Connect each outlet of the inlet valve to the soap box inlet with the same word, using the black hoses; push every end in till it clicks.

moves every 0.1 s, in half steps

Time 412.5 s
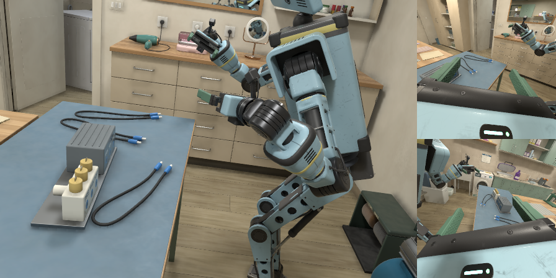C524 R503562621488507401410457508110e572603682 L516570483451507587587517547110e598611462

hold
hold
B499502500
B499504499
B498506498
B498508498
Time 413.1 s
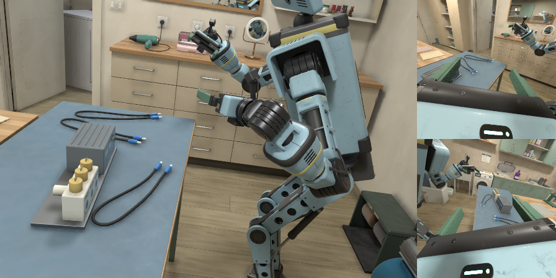C524 R503562620488507401410457508110e572603681 L516570481452507587587517547110e598611461

B497509498
B496511497
B496513496
B495515496
B494516496
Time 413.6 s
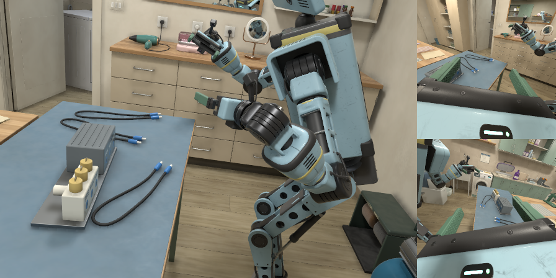C524 R503562614486507401410457509110e573603674 L514570475453507588587517546110e596611454

B494518495
B494520495
B493522494
B493523494
B492524494
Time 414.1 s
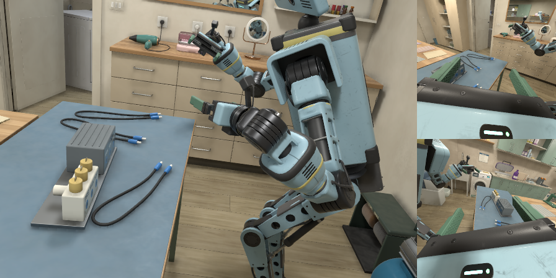C524 R504562604484507402410457511110e575603663 L512570465455507589588517544110e594611443

B492526493
B491527493
B491529492
B490530492
B490531492
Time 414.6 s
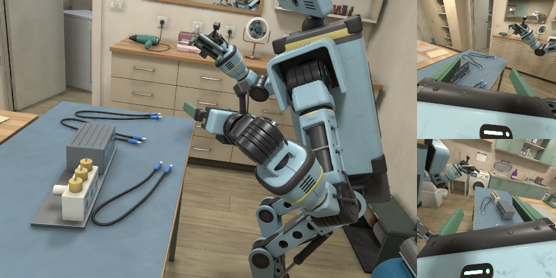C524 R505562590481507402411457514110e577603648 L509570451457507590590517541110e590611427

B490532492
B489534491
B489535491
B489535491
B488536490
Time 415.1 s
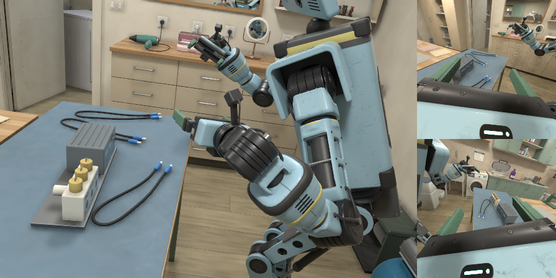C524 R505562574478507403411457517110e579603630 L504570435461507592591517538110e584611408

B488537490
B488538490
B488538490
B488539490
B487540490
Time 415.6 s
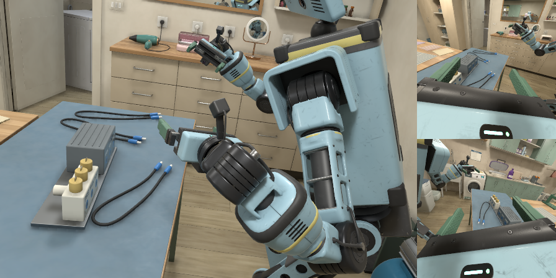C524 R504562556474507404412457520110e581603609 L498570417464507593592517534110e577611388

B487540489
B487540489
B487540490
B487540490
B488540489
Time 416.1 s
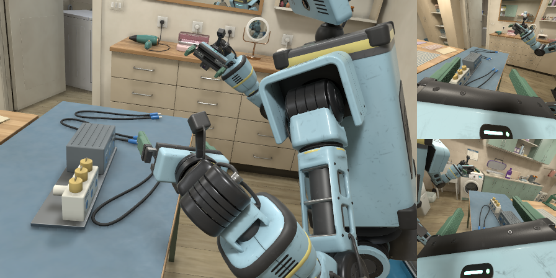C524 R503562537470507405413457524110e582603587 L491570399468507594594517531110e569611366

B488540489
B487540489
B487540490
B487540490
B488539490
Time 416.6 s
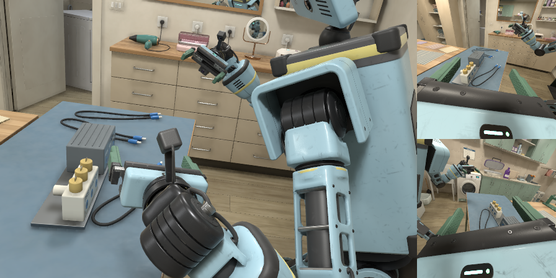C524 R501562519466507406414457527110e582603565 L484570380472507596595517527110e560611345

B488538490
B488538490
B488538490
B488537490
B489535490
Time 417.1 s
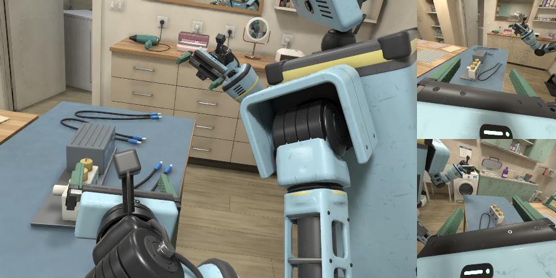C524 R499562501463507407415457531110e581603544 L476570364476507597596517523110e551611325

B489534491
B489534491
B489533492
B490532492
B491530492
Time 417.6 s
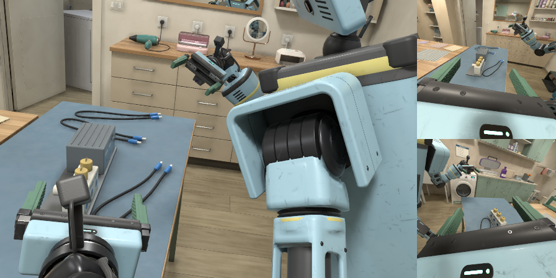C524 R496562486460507409416457533110e579603526 L468570349479507597597517520110e542611308

B491529492
B491528493
B491526493
B492525493
B493523494
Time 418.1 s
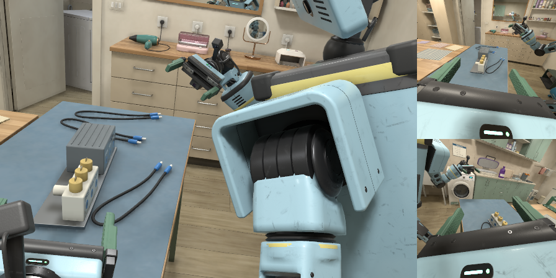C524 R493562474457507410417457536110e578603511 L462570338481507598597517517110e534611294

B493522495
B493520495
B494519495
B495517495
B495515496
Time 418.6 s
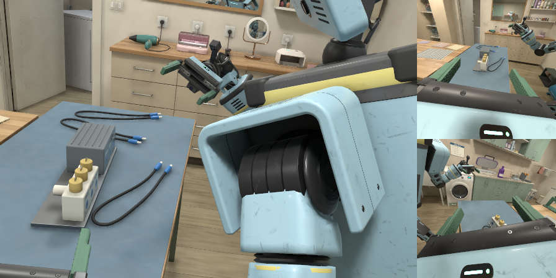C524 R491562465456507411418457537110e576603501 L457570330483507598597517515110e528611284

B495513496
B496512497
B497510498
B498508498
B498506498
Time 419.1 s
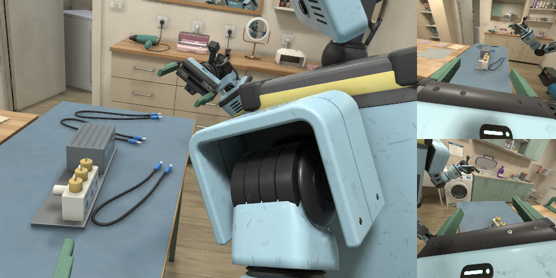C524 R490562461455507411418457538110e575603495 L455570326484507598598517514110e525611279

B498504499
hold
hold
hold
hold
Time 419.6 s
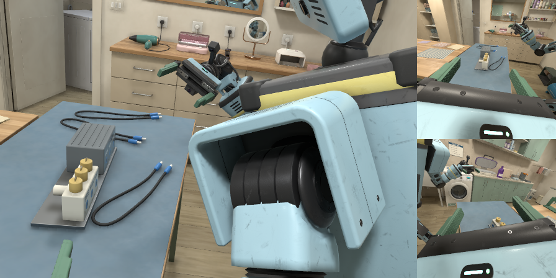C524 R490562460455507411418457538110e575603494 L455570325484507599598517514110e525611278

hold
R487504502501508498460 L498502512498500499460
R475508509502516496460 L497502528496502498460
R463510514502524496460 L496504541496504498460
R452512517503530495460 L494504549495504497460
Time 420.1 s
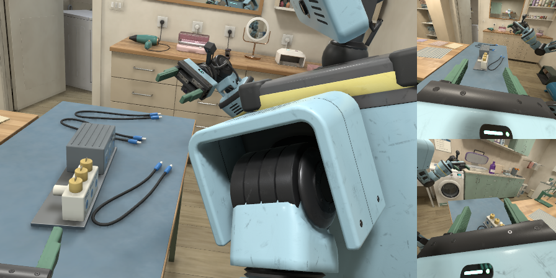C524 R483564462443510419423459549067e576603494 L454571332486510599598516512072e523611278

R447516519502534492460 L493506555493502496460
R444516520502536492472 L491506559492504498468
R443516522502538492500 L493506560494504499500
R445516523499536493500 L491506559495504497500
R447516522499536493500 L488506557493504496500
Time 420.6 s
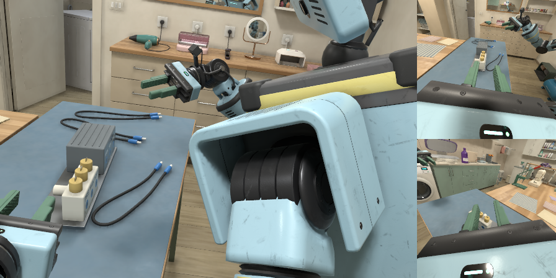C524 R468569468420516442440463572032e576603494 L452572349491517598599514507033e517609277

R447516522500538491500 L484506555492504498500
R454514523500536491500 L482506554492502498500
R459516526499536493500 L481506556493502496500
R465516527498536492500e484510483 L483506557494504499500
R471518528498536492500 L486506556494504499500
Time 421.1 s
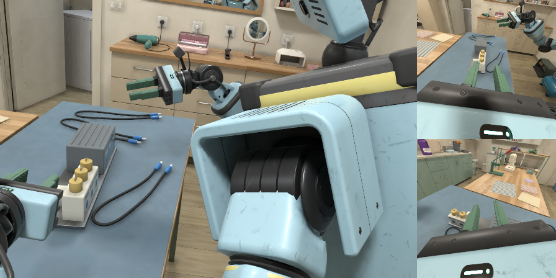C524 R457573475407524472465468588032e572603492 L447574364495524597599513502033e505604275

R479516532498538492500 L488506557493504496500
R485516533498536492500 L491506559492504498500
R488516535498536492500 L494506558494502499500
R489518533495536493500 L497504557494502499500
R489518533495536493500 L499504556494504499500
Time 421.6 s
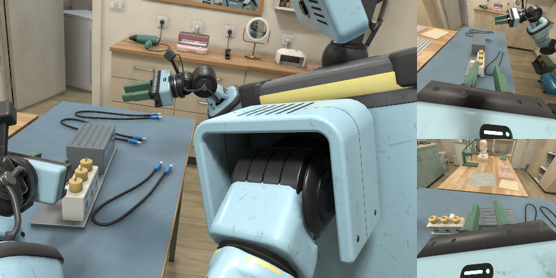C524 R453578484405530504495473596032e568607485 L446575380499530595599511498033e491595275

R492516532495536493500 L502506556494504499500
R496512525497530494500 L502504547495502497500
R496510516498522495500e498478521 L503502536496502498500
R495510509497518496500e516434581 L505502532496502500500
R499512511496518495500e522396607 L503502533496502500500
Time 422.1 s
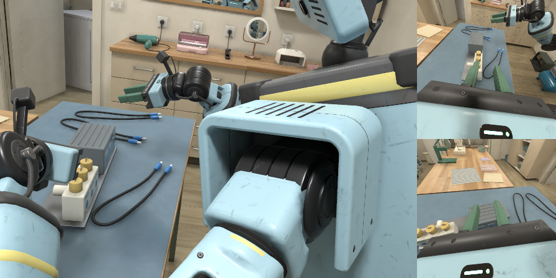C524 R451581490410535526518475595032e566601489 L447576392502535594599509494033e480584276

R504518514494518494500e517380595 L500504534496502498500
R508516515494520494500e509386568 L496504532496502498500e468468513
R510514515494520494500e499410540 L496502529496502500500
R511514513494522494500e490430522 L494502533496502500500
R514516512494526494500e484448509 L493504539496502500500e465500536
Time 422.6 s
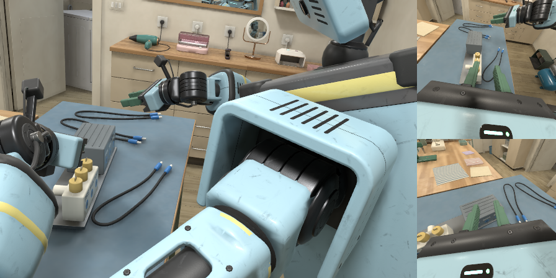C524 R454585494419539543537478590032e567575505 L446577402504539592599508492033e471574280

R518516512493528496500e482466499 L492504545496504500500e465530552
R521516511493532496500e479478493 L492506553495504497500e463538564
R524516511491534495500e475490487 L493506555492504498500
R527520510491536495500e475490487 L492506557492504498500
R527518510491536495500e473476488 L492504557494504499500
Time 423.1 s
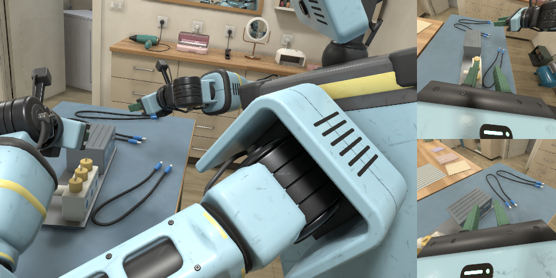C524 R461589497437546563563483576032e561569503 L444579417509545589599506487033e461583297

R528518508491536495500e473466488 L494506558494504499500
R529518504490536497500e474464486 L492506557494504499500
R530520500489536499500e474464486 L492506557492504498500
R531520494489536499500e471468482 L492506557491504500500
R533518488490536497500e472472480 L492504557493504501500
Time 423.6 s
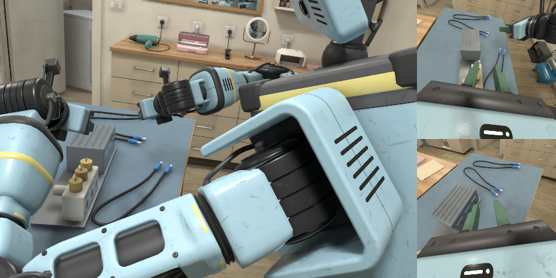C524 R469594497461553576585488552032e554560499 L442580433513551585598505482033e454587317

R536516483491536500500e471472478 L492504557494504499500
R536518479491536500500e472474476 L492506557494504499500
R536518476490536502500e473476474 L492504557493504501500
R537518474490536502500e475478475 L492506557493504501500
R537520474490536502500e477482476 L492506557494504499500
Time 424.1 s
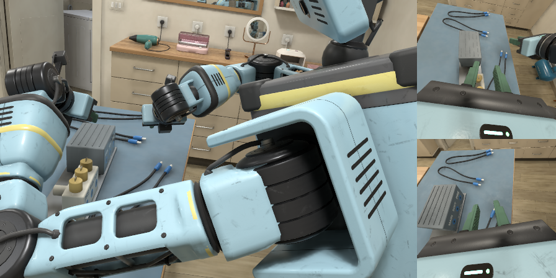C524 R479599490487559580597492521032e547553493 L440582449517556581597503477033e451586336

R534524475490536502500e476482473 L492506557492504498500
R530528478491536504500e479484475 L491504559493504501500
R525540486491536504500e479492475 L494506558493506501500
R519552494491536504500e481502476 L494506558493506501500
R508562502493534505500e478508473 L494504554493504501500
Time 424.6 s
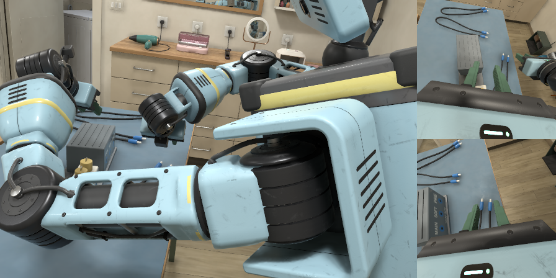C524 R486610486512565575599497487032e541550486 L438583465522562575596501472033e451580355

R500568509493530505500e480514473 L492504548496502500500
R496562512495524504500e485522478 L494504537496502500500
R494548511496518503500e489524483 L496500529497502501500
R496532507496510503500 L498502517497500501500
R498516504499504502500 L498502508
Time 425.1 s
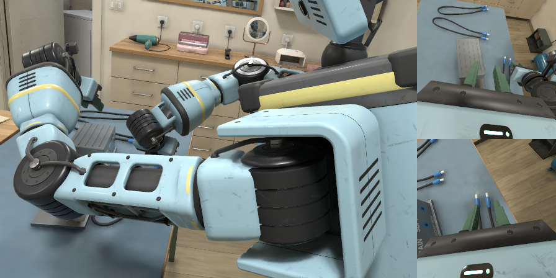C524 R485623489523568570595500470032e537556481 L437584473523565573595500470033e453576366

hold
hold
hold
R503514511499500502500
R507530520
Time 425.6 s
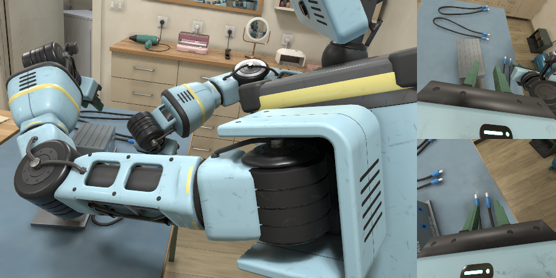C524 R485626490522568570595500469032e537557481 L437584473522565573596500470033e453576366

R512546529500502500500
R512552533
R510548528
R506536519499500502500
R504522509
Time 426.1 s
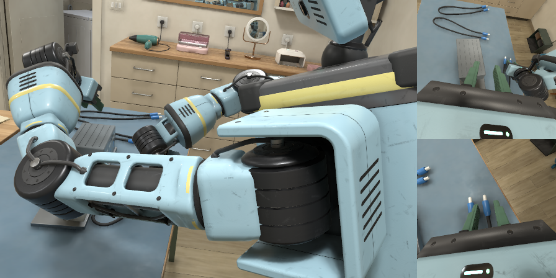C524 R488637497523568569595500469032e539564483 L437584474522565573596500470033e453576366

R503512504
hold
hold
R500502500500500500468
hold
hold
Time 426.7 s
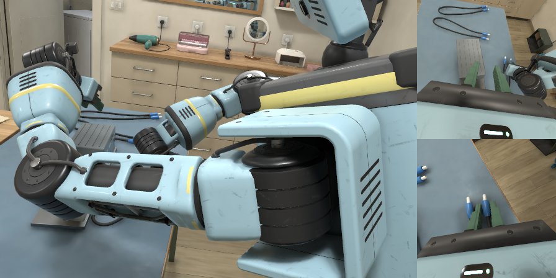C524 R488638497523568569595500468016e539565483 L437584473522565573596500470033e453576366

hold
R499500502 L501502503
R500490500 L511506506
R503476499 L522512510
R507458495500498500500 L537522515500502500500
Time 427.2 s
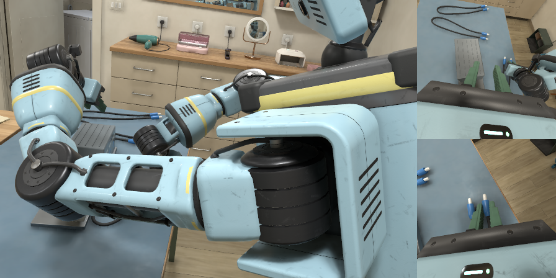C524 R488636497522568569595501469014e540563484 L439585475522565573596500470033e454577367

R514444491 L551532523
R526434485500492500500 L564540530
R538432475500484500500 L572546532
R548444469501476498500 L574552531
R556462464501472498500e531454530 L573558530
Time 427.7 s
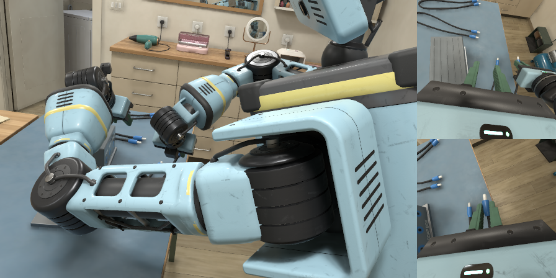C524 R496619491513568572598501481014e546550493 L457597482523565573595500470033e458585369

R557478460499470497500 L566566529
R557484462498470499500 L560570528
R554488463500472500500 L553572524498500499500
R550490466500474500500 L544568519
R540492472501478498500 L534560513
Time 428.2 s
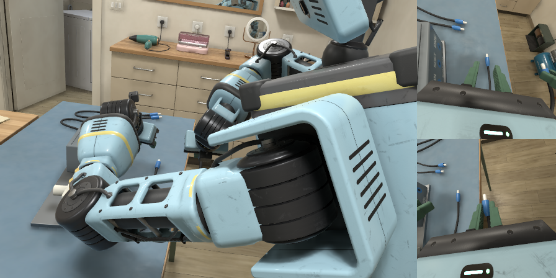C524 R511614481493568573600501509014e553543499 L473615489524565572595500469033e465594373

R529494479499484497500 L524546511
R518496487498490499500 L514528508
R510498494500494500500 L507516504
R504500497
R501500498 L501502498
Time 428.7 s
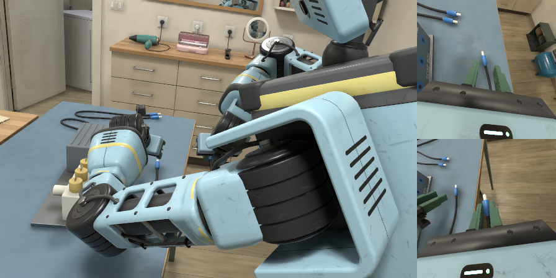C524 R516613478486568572598501518014e555542500 L477623491524565572595500469033e468598374

hold
hold
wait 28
L502504505499492502500
L504508509499484502500
L507510513500476500500
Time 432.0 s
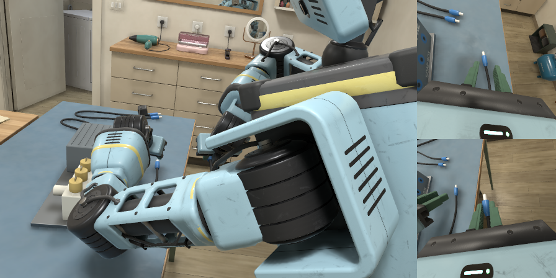C524 R516613478487568572598500518014e555542500 L477623492519565573597500475033e469598374

L508512515500470500500
L510514519500468500500
L509520521500466500500
L505532528499472502500
L503546533499480502500
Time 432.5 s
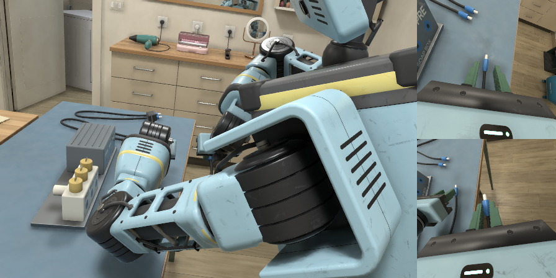C524 R516613478487568572598500518014e555542500 L479629497497565576600500504033e476603378

L500548530500488500500
L499544520
L499530511
L500514504
hold
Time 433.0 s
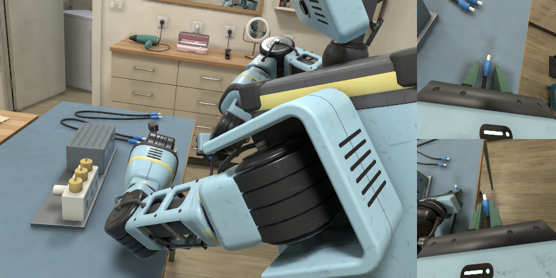C524 R516613477487568572598500518014e555542500 L479637502493565576600500509033e482605383

hold
hold
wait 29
L501506503498502499468
hold
hold
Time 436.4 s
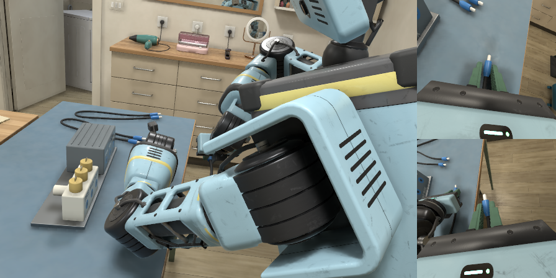C524 R516613477487568572598500518014e555542500 L479637502493565576600501509016e482604383

L505506503
hold
R498490504 L500496496
R494478506e506478501 L500482491
R489460512500498500500e512464502 L496458482501498498500
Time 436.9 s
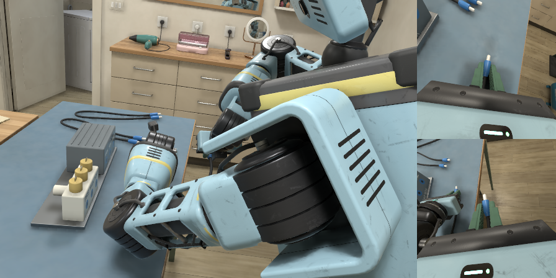C524 R515611478487568572598500518014e556540500 L479636502493565575600500508015e481604382

R482444517500494500500 L492438473500496500500
R469442529498484499500 L484432457497488501500
R454448539498474499500 L478428447498478499500
R449466541497466501500 L473448445498468499500
R448482538499464502500e545482522 L468468449497464501500
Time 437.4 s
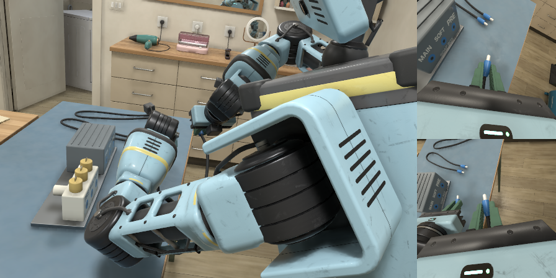C524 R506597487474570567594500535014e566530504 L475619490482566573597500524014e475604375

R450492534500464500500 L467480451497464501500e491502484
R452494531498464499500 L469482452496462498500e482490486
R455496526498464499500 L474482452496462498500e470474488
R456496522498464499500 L478484452496462500500e462460491
R457494518497464501500 L481482451497464501500e462456495
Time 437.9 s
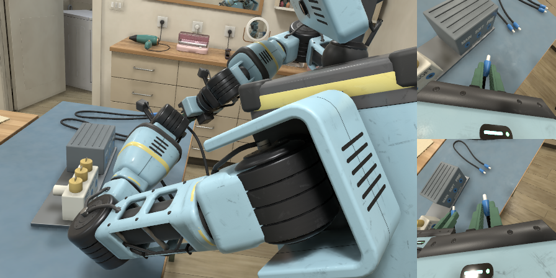C524 R493596495454570554576500565014e575529509 L467614476458567561582500557014e469600371

R458496514497466501500 L487480452496464498500e470460500
R463498510498466499500 L490480451496464498500e481468506
R463496505498464499500 L494478452496464498500e485468508
R464498503498464499500 L497480451496462498500e483464511
R467498503499466497500 L499478452496462498500e484458514
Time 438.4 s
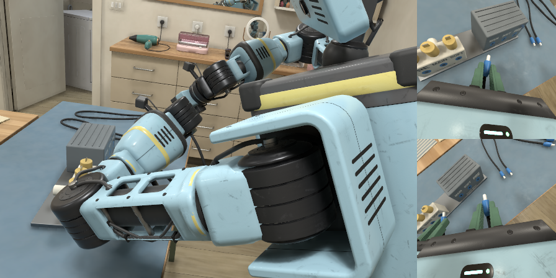C524 R482595498440572535550500586014e580530511 L464608462441568542558500582014e462590372

R470496500499466497500 L505476453497464496500e484456517
R472496497498464499500 L509474453499464497500e488454518
R478498495498466499500 L514476457498464499500e490448522
R480496494500470500500 L519474465497468496500e481406526
R480500491501470498500 L523476465497468496500e479372530
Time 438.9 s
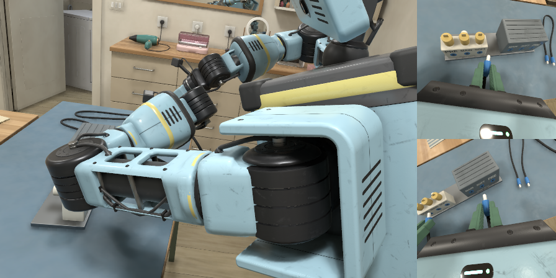C524 R475594497433573514521500598014e581529511 L467602450431570521528499596014e458574377

R479504489499468497500 L524474459497466496500e491366529
R474518486498466499500 L524480456497464496500e503392524
R467546482500470500500 L519500460498462495500e511428522
R464572478503476499500 L506534472498466495500e513460518
R462586477500486500500 L488570489499478497500e510480515
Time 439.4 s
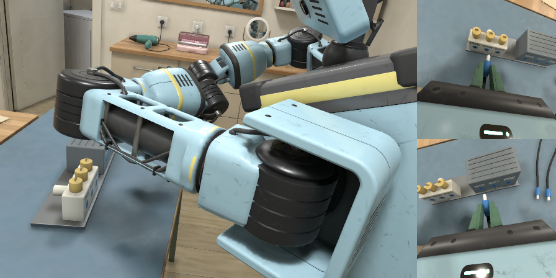C524 R467604493433574495493500600014e574535510 L471601440430571497495500600014e459549383

R465590481 L476592503501490498500e513488518
R469588481 L472594510e513500518
R475572484502500501500 L474578511501500498500e508518511
R480560487 L479564509
R484544491 L484548505
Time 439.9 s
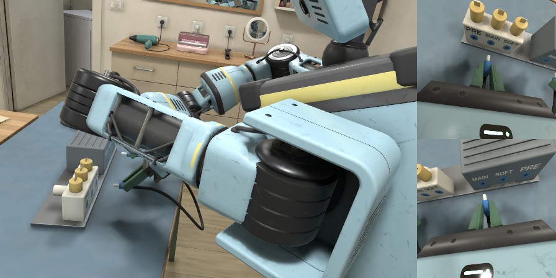C524 R458625488433574494491500600014e562548505 L463624441431572493490500600014e461552387

R491524495 L491528504
R496512498 L497514501
hold
L500500500
hold
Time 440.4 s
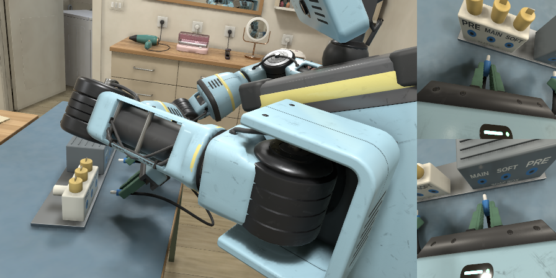C524 R457629487433574494491500600014e560551504 L462628442431572494491500600014e461555387

hold
hold
hold
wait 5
L495502497500502500500
L492502494500506500500
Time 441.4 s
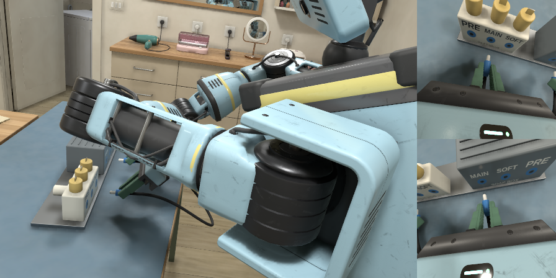C524 R457629487433574494491500600014e560551504 L461628442430572495492500600014e461555387

L490502493500508500500
L485504494500506500500
L463502496499504502500
L444500495
L454500496
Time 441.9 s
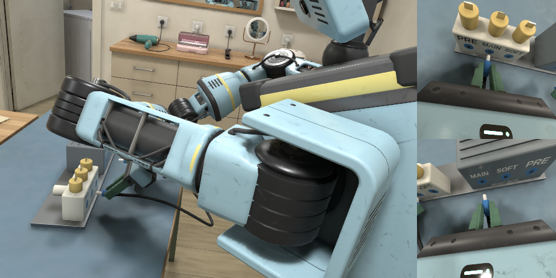C524 R457629487433574494491500600014e560551504 L452628440430571497496501600014e458554382

L475498500
L486498501
L484498500
L479498498
R498500499 L478498499
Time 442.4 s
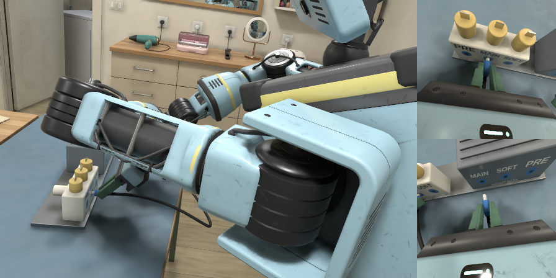C524 R457629487433574494491500600014e560551504 L449628440430572497496501600014e457553380

L476498498
L471498498
hold
hold
L475498500502498505500
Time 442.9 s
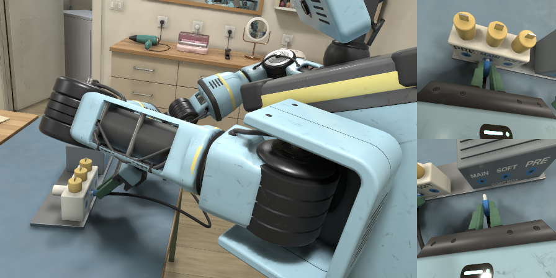C524 R457629487433574494491500600014e560551504 L448629440431573497497501600014e456553379

hold
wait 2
L475498500
L473498499
L471498498e497490496
L471498498
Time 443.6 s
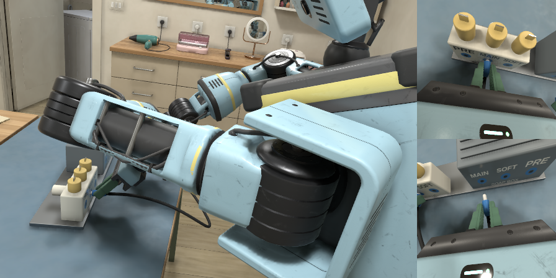C524 R457629487433574494491500600014e560551504 L447629440432573497496501600014e456553379

hold
L479496500
hold
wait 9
R495502497501502498500 L484496500
R488504496501506498500 L487496500
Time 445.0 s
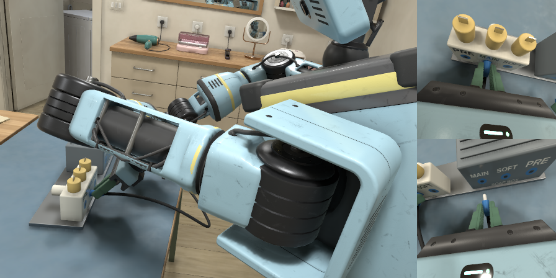C524 R457629487433574495492500600014e560551504 L446629440431573497496501600014e456552379

R487504495498508499500 L488496501
R487502495498508499500 L491496500
R472500497
R456500497
R462500498
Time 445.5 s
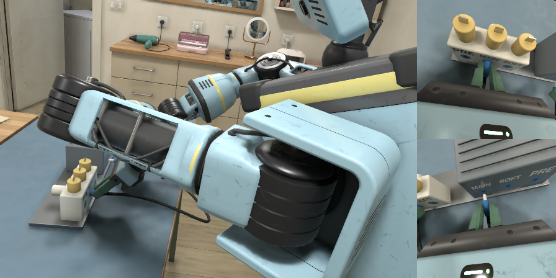C524 R449629486434575497496501600014e554553500 L446629440431572497496500600014e456552379

R478500499
R486502501502502501500 L493496501
R487500500
R484500500
R479500500
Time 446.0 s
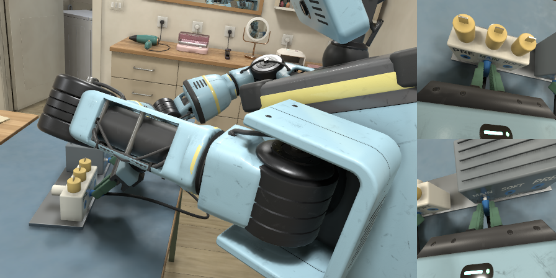C524 R446630486434575498497500600014e551555497 L446629440431572497496500600014e456552379

R479500500
R477498501
R472498501
R472498501
R475498500
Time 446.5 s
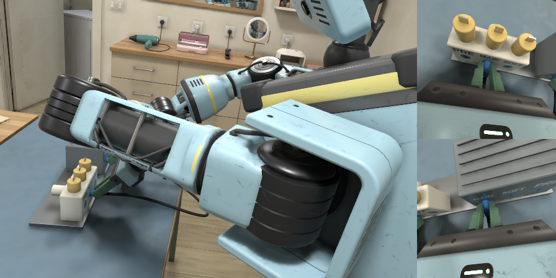C524 R445630486435576498497500600014e549556496 L446629440431572497496500600014e456553379

hold
hold
R492498502 L499498502
R505500503e509486509 L504498502
R508500502 L504498500
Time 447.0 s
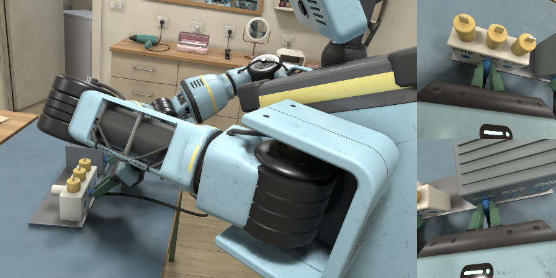C524 R444630486434575498497500600014e550555496 L446629440430572497496500600014e456552379

R506498501 L504498500
hold
hold
R502498501 B500500500
hold
hold
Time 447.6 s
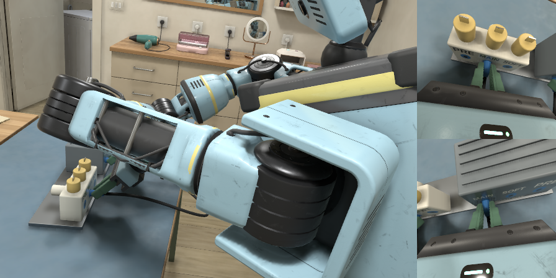C524 R444630486434575498497500600014e550555496 L446629440430571497496500600014e456553380

hold
R502498501500500500518 L504498500500500500518
hold
L502498501
hold
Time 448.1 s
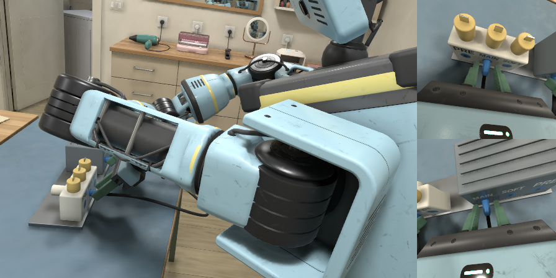C524 R445629486434575498497500600032e550554496 L447628440430571497496500600032e456552380

R503496499 L503496499
R511486501 L509486500
R520470504 L516470500
R529452509 L526452498
R535436512 L533438493
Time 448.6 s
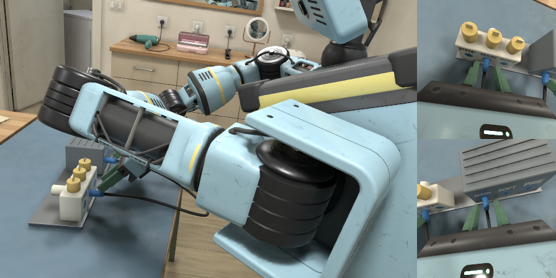C524 R450621487433575498497500600032e554549500 L451620440430571497496500600032e456549380

R538422518 L539426487
R538420523e548444526 L542424481
R532434521 L535434482e502456492
R523452517 L525452484e502462492
R514466512 L515468490e499480493
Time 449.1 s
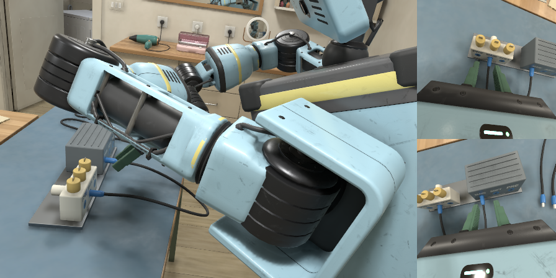C524 R458603492433574498497500600032e565537506 L460603435430571497496500600032e456538377

R510482507 L510482494498500499500e498490495
hold
hold
hold
hold
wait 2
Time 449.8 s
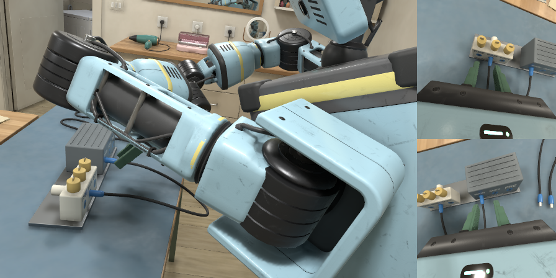C524 R459602493433575498497500600032e567536507 L461602435430571497496500600032e456536377

B500498501
B500496502
B501495503
B501494504
B500492504
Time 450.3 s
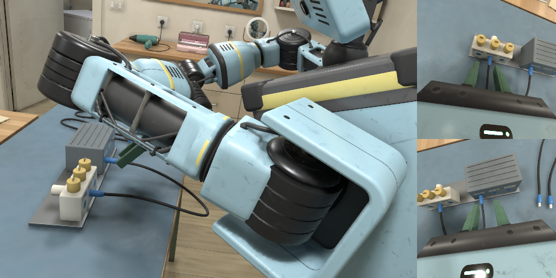C524 R459602494434575497496500600032e567536509 L462602435430571496495500600032e457536378

B500491505
R502498501 B501490506
B501488507
B501486508
B501485509
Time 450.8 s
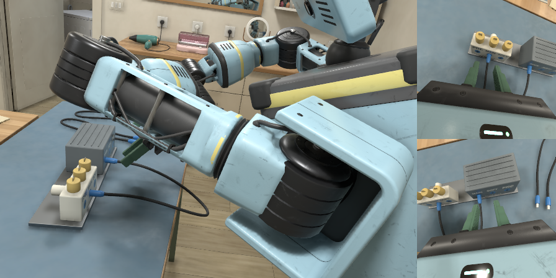C524 R460602496434575495493500600032e567536513 L464602438430571494492500600032e461537380

B501484509
B501482510
B502481511
B502480511
B502478512
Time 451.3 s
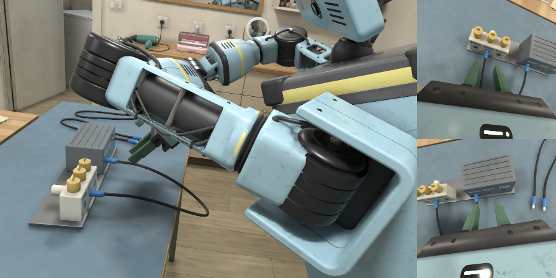C524 R461602500434575493489500599032e568536521 L467602442431571492488500599032e466536384

B502477513
B502476513
B502475514
B502474515
B502473516
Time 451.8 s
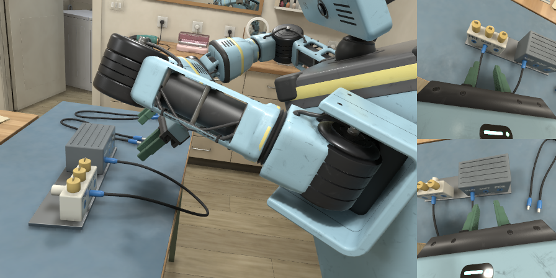C524 R462602505434575489484500599032e567536532 L472602447431571488483500598032e474536389

B502471516
B502470517
B502469517
B503469518
B503468518
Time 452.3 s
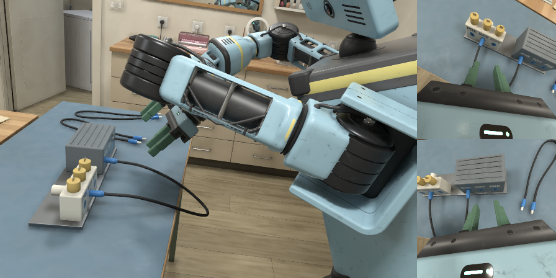C524 R463602511435575485477500597032e566536545 L476602454432571483476500597032e482536396

B503467519
B503466519
B503465520
B503464520
B503463521
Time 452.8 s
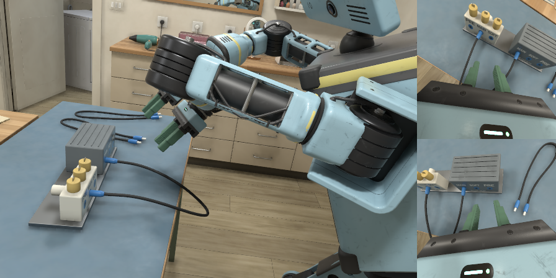C524 R463602518437575480470500595032e564536559 L481602462433571478469500595032e491536405

B503463521
B503463521
B503462521
B503461522
B503461522
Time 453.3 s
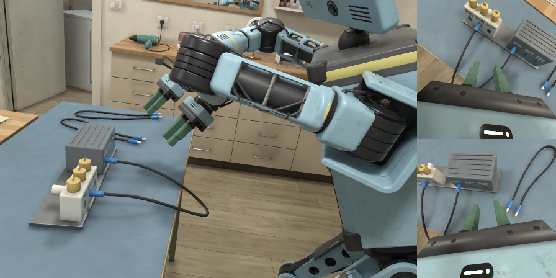C524 R464602526438575475462500592032e560536575 L486602472436571473461500592032e501536415

B504461522
B504460523
B503460523
B503460523
B504460522
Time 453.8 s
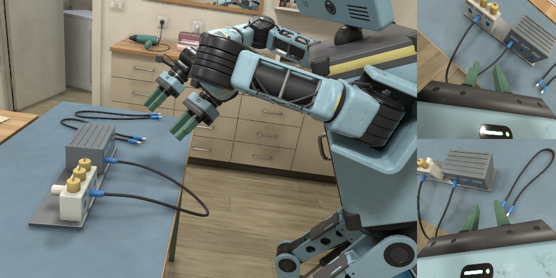C524 R463602534441575469454500589032e555536591 L490602482438571467453500588032e510536427

B504459523
B503459523
B503460523
B504460523
B504459523
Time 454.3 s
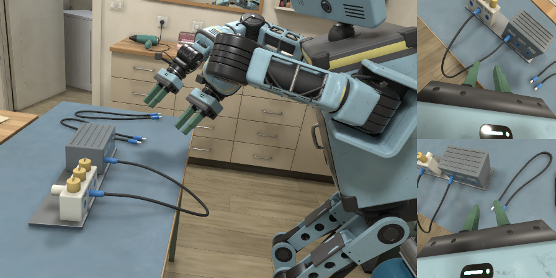C524 R461602542444575464446500584032e548536608 L493602493441571462445500584032e517536440

B503460522
B503460522
B503460523
B504461523
B504461522
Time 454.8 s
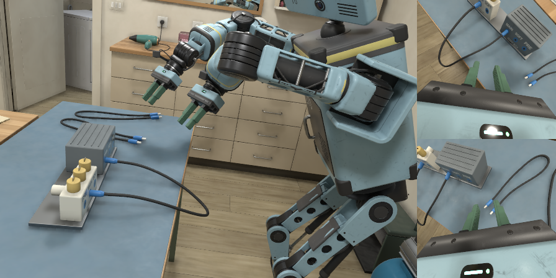C524 R459602550447575459439500579032e540536623 L495602504445571457438500579032e524536453

B503461521
B503462521
B503463521
B503463521
B503463521
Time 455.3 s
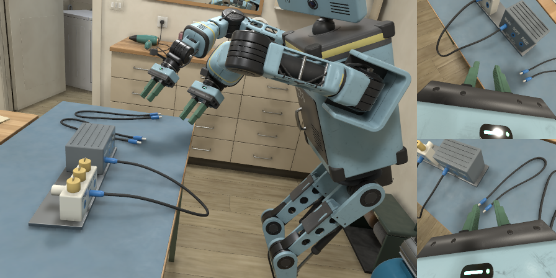C524 R457602557451575455433500574032e531536637 L496602514449571452432500573032e529536466

B503464521
B503465520
B503466519
B503467519
B503468518
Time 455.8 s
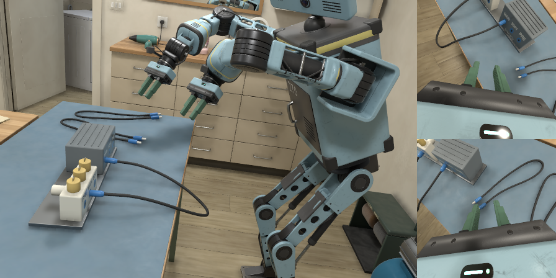C524 R454602563454575452427500569032e522536648 L496602524452571449427500568032e533536478

B503469518
B502469517
B502470517
B502472516
B502473515
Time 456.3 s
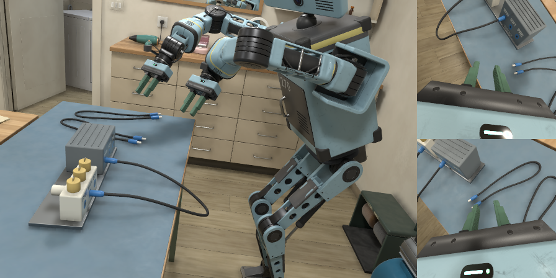C524 R451602569457575449423500564032e513536658 L496602532456571446422500563032e536536489

B502474515
B502475514
B502476514
B502477513
B502478512
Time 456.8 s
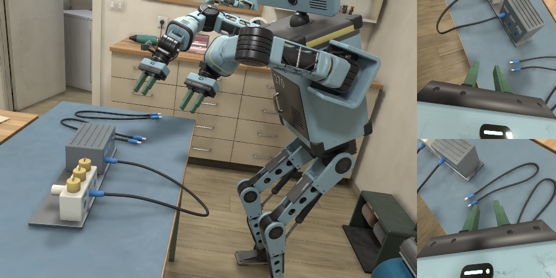C524 R448602573460575447420500560032e506536666 L495602538459571443419500559032e537536498

B502479511
B501481511
B501483510
B501484509
B501485508
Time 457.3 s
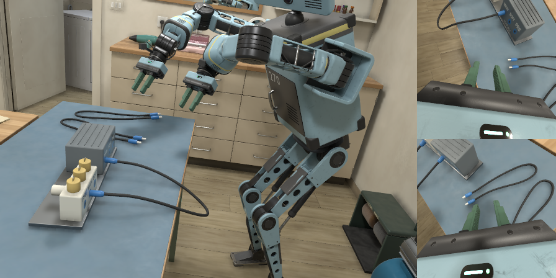C524 R446602576462575445418500557032e500536671 L495602543461571442417500556032e538536505

B501486508
B501488507
B501490506
B501491505
B501492504
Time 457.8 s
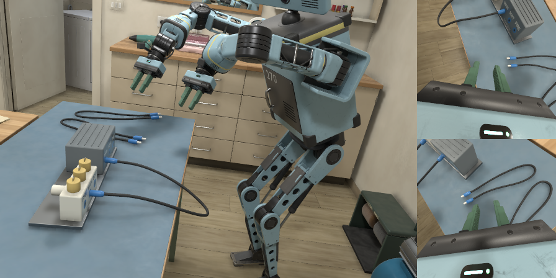C524 R445602578464575444416500555032e496536674 L494602546462571441416500554032e538536509

B500494504
B500495503
hold
B500498501
hold
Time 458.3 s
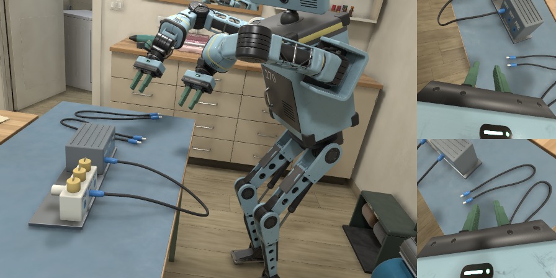C524 R445602578464575444416500554032e495536676 L494602547463571441415500553032e538536511

hold
B500498502
B500496504
B500494505
B500493506
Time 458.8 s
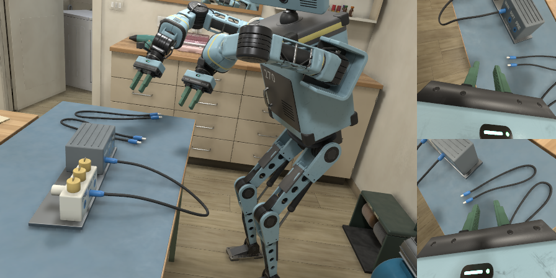C524 R445602578465575444415500553032e493536676 L494602548464571440415500552032e539536511

B500492507
B499491508
B499489509
B499488511
B500486512
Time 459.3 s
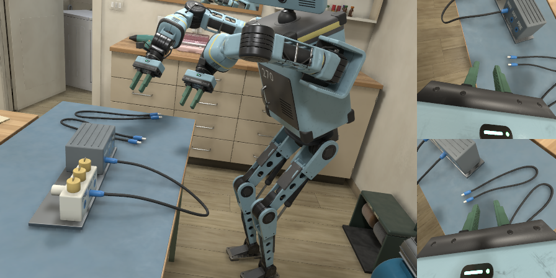C524 R445602578467575442413500550032e490536677 L495602549466571439413500549032e541536515

B500485513
B500484514
B499483515
B499482516
B499480517
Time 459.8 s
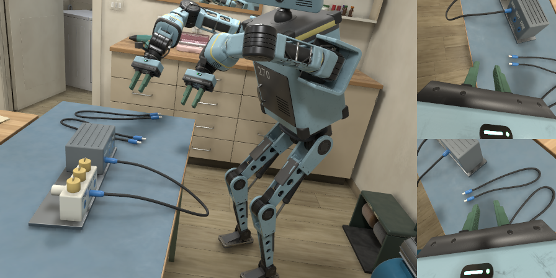C524 R444602578470575441411500545032e484536679 L496602552469571437410500544032e544536520

B499479519
B499478520
B500477520
B500476521
B499475523
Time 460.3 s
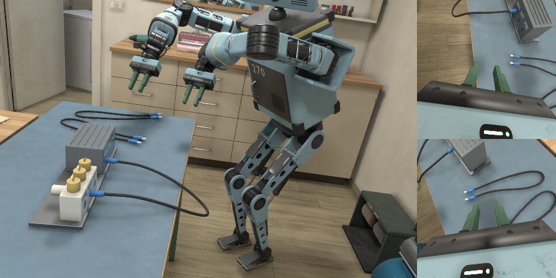C524 R444602577475575438407500538032e476536682 L498602555474571435407500537032e548536527

L500500500 B499473524
B499472524
B499472525
B499471526
B500469527
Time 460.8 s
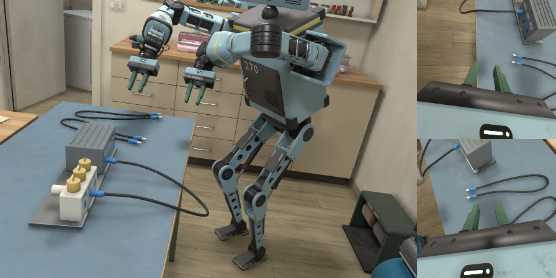C524 R443602576481575436404500528032e465536683 L499602560481571433404500527032e552536536

B500468528
B499468528
B499467529
B499466530
B499465531
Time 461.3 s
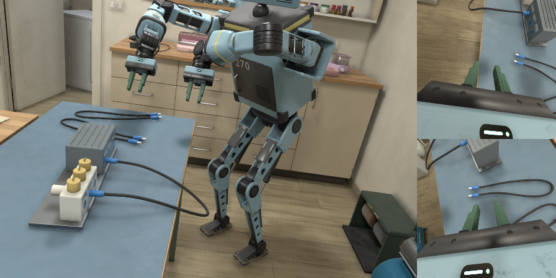C524 R443602575488575434402500517032e453536684 L500602566489571431401500516032e555536548

B499465531
B500464531
B500463532
B499463533
B499463534
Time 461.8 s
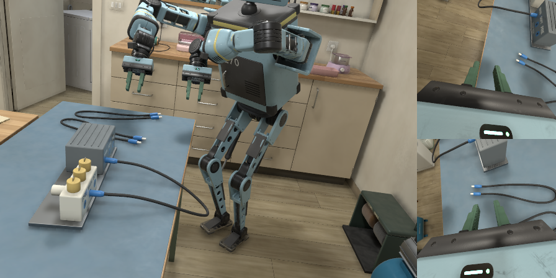C524 R442602575497575434400500505032e439536684 L500602572497571430400500504032e557536561

B499462534
B499461534
B499461534
B500460535
B500460535
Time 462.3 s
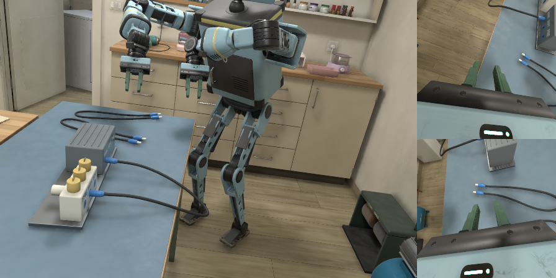C524 R442602573505575434400500492032e424536681 L500602578507571430400500491032e558536575

B499460535
B499460536
B499459536
B500459536
B500459536
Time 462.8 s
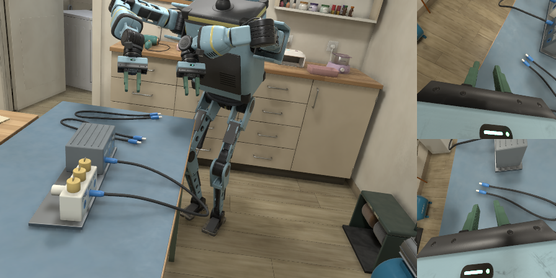C524 R442602572515575435402500478032e409536676 L499602585516571432403500477032e556536590

B499460536
B499460536
B499459536
B499459535
B500460535
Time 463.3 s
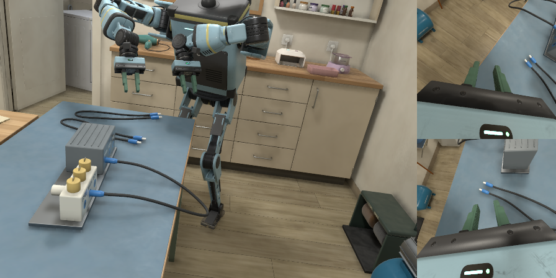C524 R442602571523575438406500465032e395536670 L496602592525571435407500464032e553536604

B500460535
B499460536
B499461535
B499461535
B499461534
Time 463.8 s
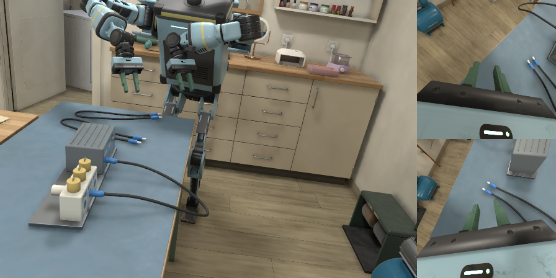C524 R442602570532575441412500452032e382536661 L494602598534571439413500451032e548536618

B500461534
B500462534
B499462533
B499463532
B499464532
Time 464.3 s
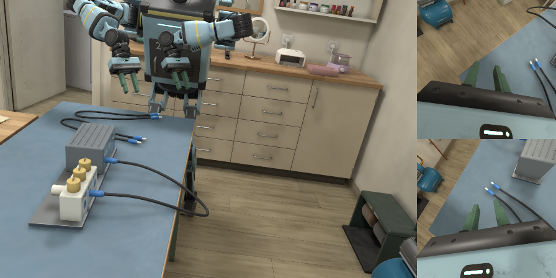C524 R442602569539575446419500442032e371536652 L490602603542571444419500441032e541536630

B499464532
B499465531
B500466530
B500466530
B499467529
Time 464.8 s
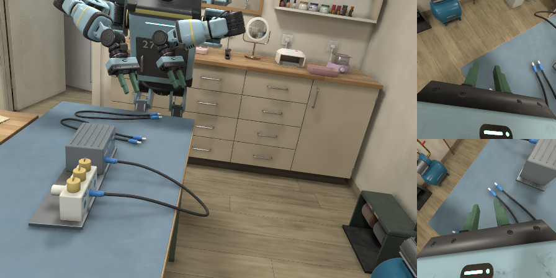C524 R443602568545575451426500432032e362536641 L486602607548571449427500432032e533536640

B499468528
B499469527
B499470527
B499471526
B499472525
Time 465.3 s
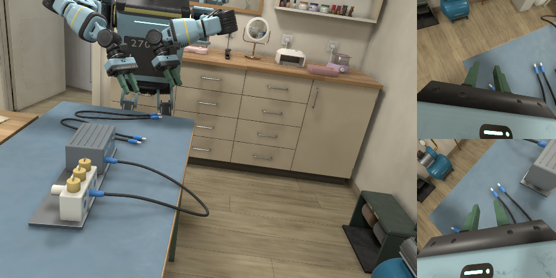C524 R444602567550575456434500425032e356536632 L482602611553571454435500424032e526536649

B500473524
B500474523
B499475522
B499476521
B499477520
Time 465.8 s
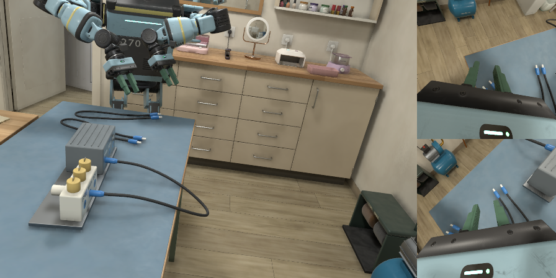C524 R444602566553575460440500420032e351536623 L479602613557571459441500419032e519536655

B499478519
B499479518
B500481517
B500482516
B499483515
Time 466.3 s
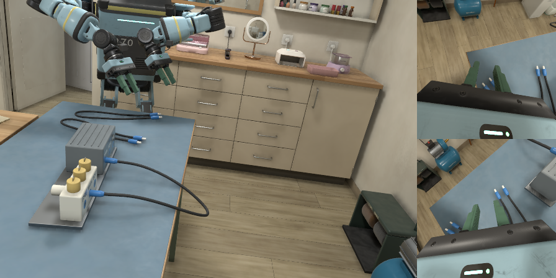C524 R444602566556575464446500416032e347536616 L476602615559571463447500415032e513536659

B499485514
B500486513
B500487511
B499488510
B499490509
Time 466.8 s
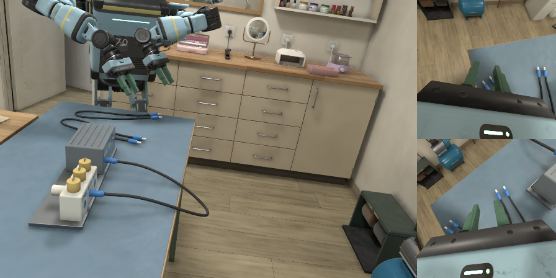C524 R445602565558575467450500414032e346536611 L474602616561571466451500413032e508536662

B500491508
B500492507
B500494505
B500496504
B500497503
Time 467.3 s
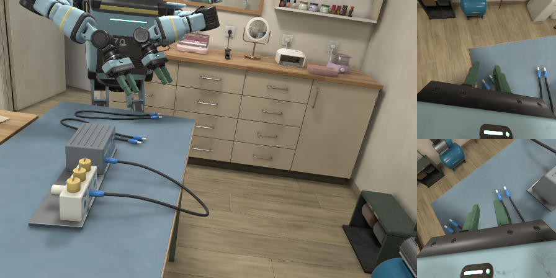C524 R445602565558575468452500412032e345536609 L473602617562571467453500412032e506536663

B500498502
hold
hold
hold
R499498497500494500500 L498500499500492500500e491498495
R498496495499486497500 L493500496500484500500e474490489
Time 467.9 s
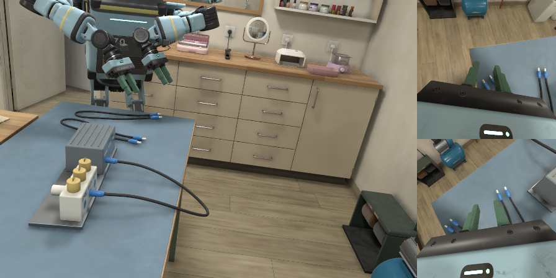C524 R445602565559575469453500411032e344536608 L473602617562571468455500411032e505536663

R496494491497480496500 L488500493500476500500e461482484
R496492491497474496500 L485500494500470500500e451482481
R495494493497472496500 L484502496500468500500e450490480
R496488491498470495500 L482498495500466500500e450486482
R491494491500470496500 L480502496503466499500
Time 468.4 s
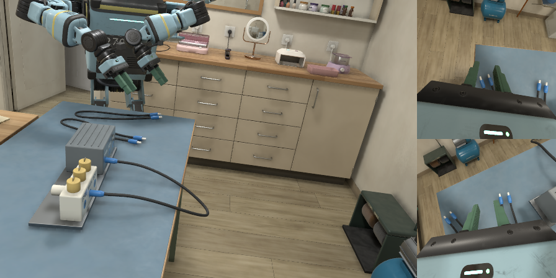C524 R444600563567572484476500403032e340546607 L469602615569571487481500402032e493533658

R491488491498470495500 L476496494500466500500
R488492493498470495500 L473502495500464500500
R485492494498470495500 L472506494500464500500
R482492495498470495500 L465522493500466500500
R481492497500470496500 L460542490501468498500
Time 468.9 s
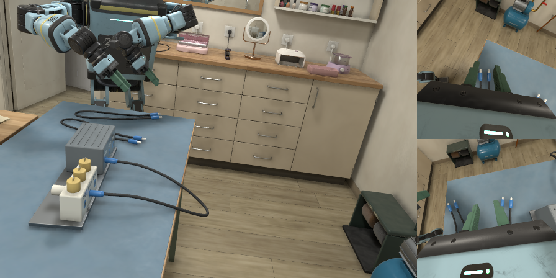C524 R440597562573568503505500400032e339555607 L461604613569571510515500401032e480539654

R483492498500470496500 L461564488501474498500
R483492498500472496500 L465574488500482500500
R487494500499478497500 L473566490500490500500
R489496499501484498500 L481552492500496500500
R494498499501490498500 L489532494
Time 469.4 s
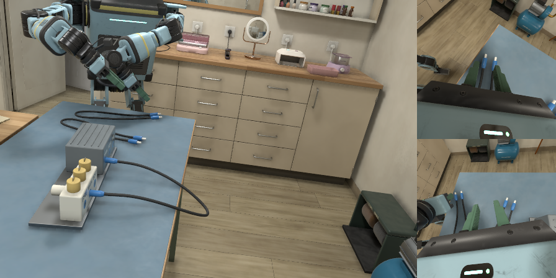C524 R435596561572566521528500404032e344558607 L452620611567571522530500405032e466555651

R496498498500494500500 L495518497
L498508499499500502500
hold
L500500500
hold
L502502501
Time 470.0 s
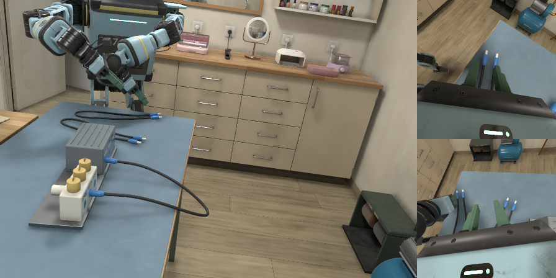C524 R435595561572566523530500405032e345558607 L452623610567571522531500405032e465556651

L511514506
L524530511501498498500
L535544514
L539552516498500499500
L531550514
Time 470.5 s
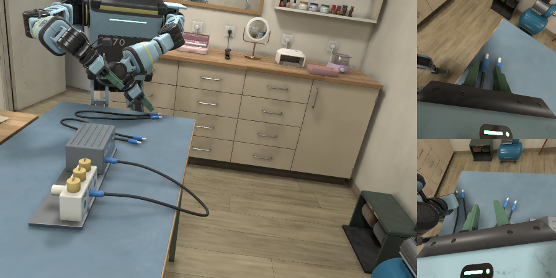C524 R435595561572566523530500405032e345558607 L459632613567571522531500405032e471560652

L520540509
L510524503
L504512500
L502504501
hold
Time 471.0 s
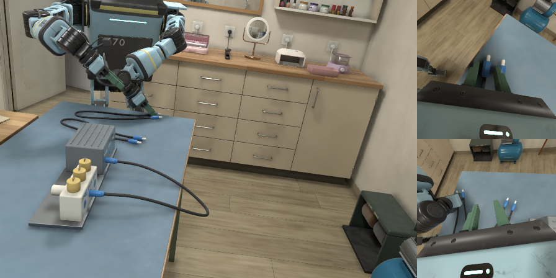C524 R435595561572566523530500405032e345558607 L462638614567571521531499405032e472563652

hold
L500502500500500500468
hold
hold
hold
R501500503 L501500503
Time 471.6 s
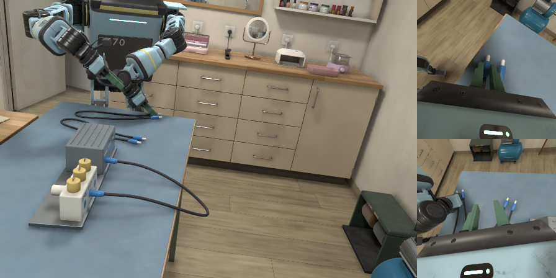C524 R435595561572566523530500405032e345558607 L462638614567571521531499405014e472563652

R502502508 L498488504
R505502512 L496474507
R509504521 L493456510500506500500
R513506532 L490448515500514500500
R517508541 L490456519500524500500
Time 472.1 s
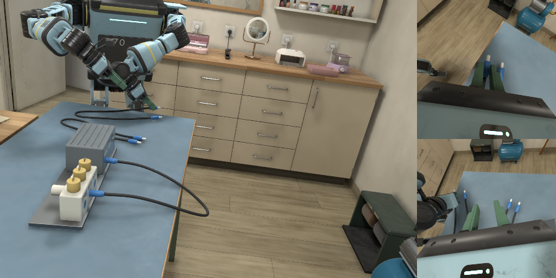C524 R437596566572566523530500405032e342558607 L460630617568571518526499403014e476557652

R520508547501500498500 L491474520500532500500
R521510550e483496502 L492486519500534500500
R522510548 L491492516501534498500e516486504
R521510545 L491496516500534500500e514488503
R518516546 L491500516500534500500
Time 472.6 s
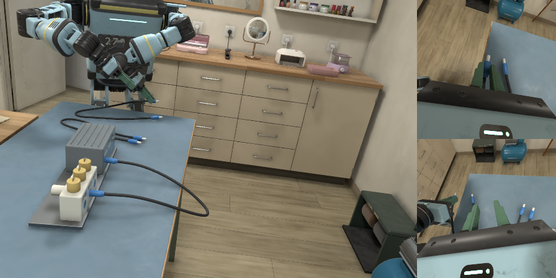C524 R443599579572565523530500405032e338558607 L458626622571571495494499400014e481550653

R518518546500502500500 L489496517500534500500
R519522544 L483496518500534500500
R520526543 L481496519500534500500
R519530542 L476496519500534500500
R516534538 L473496522502534501500
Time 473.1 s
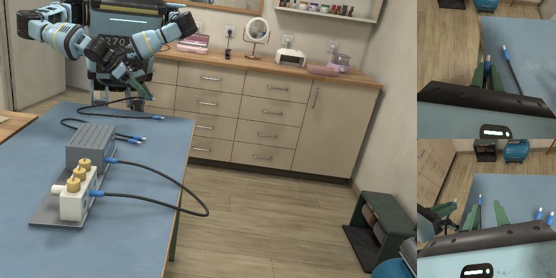C524 R449606591572565522529500404032e338560608 L453625627565570472462499408014e482545653

R515536535 L470496522500534500500
R514540533 L467494523499534502500
R513540527 L465496522500534500500
R510542524 L468496521500534500500
R508540523 L471496521500530500500e482484499
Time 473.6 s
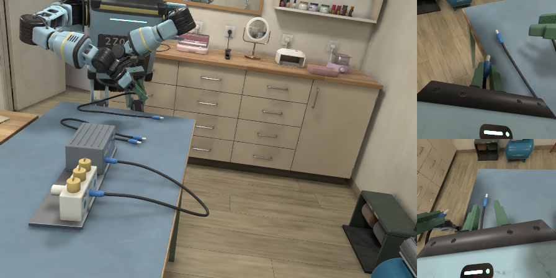C524 R452617599572566522529500404032e340564608 L444623633553571453434500425014e479542653

R508532518 L475498516500524500500
R506526514 L479498514500518500500
R502514508 L488498510500512500500
R503508504 L494500503500508500500
L497500501
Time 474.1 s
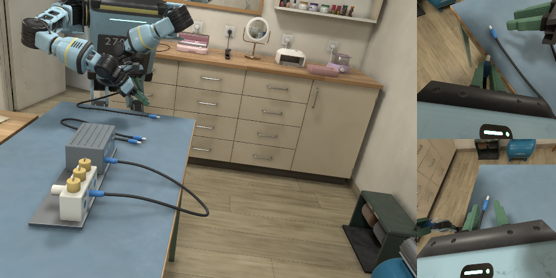C524 R454623602572566522529500404032e342567608 L440623637545570445423500436014e477540653

hold
hold
hold
hold
hold
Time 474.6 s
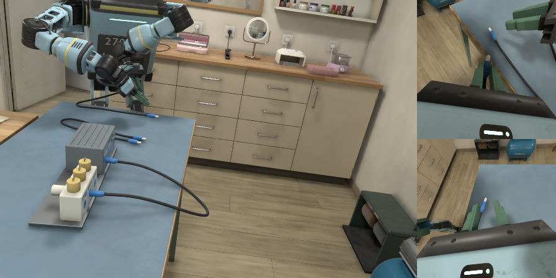C524 R454623602572566522529500404032e342567608 L440623637545570445423500437014e477540653

hold
hold
hold
hold
hold
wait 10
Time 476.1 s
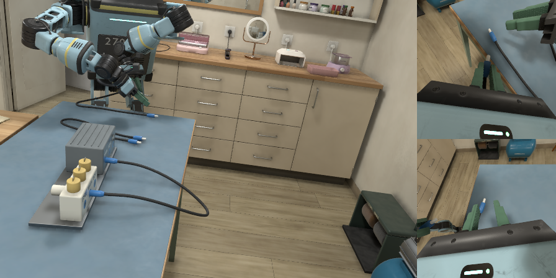C524 R454623602572566522529500404032e342567608 L440623637545570445423500437014e477540653

R500502504500506500500
R500506509500514500500
R498508512500522500500e498458495
R497510514500528500500e504440493
R498508512500524500500
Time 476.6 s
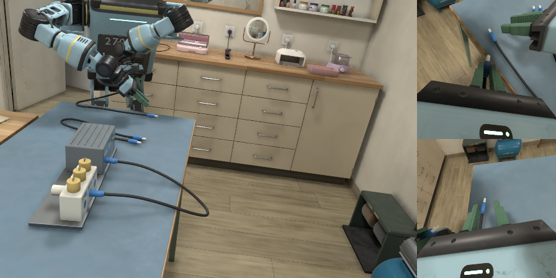C524 R454625605575566508511499401032e342559607 L440623637545570445423500437014e477540653

R499508515503518499500
R499506515504516500500
R498510517504518502500e490526502
R500512516502524501500e476572507
R507518513498528499500e477594513
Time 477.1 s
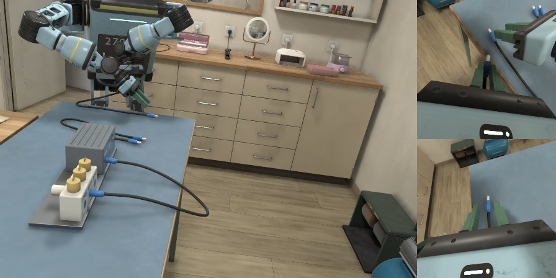C524 R454627609575566495492501400032e341561607 L440623637545570445423500437014e477540653

R516532504499526497500e501586514
R525544500501518498500
R524544497
R517538498
R510524498
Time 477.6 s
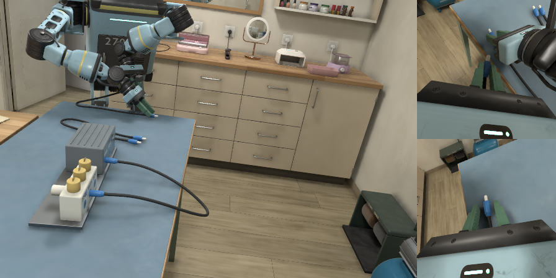C524 R459638609575565486481501402032e345577611 L440623637545570445423500437014e477540653

R504510500
hold
hold
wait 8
R500500500500500500468
hold
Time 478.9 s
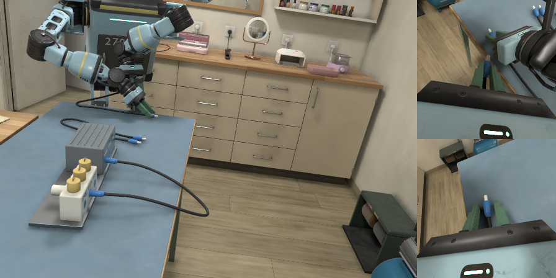C524 R459639609575565486481501402029e345578611 L440623637545570445423500437014e477540653

hold
hold
R500498500 L500498500
R498486499 L501490498
R495470497 L504480497
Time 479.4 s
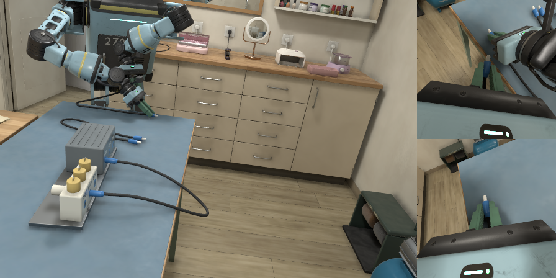C524 R459638609575565486481501402014e345578611 L440622636545570445423500437014e477539653

R491450495500502500500e487464491 L505466498
R486430492499506502500e483454489 L509454496
R478414486499514502500e476448489 L514444491501502503500
R470408479499522502500 L520438488501504503500
R466416475501528503500 L525438484502506501500
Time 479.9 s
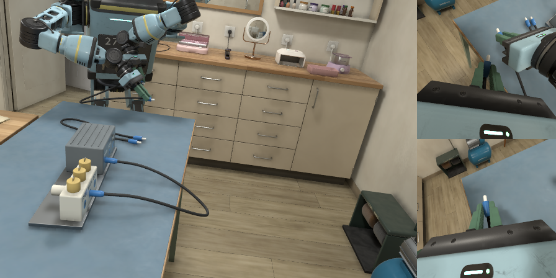C524 R454617606572565478471500404014e339566608 L443609635543571445422499438014e485529657

R463430471501534503500 L528442481502508501500
R464438469501536503500e486472497 L533444477502510501500e554454536
R463442471501536503500e492466498 L537448472502512501500e557458542
R461442475503536504500 L538450471503512504500e562466545
R458442477503538504500 L540454472503514504500e563474547
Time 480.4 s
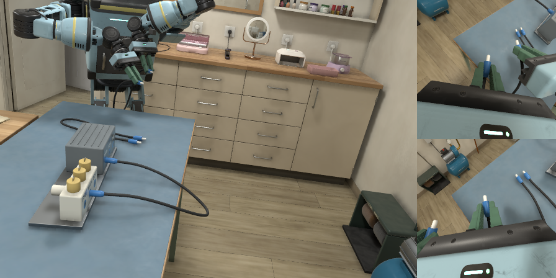C524 R443599598560567457441501419014e334558608 L452594628537573443416500445014e500518667

R454442480501538503500 L544456473504514502500e562478549
R452446483501536503500 L545456476504514502500e560482553
R449442484503536504500 L545452474501514503500
R448446488503536504500 L545456476502514501500
R451444490501536503500 L543456475504514502500
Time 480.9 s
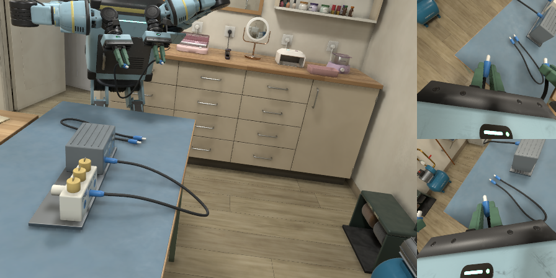C524 R429583594541569440417500444014e332549608 L464581621528575440410500457014e516514681

R455452492503532504500 L537462477504512502500
R463462494504526502500 L531468480502510501500
R472470494502520501500 L522476485502508501500
R481482497501512503500 L514486491e508492515
R492490498500506500500 L507492495e502492508
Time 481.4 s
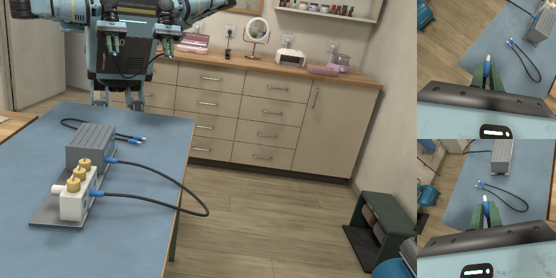C524 R420573593526571434407500464014e332543609 L472574616522577440406500465014e523513689

R496496500500502500500 L504496497
R498500499
hold
hold
hold
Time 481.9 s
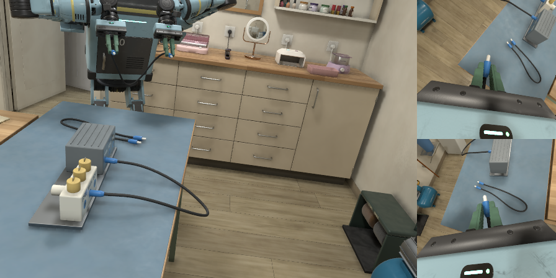C524 R420573592525570434406500465014e332543609 L472573616522577440406500465014e523513690

hold
hold
hold
hold
hold
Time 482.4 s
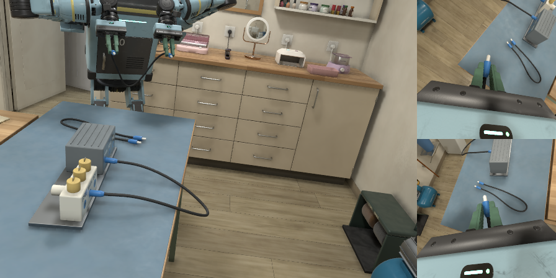C524 R420573592525570434406500465014e332543609 L472573616522577440406500465014e523513689

hold
hold
hold
hold
hold
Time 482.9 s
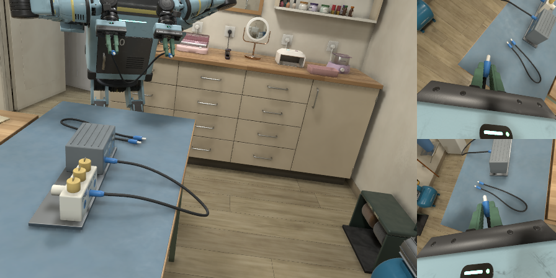C524 R420573592525570434406500465014e332543609 L472573616522577440406500465014e523513689

hold
hold
hold
hold
hold
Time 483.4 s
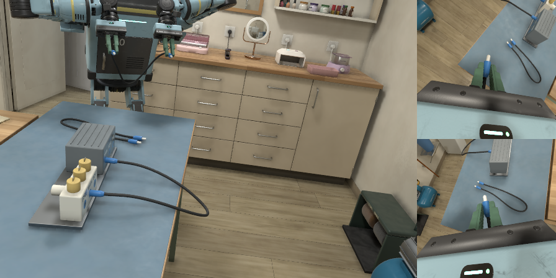C524 R420573592525570434406500465014e332543609 L472573616522577440406500465014e523513689

hold
hold
hold
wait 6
B500501499
B501503498
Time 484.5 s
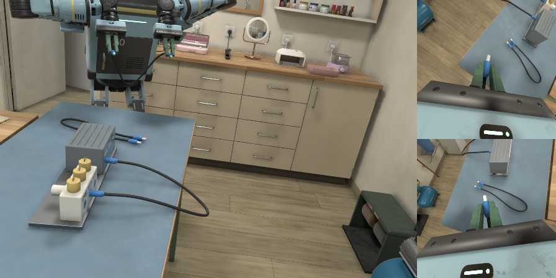C524 R419573592525570434406500465014e332543609 L472573616522577440406500465014e523513689

B501505496
B501508494
B502510493
B503512492
B503513490
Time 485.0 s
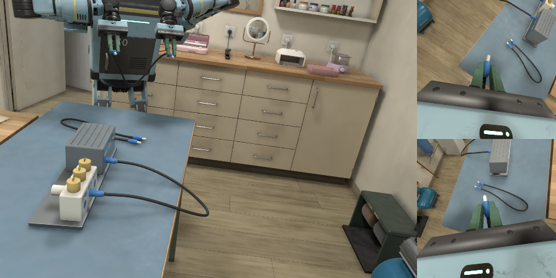C524 R421573593523570433406500467014e334543611 L474573615521577440406500467014e527513687

B503515488
B503517487
B504519486
B504521485
B505523483
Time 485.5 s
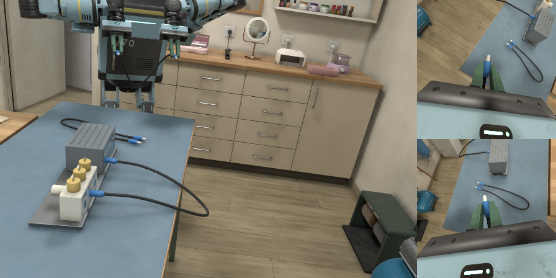C524 R424573593520570432404500472014e338543616 L478573613518577439404500472014e535513682

B505524482
B506526481
B506528480
B506529478
R502500501 B506530477
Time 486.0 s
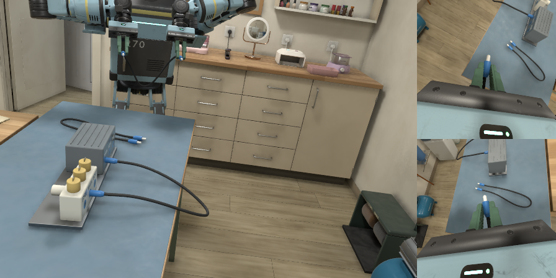C524 R429573594515570431402500479014e345543623 L484573609513577438402500479014e546513674

L499500502500502500500 B507531477
B507533476
B507534475
B508535474
B508536473
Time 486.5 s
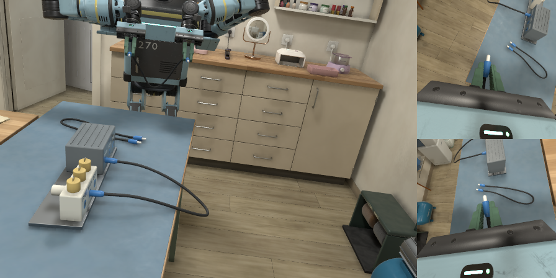C524 R435573594508570429401500489014e354543631 L491573604507577436401500489014e559513663

B508537472
B508537472
B509538472
B509539471
B509539471
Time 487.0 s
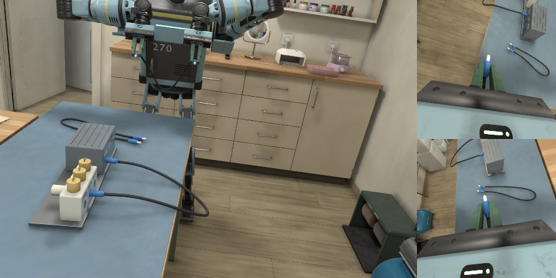C524 R441573594500570429400500500014e365543639 L499573598500577436400500500014e573513649

B508539471
B508540471
B509540470
B509539470
B509539471
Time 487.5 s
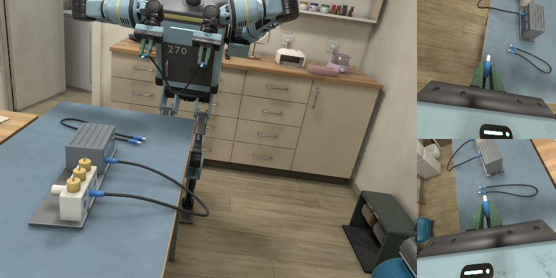C524 R448573593492570429401500511014e378543647 L506573590492577437401500512014e585513632

L498500499 B509539471
B509539471
B508539471
B508538472
B508537472
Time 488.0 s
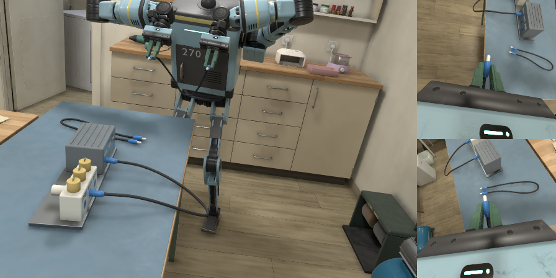C524 R455573591484570431402500522014e391543652 L512573581485577438403500523014e595513615

B508537473
B508536473
B508535474
B507533475
B507532476
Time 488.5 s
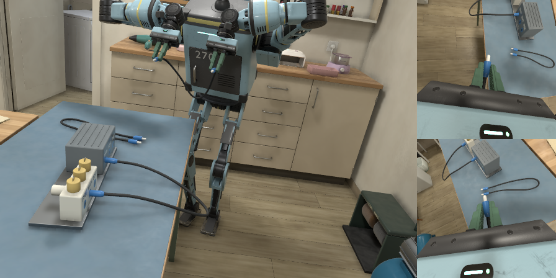C524 R461573588477570433405500532014e403543656 L516573573479577440405500532014e603513598

B507531477
B506530478
B506529479
B506527480
B506526481
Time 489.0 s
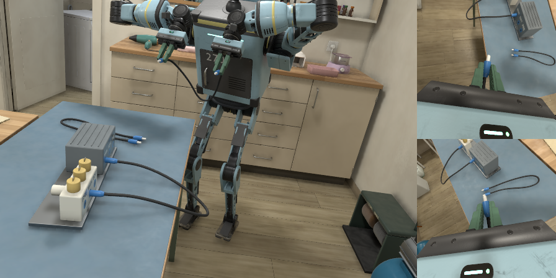C524 R466573586472570435408500540014e414543658 L520573566474577442408500540014e608513583

B505524482
B504522483
B504520485
B504519486
B504517487
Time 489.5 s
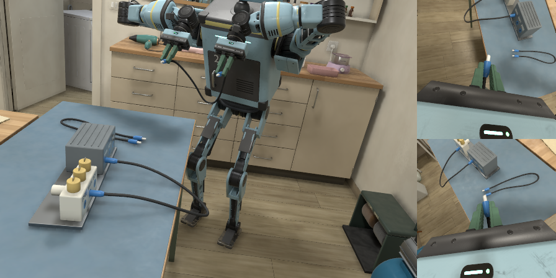C524 R469573584468570437411500545014e422543659 L521573561470577443411500546014e611513572

B503515489
B502513491
B502511492
B502509493
B502507495
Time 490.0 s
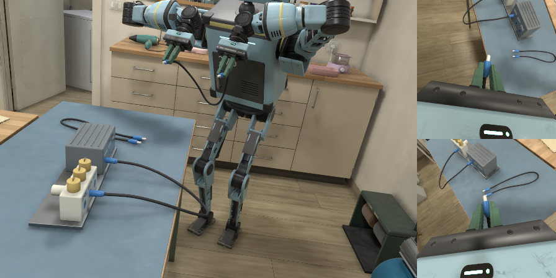C524 R471573582465570438413500549014e426543660 L523573558468577444413500549014e612513566

B501504497
B500502498
hold
B501502499
B501503498
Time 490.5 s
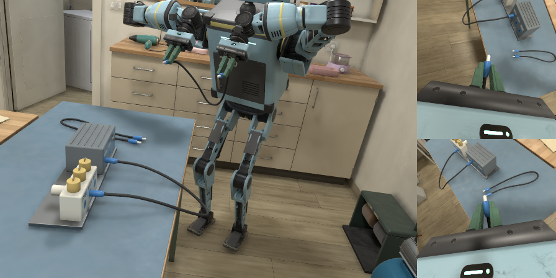C524 R471573582465570438413500549014e427543660 L522573557468577445413500550014e612513565

B502505496
B503507495
B503509494
B503510493
B504512492
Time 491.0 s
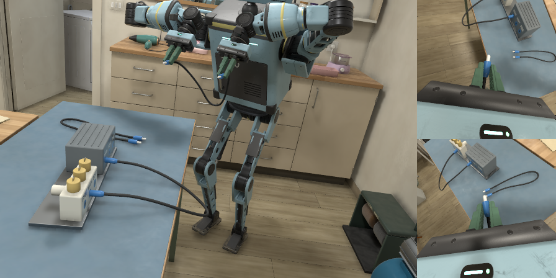C524 R472573581464570439414500551014e430543659 L523573554467577445414500552014e613513560

B505513490
B506515489
B507517488
B507519487
B507520486
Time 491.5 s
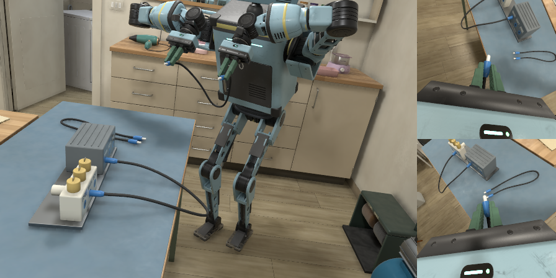C524 R473573577461570441416500555014e435543658 L523573549465577447417500555014e613513551

B508521485
B509523483
B509524482
B510525481
B511527481
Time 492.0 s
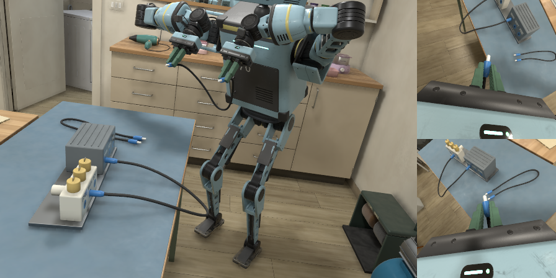C524 R475573573457570443420500560014e442543655 L523573541461577449420500561014e613513537

B511529480
B511530479
B512530478
B512531477
B512533476
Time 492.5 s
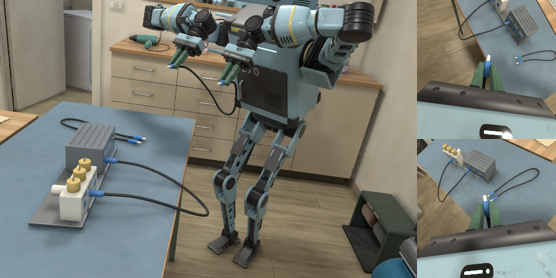C524 R477573566453570447425500566014e451543651 L523573531457577453426500567014e612513520

B513534475
B514535475
B514536475
B514536474
B514536473
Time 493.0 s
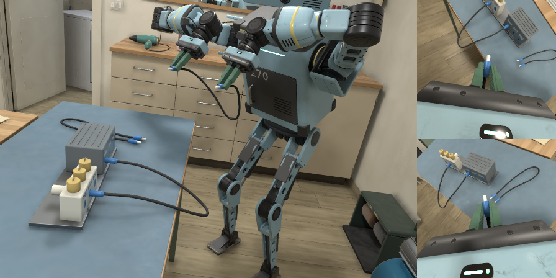C524 R479573559448570452432500573014e461543646 L521573519453577457433500574014e609513499

B515537473
B515538472
B515539472
B515539472
B516540472
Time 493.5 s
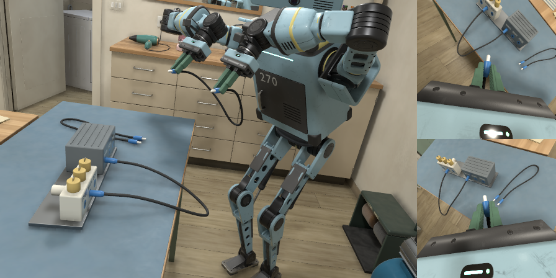C524 R481573550443570458440500580014e472543639 L517573506448577462441500581014e602513477

B516540471
B516540471
B516540471
B515539471
B515539471
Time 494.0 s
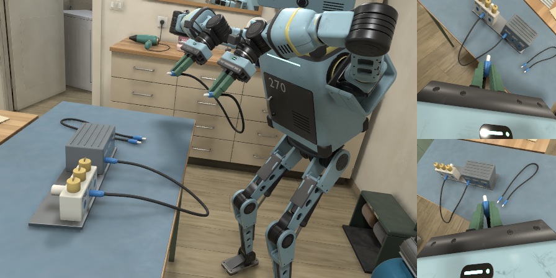C524 R481573541439570464450500586014e482543630 L512573493445577468450500587014e594513455

B516540472
B516540472
B515539472
B515538472
B515538472
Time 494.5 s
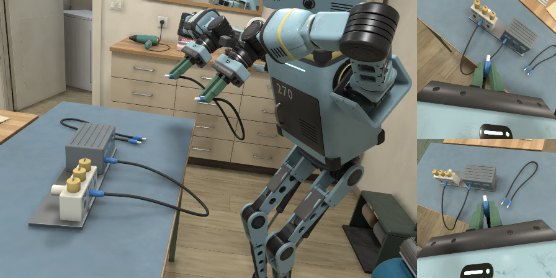C524 R480573532435570471459500591014e491543621 L506573481441577475460500592014e583513434

B515538472
B515538473
B514537474
B514536474
B514535474
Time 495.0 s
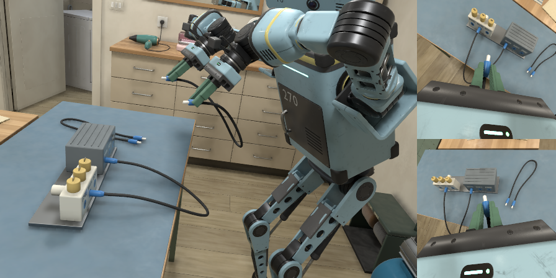C524 R478573524432570478469500595014e499543611 L499573471439577481470500595014e570513416

B513534475
B513533476
B512532477
B512531478
B512530478
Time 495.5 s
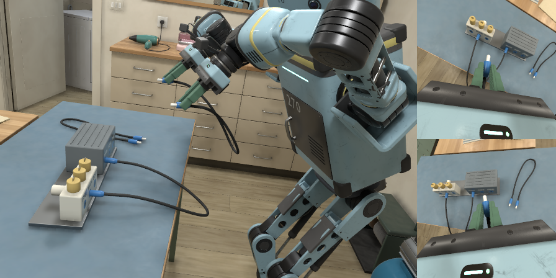C524 R476573517431570484478500598014e504543602 L492573462438577487479500598014e558513401

B511529479
B510528480
B510526481
B510525482
B509523483
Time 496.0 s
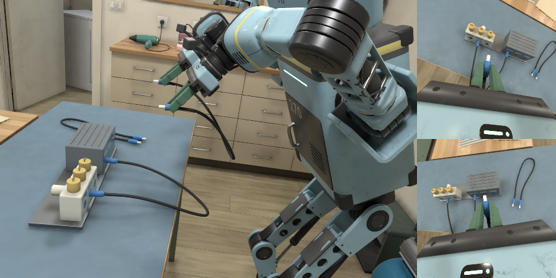C524 R474573512430570490486500599014e508543594 L486573455437577491486500599014e547513389

B508522484
B508521485
B507519487
B507517488
B506516488
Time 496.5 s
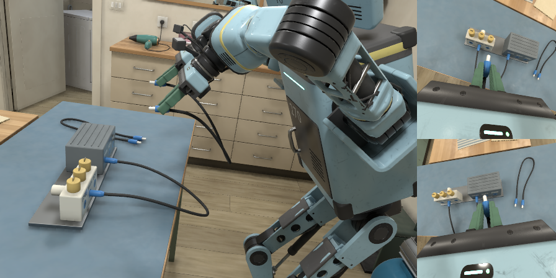C524 R472573507429570494491500600014e511543587 L480573451436577495492500600014e538513381

B505514489
B504513491
B504511493
B504509494
B503507495
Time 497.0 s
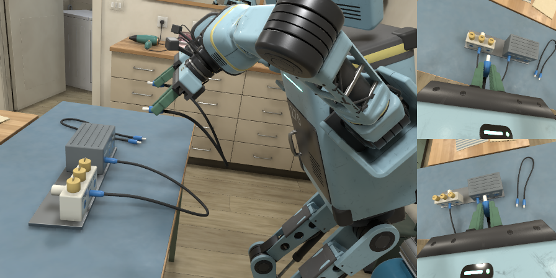C524 R471573505429570496494500600014e512543584 L477573448436577497495500600014e532513377

B502506496
B501504497
hold
hold
hold
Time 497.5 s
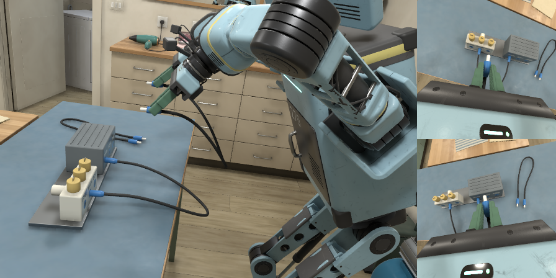C524 R470573504429570497495500600014e513543583 L477573447436577498496500600014e531513376

hold
hold
hold
hold
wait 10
R494518499 L492518502
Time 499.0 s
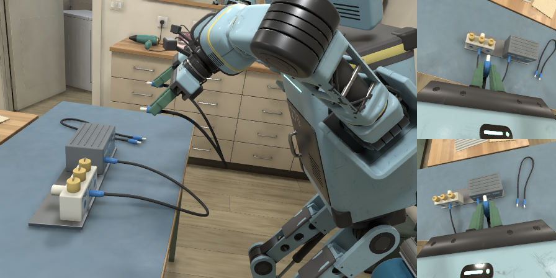C524 R470573505429570497495500600014e513543583 L477573447436577498496500600014e531513376

R488540496 L484540505
R480562494499500497500 L476562507
R476576494 L470576509e468536521
R474584493499502497500 L468584513
R474586493e495540488 L468586513500500500500
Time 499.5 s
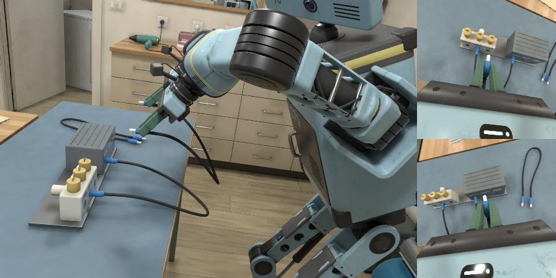C524 R465590503430572497496500600014e511553581 L470591450436577498496500600014e523522380

R472588492499500497500e496540486 L467588512
R472588492e497546485 L465588511500500500500
R472588492501500498500e497544485 L466590509
R472584494499500497500e498542483 L466586509500500500500
R472580494e500540484 L467580507
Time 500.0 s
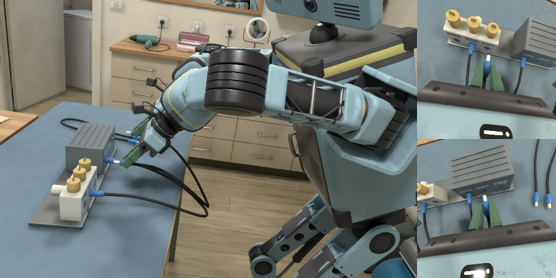C524 R457615501432573498497500600014e510564577 L460615453437577497496500600014e515537388

R472572494e499536481 L468572505
R474556497500500500500e500526484 L472556501500500500500
R480542499 L479542500
R489522499 L487524500
R496512500 L494514499
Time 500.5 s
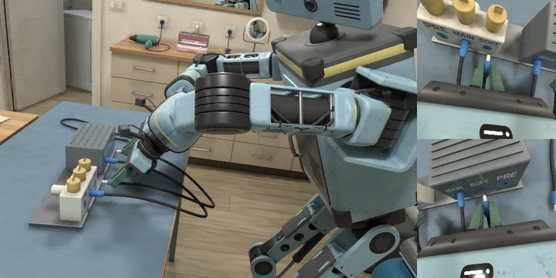C524 R451629501433574498497500600014e510571574 L454629454437578497496500600014e512547393

hold
hold
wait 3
L497498496
L493498492500502500500
L491498491
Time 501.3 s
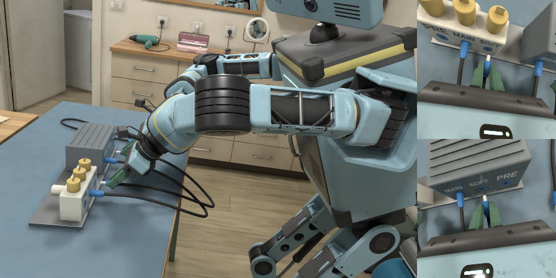C524 R451629501432574498497500600014e510572573 L452629453437577498497500600014e512548392

L491498491501502503500
L492498494
L492500498
L488500501
L487500502
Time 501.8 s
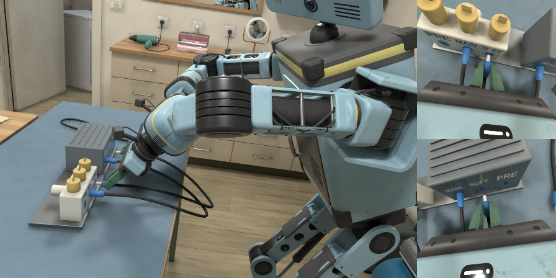C524 R451629501432574498497500600014e510571574 L450629452436577499498500600014e512548391

L487500500
L487500500
L483498498
L480498499
L480498499e497496510
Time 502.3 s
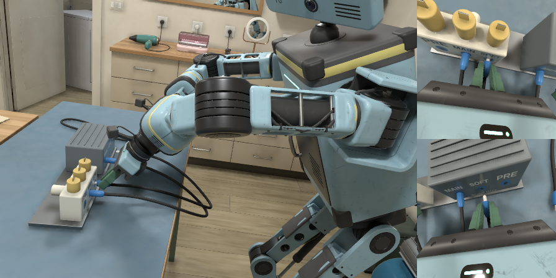C524 R451629501432574498497500600014e510571573 L447629452437577499498500600014e512549392

L478498499
L471498498
L470498497
L476498498
hold
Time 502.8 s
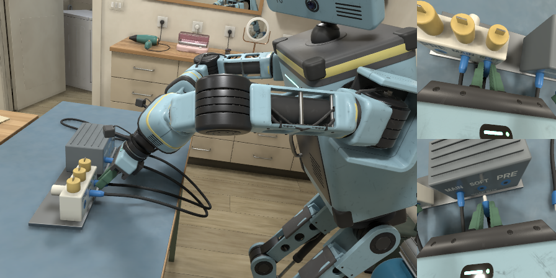C524 R451629500432574498497500600014e510571573 L446629452438578499498500600014e512548394

hold
hold
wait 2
R488504496500504500500 L480498499
R479506493500506500500 L485498499
R476504494 L489498499
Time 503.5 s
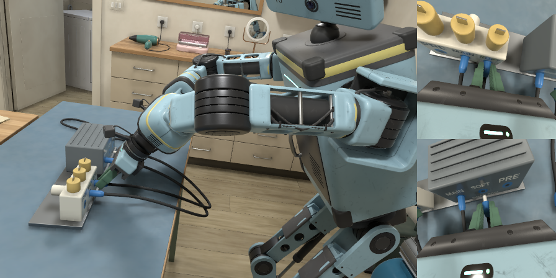C524 R449630500432573500499500600014e510572571 L446629452437578499498500600014e512548393

R479502498 L491498500
R482500499 L493498501
R484500500
R484500500
R483502502
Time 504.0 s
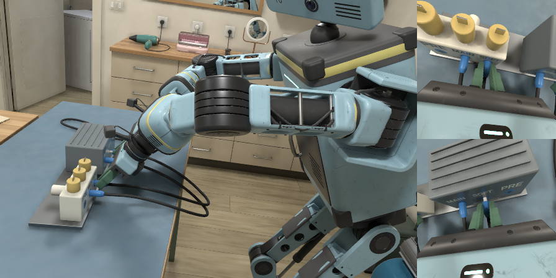C524 R445629499432574499499500600014e509572570 L446629452437577499498500600014e512548393

R481502501
R479502500
R477502501
R472502501
R470502502
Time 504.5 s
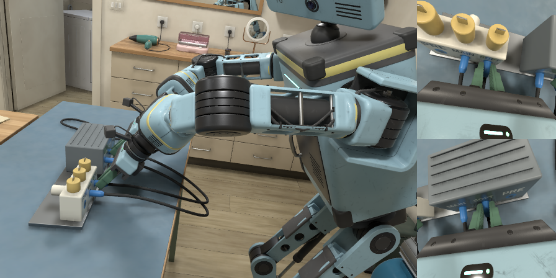C524 R443629499433574500499500600014e509572569 L446629452436577499498500600014e512548393

R470502500
R470502502
hold
hold
R486502501 L500498500
R499502502e501498507 L504498500
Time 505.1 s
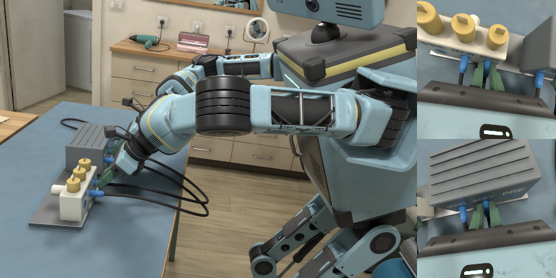C524 R443630499434575500499500600014e508572568 L446629452436577499498500600014e512548393

R502502501
R502502501 L504498500
hold
hold
L502500501
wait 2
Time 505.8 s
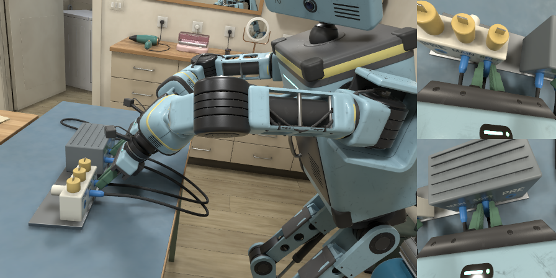C524 R443630499432573499499500600014e508571569 L446629452436577499498500600014e512549393

hold
L500500500
hold
hold
hold
R502502501500500500518 L500500500500500500518
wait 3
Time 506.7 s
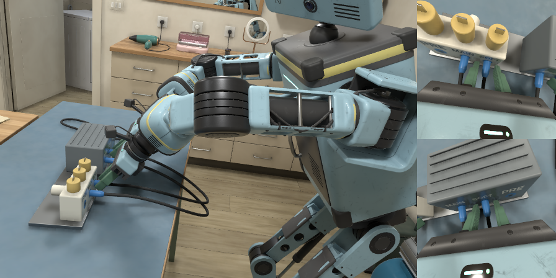C524 R443630500432573499499500600032e509572569 L446629452436577499498500600032e512549393

R502496501 L503498499
R506486501 L509488500
R512472502 L518472501
R522454505 L526454498
R532440508 L532440495e513456475
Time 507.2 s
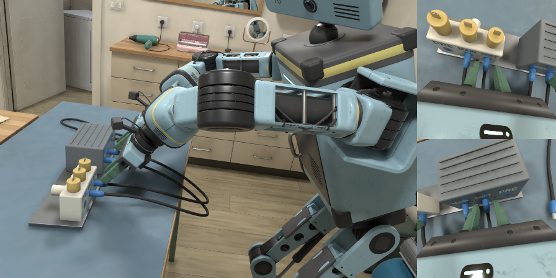C524 R447622500432573499499500600032e509569572 L450622452436577499498500600032e513545390

R537426515e505458530 L538428489e520444472
R539422521 L540422485e524440468
R533428520 L535430485
R527448517 L528450486
R516462513 L516464491
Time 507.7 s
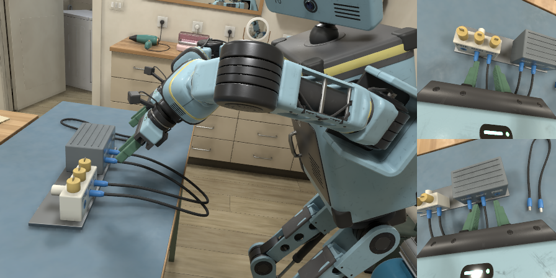C524 R456604505432573499499501600032e511559580 L459604448436577499497500600032e519532382

R508478506 L510480494
R504492502 L504492497
L500496500500502500500
L500500500
hold
hold
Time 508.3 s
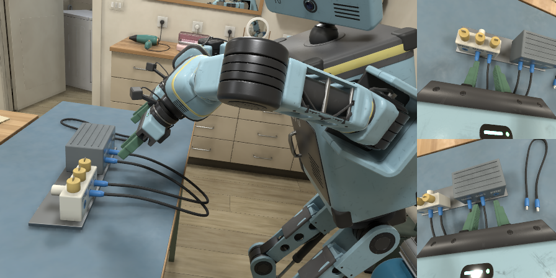C524 R456602505432573499499500600032e511558581 L460602447436577499498500600032e520530380

B500499500
B500498501
B500496501
B500494501
B500492502
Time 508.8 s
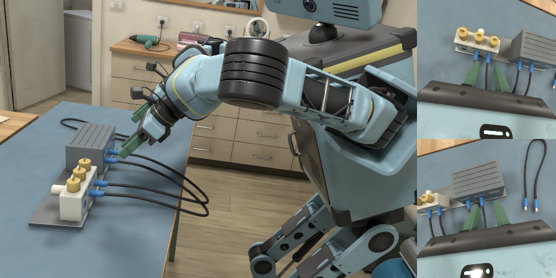C524 R456602507432573499499500600032e511558582 L460602449436577499498500600032e520530382

B500491502
B499489502
B499488503
B500486503
B500485503
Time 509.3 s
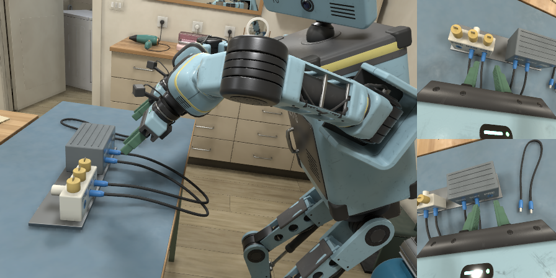C524 R456602512432573498498500600032e510558588 L461602454436577498497500600032e521530387

B500483504
B499482504
B499480504
B499479505
B500477505
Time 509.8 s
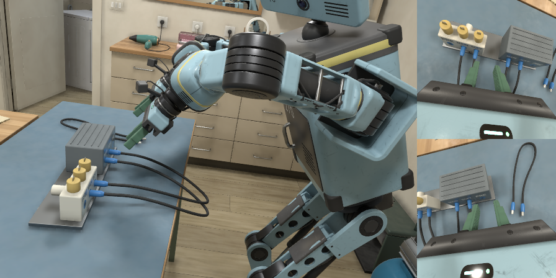C524 R455602520432573497496500600032e508558596 L461602462436577497495500600032e522530396

B500476505
R499500502 B499475506
B499473506
B499472506
B499471506
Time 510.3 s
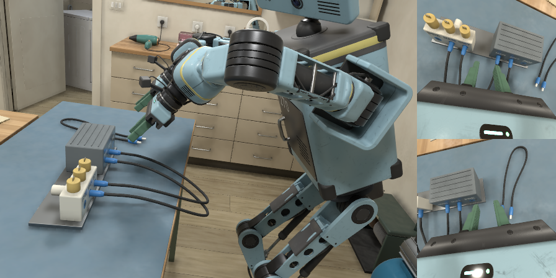C524 R454602532432573496494500600032e505558609 L461602474436577496493500600032e524530409

B499470507
B500469507
B500468507
B499467507
B499466507
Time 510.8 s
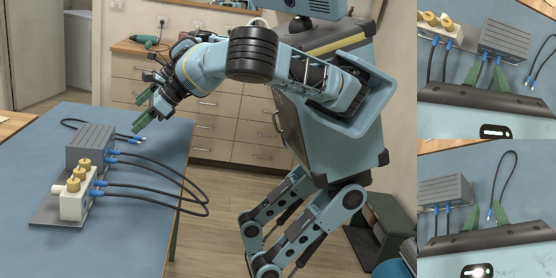C524 R452602546432573494491500600032e501558624 L460603488436577494490500600032e525530424

B499465508
B499464508
B499463508
B499463508
B499462508
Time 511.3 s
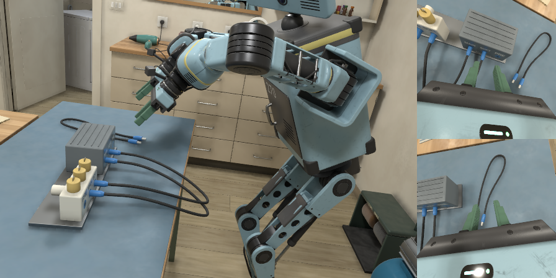C524 R449602561432573492488500599032e496558640 L460602504436577492487500599032e526530442

B499462508
B499461509
B499461509
B499461509
B499460509
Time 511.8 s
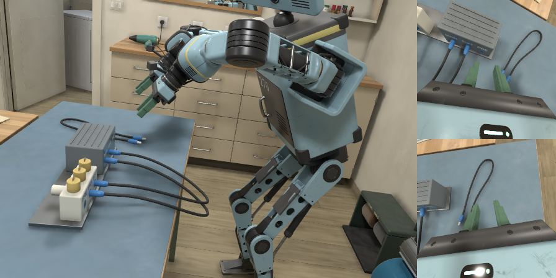C524 R446602578433573489485500599032e490558658 L459602520437577490484500599032e527530461

B499459509
B499460508
B499460508
B500460509
B500459509
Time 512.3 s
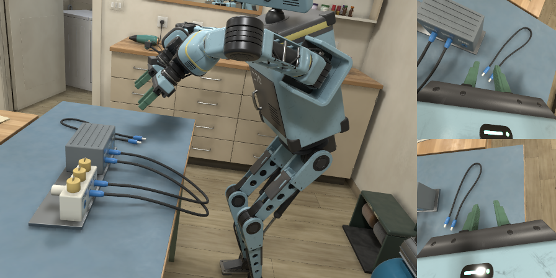C524 R442602595433573487482500598032e483558677 L456602538437577488481500598032e527530481

B499460509
B499460509
B499460509
B499460509
B499461509
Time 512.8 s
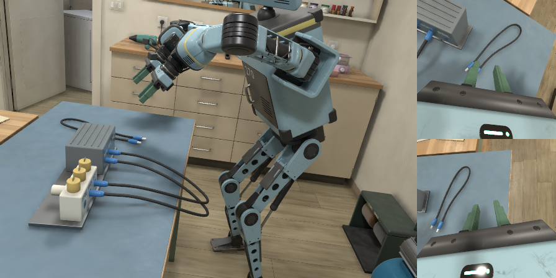C524 R437602611434573485478500598032e476558695 L454602555437577485477500597032e526530500

B499461508
B499462508
B499463508
B499463508
B499463508
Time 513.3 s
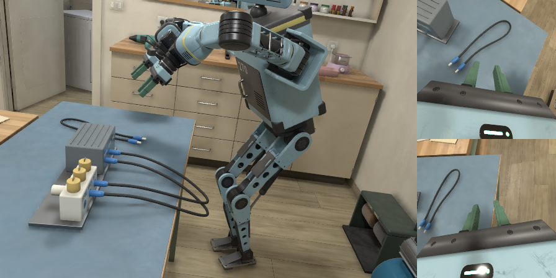C524 R433602627434573483475500597032e468558712 L451602571438577484474500597032e525530519

B499464508
B499465508
B499466507
B499467507
B500468507
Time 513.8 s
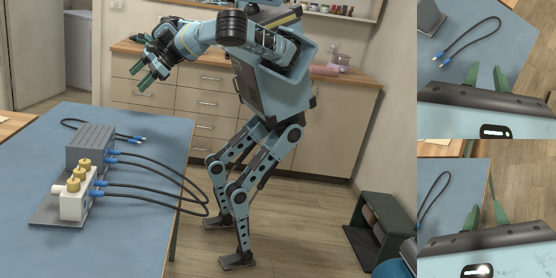C524 R428602641435573481472500596032e461558727 L448602586438577482471500596032e523530536

B500470507
B499471507
B499471506
B499472506
B499474506
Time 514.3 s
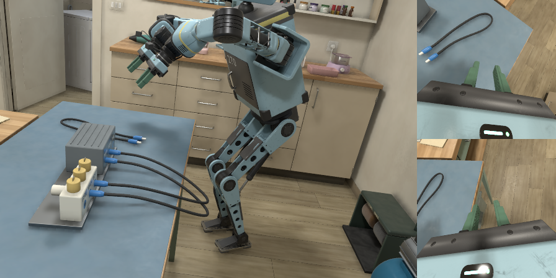C524 R424602653435573479470500595032e455558739 L445602598439577480469500595032e521530550

B499475506
B500476505
B500478505
B499479504
B499481504
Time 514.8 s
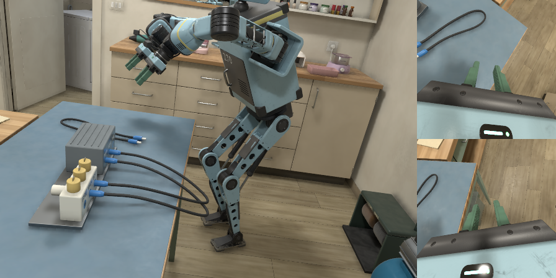C524 R420602662436573478468500595032e449558749 L442603607439577479467500594032e520530561

B500482504
B500483504
B499485503
B499487503
B500488503
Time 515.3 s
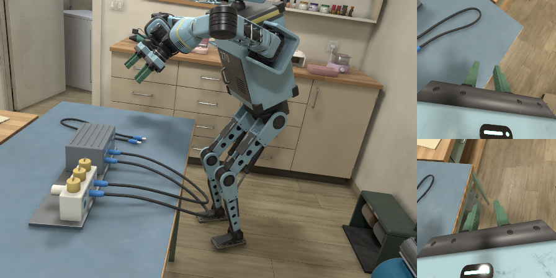C524 R418602668436573477467500594032e445558756 L440602614440577478466500594032e519530569

B500490502
B500491502
B500493502
B500495501
B500496500
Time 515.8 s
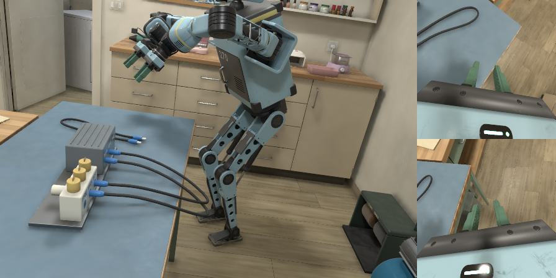C524 R416602670436573477466500594032e443558759 L439602616440577478465500594032e518530573

hold
B500499501
B502497505
B505494510
B509491515
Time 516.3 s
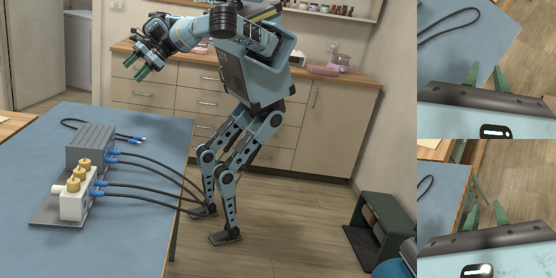C524 R415602669436573475464500593032e441558759 L439602615440577477463500593032e518530574

B512487521
B515484526
B518481531
B521478536
B524475541
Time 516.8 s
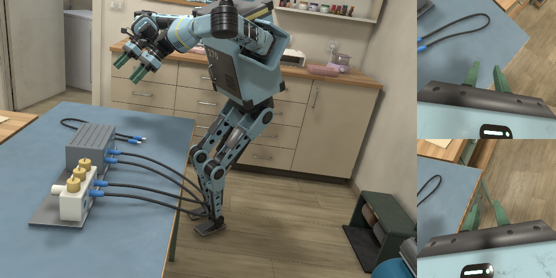C524 R406602657440573468454500589032e423558750 L436602607443577470453500588032e519530574

B526473545
B528471548
B530469552
B533468555
B534467557
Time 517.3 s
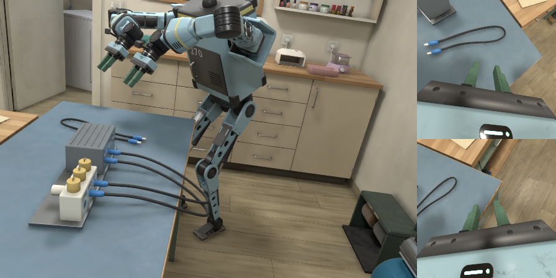C524 R394602635447573457437500578032e394558731 L434602592450577459436500577032e522530576

B535465558
B536464560
B536464561
B536464562
B536464562
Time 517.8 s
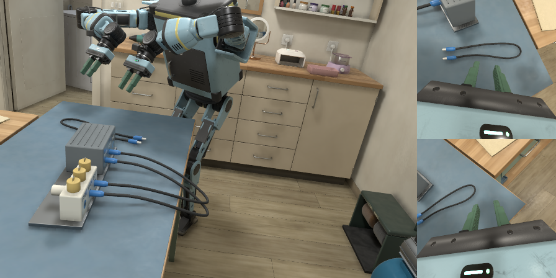C524 R387602607459573446421500561032e364558700 L435602574461577449420500560032e524530579

B536464561
B536465559
B534466558
B533467556
B531469553
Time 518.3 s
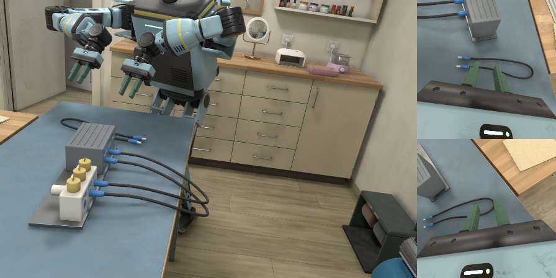C524 R386602578472573438409500542032e342558664 L440602557474577441409500541032e526530583

B529471549
B527473545
B524475542
B521477538
B519480533
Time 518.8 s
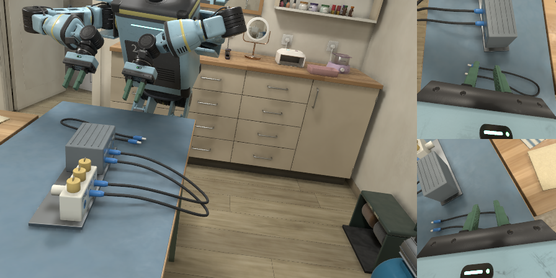C524 R389602558482573434404500526032e332558634 L446602546483577438403500526032e527530585

B516483528
B513486523
B510489517
B507493512
B504496506
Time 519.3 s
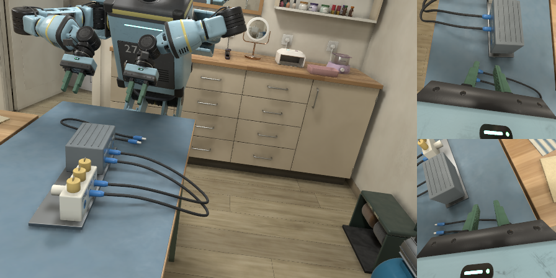C524 R391602549487573433402500520032e329558619 L449602542488577437402500519032e527530586

hold
hold
hold
R504496493500492500500 L501500498500492500500
R508490481498484499500 L501500494500484500500
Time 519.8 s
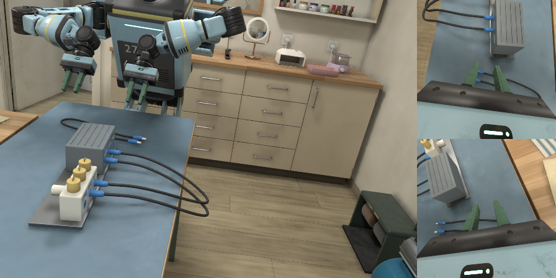C524 R392602548490573433401500515032e329558619 L450602541490577436401500515032e526530586

R511484472497476501500 L501500494498476499500
R513482468497470501500 L502500492498468499500
R514482465498466499500 L503500490497464501500
R517480464498464499500 L505500491498464499500
R516478466497464501500 L504502493498464499500e454500493
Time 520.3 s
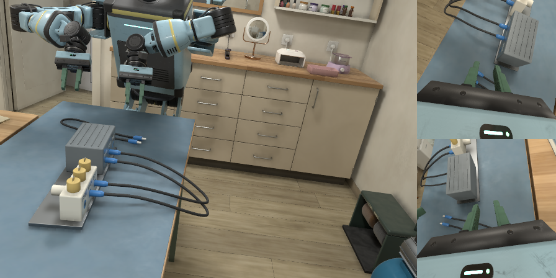C524 R396597539510572431401500485032e327556620 L451602539511575435401500483032e517532584

R515478467496466500500 L504500493498462499500
R515480472496466498500 L503500495496462498500
R513482475498464499500 L502500496497464496500
R511478479498464499500 L499500502499464497500
R512478482496466498500e501486498 L499500506498462499500
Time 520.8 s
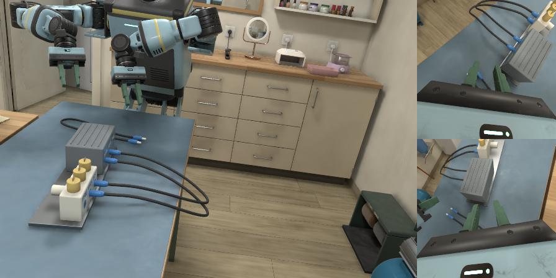C524 R400591532533570437411501453032e326553620 L451602538534573441413500450032e505533583

R513478484496466498500 L498500512498462499500
R511478488498464499500 L496500516499464497500
R508478489496464498500 L493500517499464497500
R507480490496464498500 L491500520499464497500
R506480494498464499500 L493500521499464497500
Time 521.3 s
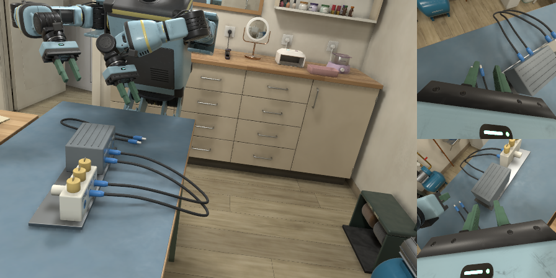C524 R402585529554568451432501427032e328553619 L449602543553572456436500423032e493537583

R502480496497464501500 L492504523499462497500e448502508
R500480500498466499500 L490514522499462497500e444502511
R498480504498466499500 L486528522497464496500e447522510
R496480503498466499500 L484556521499468497500
R499482502498468499500 L483574518501472498500
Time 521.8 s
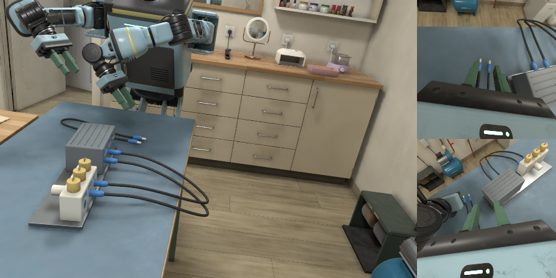C524 R402579529568567470460500409032e333555615 L446611549567570475465500406032e479543585

R498490504498474499500 L486572513501480498500
R498490504499482497500 L489554508499488497500
R497492501501488498500 L495534504
R500496500500494500500 L496520503500498500500
hold
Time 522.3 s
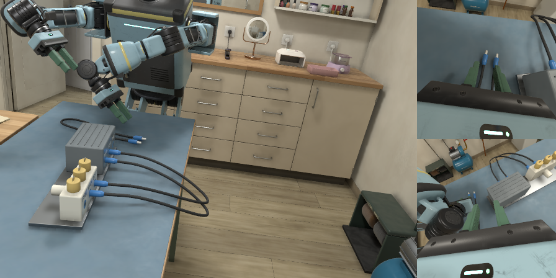C524 R402577530572566479472500404032e337555613 L444622550570569481474500403032e472554587

L500502500
R497500501500500500500
hold
R500500500 L503502499
L514514496
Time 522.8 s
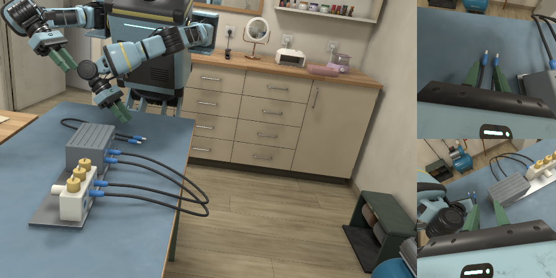C524 R402577530572566479472500404032e337555613 L445623550569569481474500404032e473555587

L528530495
L540546492499502502500
L545554492
L538550493
L525540495
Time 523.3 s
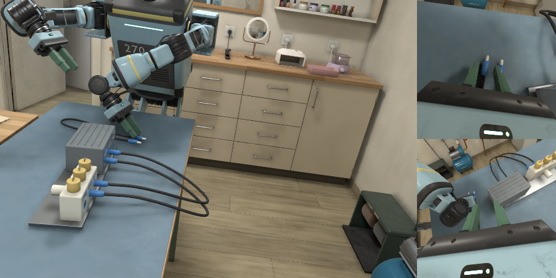C524 R402577530572566479472500404032e337555613 L455635548569570480473500404032e480560585

L513524498
L505512498
hold
L500502500
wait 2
L500500500500500500468
hold
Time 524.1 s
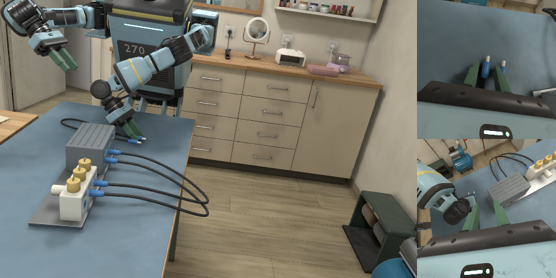C524 R402577530572566479472500404032e337555613 L456638548569570480473500404032e480562585

hold
hold
hold
hold
R506504501 L499494502
R516512504 L498482504
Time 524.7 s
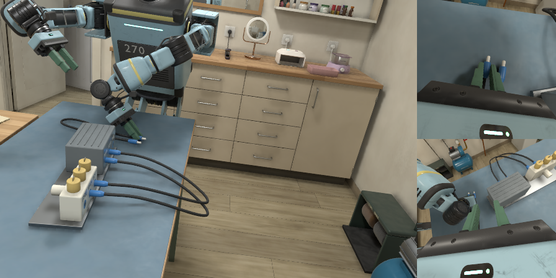C524 R402578530572566479472500404032e337555613 L456637548569570480473500404014e481561585

R529524509 L499464511500504500500
R543536514 L499450522500510500500
R558546520 L498450533500518500500
R571558524 L495462543500528500500
R575564525 L495476547500534500500
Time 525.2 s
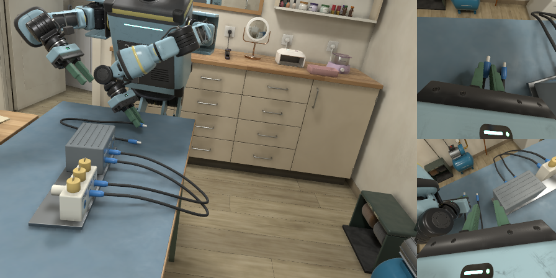C524 R415589534572566479472500404032e339561612 L455626555565570470459499409014e486551583

R575566525 L496488546500534500500
R571568524 L497492544500534500500e509468500
R567574522 L494494545500534500500
R559576520500502500500 L494492545500532500500
R554576518e526530494 L495494543500532500500
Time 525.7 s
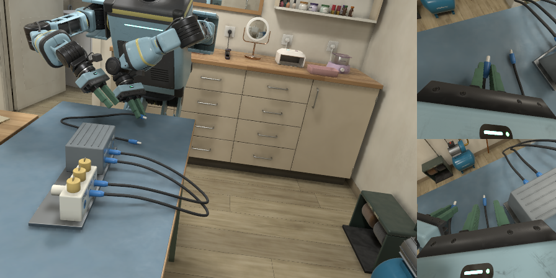C524 R435609540572566479471500404032e345571610 L454624568552570450432499427014e489543583

R544568515e525526495 L495496536500528500500
R533554511e522526498 L496496529501522498500
R521536507e516518500 L496496520501514498500
R512526504e509512500 L498498512500508500500
R504510500e504506500 L498498504500504500500
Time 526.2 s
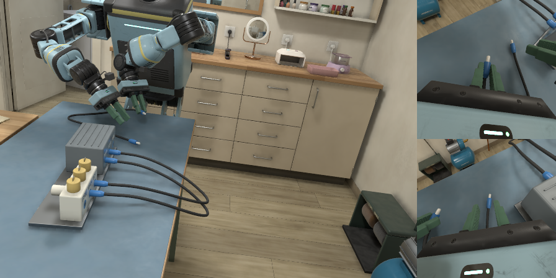C524 R443622542572566478471500404032e351576609 L453623575542569442419499441014e489540583

R502504501e500502500 L499500502
Re500498500 L500500500
hold
hold
hold
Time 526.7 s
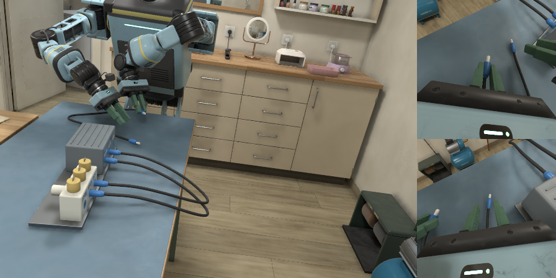C524 R443622542572566478471500404032e351576609 L453623575542569442419500441014e489540583

hold
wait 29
R503504499501506498500
R505508498501512498500
R507514499500518500500
R511516501500524500500
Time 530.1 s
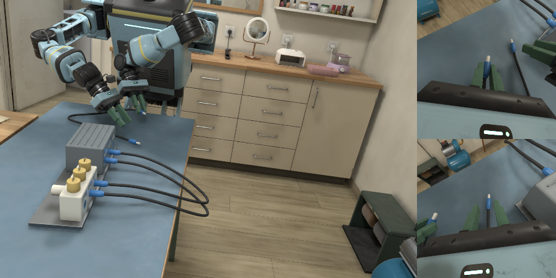C524 R444624542570566473463500407032e350576609 L453623575542569442419500441014e489540583

R514522499500526500500
R518528496500524500500
R524538493501518498500
R525548486501510498500
R521546486500504500500
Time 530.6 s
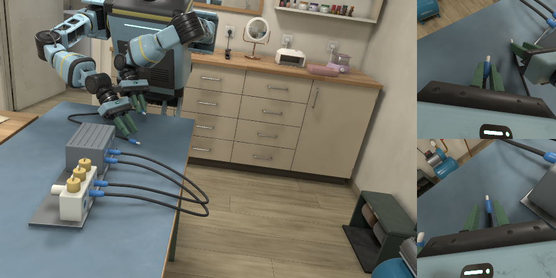C524 R450633540564566460447501416032e356578608 L453623575542569442419500441014e489540583

R515534490e524514497
R507522495e515506497
R504510497
hold
hold
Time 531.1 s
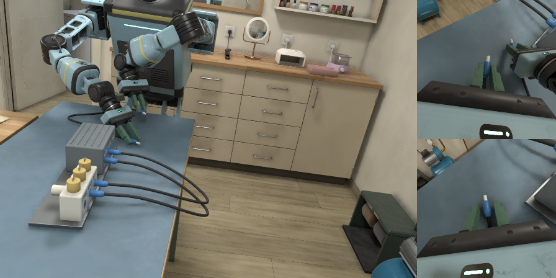C524 R452639539563566460446500416032e360581608 L453623575542569442419500441014e489540583

hold
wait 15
R500500500500500500468
hold
hold
hold
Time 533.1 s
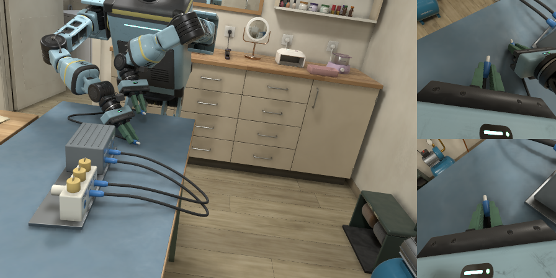C524 R452639539563566460446500416014e360581608 L453623575542569442419500441014e489540583

hold
R498492499 L499492502
R496480498 L501480503
R495460497500502500500 L504462502500502500500
R492442494500504500500 L507446504
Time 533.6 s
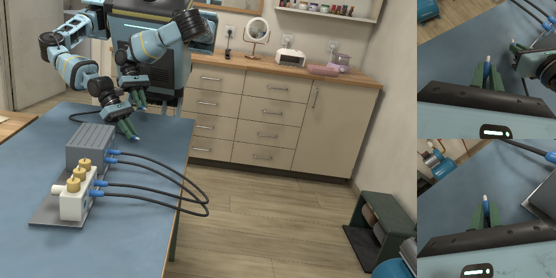C524 R451632538563566459445500416014e358578607 L454617575542569441419500442014e490537583

R489424492500510500500 L518432501501508503500
R484414491502520501500 L531422494502514501500
R483420493502528501500 L540424481504522502500e582432517
R484436496503532504500e491466495 L546434466504528502500
R482448495503534504500e497472496 L544446448504530502500
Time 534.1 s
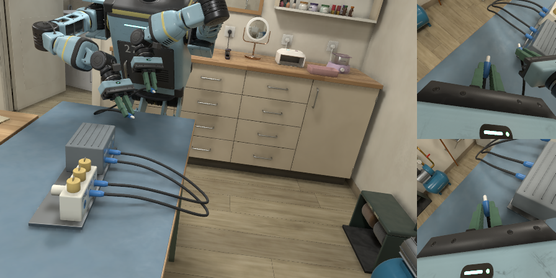C524 R446612536551567446427500432014e353568606 L463597570529572437409500458014e509521587

R483452493502536501500e502478496 L540454433504530502500
R481454497502536501500 L545460429504530502500
R482454504502536501500 L556464434503528504500
R482452513502536501500 L566466445501526503500e621518545
R482448520504536502500 L575470454502524501500e618534550
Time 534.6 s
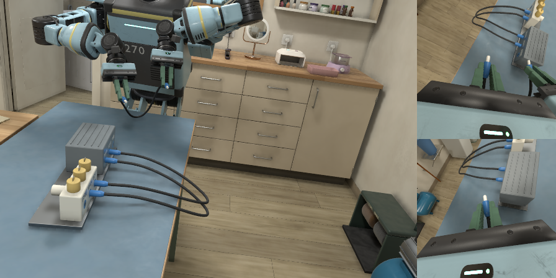C524 R441598537529568433408500460014e354562605 L478587553511574434401500483014e541519596

R482448529504536502500 L581472464503520499500e613544556
R482446538504536502500 L586472471502520501500e607548567
R480448546504534502500 L586472483502520501500
R480444550504534502500 L588470493502520501500e588548581
R480448550504534502500 L584472504503520499500e578552583
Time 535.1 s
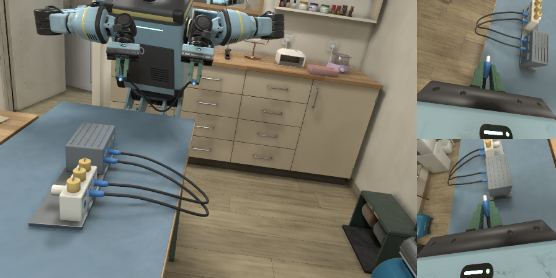C524 R436583549505570428400501493014e357554604 L501579548498576435400499502014e570532615

R483452548504534502500 L579472513501520498500
R485458540504528502500 L566474513501518498500
R487468532504522502500 L550480504503516499500
R490478522502514501500e512474499 L533486497503510499500
R496488512502508501500e506472501 L519494494501506498500e508516511
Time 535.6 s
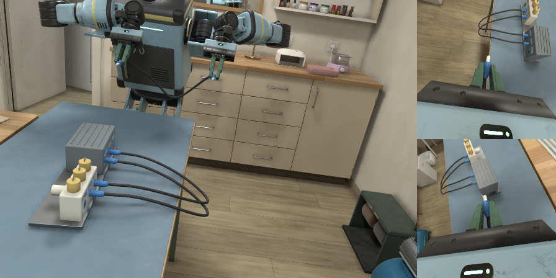C524 R432573558490570430401500514014e362546603 L516574549490577437401500516014e581541631

R497496505503504499500e502484501 L509496496
Re497494501
R500500500500500500500
hold
hold
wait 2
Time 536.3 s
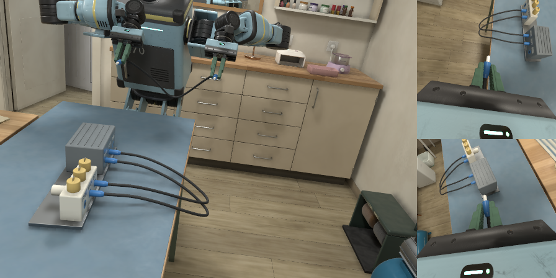C524 R432573558489571430401500516014e362544603 L516574549490577437401500516014e582543632

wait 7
B499501498
B496504493
B492508487
B487513481
B483517475
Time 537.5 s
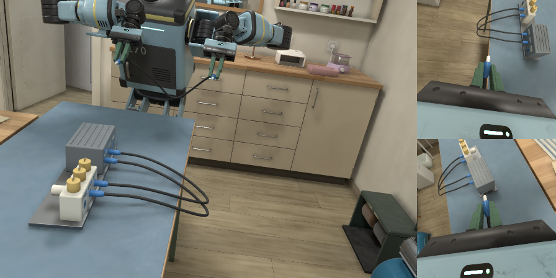C524 R431573561487571431402500519014e363544609 L515574549488577438402500520014e583543629

B480520470
B477523464
B475526459
B472530455
B469532451
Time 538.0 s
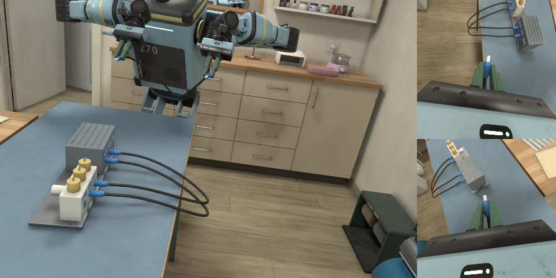C524 R429573575477571433406500533014e368544631 L509574551479577440406500534014e589543620

B467534448
B466537445
B464538443
B463539441
B463540440
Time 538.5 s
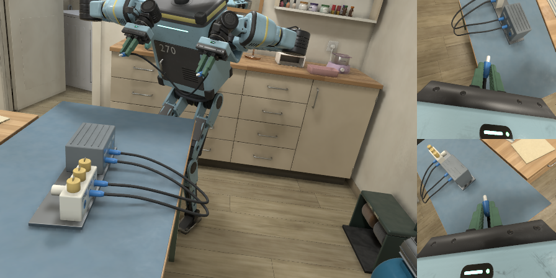C524 R429573596463571440415500552014e382544664 L503574555466577446415500553014e595543606

B463540440
R501500498 B463540440
B464539441
B465538443
B466536445
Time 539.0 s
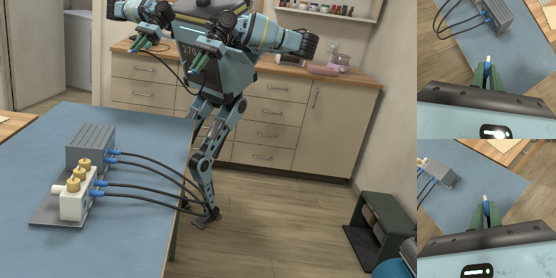C524 R434573617450571450429500570014e403544694 L497573560455577455430500571014e598543589

B467534448
B469532452
B472529455
B475526459
B478523465
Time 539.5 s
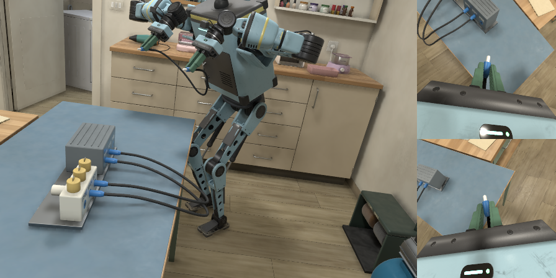C524 R442573633442571460443500582014e425544714 L493574566448577464444500583014e598543576

B481520470
B484516475
B487512481
B491508487
B496504493
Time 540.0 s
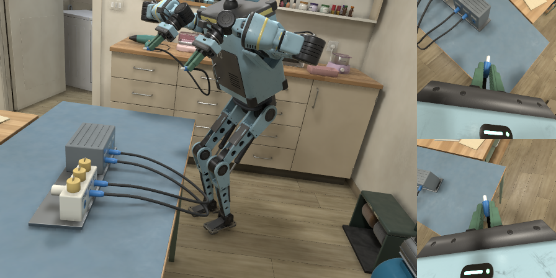C524 R447573640439571465450500587014e437544722 L491574568445577469451500587014e597543569

hold
B500502500
B500504499
B500506498
B500507497
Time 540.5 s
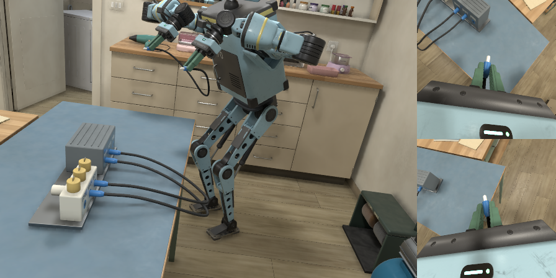C524 R447573639438571465451500587014e438544722 L491574568444577469452500588014e597543568

B501509497
B501511496
B501513495
B501515495
B501517494
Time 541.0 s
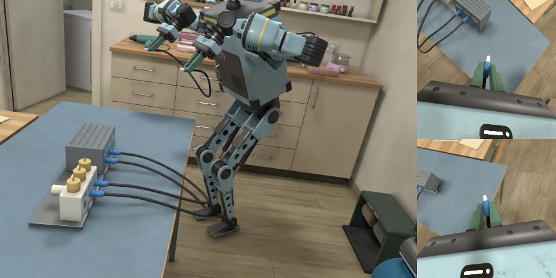C524 R448573635438571466452500588014e441544718 L491574563444577470453500588014e597543561

B501518493
B502520493
B502521493
B502523492
B502525491
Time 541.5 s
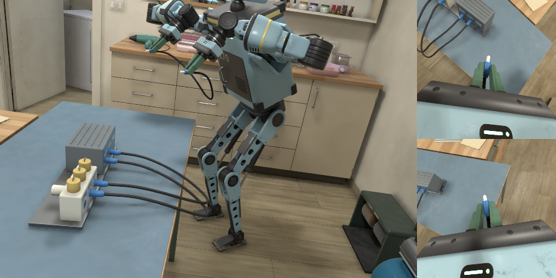C524 R451573628437571468455500589014e446544711 L492574554443577472456500590014e597543550

B502526490
B502527490
B502528490
B502530489
B503531489
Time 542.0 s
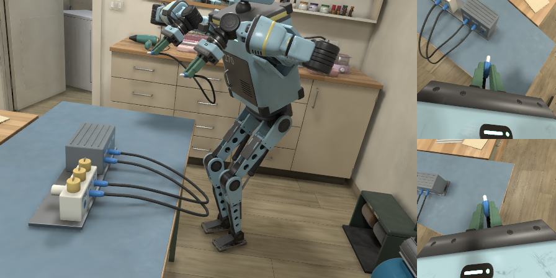C524 R454573618436571471458500591014e452544701 L492574543442577474459500591014e598543534

B503532489
B503533488
B503535487
B503536487
B503536487
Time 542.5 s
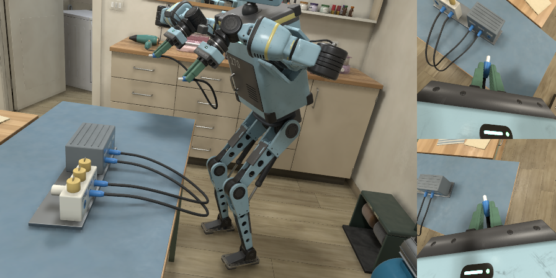C524 R458573606435571474463500593014e460544689 L492574529441577477463500593014e597543515

B503537487
B503538487
B503538486
B503538486
B503539486
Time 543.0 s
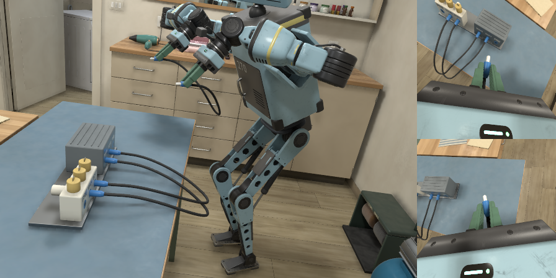C524 R461573592433571477468500595014e467544675 L491574513440577480468500595014e595543494

B504540486
B504540485
B503540485
B503540486
B503540486
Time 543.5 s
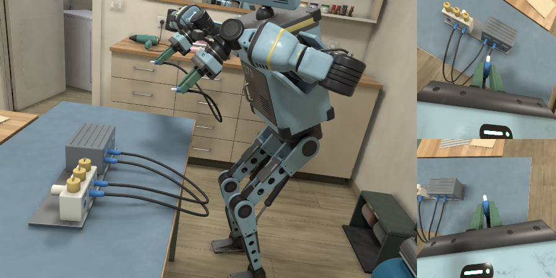C524 R463573577432571481473500596014e474544659 L489574497439577483474500596014e592543472

B504540485
B504540485
B503540486
B503539486
B503539486
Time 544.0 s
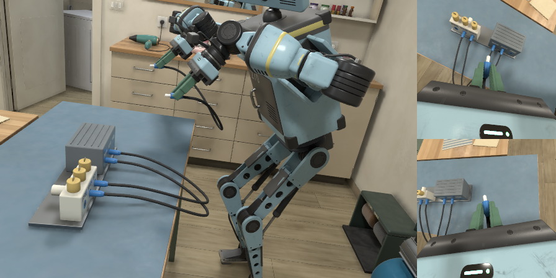C524 R465573562431571485478500598014e480544644 L486574481438577487479500598014e587543450

B503538486
B503537487
B503537487
B503536487
B503535487
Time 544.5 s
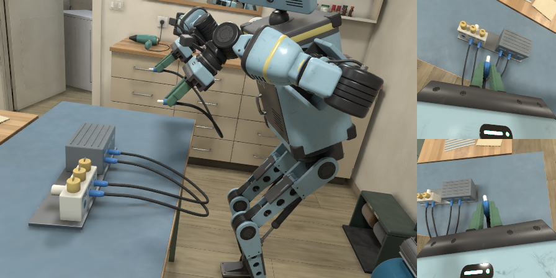C524 R466573548430571488484500599014e485544629 L483574466437577490484500599014e582543430

B503535488
B503534488
B503532488
B503531488
B502530489
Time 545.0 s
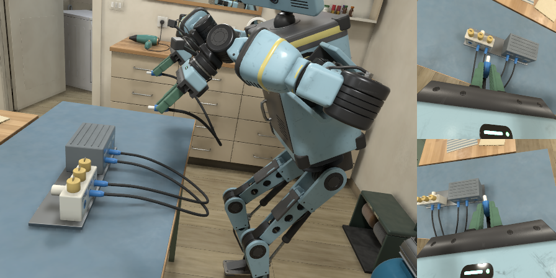C524 R466573536430571492488500599014e489544615 L479574452437577493489500599014e577543412

B502529490
B502527491
B502526491
B502524491
B502523491
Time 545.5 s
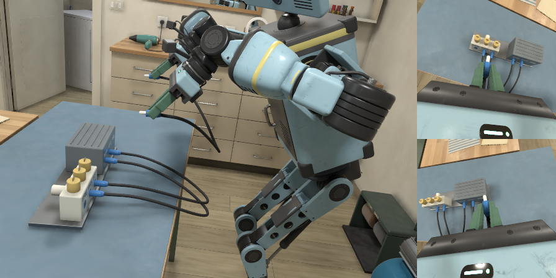C524 R465573526430571494492500600014e492544604 L476574442437577495493500600014e572543398

B502521492
B502520493
B501518494
B501516494
B501514495
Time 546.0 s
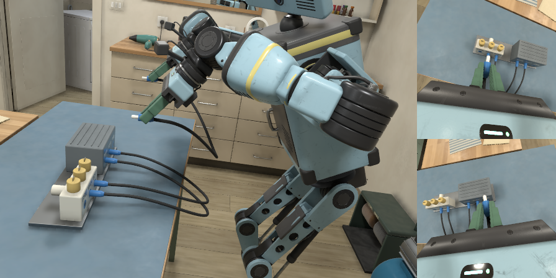C524 R465573518430571496495500600014e493544596 L473574434437577497495500600014e568543388

B501513495
B501511496
B501509497
B500507498
B500506498
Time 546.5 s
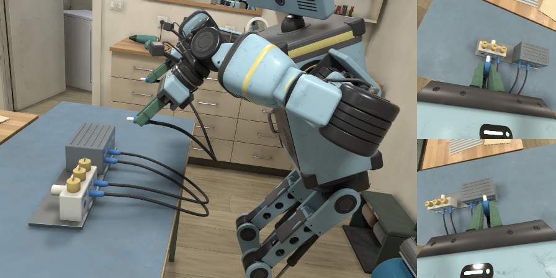C524 R465573515430571497496500600014e494544592 L471574430437577498497500600014e566543383

B500504498
hold
hold
hold
hold
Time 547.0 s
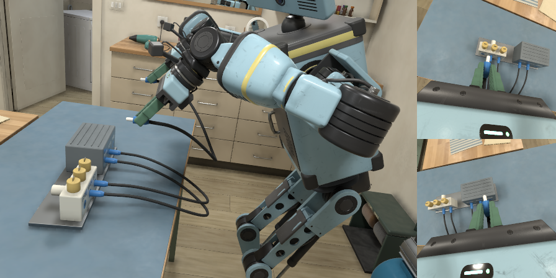C524 R465573514430571497496500600014e494544591 L471574430436577498497500600014e565543382

hold
hold
hold
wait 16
R496518500 L496518500
R493540501 L489540499
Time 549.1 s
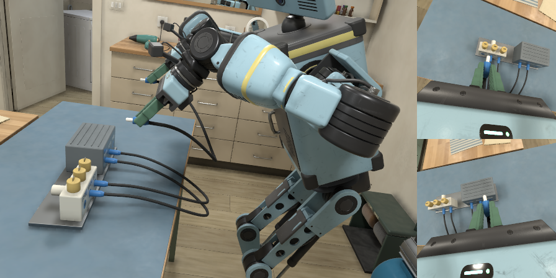C524 R464574514429571497496500600014e494544592 L471575430437577498497500600014e565543382

R488562501 L483562498
R485576499 L480576499
R483584498 L478584499500498500500
R483586498 L476588498
R484588500 L477588497e471508507
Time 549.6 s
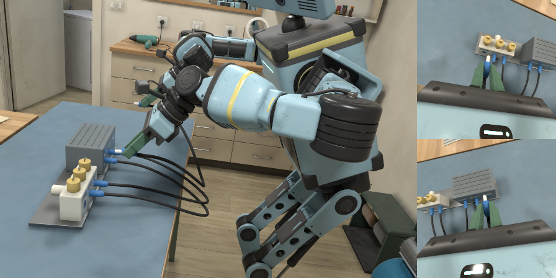C524 R460595514429571498496500600014e494556592 L465596430437577498496500600014e560547383

R484590500 L479588498501500498500
R482588499498502499500e505540496 L476586498
R480586499 L476588498
R479578498 L474580497
R476572498 L474572497
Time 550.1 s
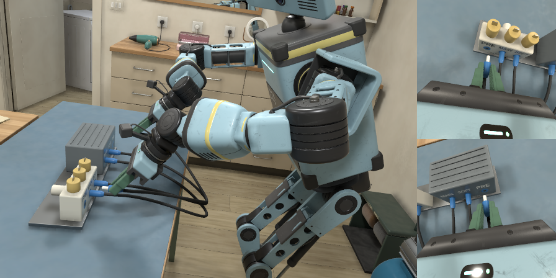C524 R455619514430571498498500600014e496568591 L458620429438578498497500600014e551551386

R478556499 L476556498
R482540499 L480540499498498499500
R489522499 L488522501
R496510500 L495510502500500500500
R497502501 L498504499e494496503
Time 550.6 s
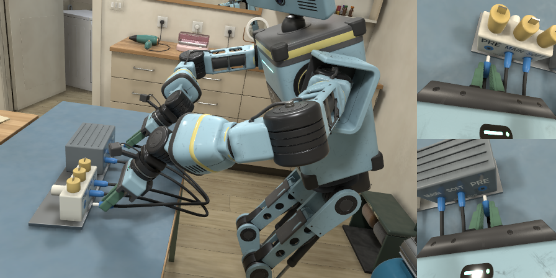C524 R451629514430571498497500600014e497574590 L454630429438578497496500600014e544554388

hold
hold
R500500500
hold
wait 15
L490498497500502500500
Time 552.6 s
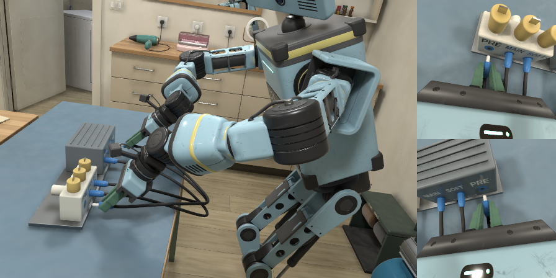C524 R450629514430571498497500600014e497574590 L454630429438578497496500600014e544553389

L483498493501504498500
L482498495
L486500497
L487500500
L488500501
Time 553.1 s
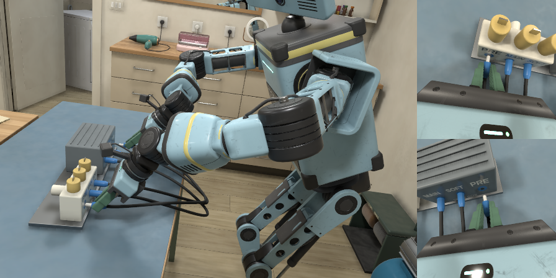C524 R450629514430571498498500600014e497574590 L450630428438579499498500600014e542553390

L487500500
L485500499
L482500499
L479500500
L479500500
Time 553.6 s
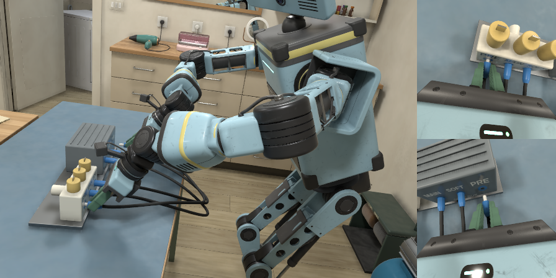C524 R451629514429571498497500600014e497574590 L448630428439579499497500600014e540553391

L473500499
L469500499
L464500499
L467498498
hold
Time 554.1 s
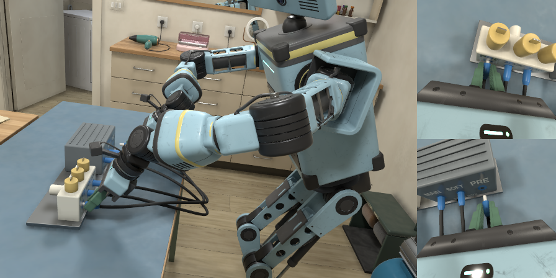C524 R451629514429571498497500600014e497574590 L445630428441580499497500600015e537552392

hold
hold
hold
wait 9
L488498501
L496498503
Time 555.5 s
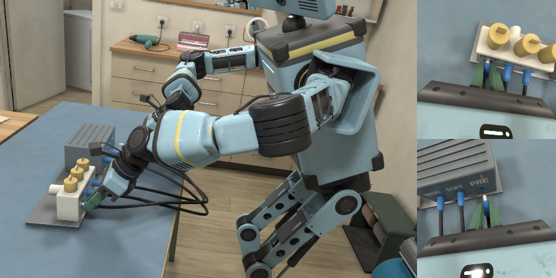C524 R451629514429571498498500600014e497574590 L445630428440580499497500600014e538553392

L498496504e500496500
Le500496500
hold
hold
hold
hold
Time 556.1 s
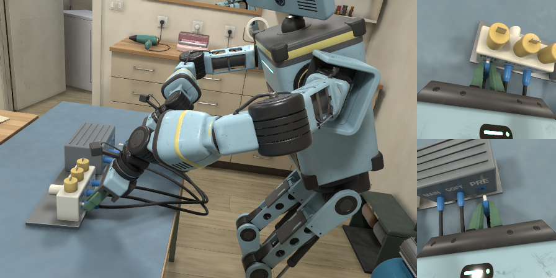C524 R450629514430571498497500600014e497574590 L445630428439580498497500600014e538552392

L498498504501500503510
L499498502501500503505
L500500500
hold
L503500499
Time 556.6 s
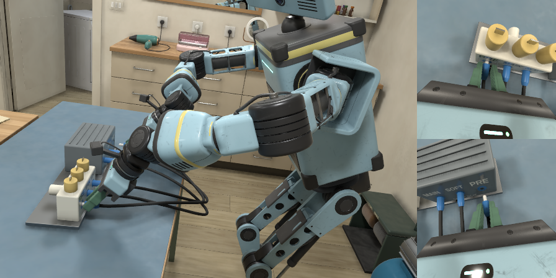C524 R450629514430571498498500600014e497574590 L445630428439579499497500600019e538552392

L507500499
L509500500
hold
hold
L500500500
hold
hold
L500500500500500500481
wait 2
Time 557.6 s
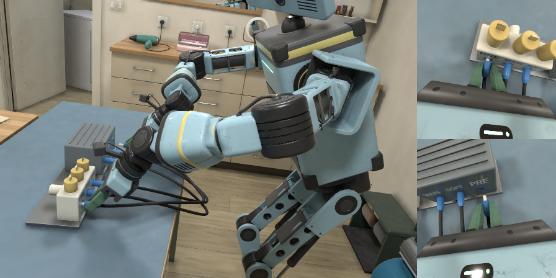C524 R450629514430571498497500600014e497574590 L446630428439579499497500600019e539552391

hold
hold
hold
hold
L497500501
L493500501
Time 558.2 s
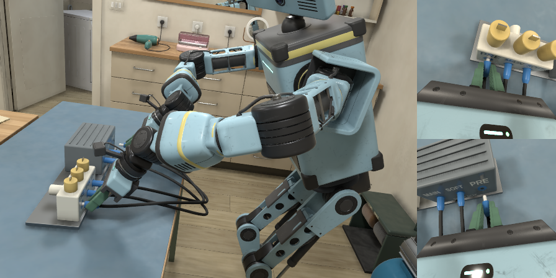C524 R451629514430571498497500600014e497574590 L446630428439579498497500600014e539552391

L487500500
L482500499
L478500499499502502500
L475500500
L473500499
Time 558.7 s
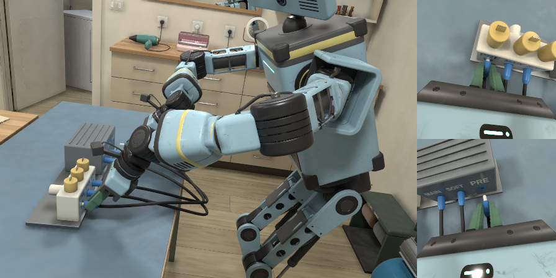C524 R451629514429571498497500600014e497574590 L446630428440580498497500600014e538552392

hold
hold
hold
hold
hold
hold
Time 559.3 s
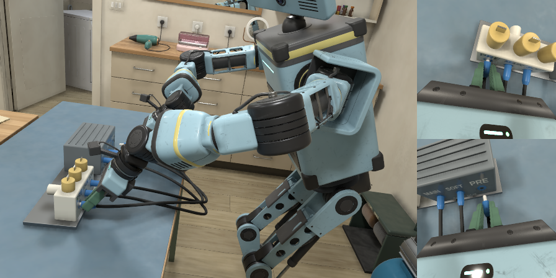C524 R451629514429571498497500600014e497574590 L444630428440580498498500600014e537552393

hold
hold
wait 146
R494502499500502500500 L487500502
R489502494500506500500 L490500502
R488500493500506500500 L492500502
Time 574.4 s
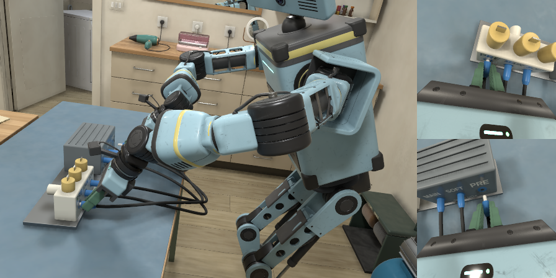C524 R449629513429571500500500600014e497574588 L444630428440580498498500600014e537552393

R488500493500506500500 L494500503
R483502498
R482502499
R484500500
R485500499
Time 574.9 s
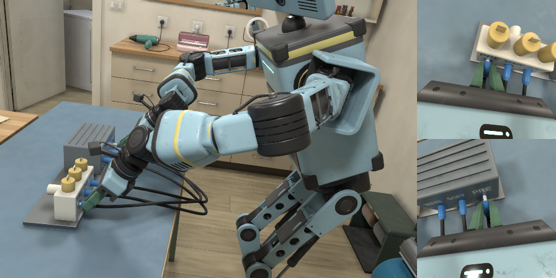C524 R445629512429571502503500600014e497574586 L444630428439579498498500600014e537552392

R484500500e498490495
R484500500
R481500501
R479500500
R479500500
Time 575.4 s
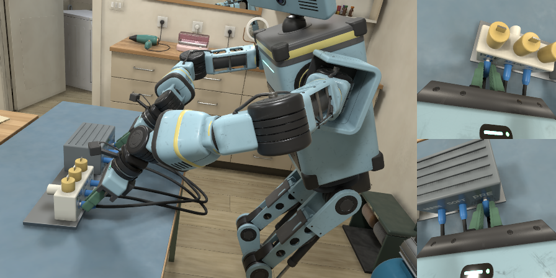C524 R443629512430571502503500600014e497573585 L444630428439579498498501600014e537552393

R475500500
R470500502
R470500502
R472500501
hold
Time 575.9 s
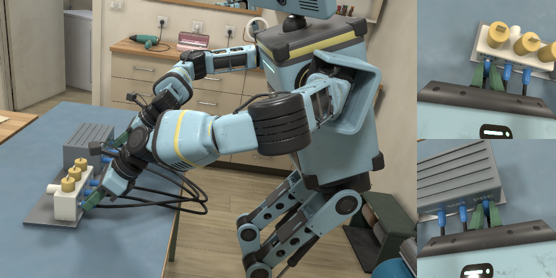C524 R441629512431572502503500600014e497573584 L444630428439579498497500600014e537552393

hold
hold
R491500500
R502500501
R504500500
L495500502
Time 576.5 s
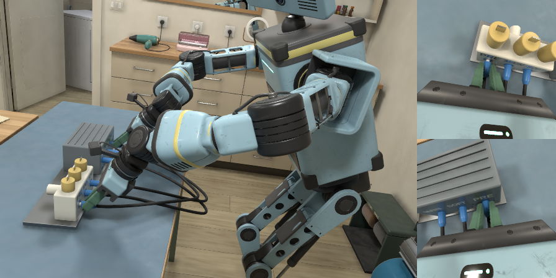C524 R441629513429571502502500600014e497573585 L444630428439579498498500600014e537552392

hold
hold
R500500500
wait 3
R500500500500500500530
hold
hold
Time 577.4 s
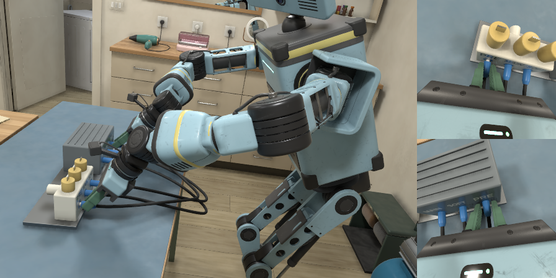C524 R441629512429571502502500600031e497573585 L444630428439579498498500600014e537552392

hold
hold
hold
R502496501
R506484501500498500500 L496500503
R513468500500494500500 L498500504
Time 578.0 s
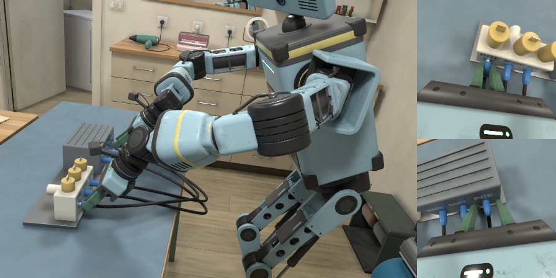C524 R442628513429571501502500600044e496572586 L444630428439579498498500600014e537552392

R519450499500488500500 L501500503
R521436495500482500500 L503500504
R515426492500474500500 L505498503
R511432488500468500500 L507498504
R502450483500466500500 L510498503
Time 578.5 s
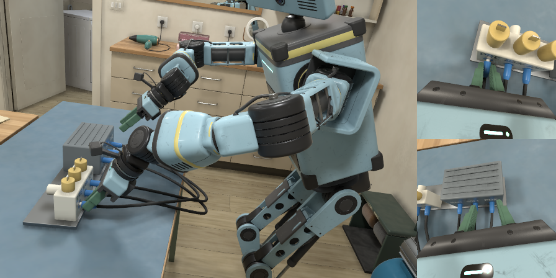C524 R446611511430571487482500598044e495563594 L445630428439579498498500600014e538553392

R494472481500464500500e499474522 L512498504
R488484480499464502500 L510498503
R485492481499466502500 L510498503
R483498482500466500500 L508498502
R483496482500464500500 L506500501
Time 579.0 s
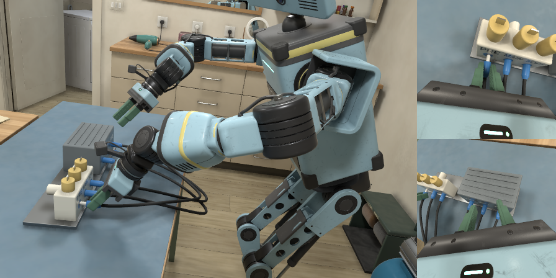C524 R443606505438570465450500587044e495559599 L447629429438579499498500600014e540553391

R485494481500464500500 L507502499
R485494481499466502500 L507502499
R485494481499466502500 L507500499
R484494483500466500500 L507500499
R484494483498466499500 L507500499
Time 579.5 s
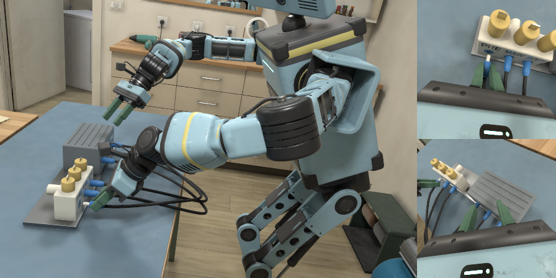C524 R439605500453570446424500566044e495557599 L449630428438579499498500600014e541553390

R488496484497470501500 L506500501
R490496488499476502500 L504500500
R491496491499482502500 L504500500
R495498493499488502500
R497500496500492500500
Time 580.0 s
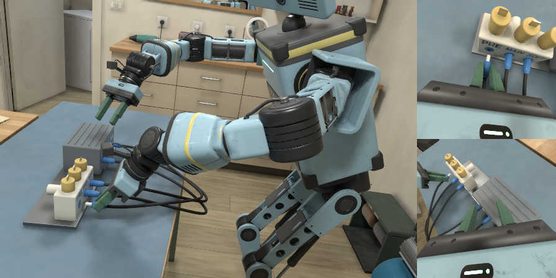C524 R436604497465569437412500548044e495559597 L450630428438579499498500600014e542553390

hold
hold
hold
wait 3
L501500503 B500501500
L501500507 B500503500
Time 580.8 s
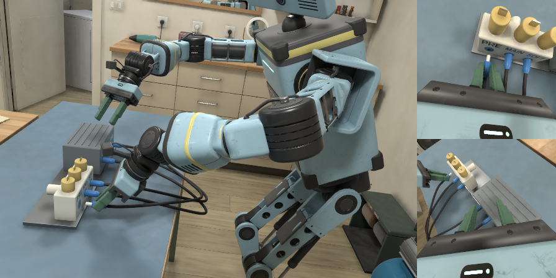C524 R436604496467569436412500547044e495559597 L450630429438579499498500600014e542553389

L500500509 B501505500
L501502512 B501506500
L500502513 B500507500
L499500518 B500508500
L500498521 B500510500
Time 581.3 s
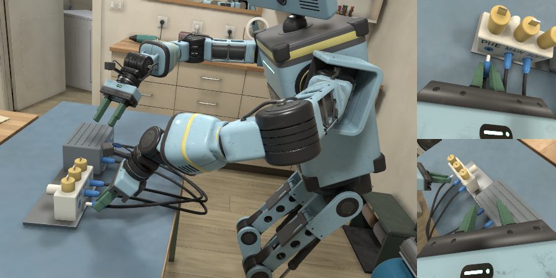C524 R436604493467569436412500547044e495559593 L451630429438579499498500600014e540553387

L500500521 B500511500
L499500522 B501512500
L499500527 B501513501
L498500529e484496509 B500514501
Re499492502 L499500527e483496511 B500514500
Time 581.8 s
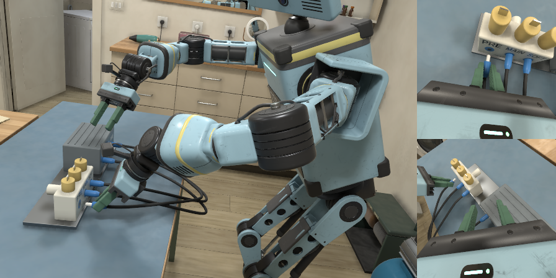C524 R436604485467570436412501547044e495559586 L451630428438579499498500600014e537554382

L500500530e483500511 B501515500
L499500531e482500513 B501516500
L499502531 B501516500
L501502532 B501516500
L501500532 B500516500
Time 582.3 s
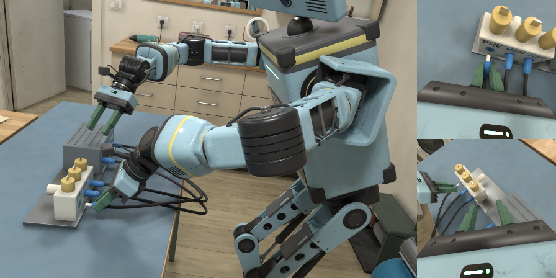C524 R436604476467569436412500547044e494558577 L451630428438579499498500600014e532554377

L500498534 B500516500
L499498531 B501516500
L499500531 B501516500
L499502531 B500516500
L501500532 B500515500
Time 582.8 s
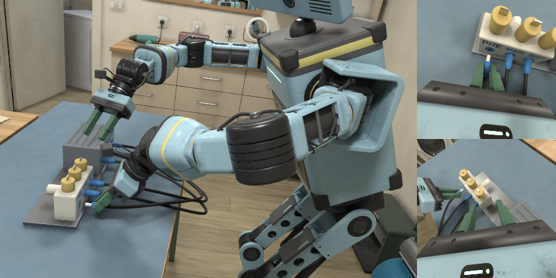C524 R436604467467570436412500547044e494558569 L451630428438579499498500600014e527555372

L501500528e479494518 B501514500
L499500527e483496516 B501513500
L497500526e485502515 B501513500
L500500525 B500512501
L501502519 B500510501
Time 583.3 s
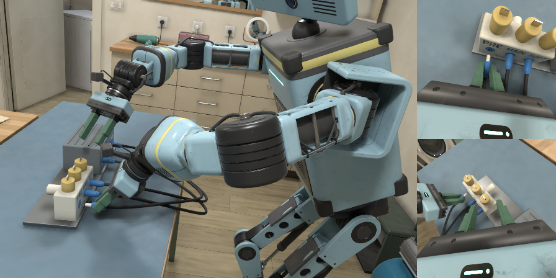C524 R436604460467570436411500547044e494558561 L451630428438579499497500600014e523555369

L501500519 B500509500
L499498518 B500508499
L500500513 B500507500
L499500511 B501506500
L500500509 B501504500
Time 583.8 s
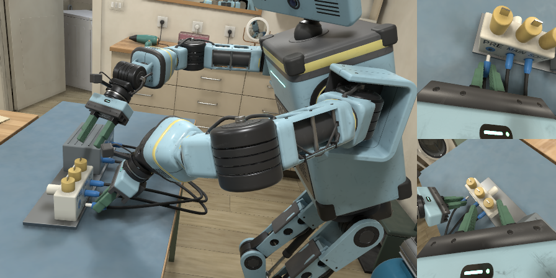C524 R436604456467569436412500547044e494558557 L451630428438578499498500600014e521556367

hold
B500501500
hold
hold
hold
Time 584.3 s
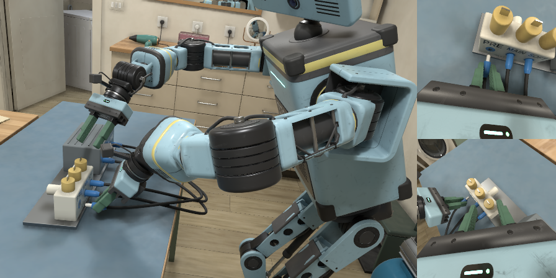C524 R436604456467569436412500547044e494558556 L451630428438578499498500600014e520556367

hold
hold
hold
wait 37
R495512493
R488526484
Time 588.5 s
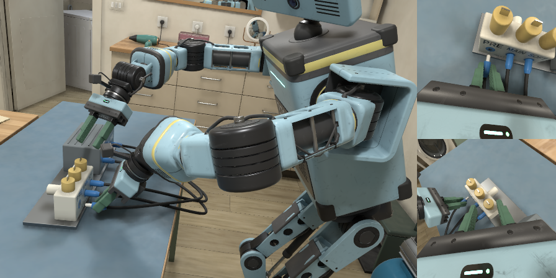C524 R435605455467569436412500547044e494559555 L451630428438578499498500600014e520556367

R485540476
R484546475
R488544480
R491532486
R495518493
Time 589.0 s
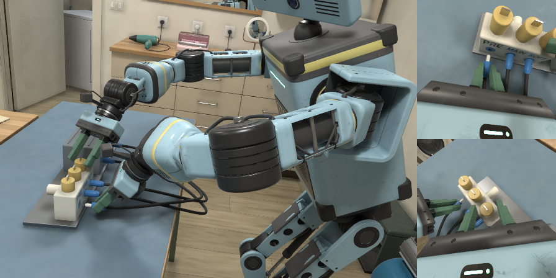C524 R432616450467570436411501546044e495566547 L451630428438579499498500600014e520556367

R497510496
hold
hold
hold
hold
R499500502500502500492
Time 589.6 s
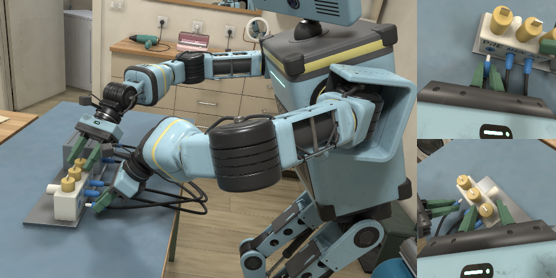C524 R432617449467570436412501547044e495567546 L451630428438578499498500600014e520556367

hold
R500500500500500500492
hold
R500500500500500500492
hold
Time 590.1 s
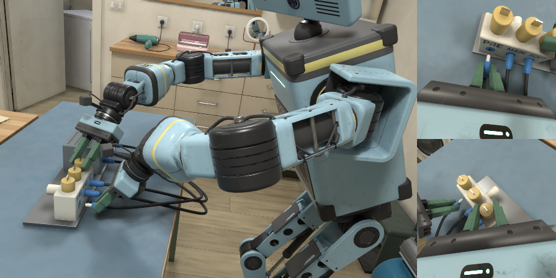C524 R432617449467569436412501547029e495567546 L451630428438578499498500600014e520556367

hold
hold
R497500501499500502492
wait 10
L496500500499502497500
L493500501500502496500
L493500501501502494500
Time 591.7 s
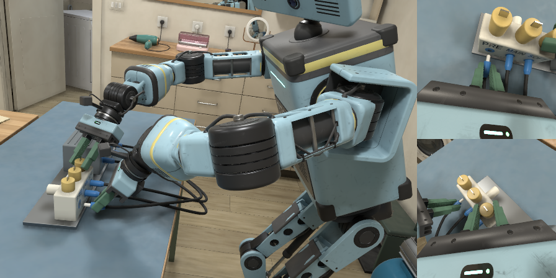C524 R432617449467569436412500547029e495567546 L450630428440580499499500600014e520556367

L491498500501504494500
L491498500
L491500500
L488502501
L487502500
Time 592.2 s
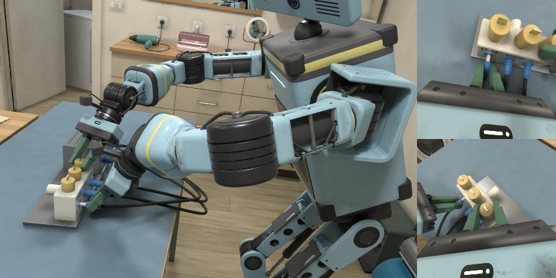C524 R432617449467569436412500547029e495567546 L447630428442581500500500600014e519555368

L487500500
L484500500
L479502500
L479502500500500500500
L479502500
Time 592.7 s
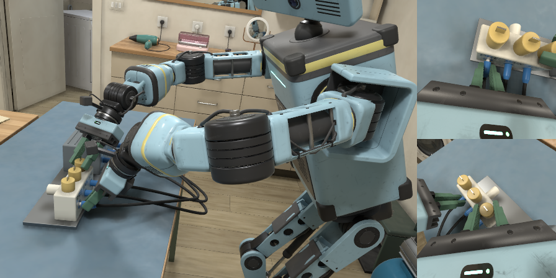C524 R432617449467569436412500547029e495567546 L445629428443582500500500600014e518555369

L475502500
L470502500
L473502499
L475502500
hold
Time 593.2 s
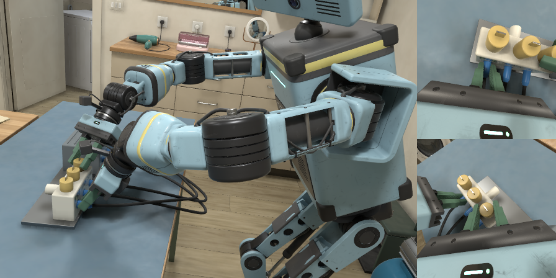C524 R431617449466569436412500547029e495567546 L442630428444583500500500600014e517555371

R504500500
hold
hold
L493500501e500496500
L504500502
L506500501
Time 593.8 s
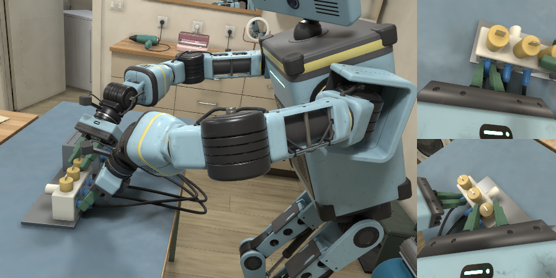C524 R431617449466569436412500547029e495567546 L442630428442582500500500600014e517554370

L505500503
hold
hold
L502498501
hold
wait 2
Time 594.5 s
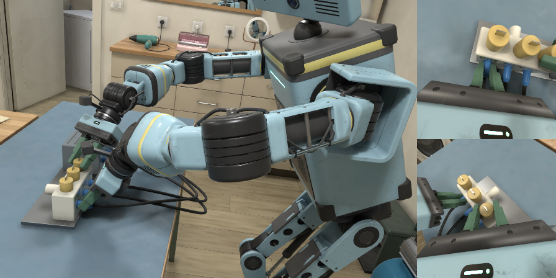C524 R431617449466569436412500547029e495567546 L442630428442582500500500600014e517555370

R504500502501500498517 L502500501500500500518
hold
hold
hold
R500498500 L503496499
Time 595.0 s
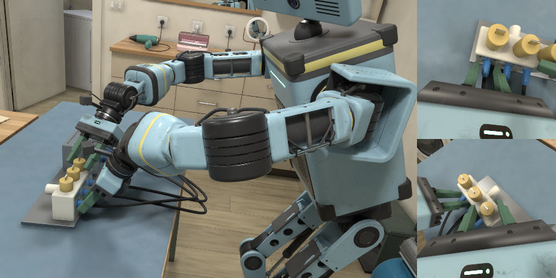C524 R432617450466569436412500547046e495567546 L443630428442582500500500600032e517555370

R504490502 L510488498
R508478506 L516476500
R512466516 L522464496
R517458523 L524452488
R527450530 L529442479e530466469
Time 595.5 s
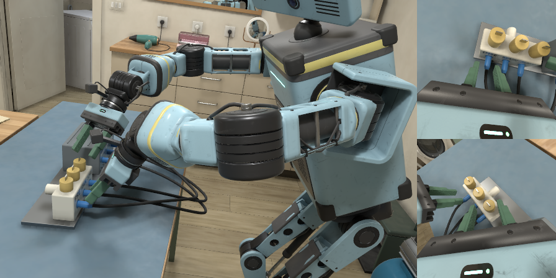C524 R435608454466569436412500547046e494562552 L448620426442581500500500600032e521551366

R535450537 L531438471e537464465
R538454539 L532438465e542472464
R539462537 L530444466e544476465
R533470531 L523456469e537480472
R525478525 L517466477
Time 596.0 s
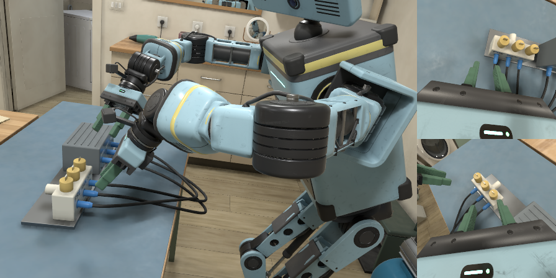C524 R444597463466569436412500547046e496554567 L456605417442581500500500600032e532543357

R517488516 L510480485
R509492509 L505488491
L503494495
R500498500 L501498498
hold
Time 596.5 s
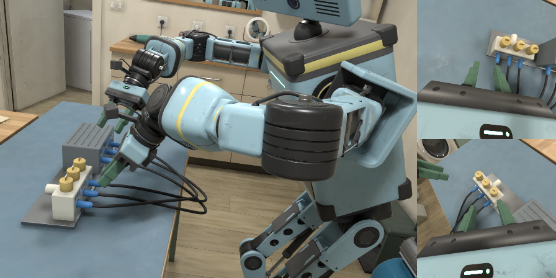C524 R446596465466569436412500547046e497553570 L457603415442582500500500600032e535542354

R500500500
hold
hold
hold
hold
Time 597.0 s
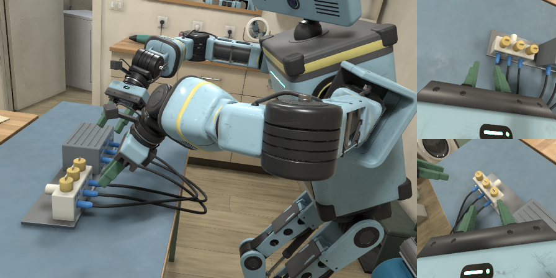C524 R446596465466569436412500547046e497553570 L457603415442582500500500600032e535542355

hold
hold
hold
hold
hold
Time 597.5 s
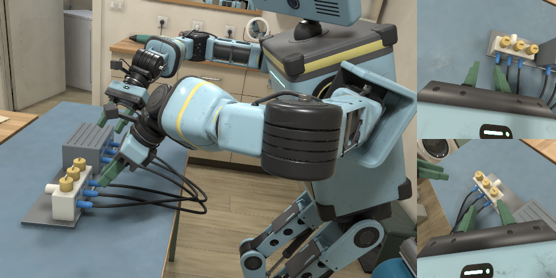C524 R446596465466569436412500547046e497553570 L457603415442582500500500600032e535542355

done
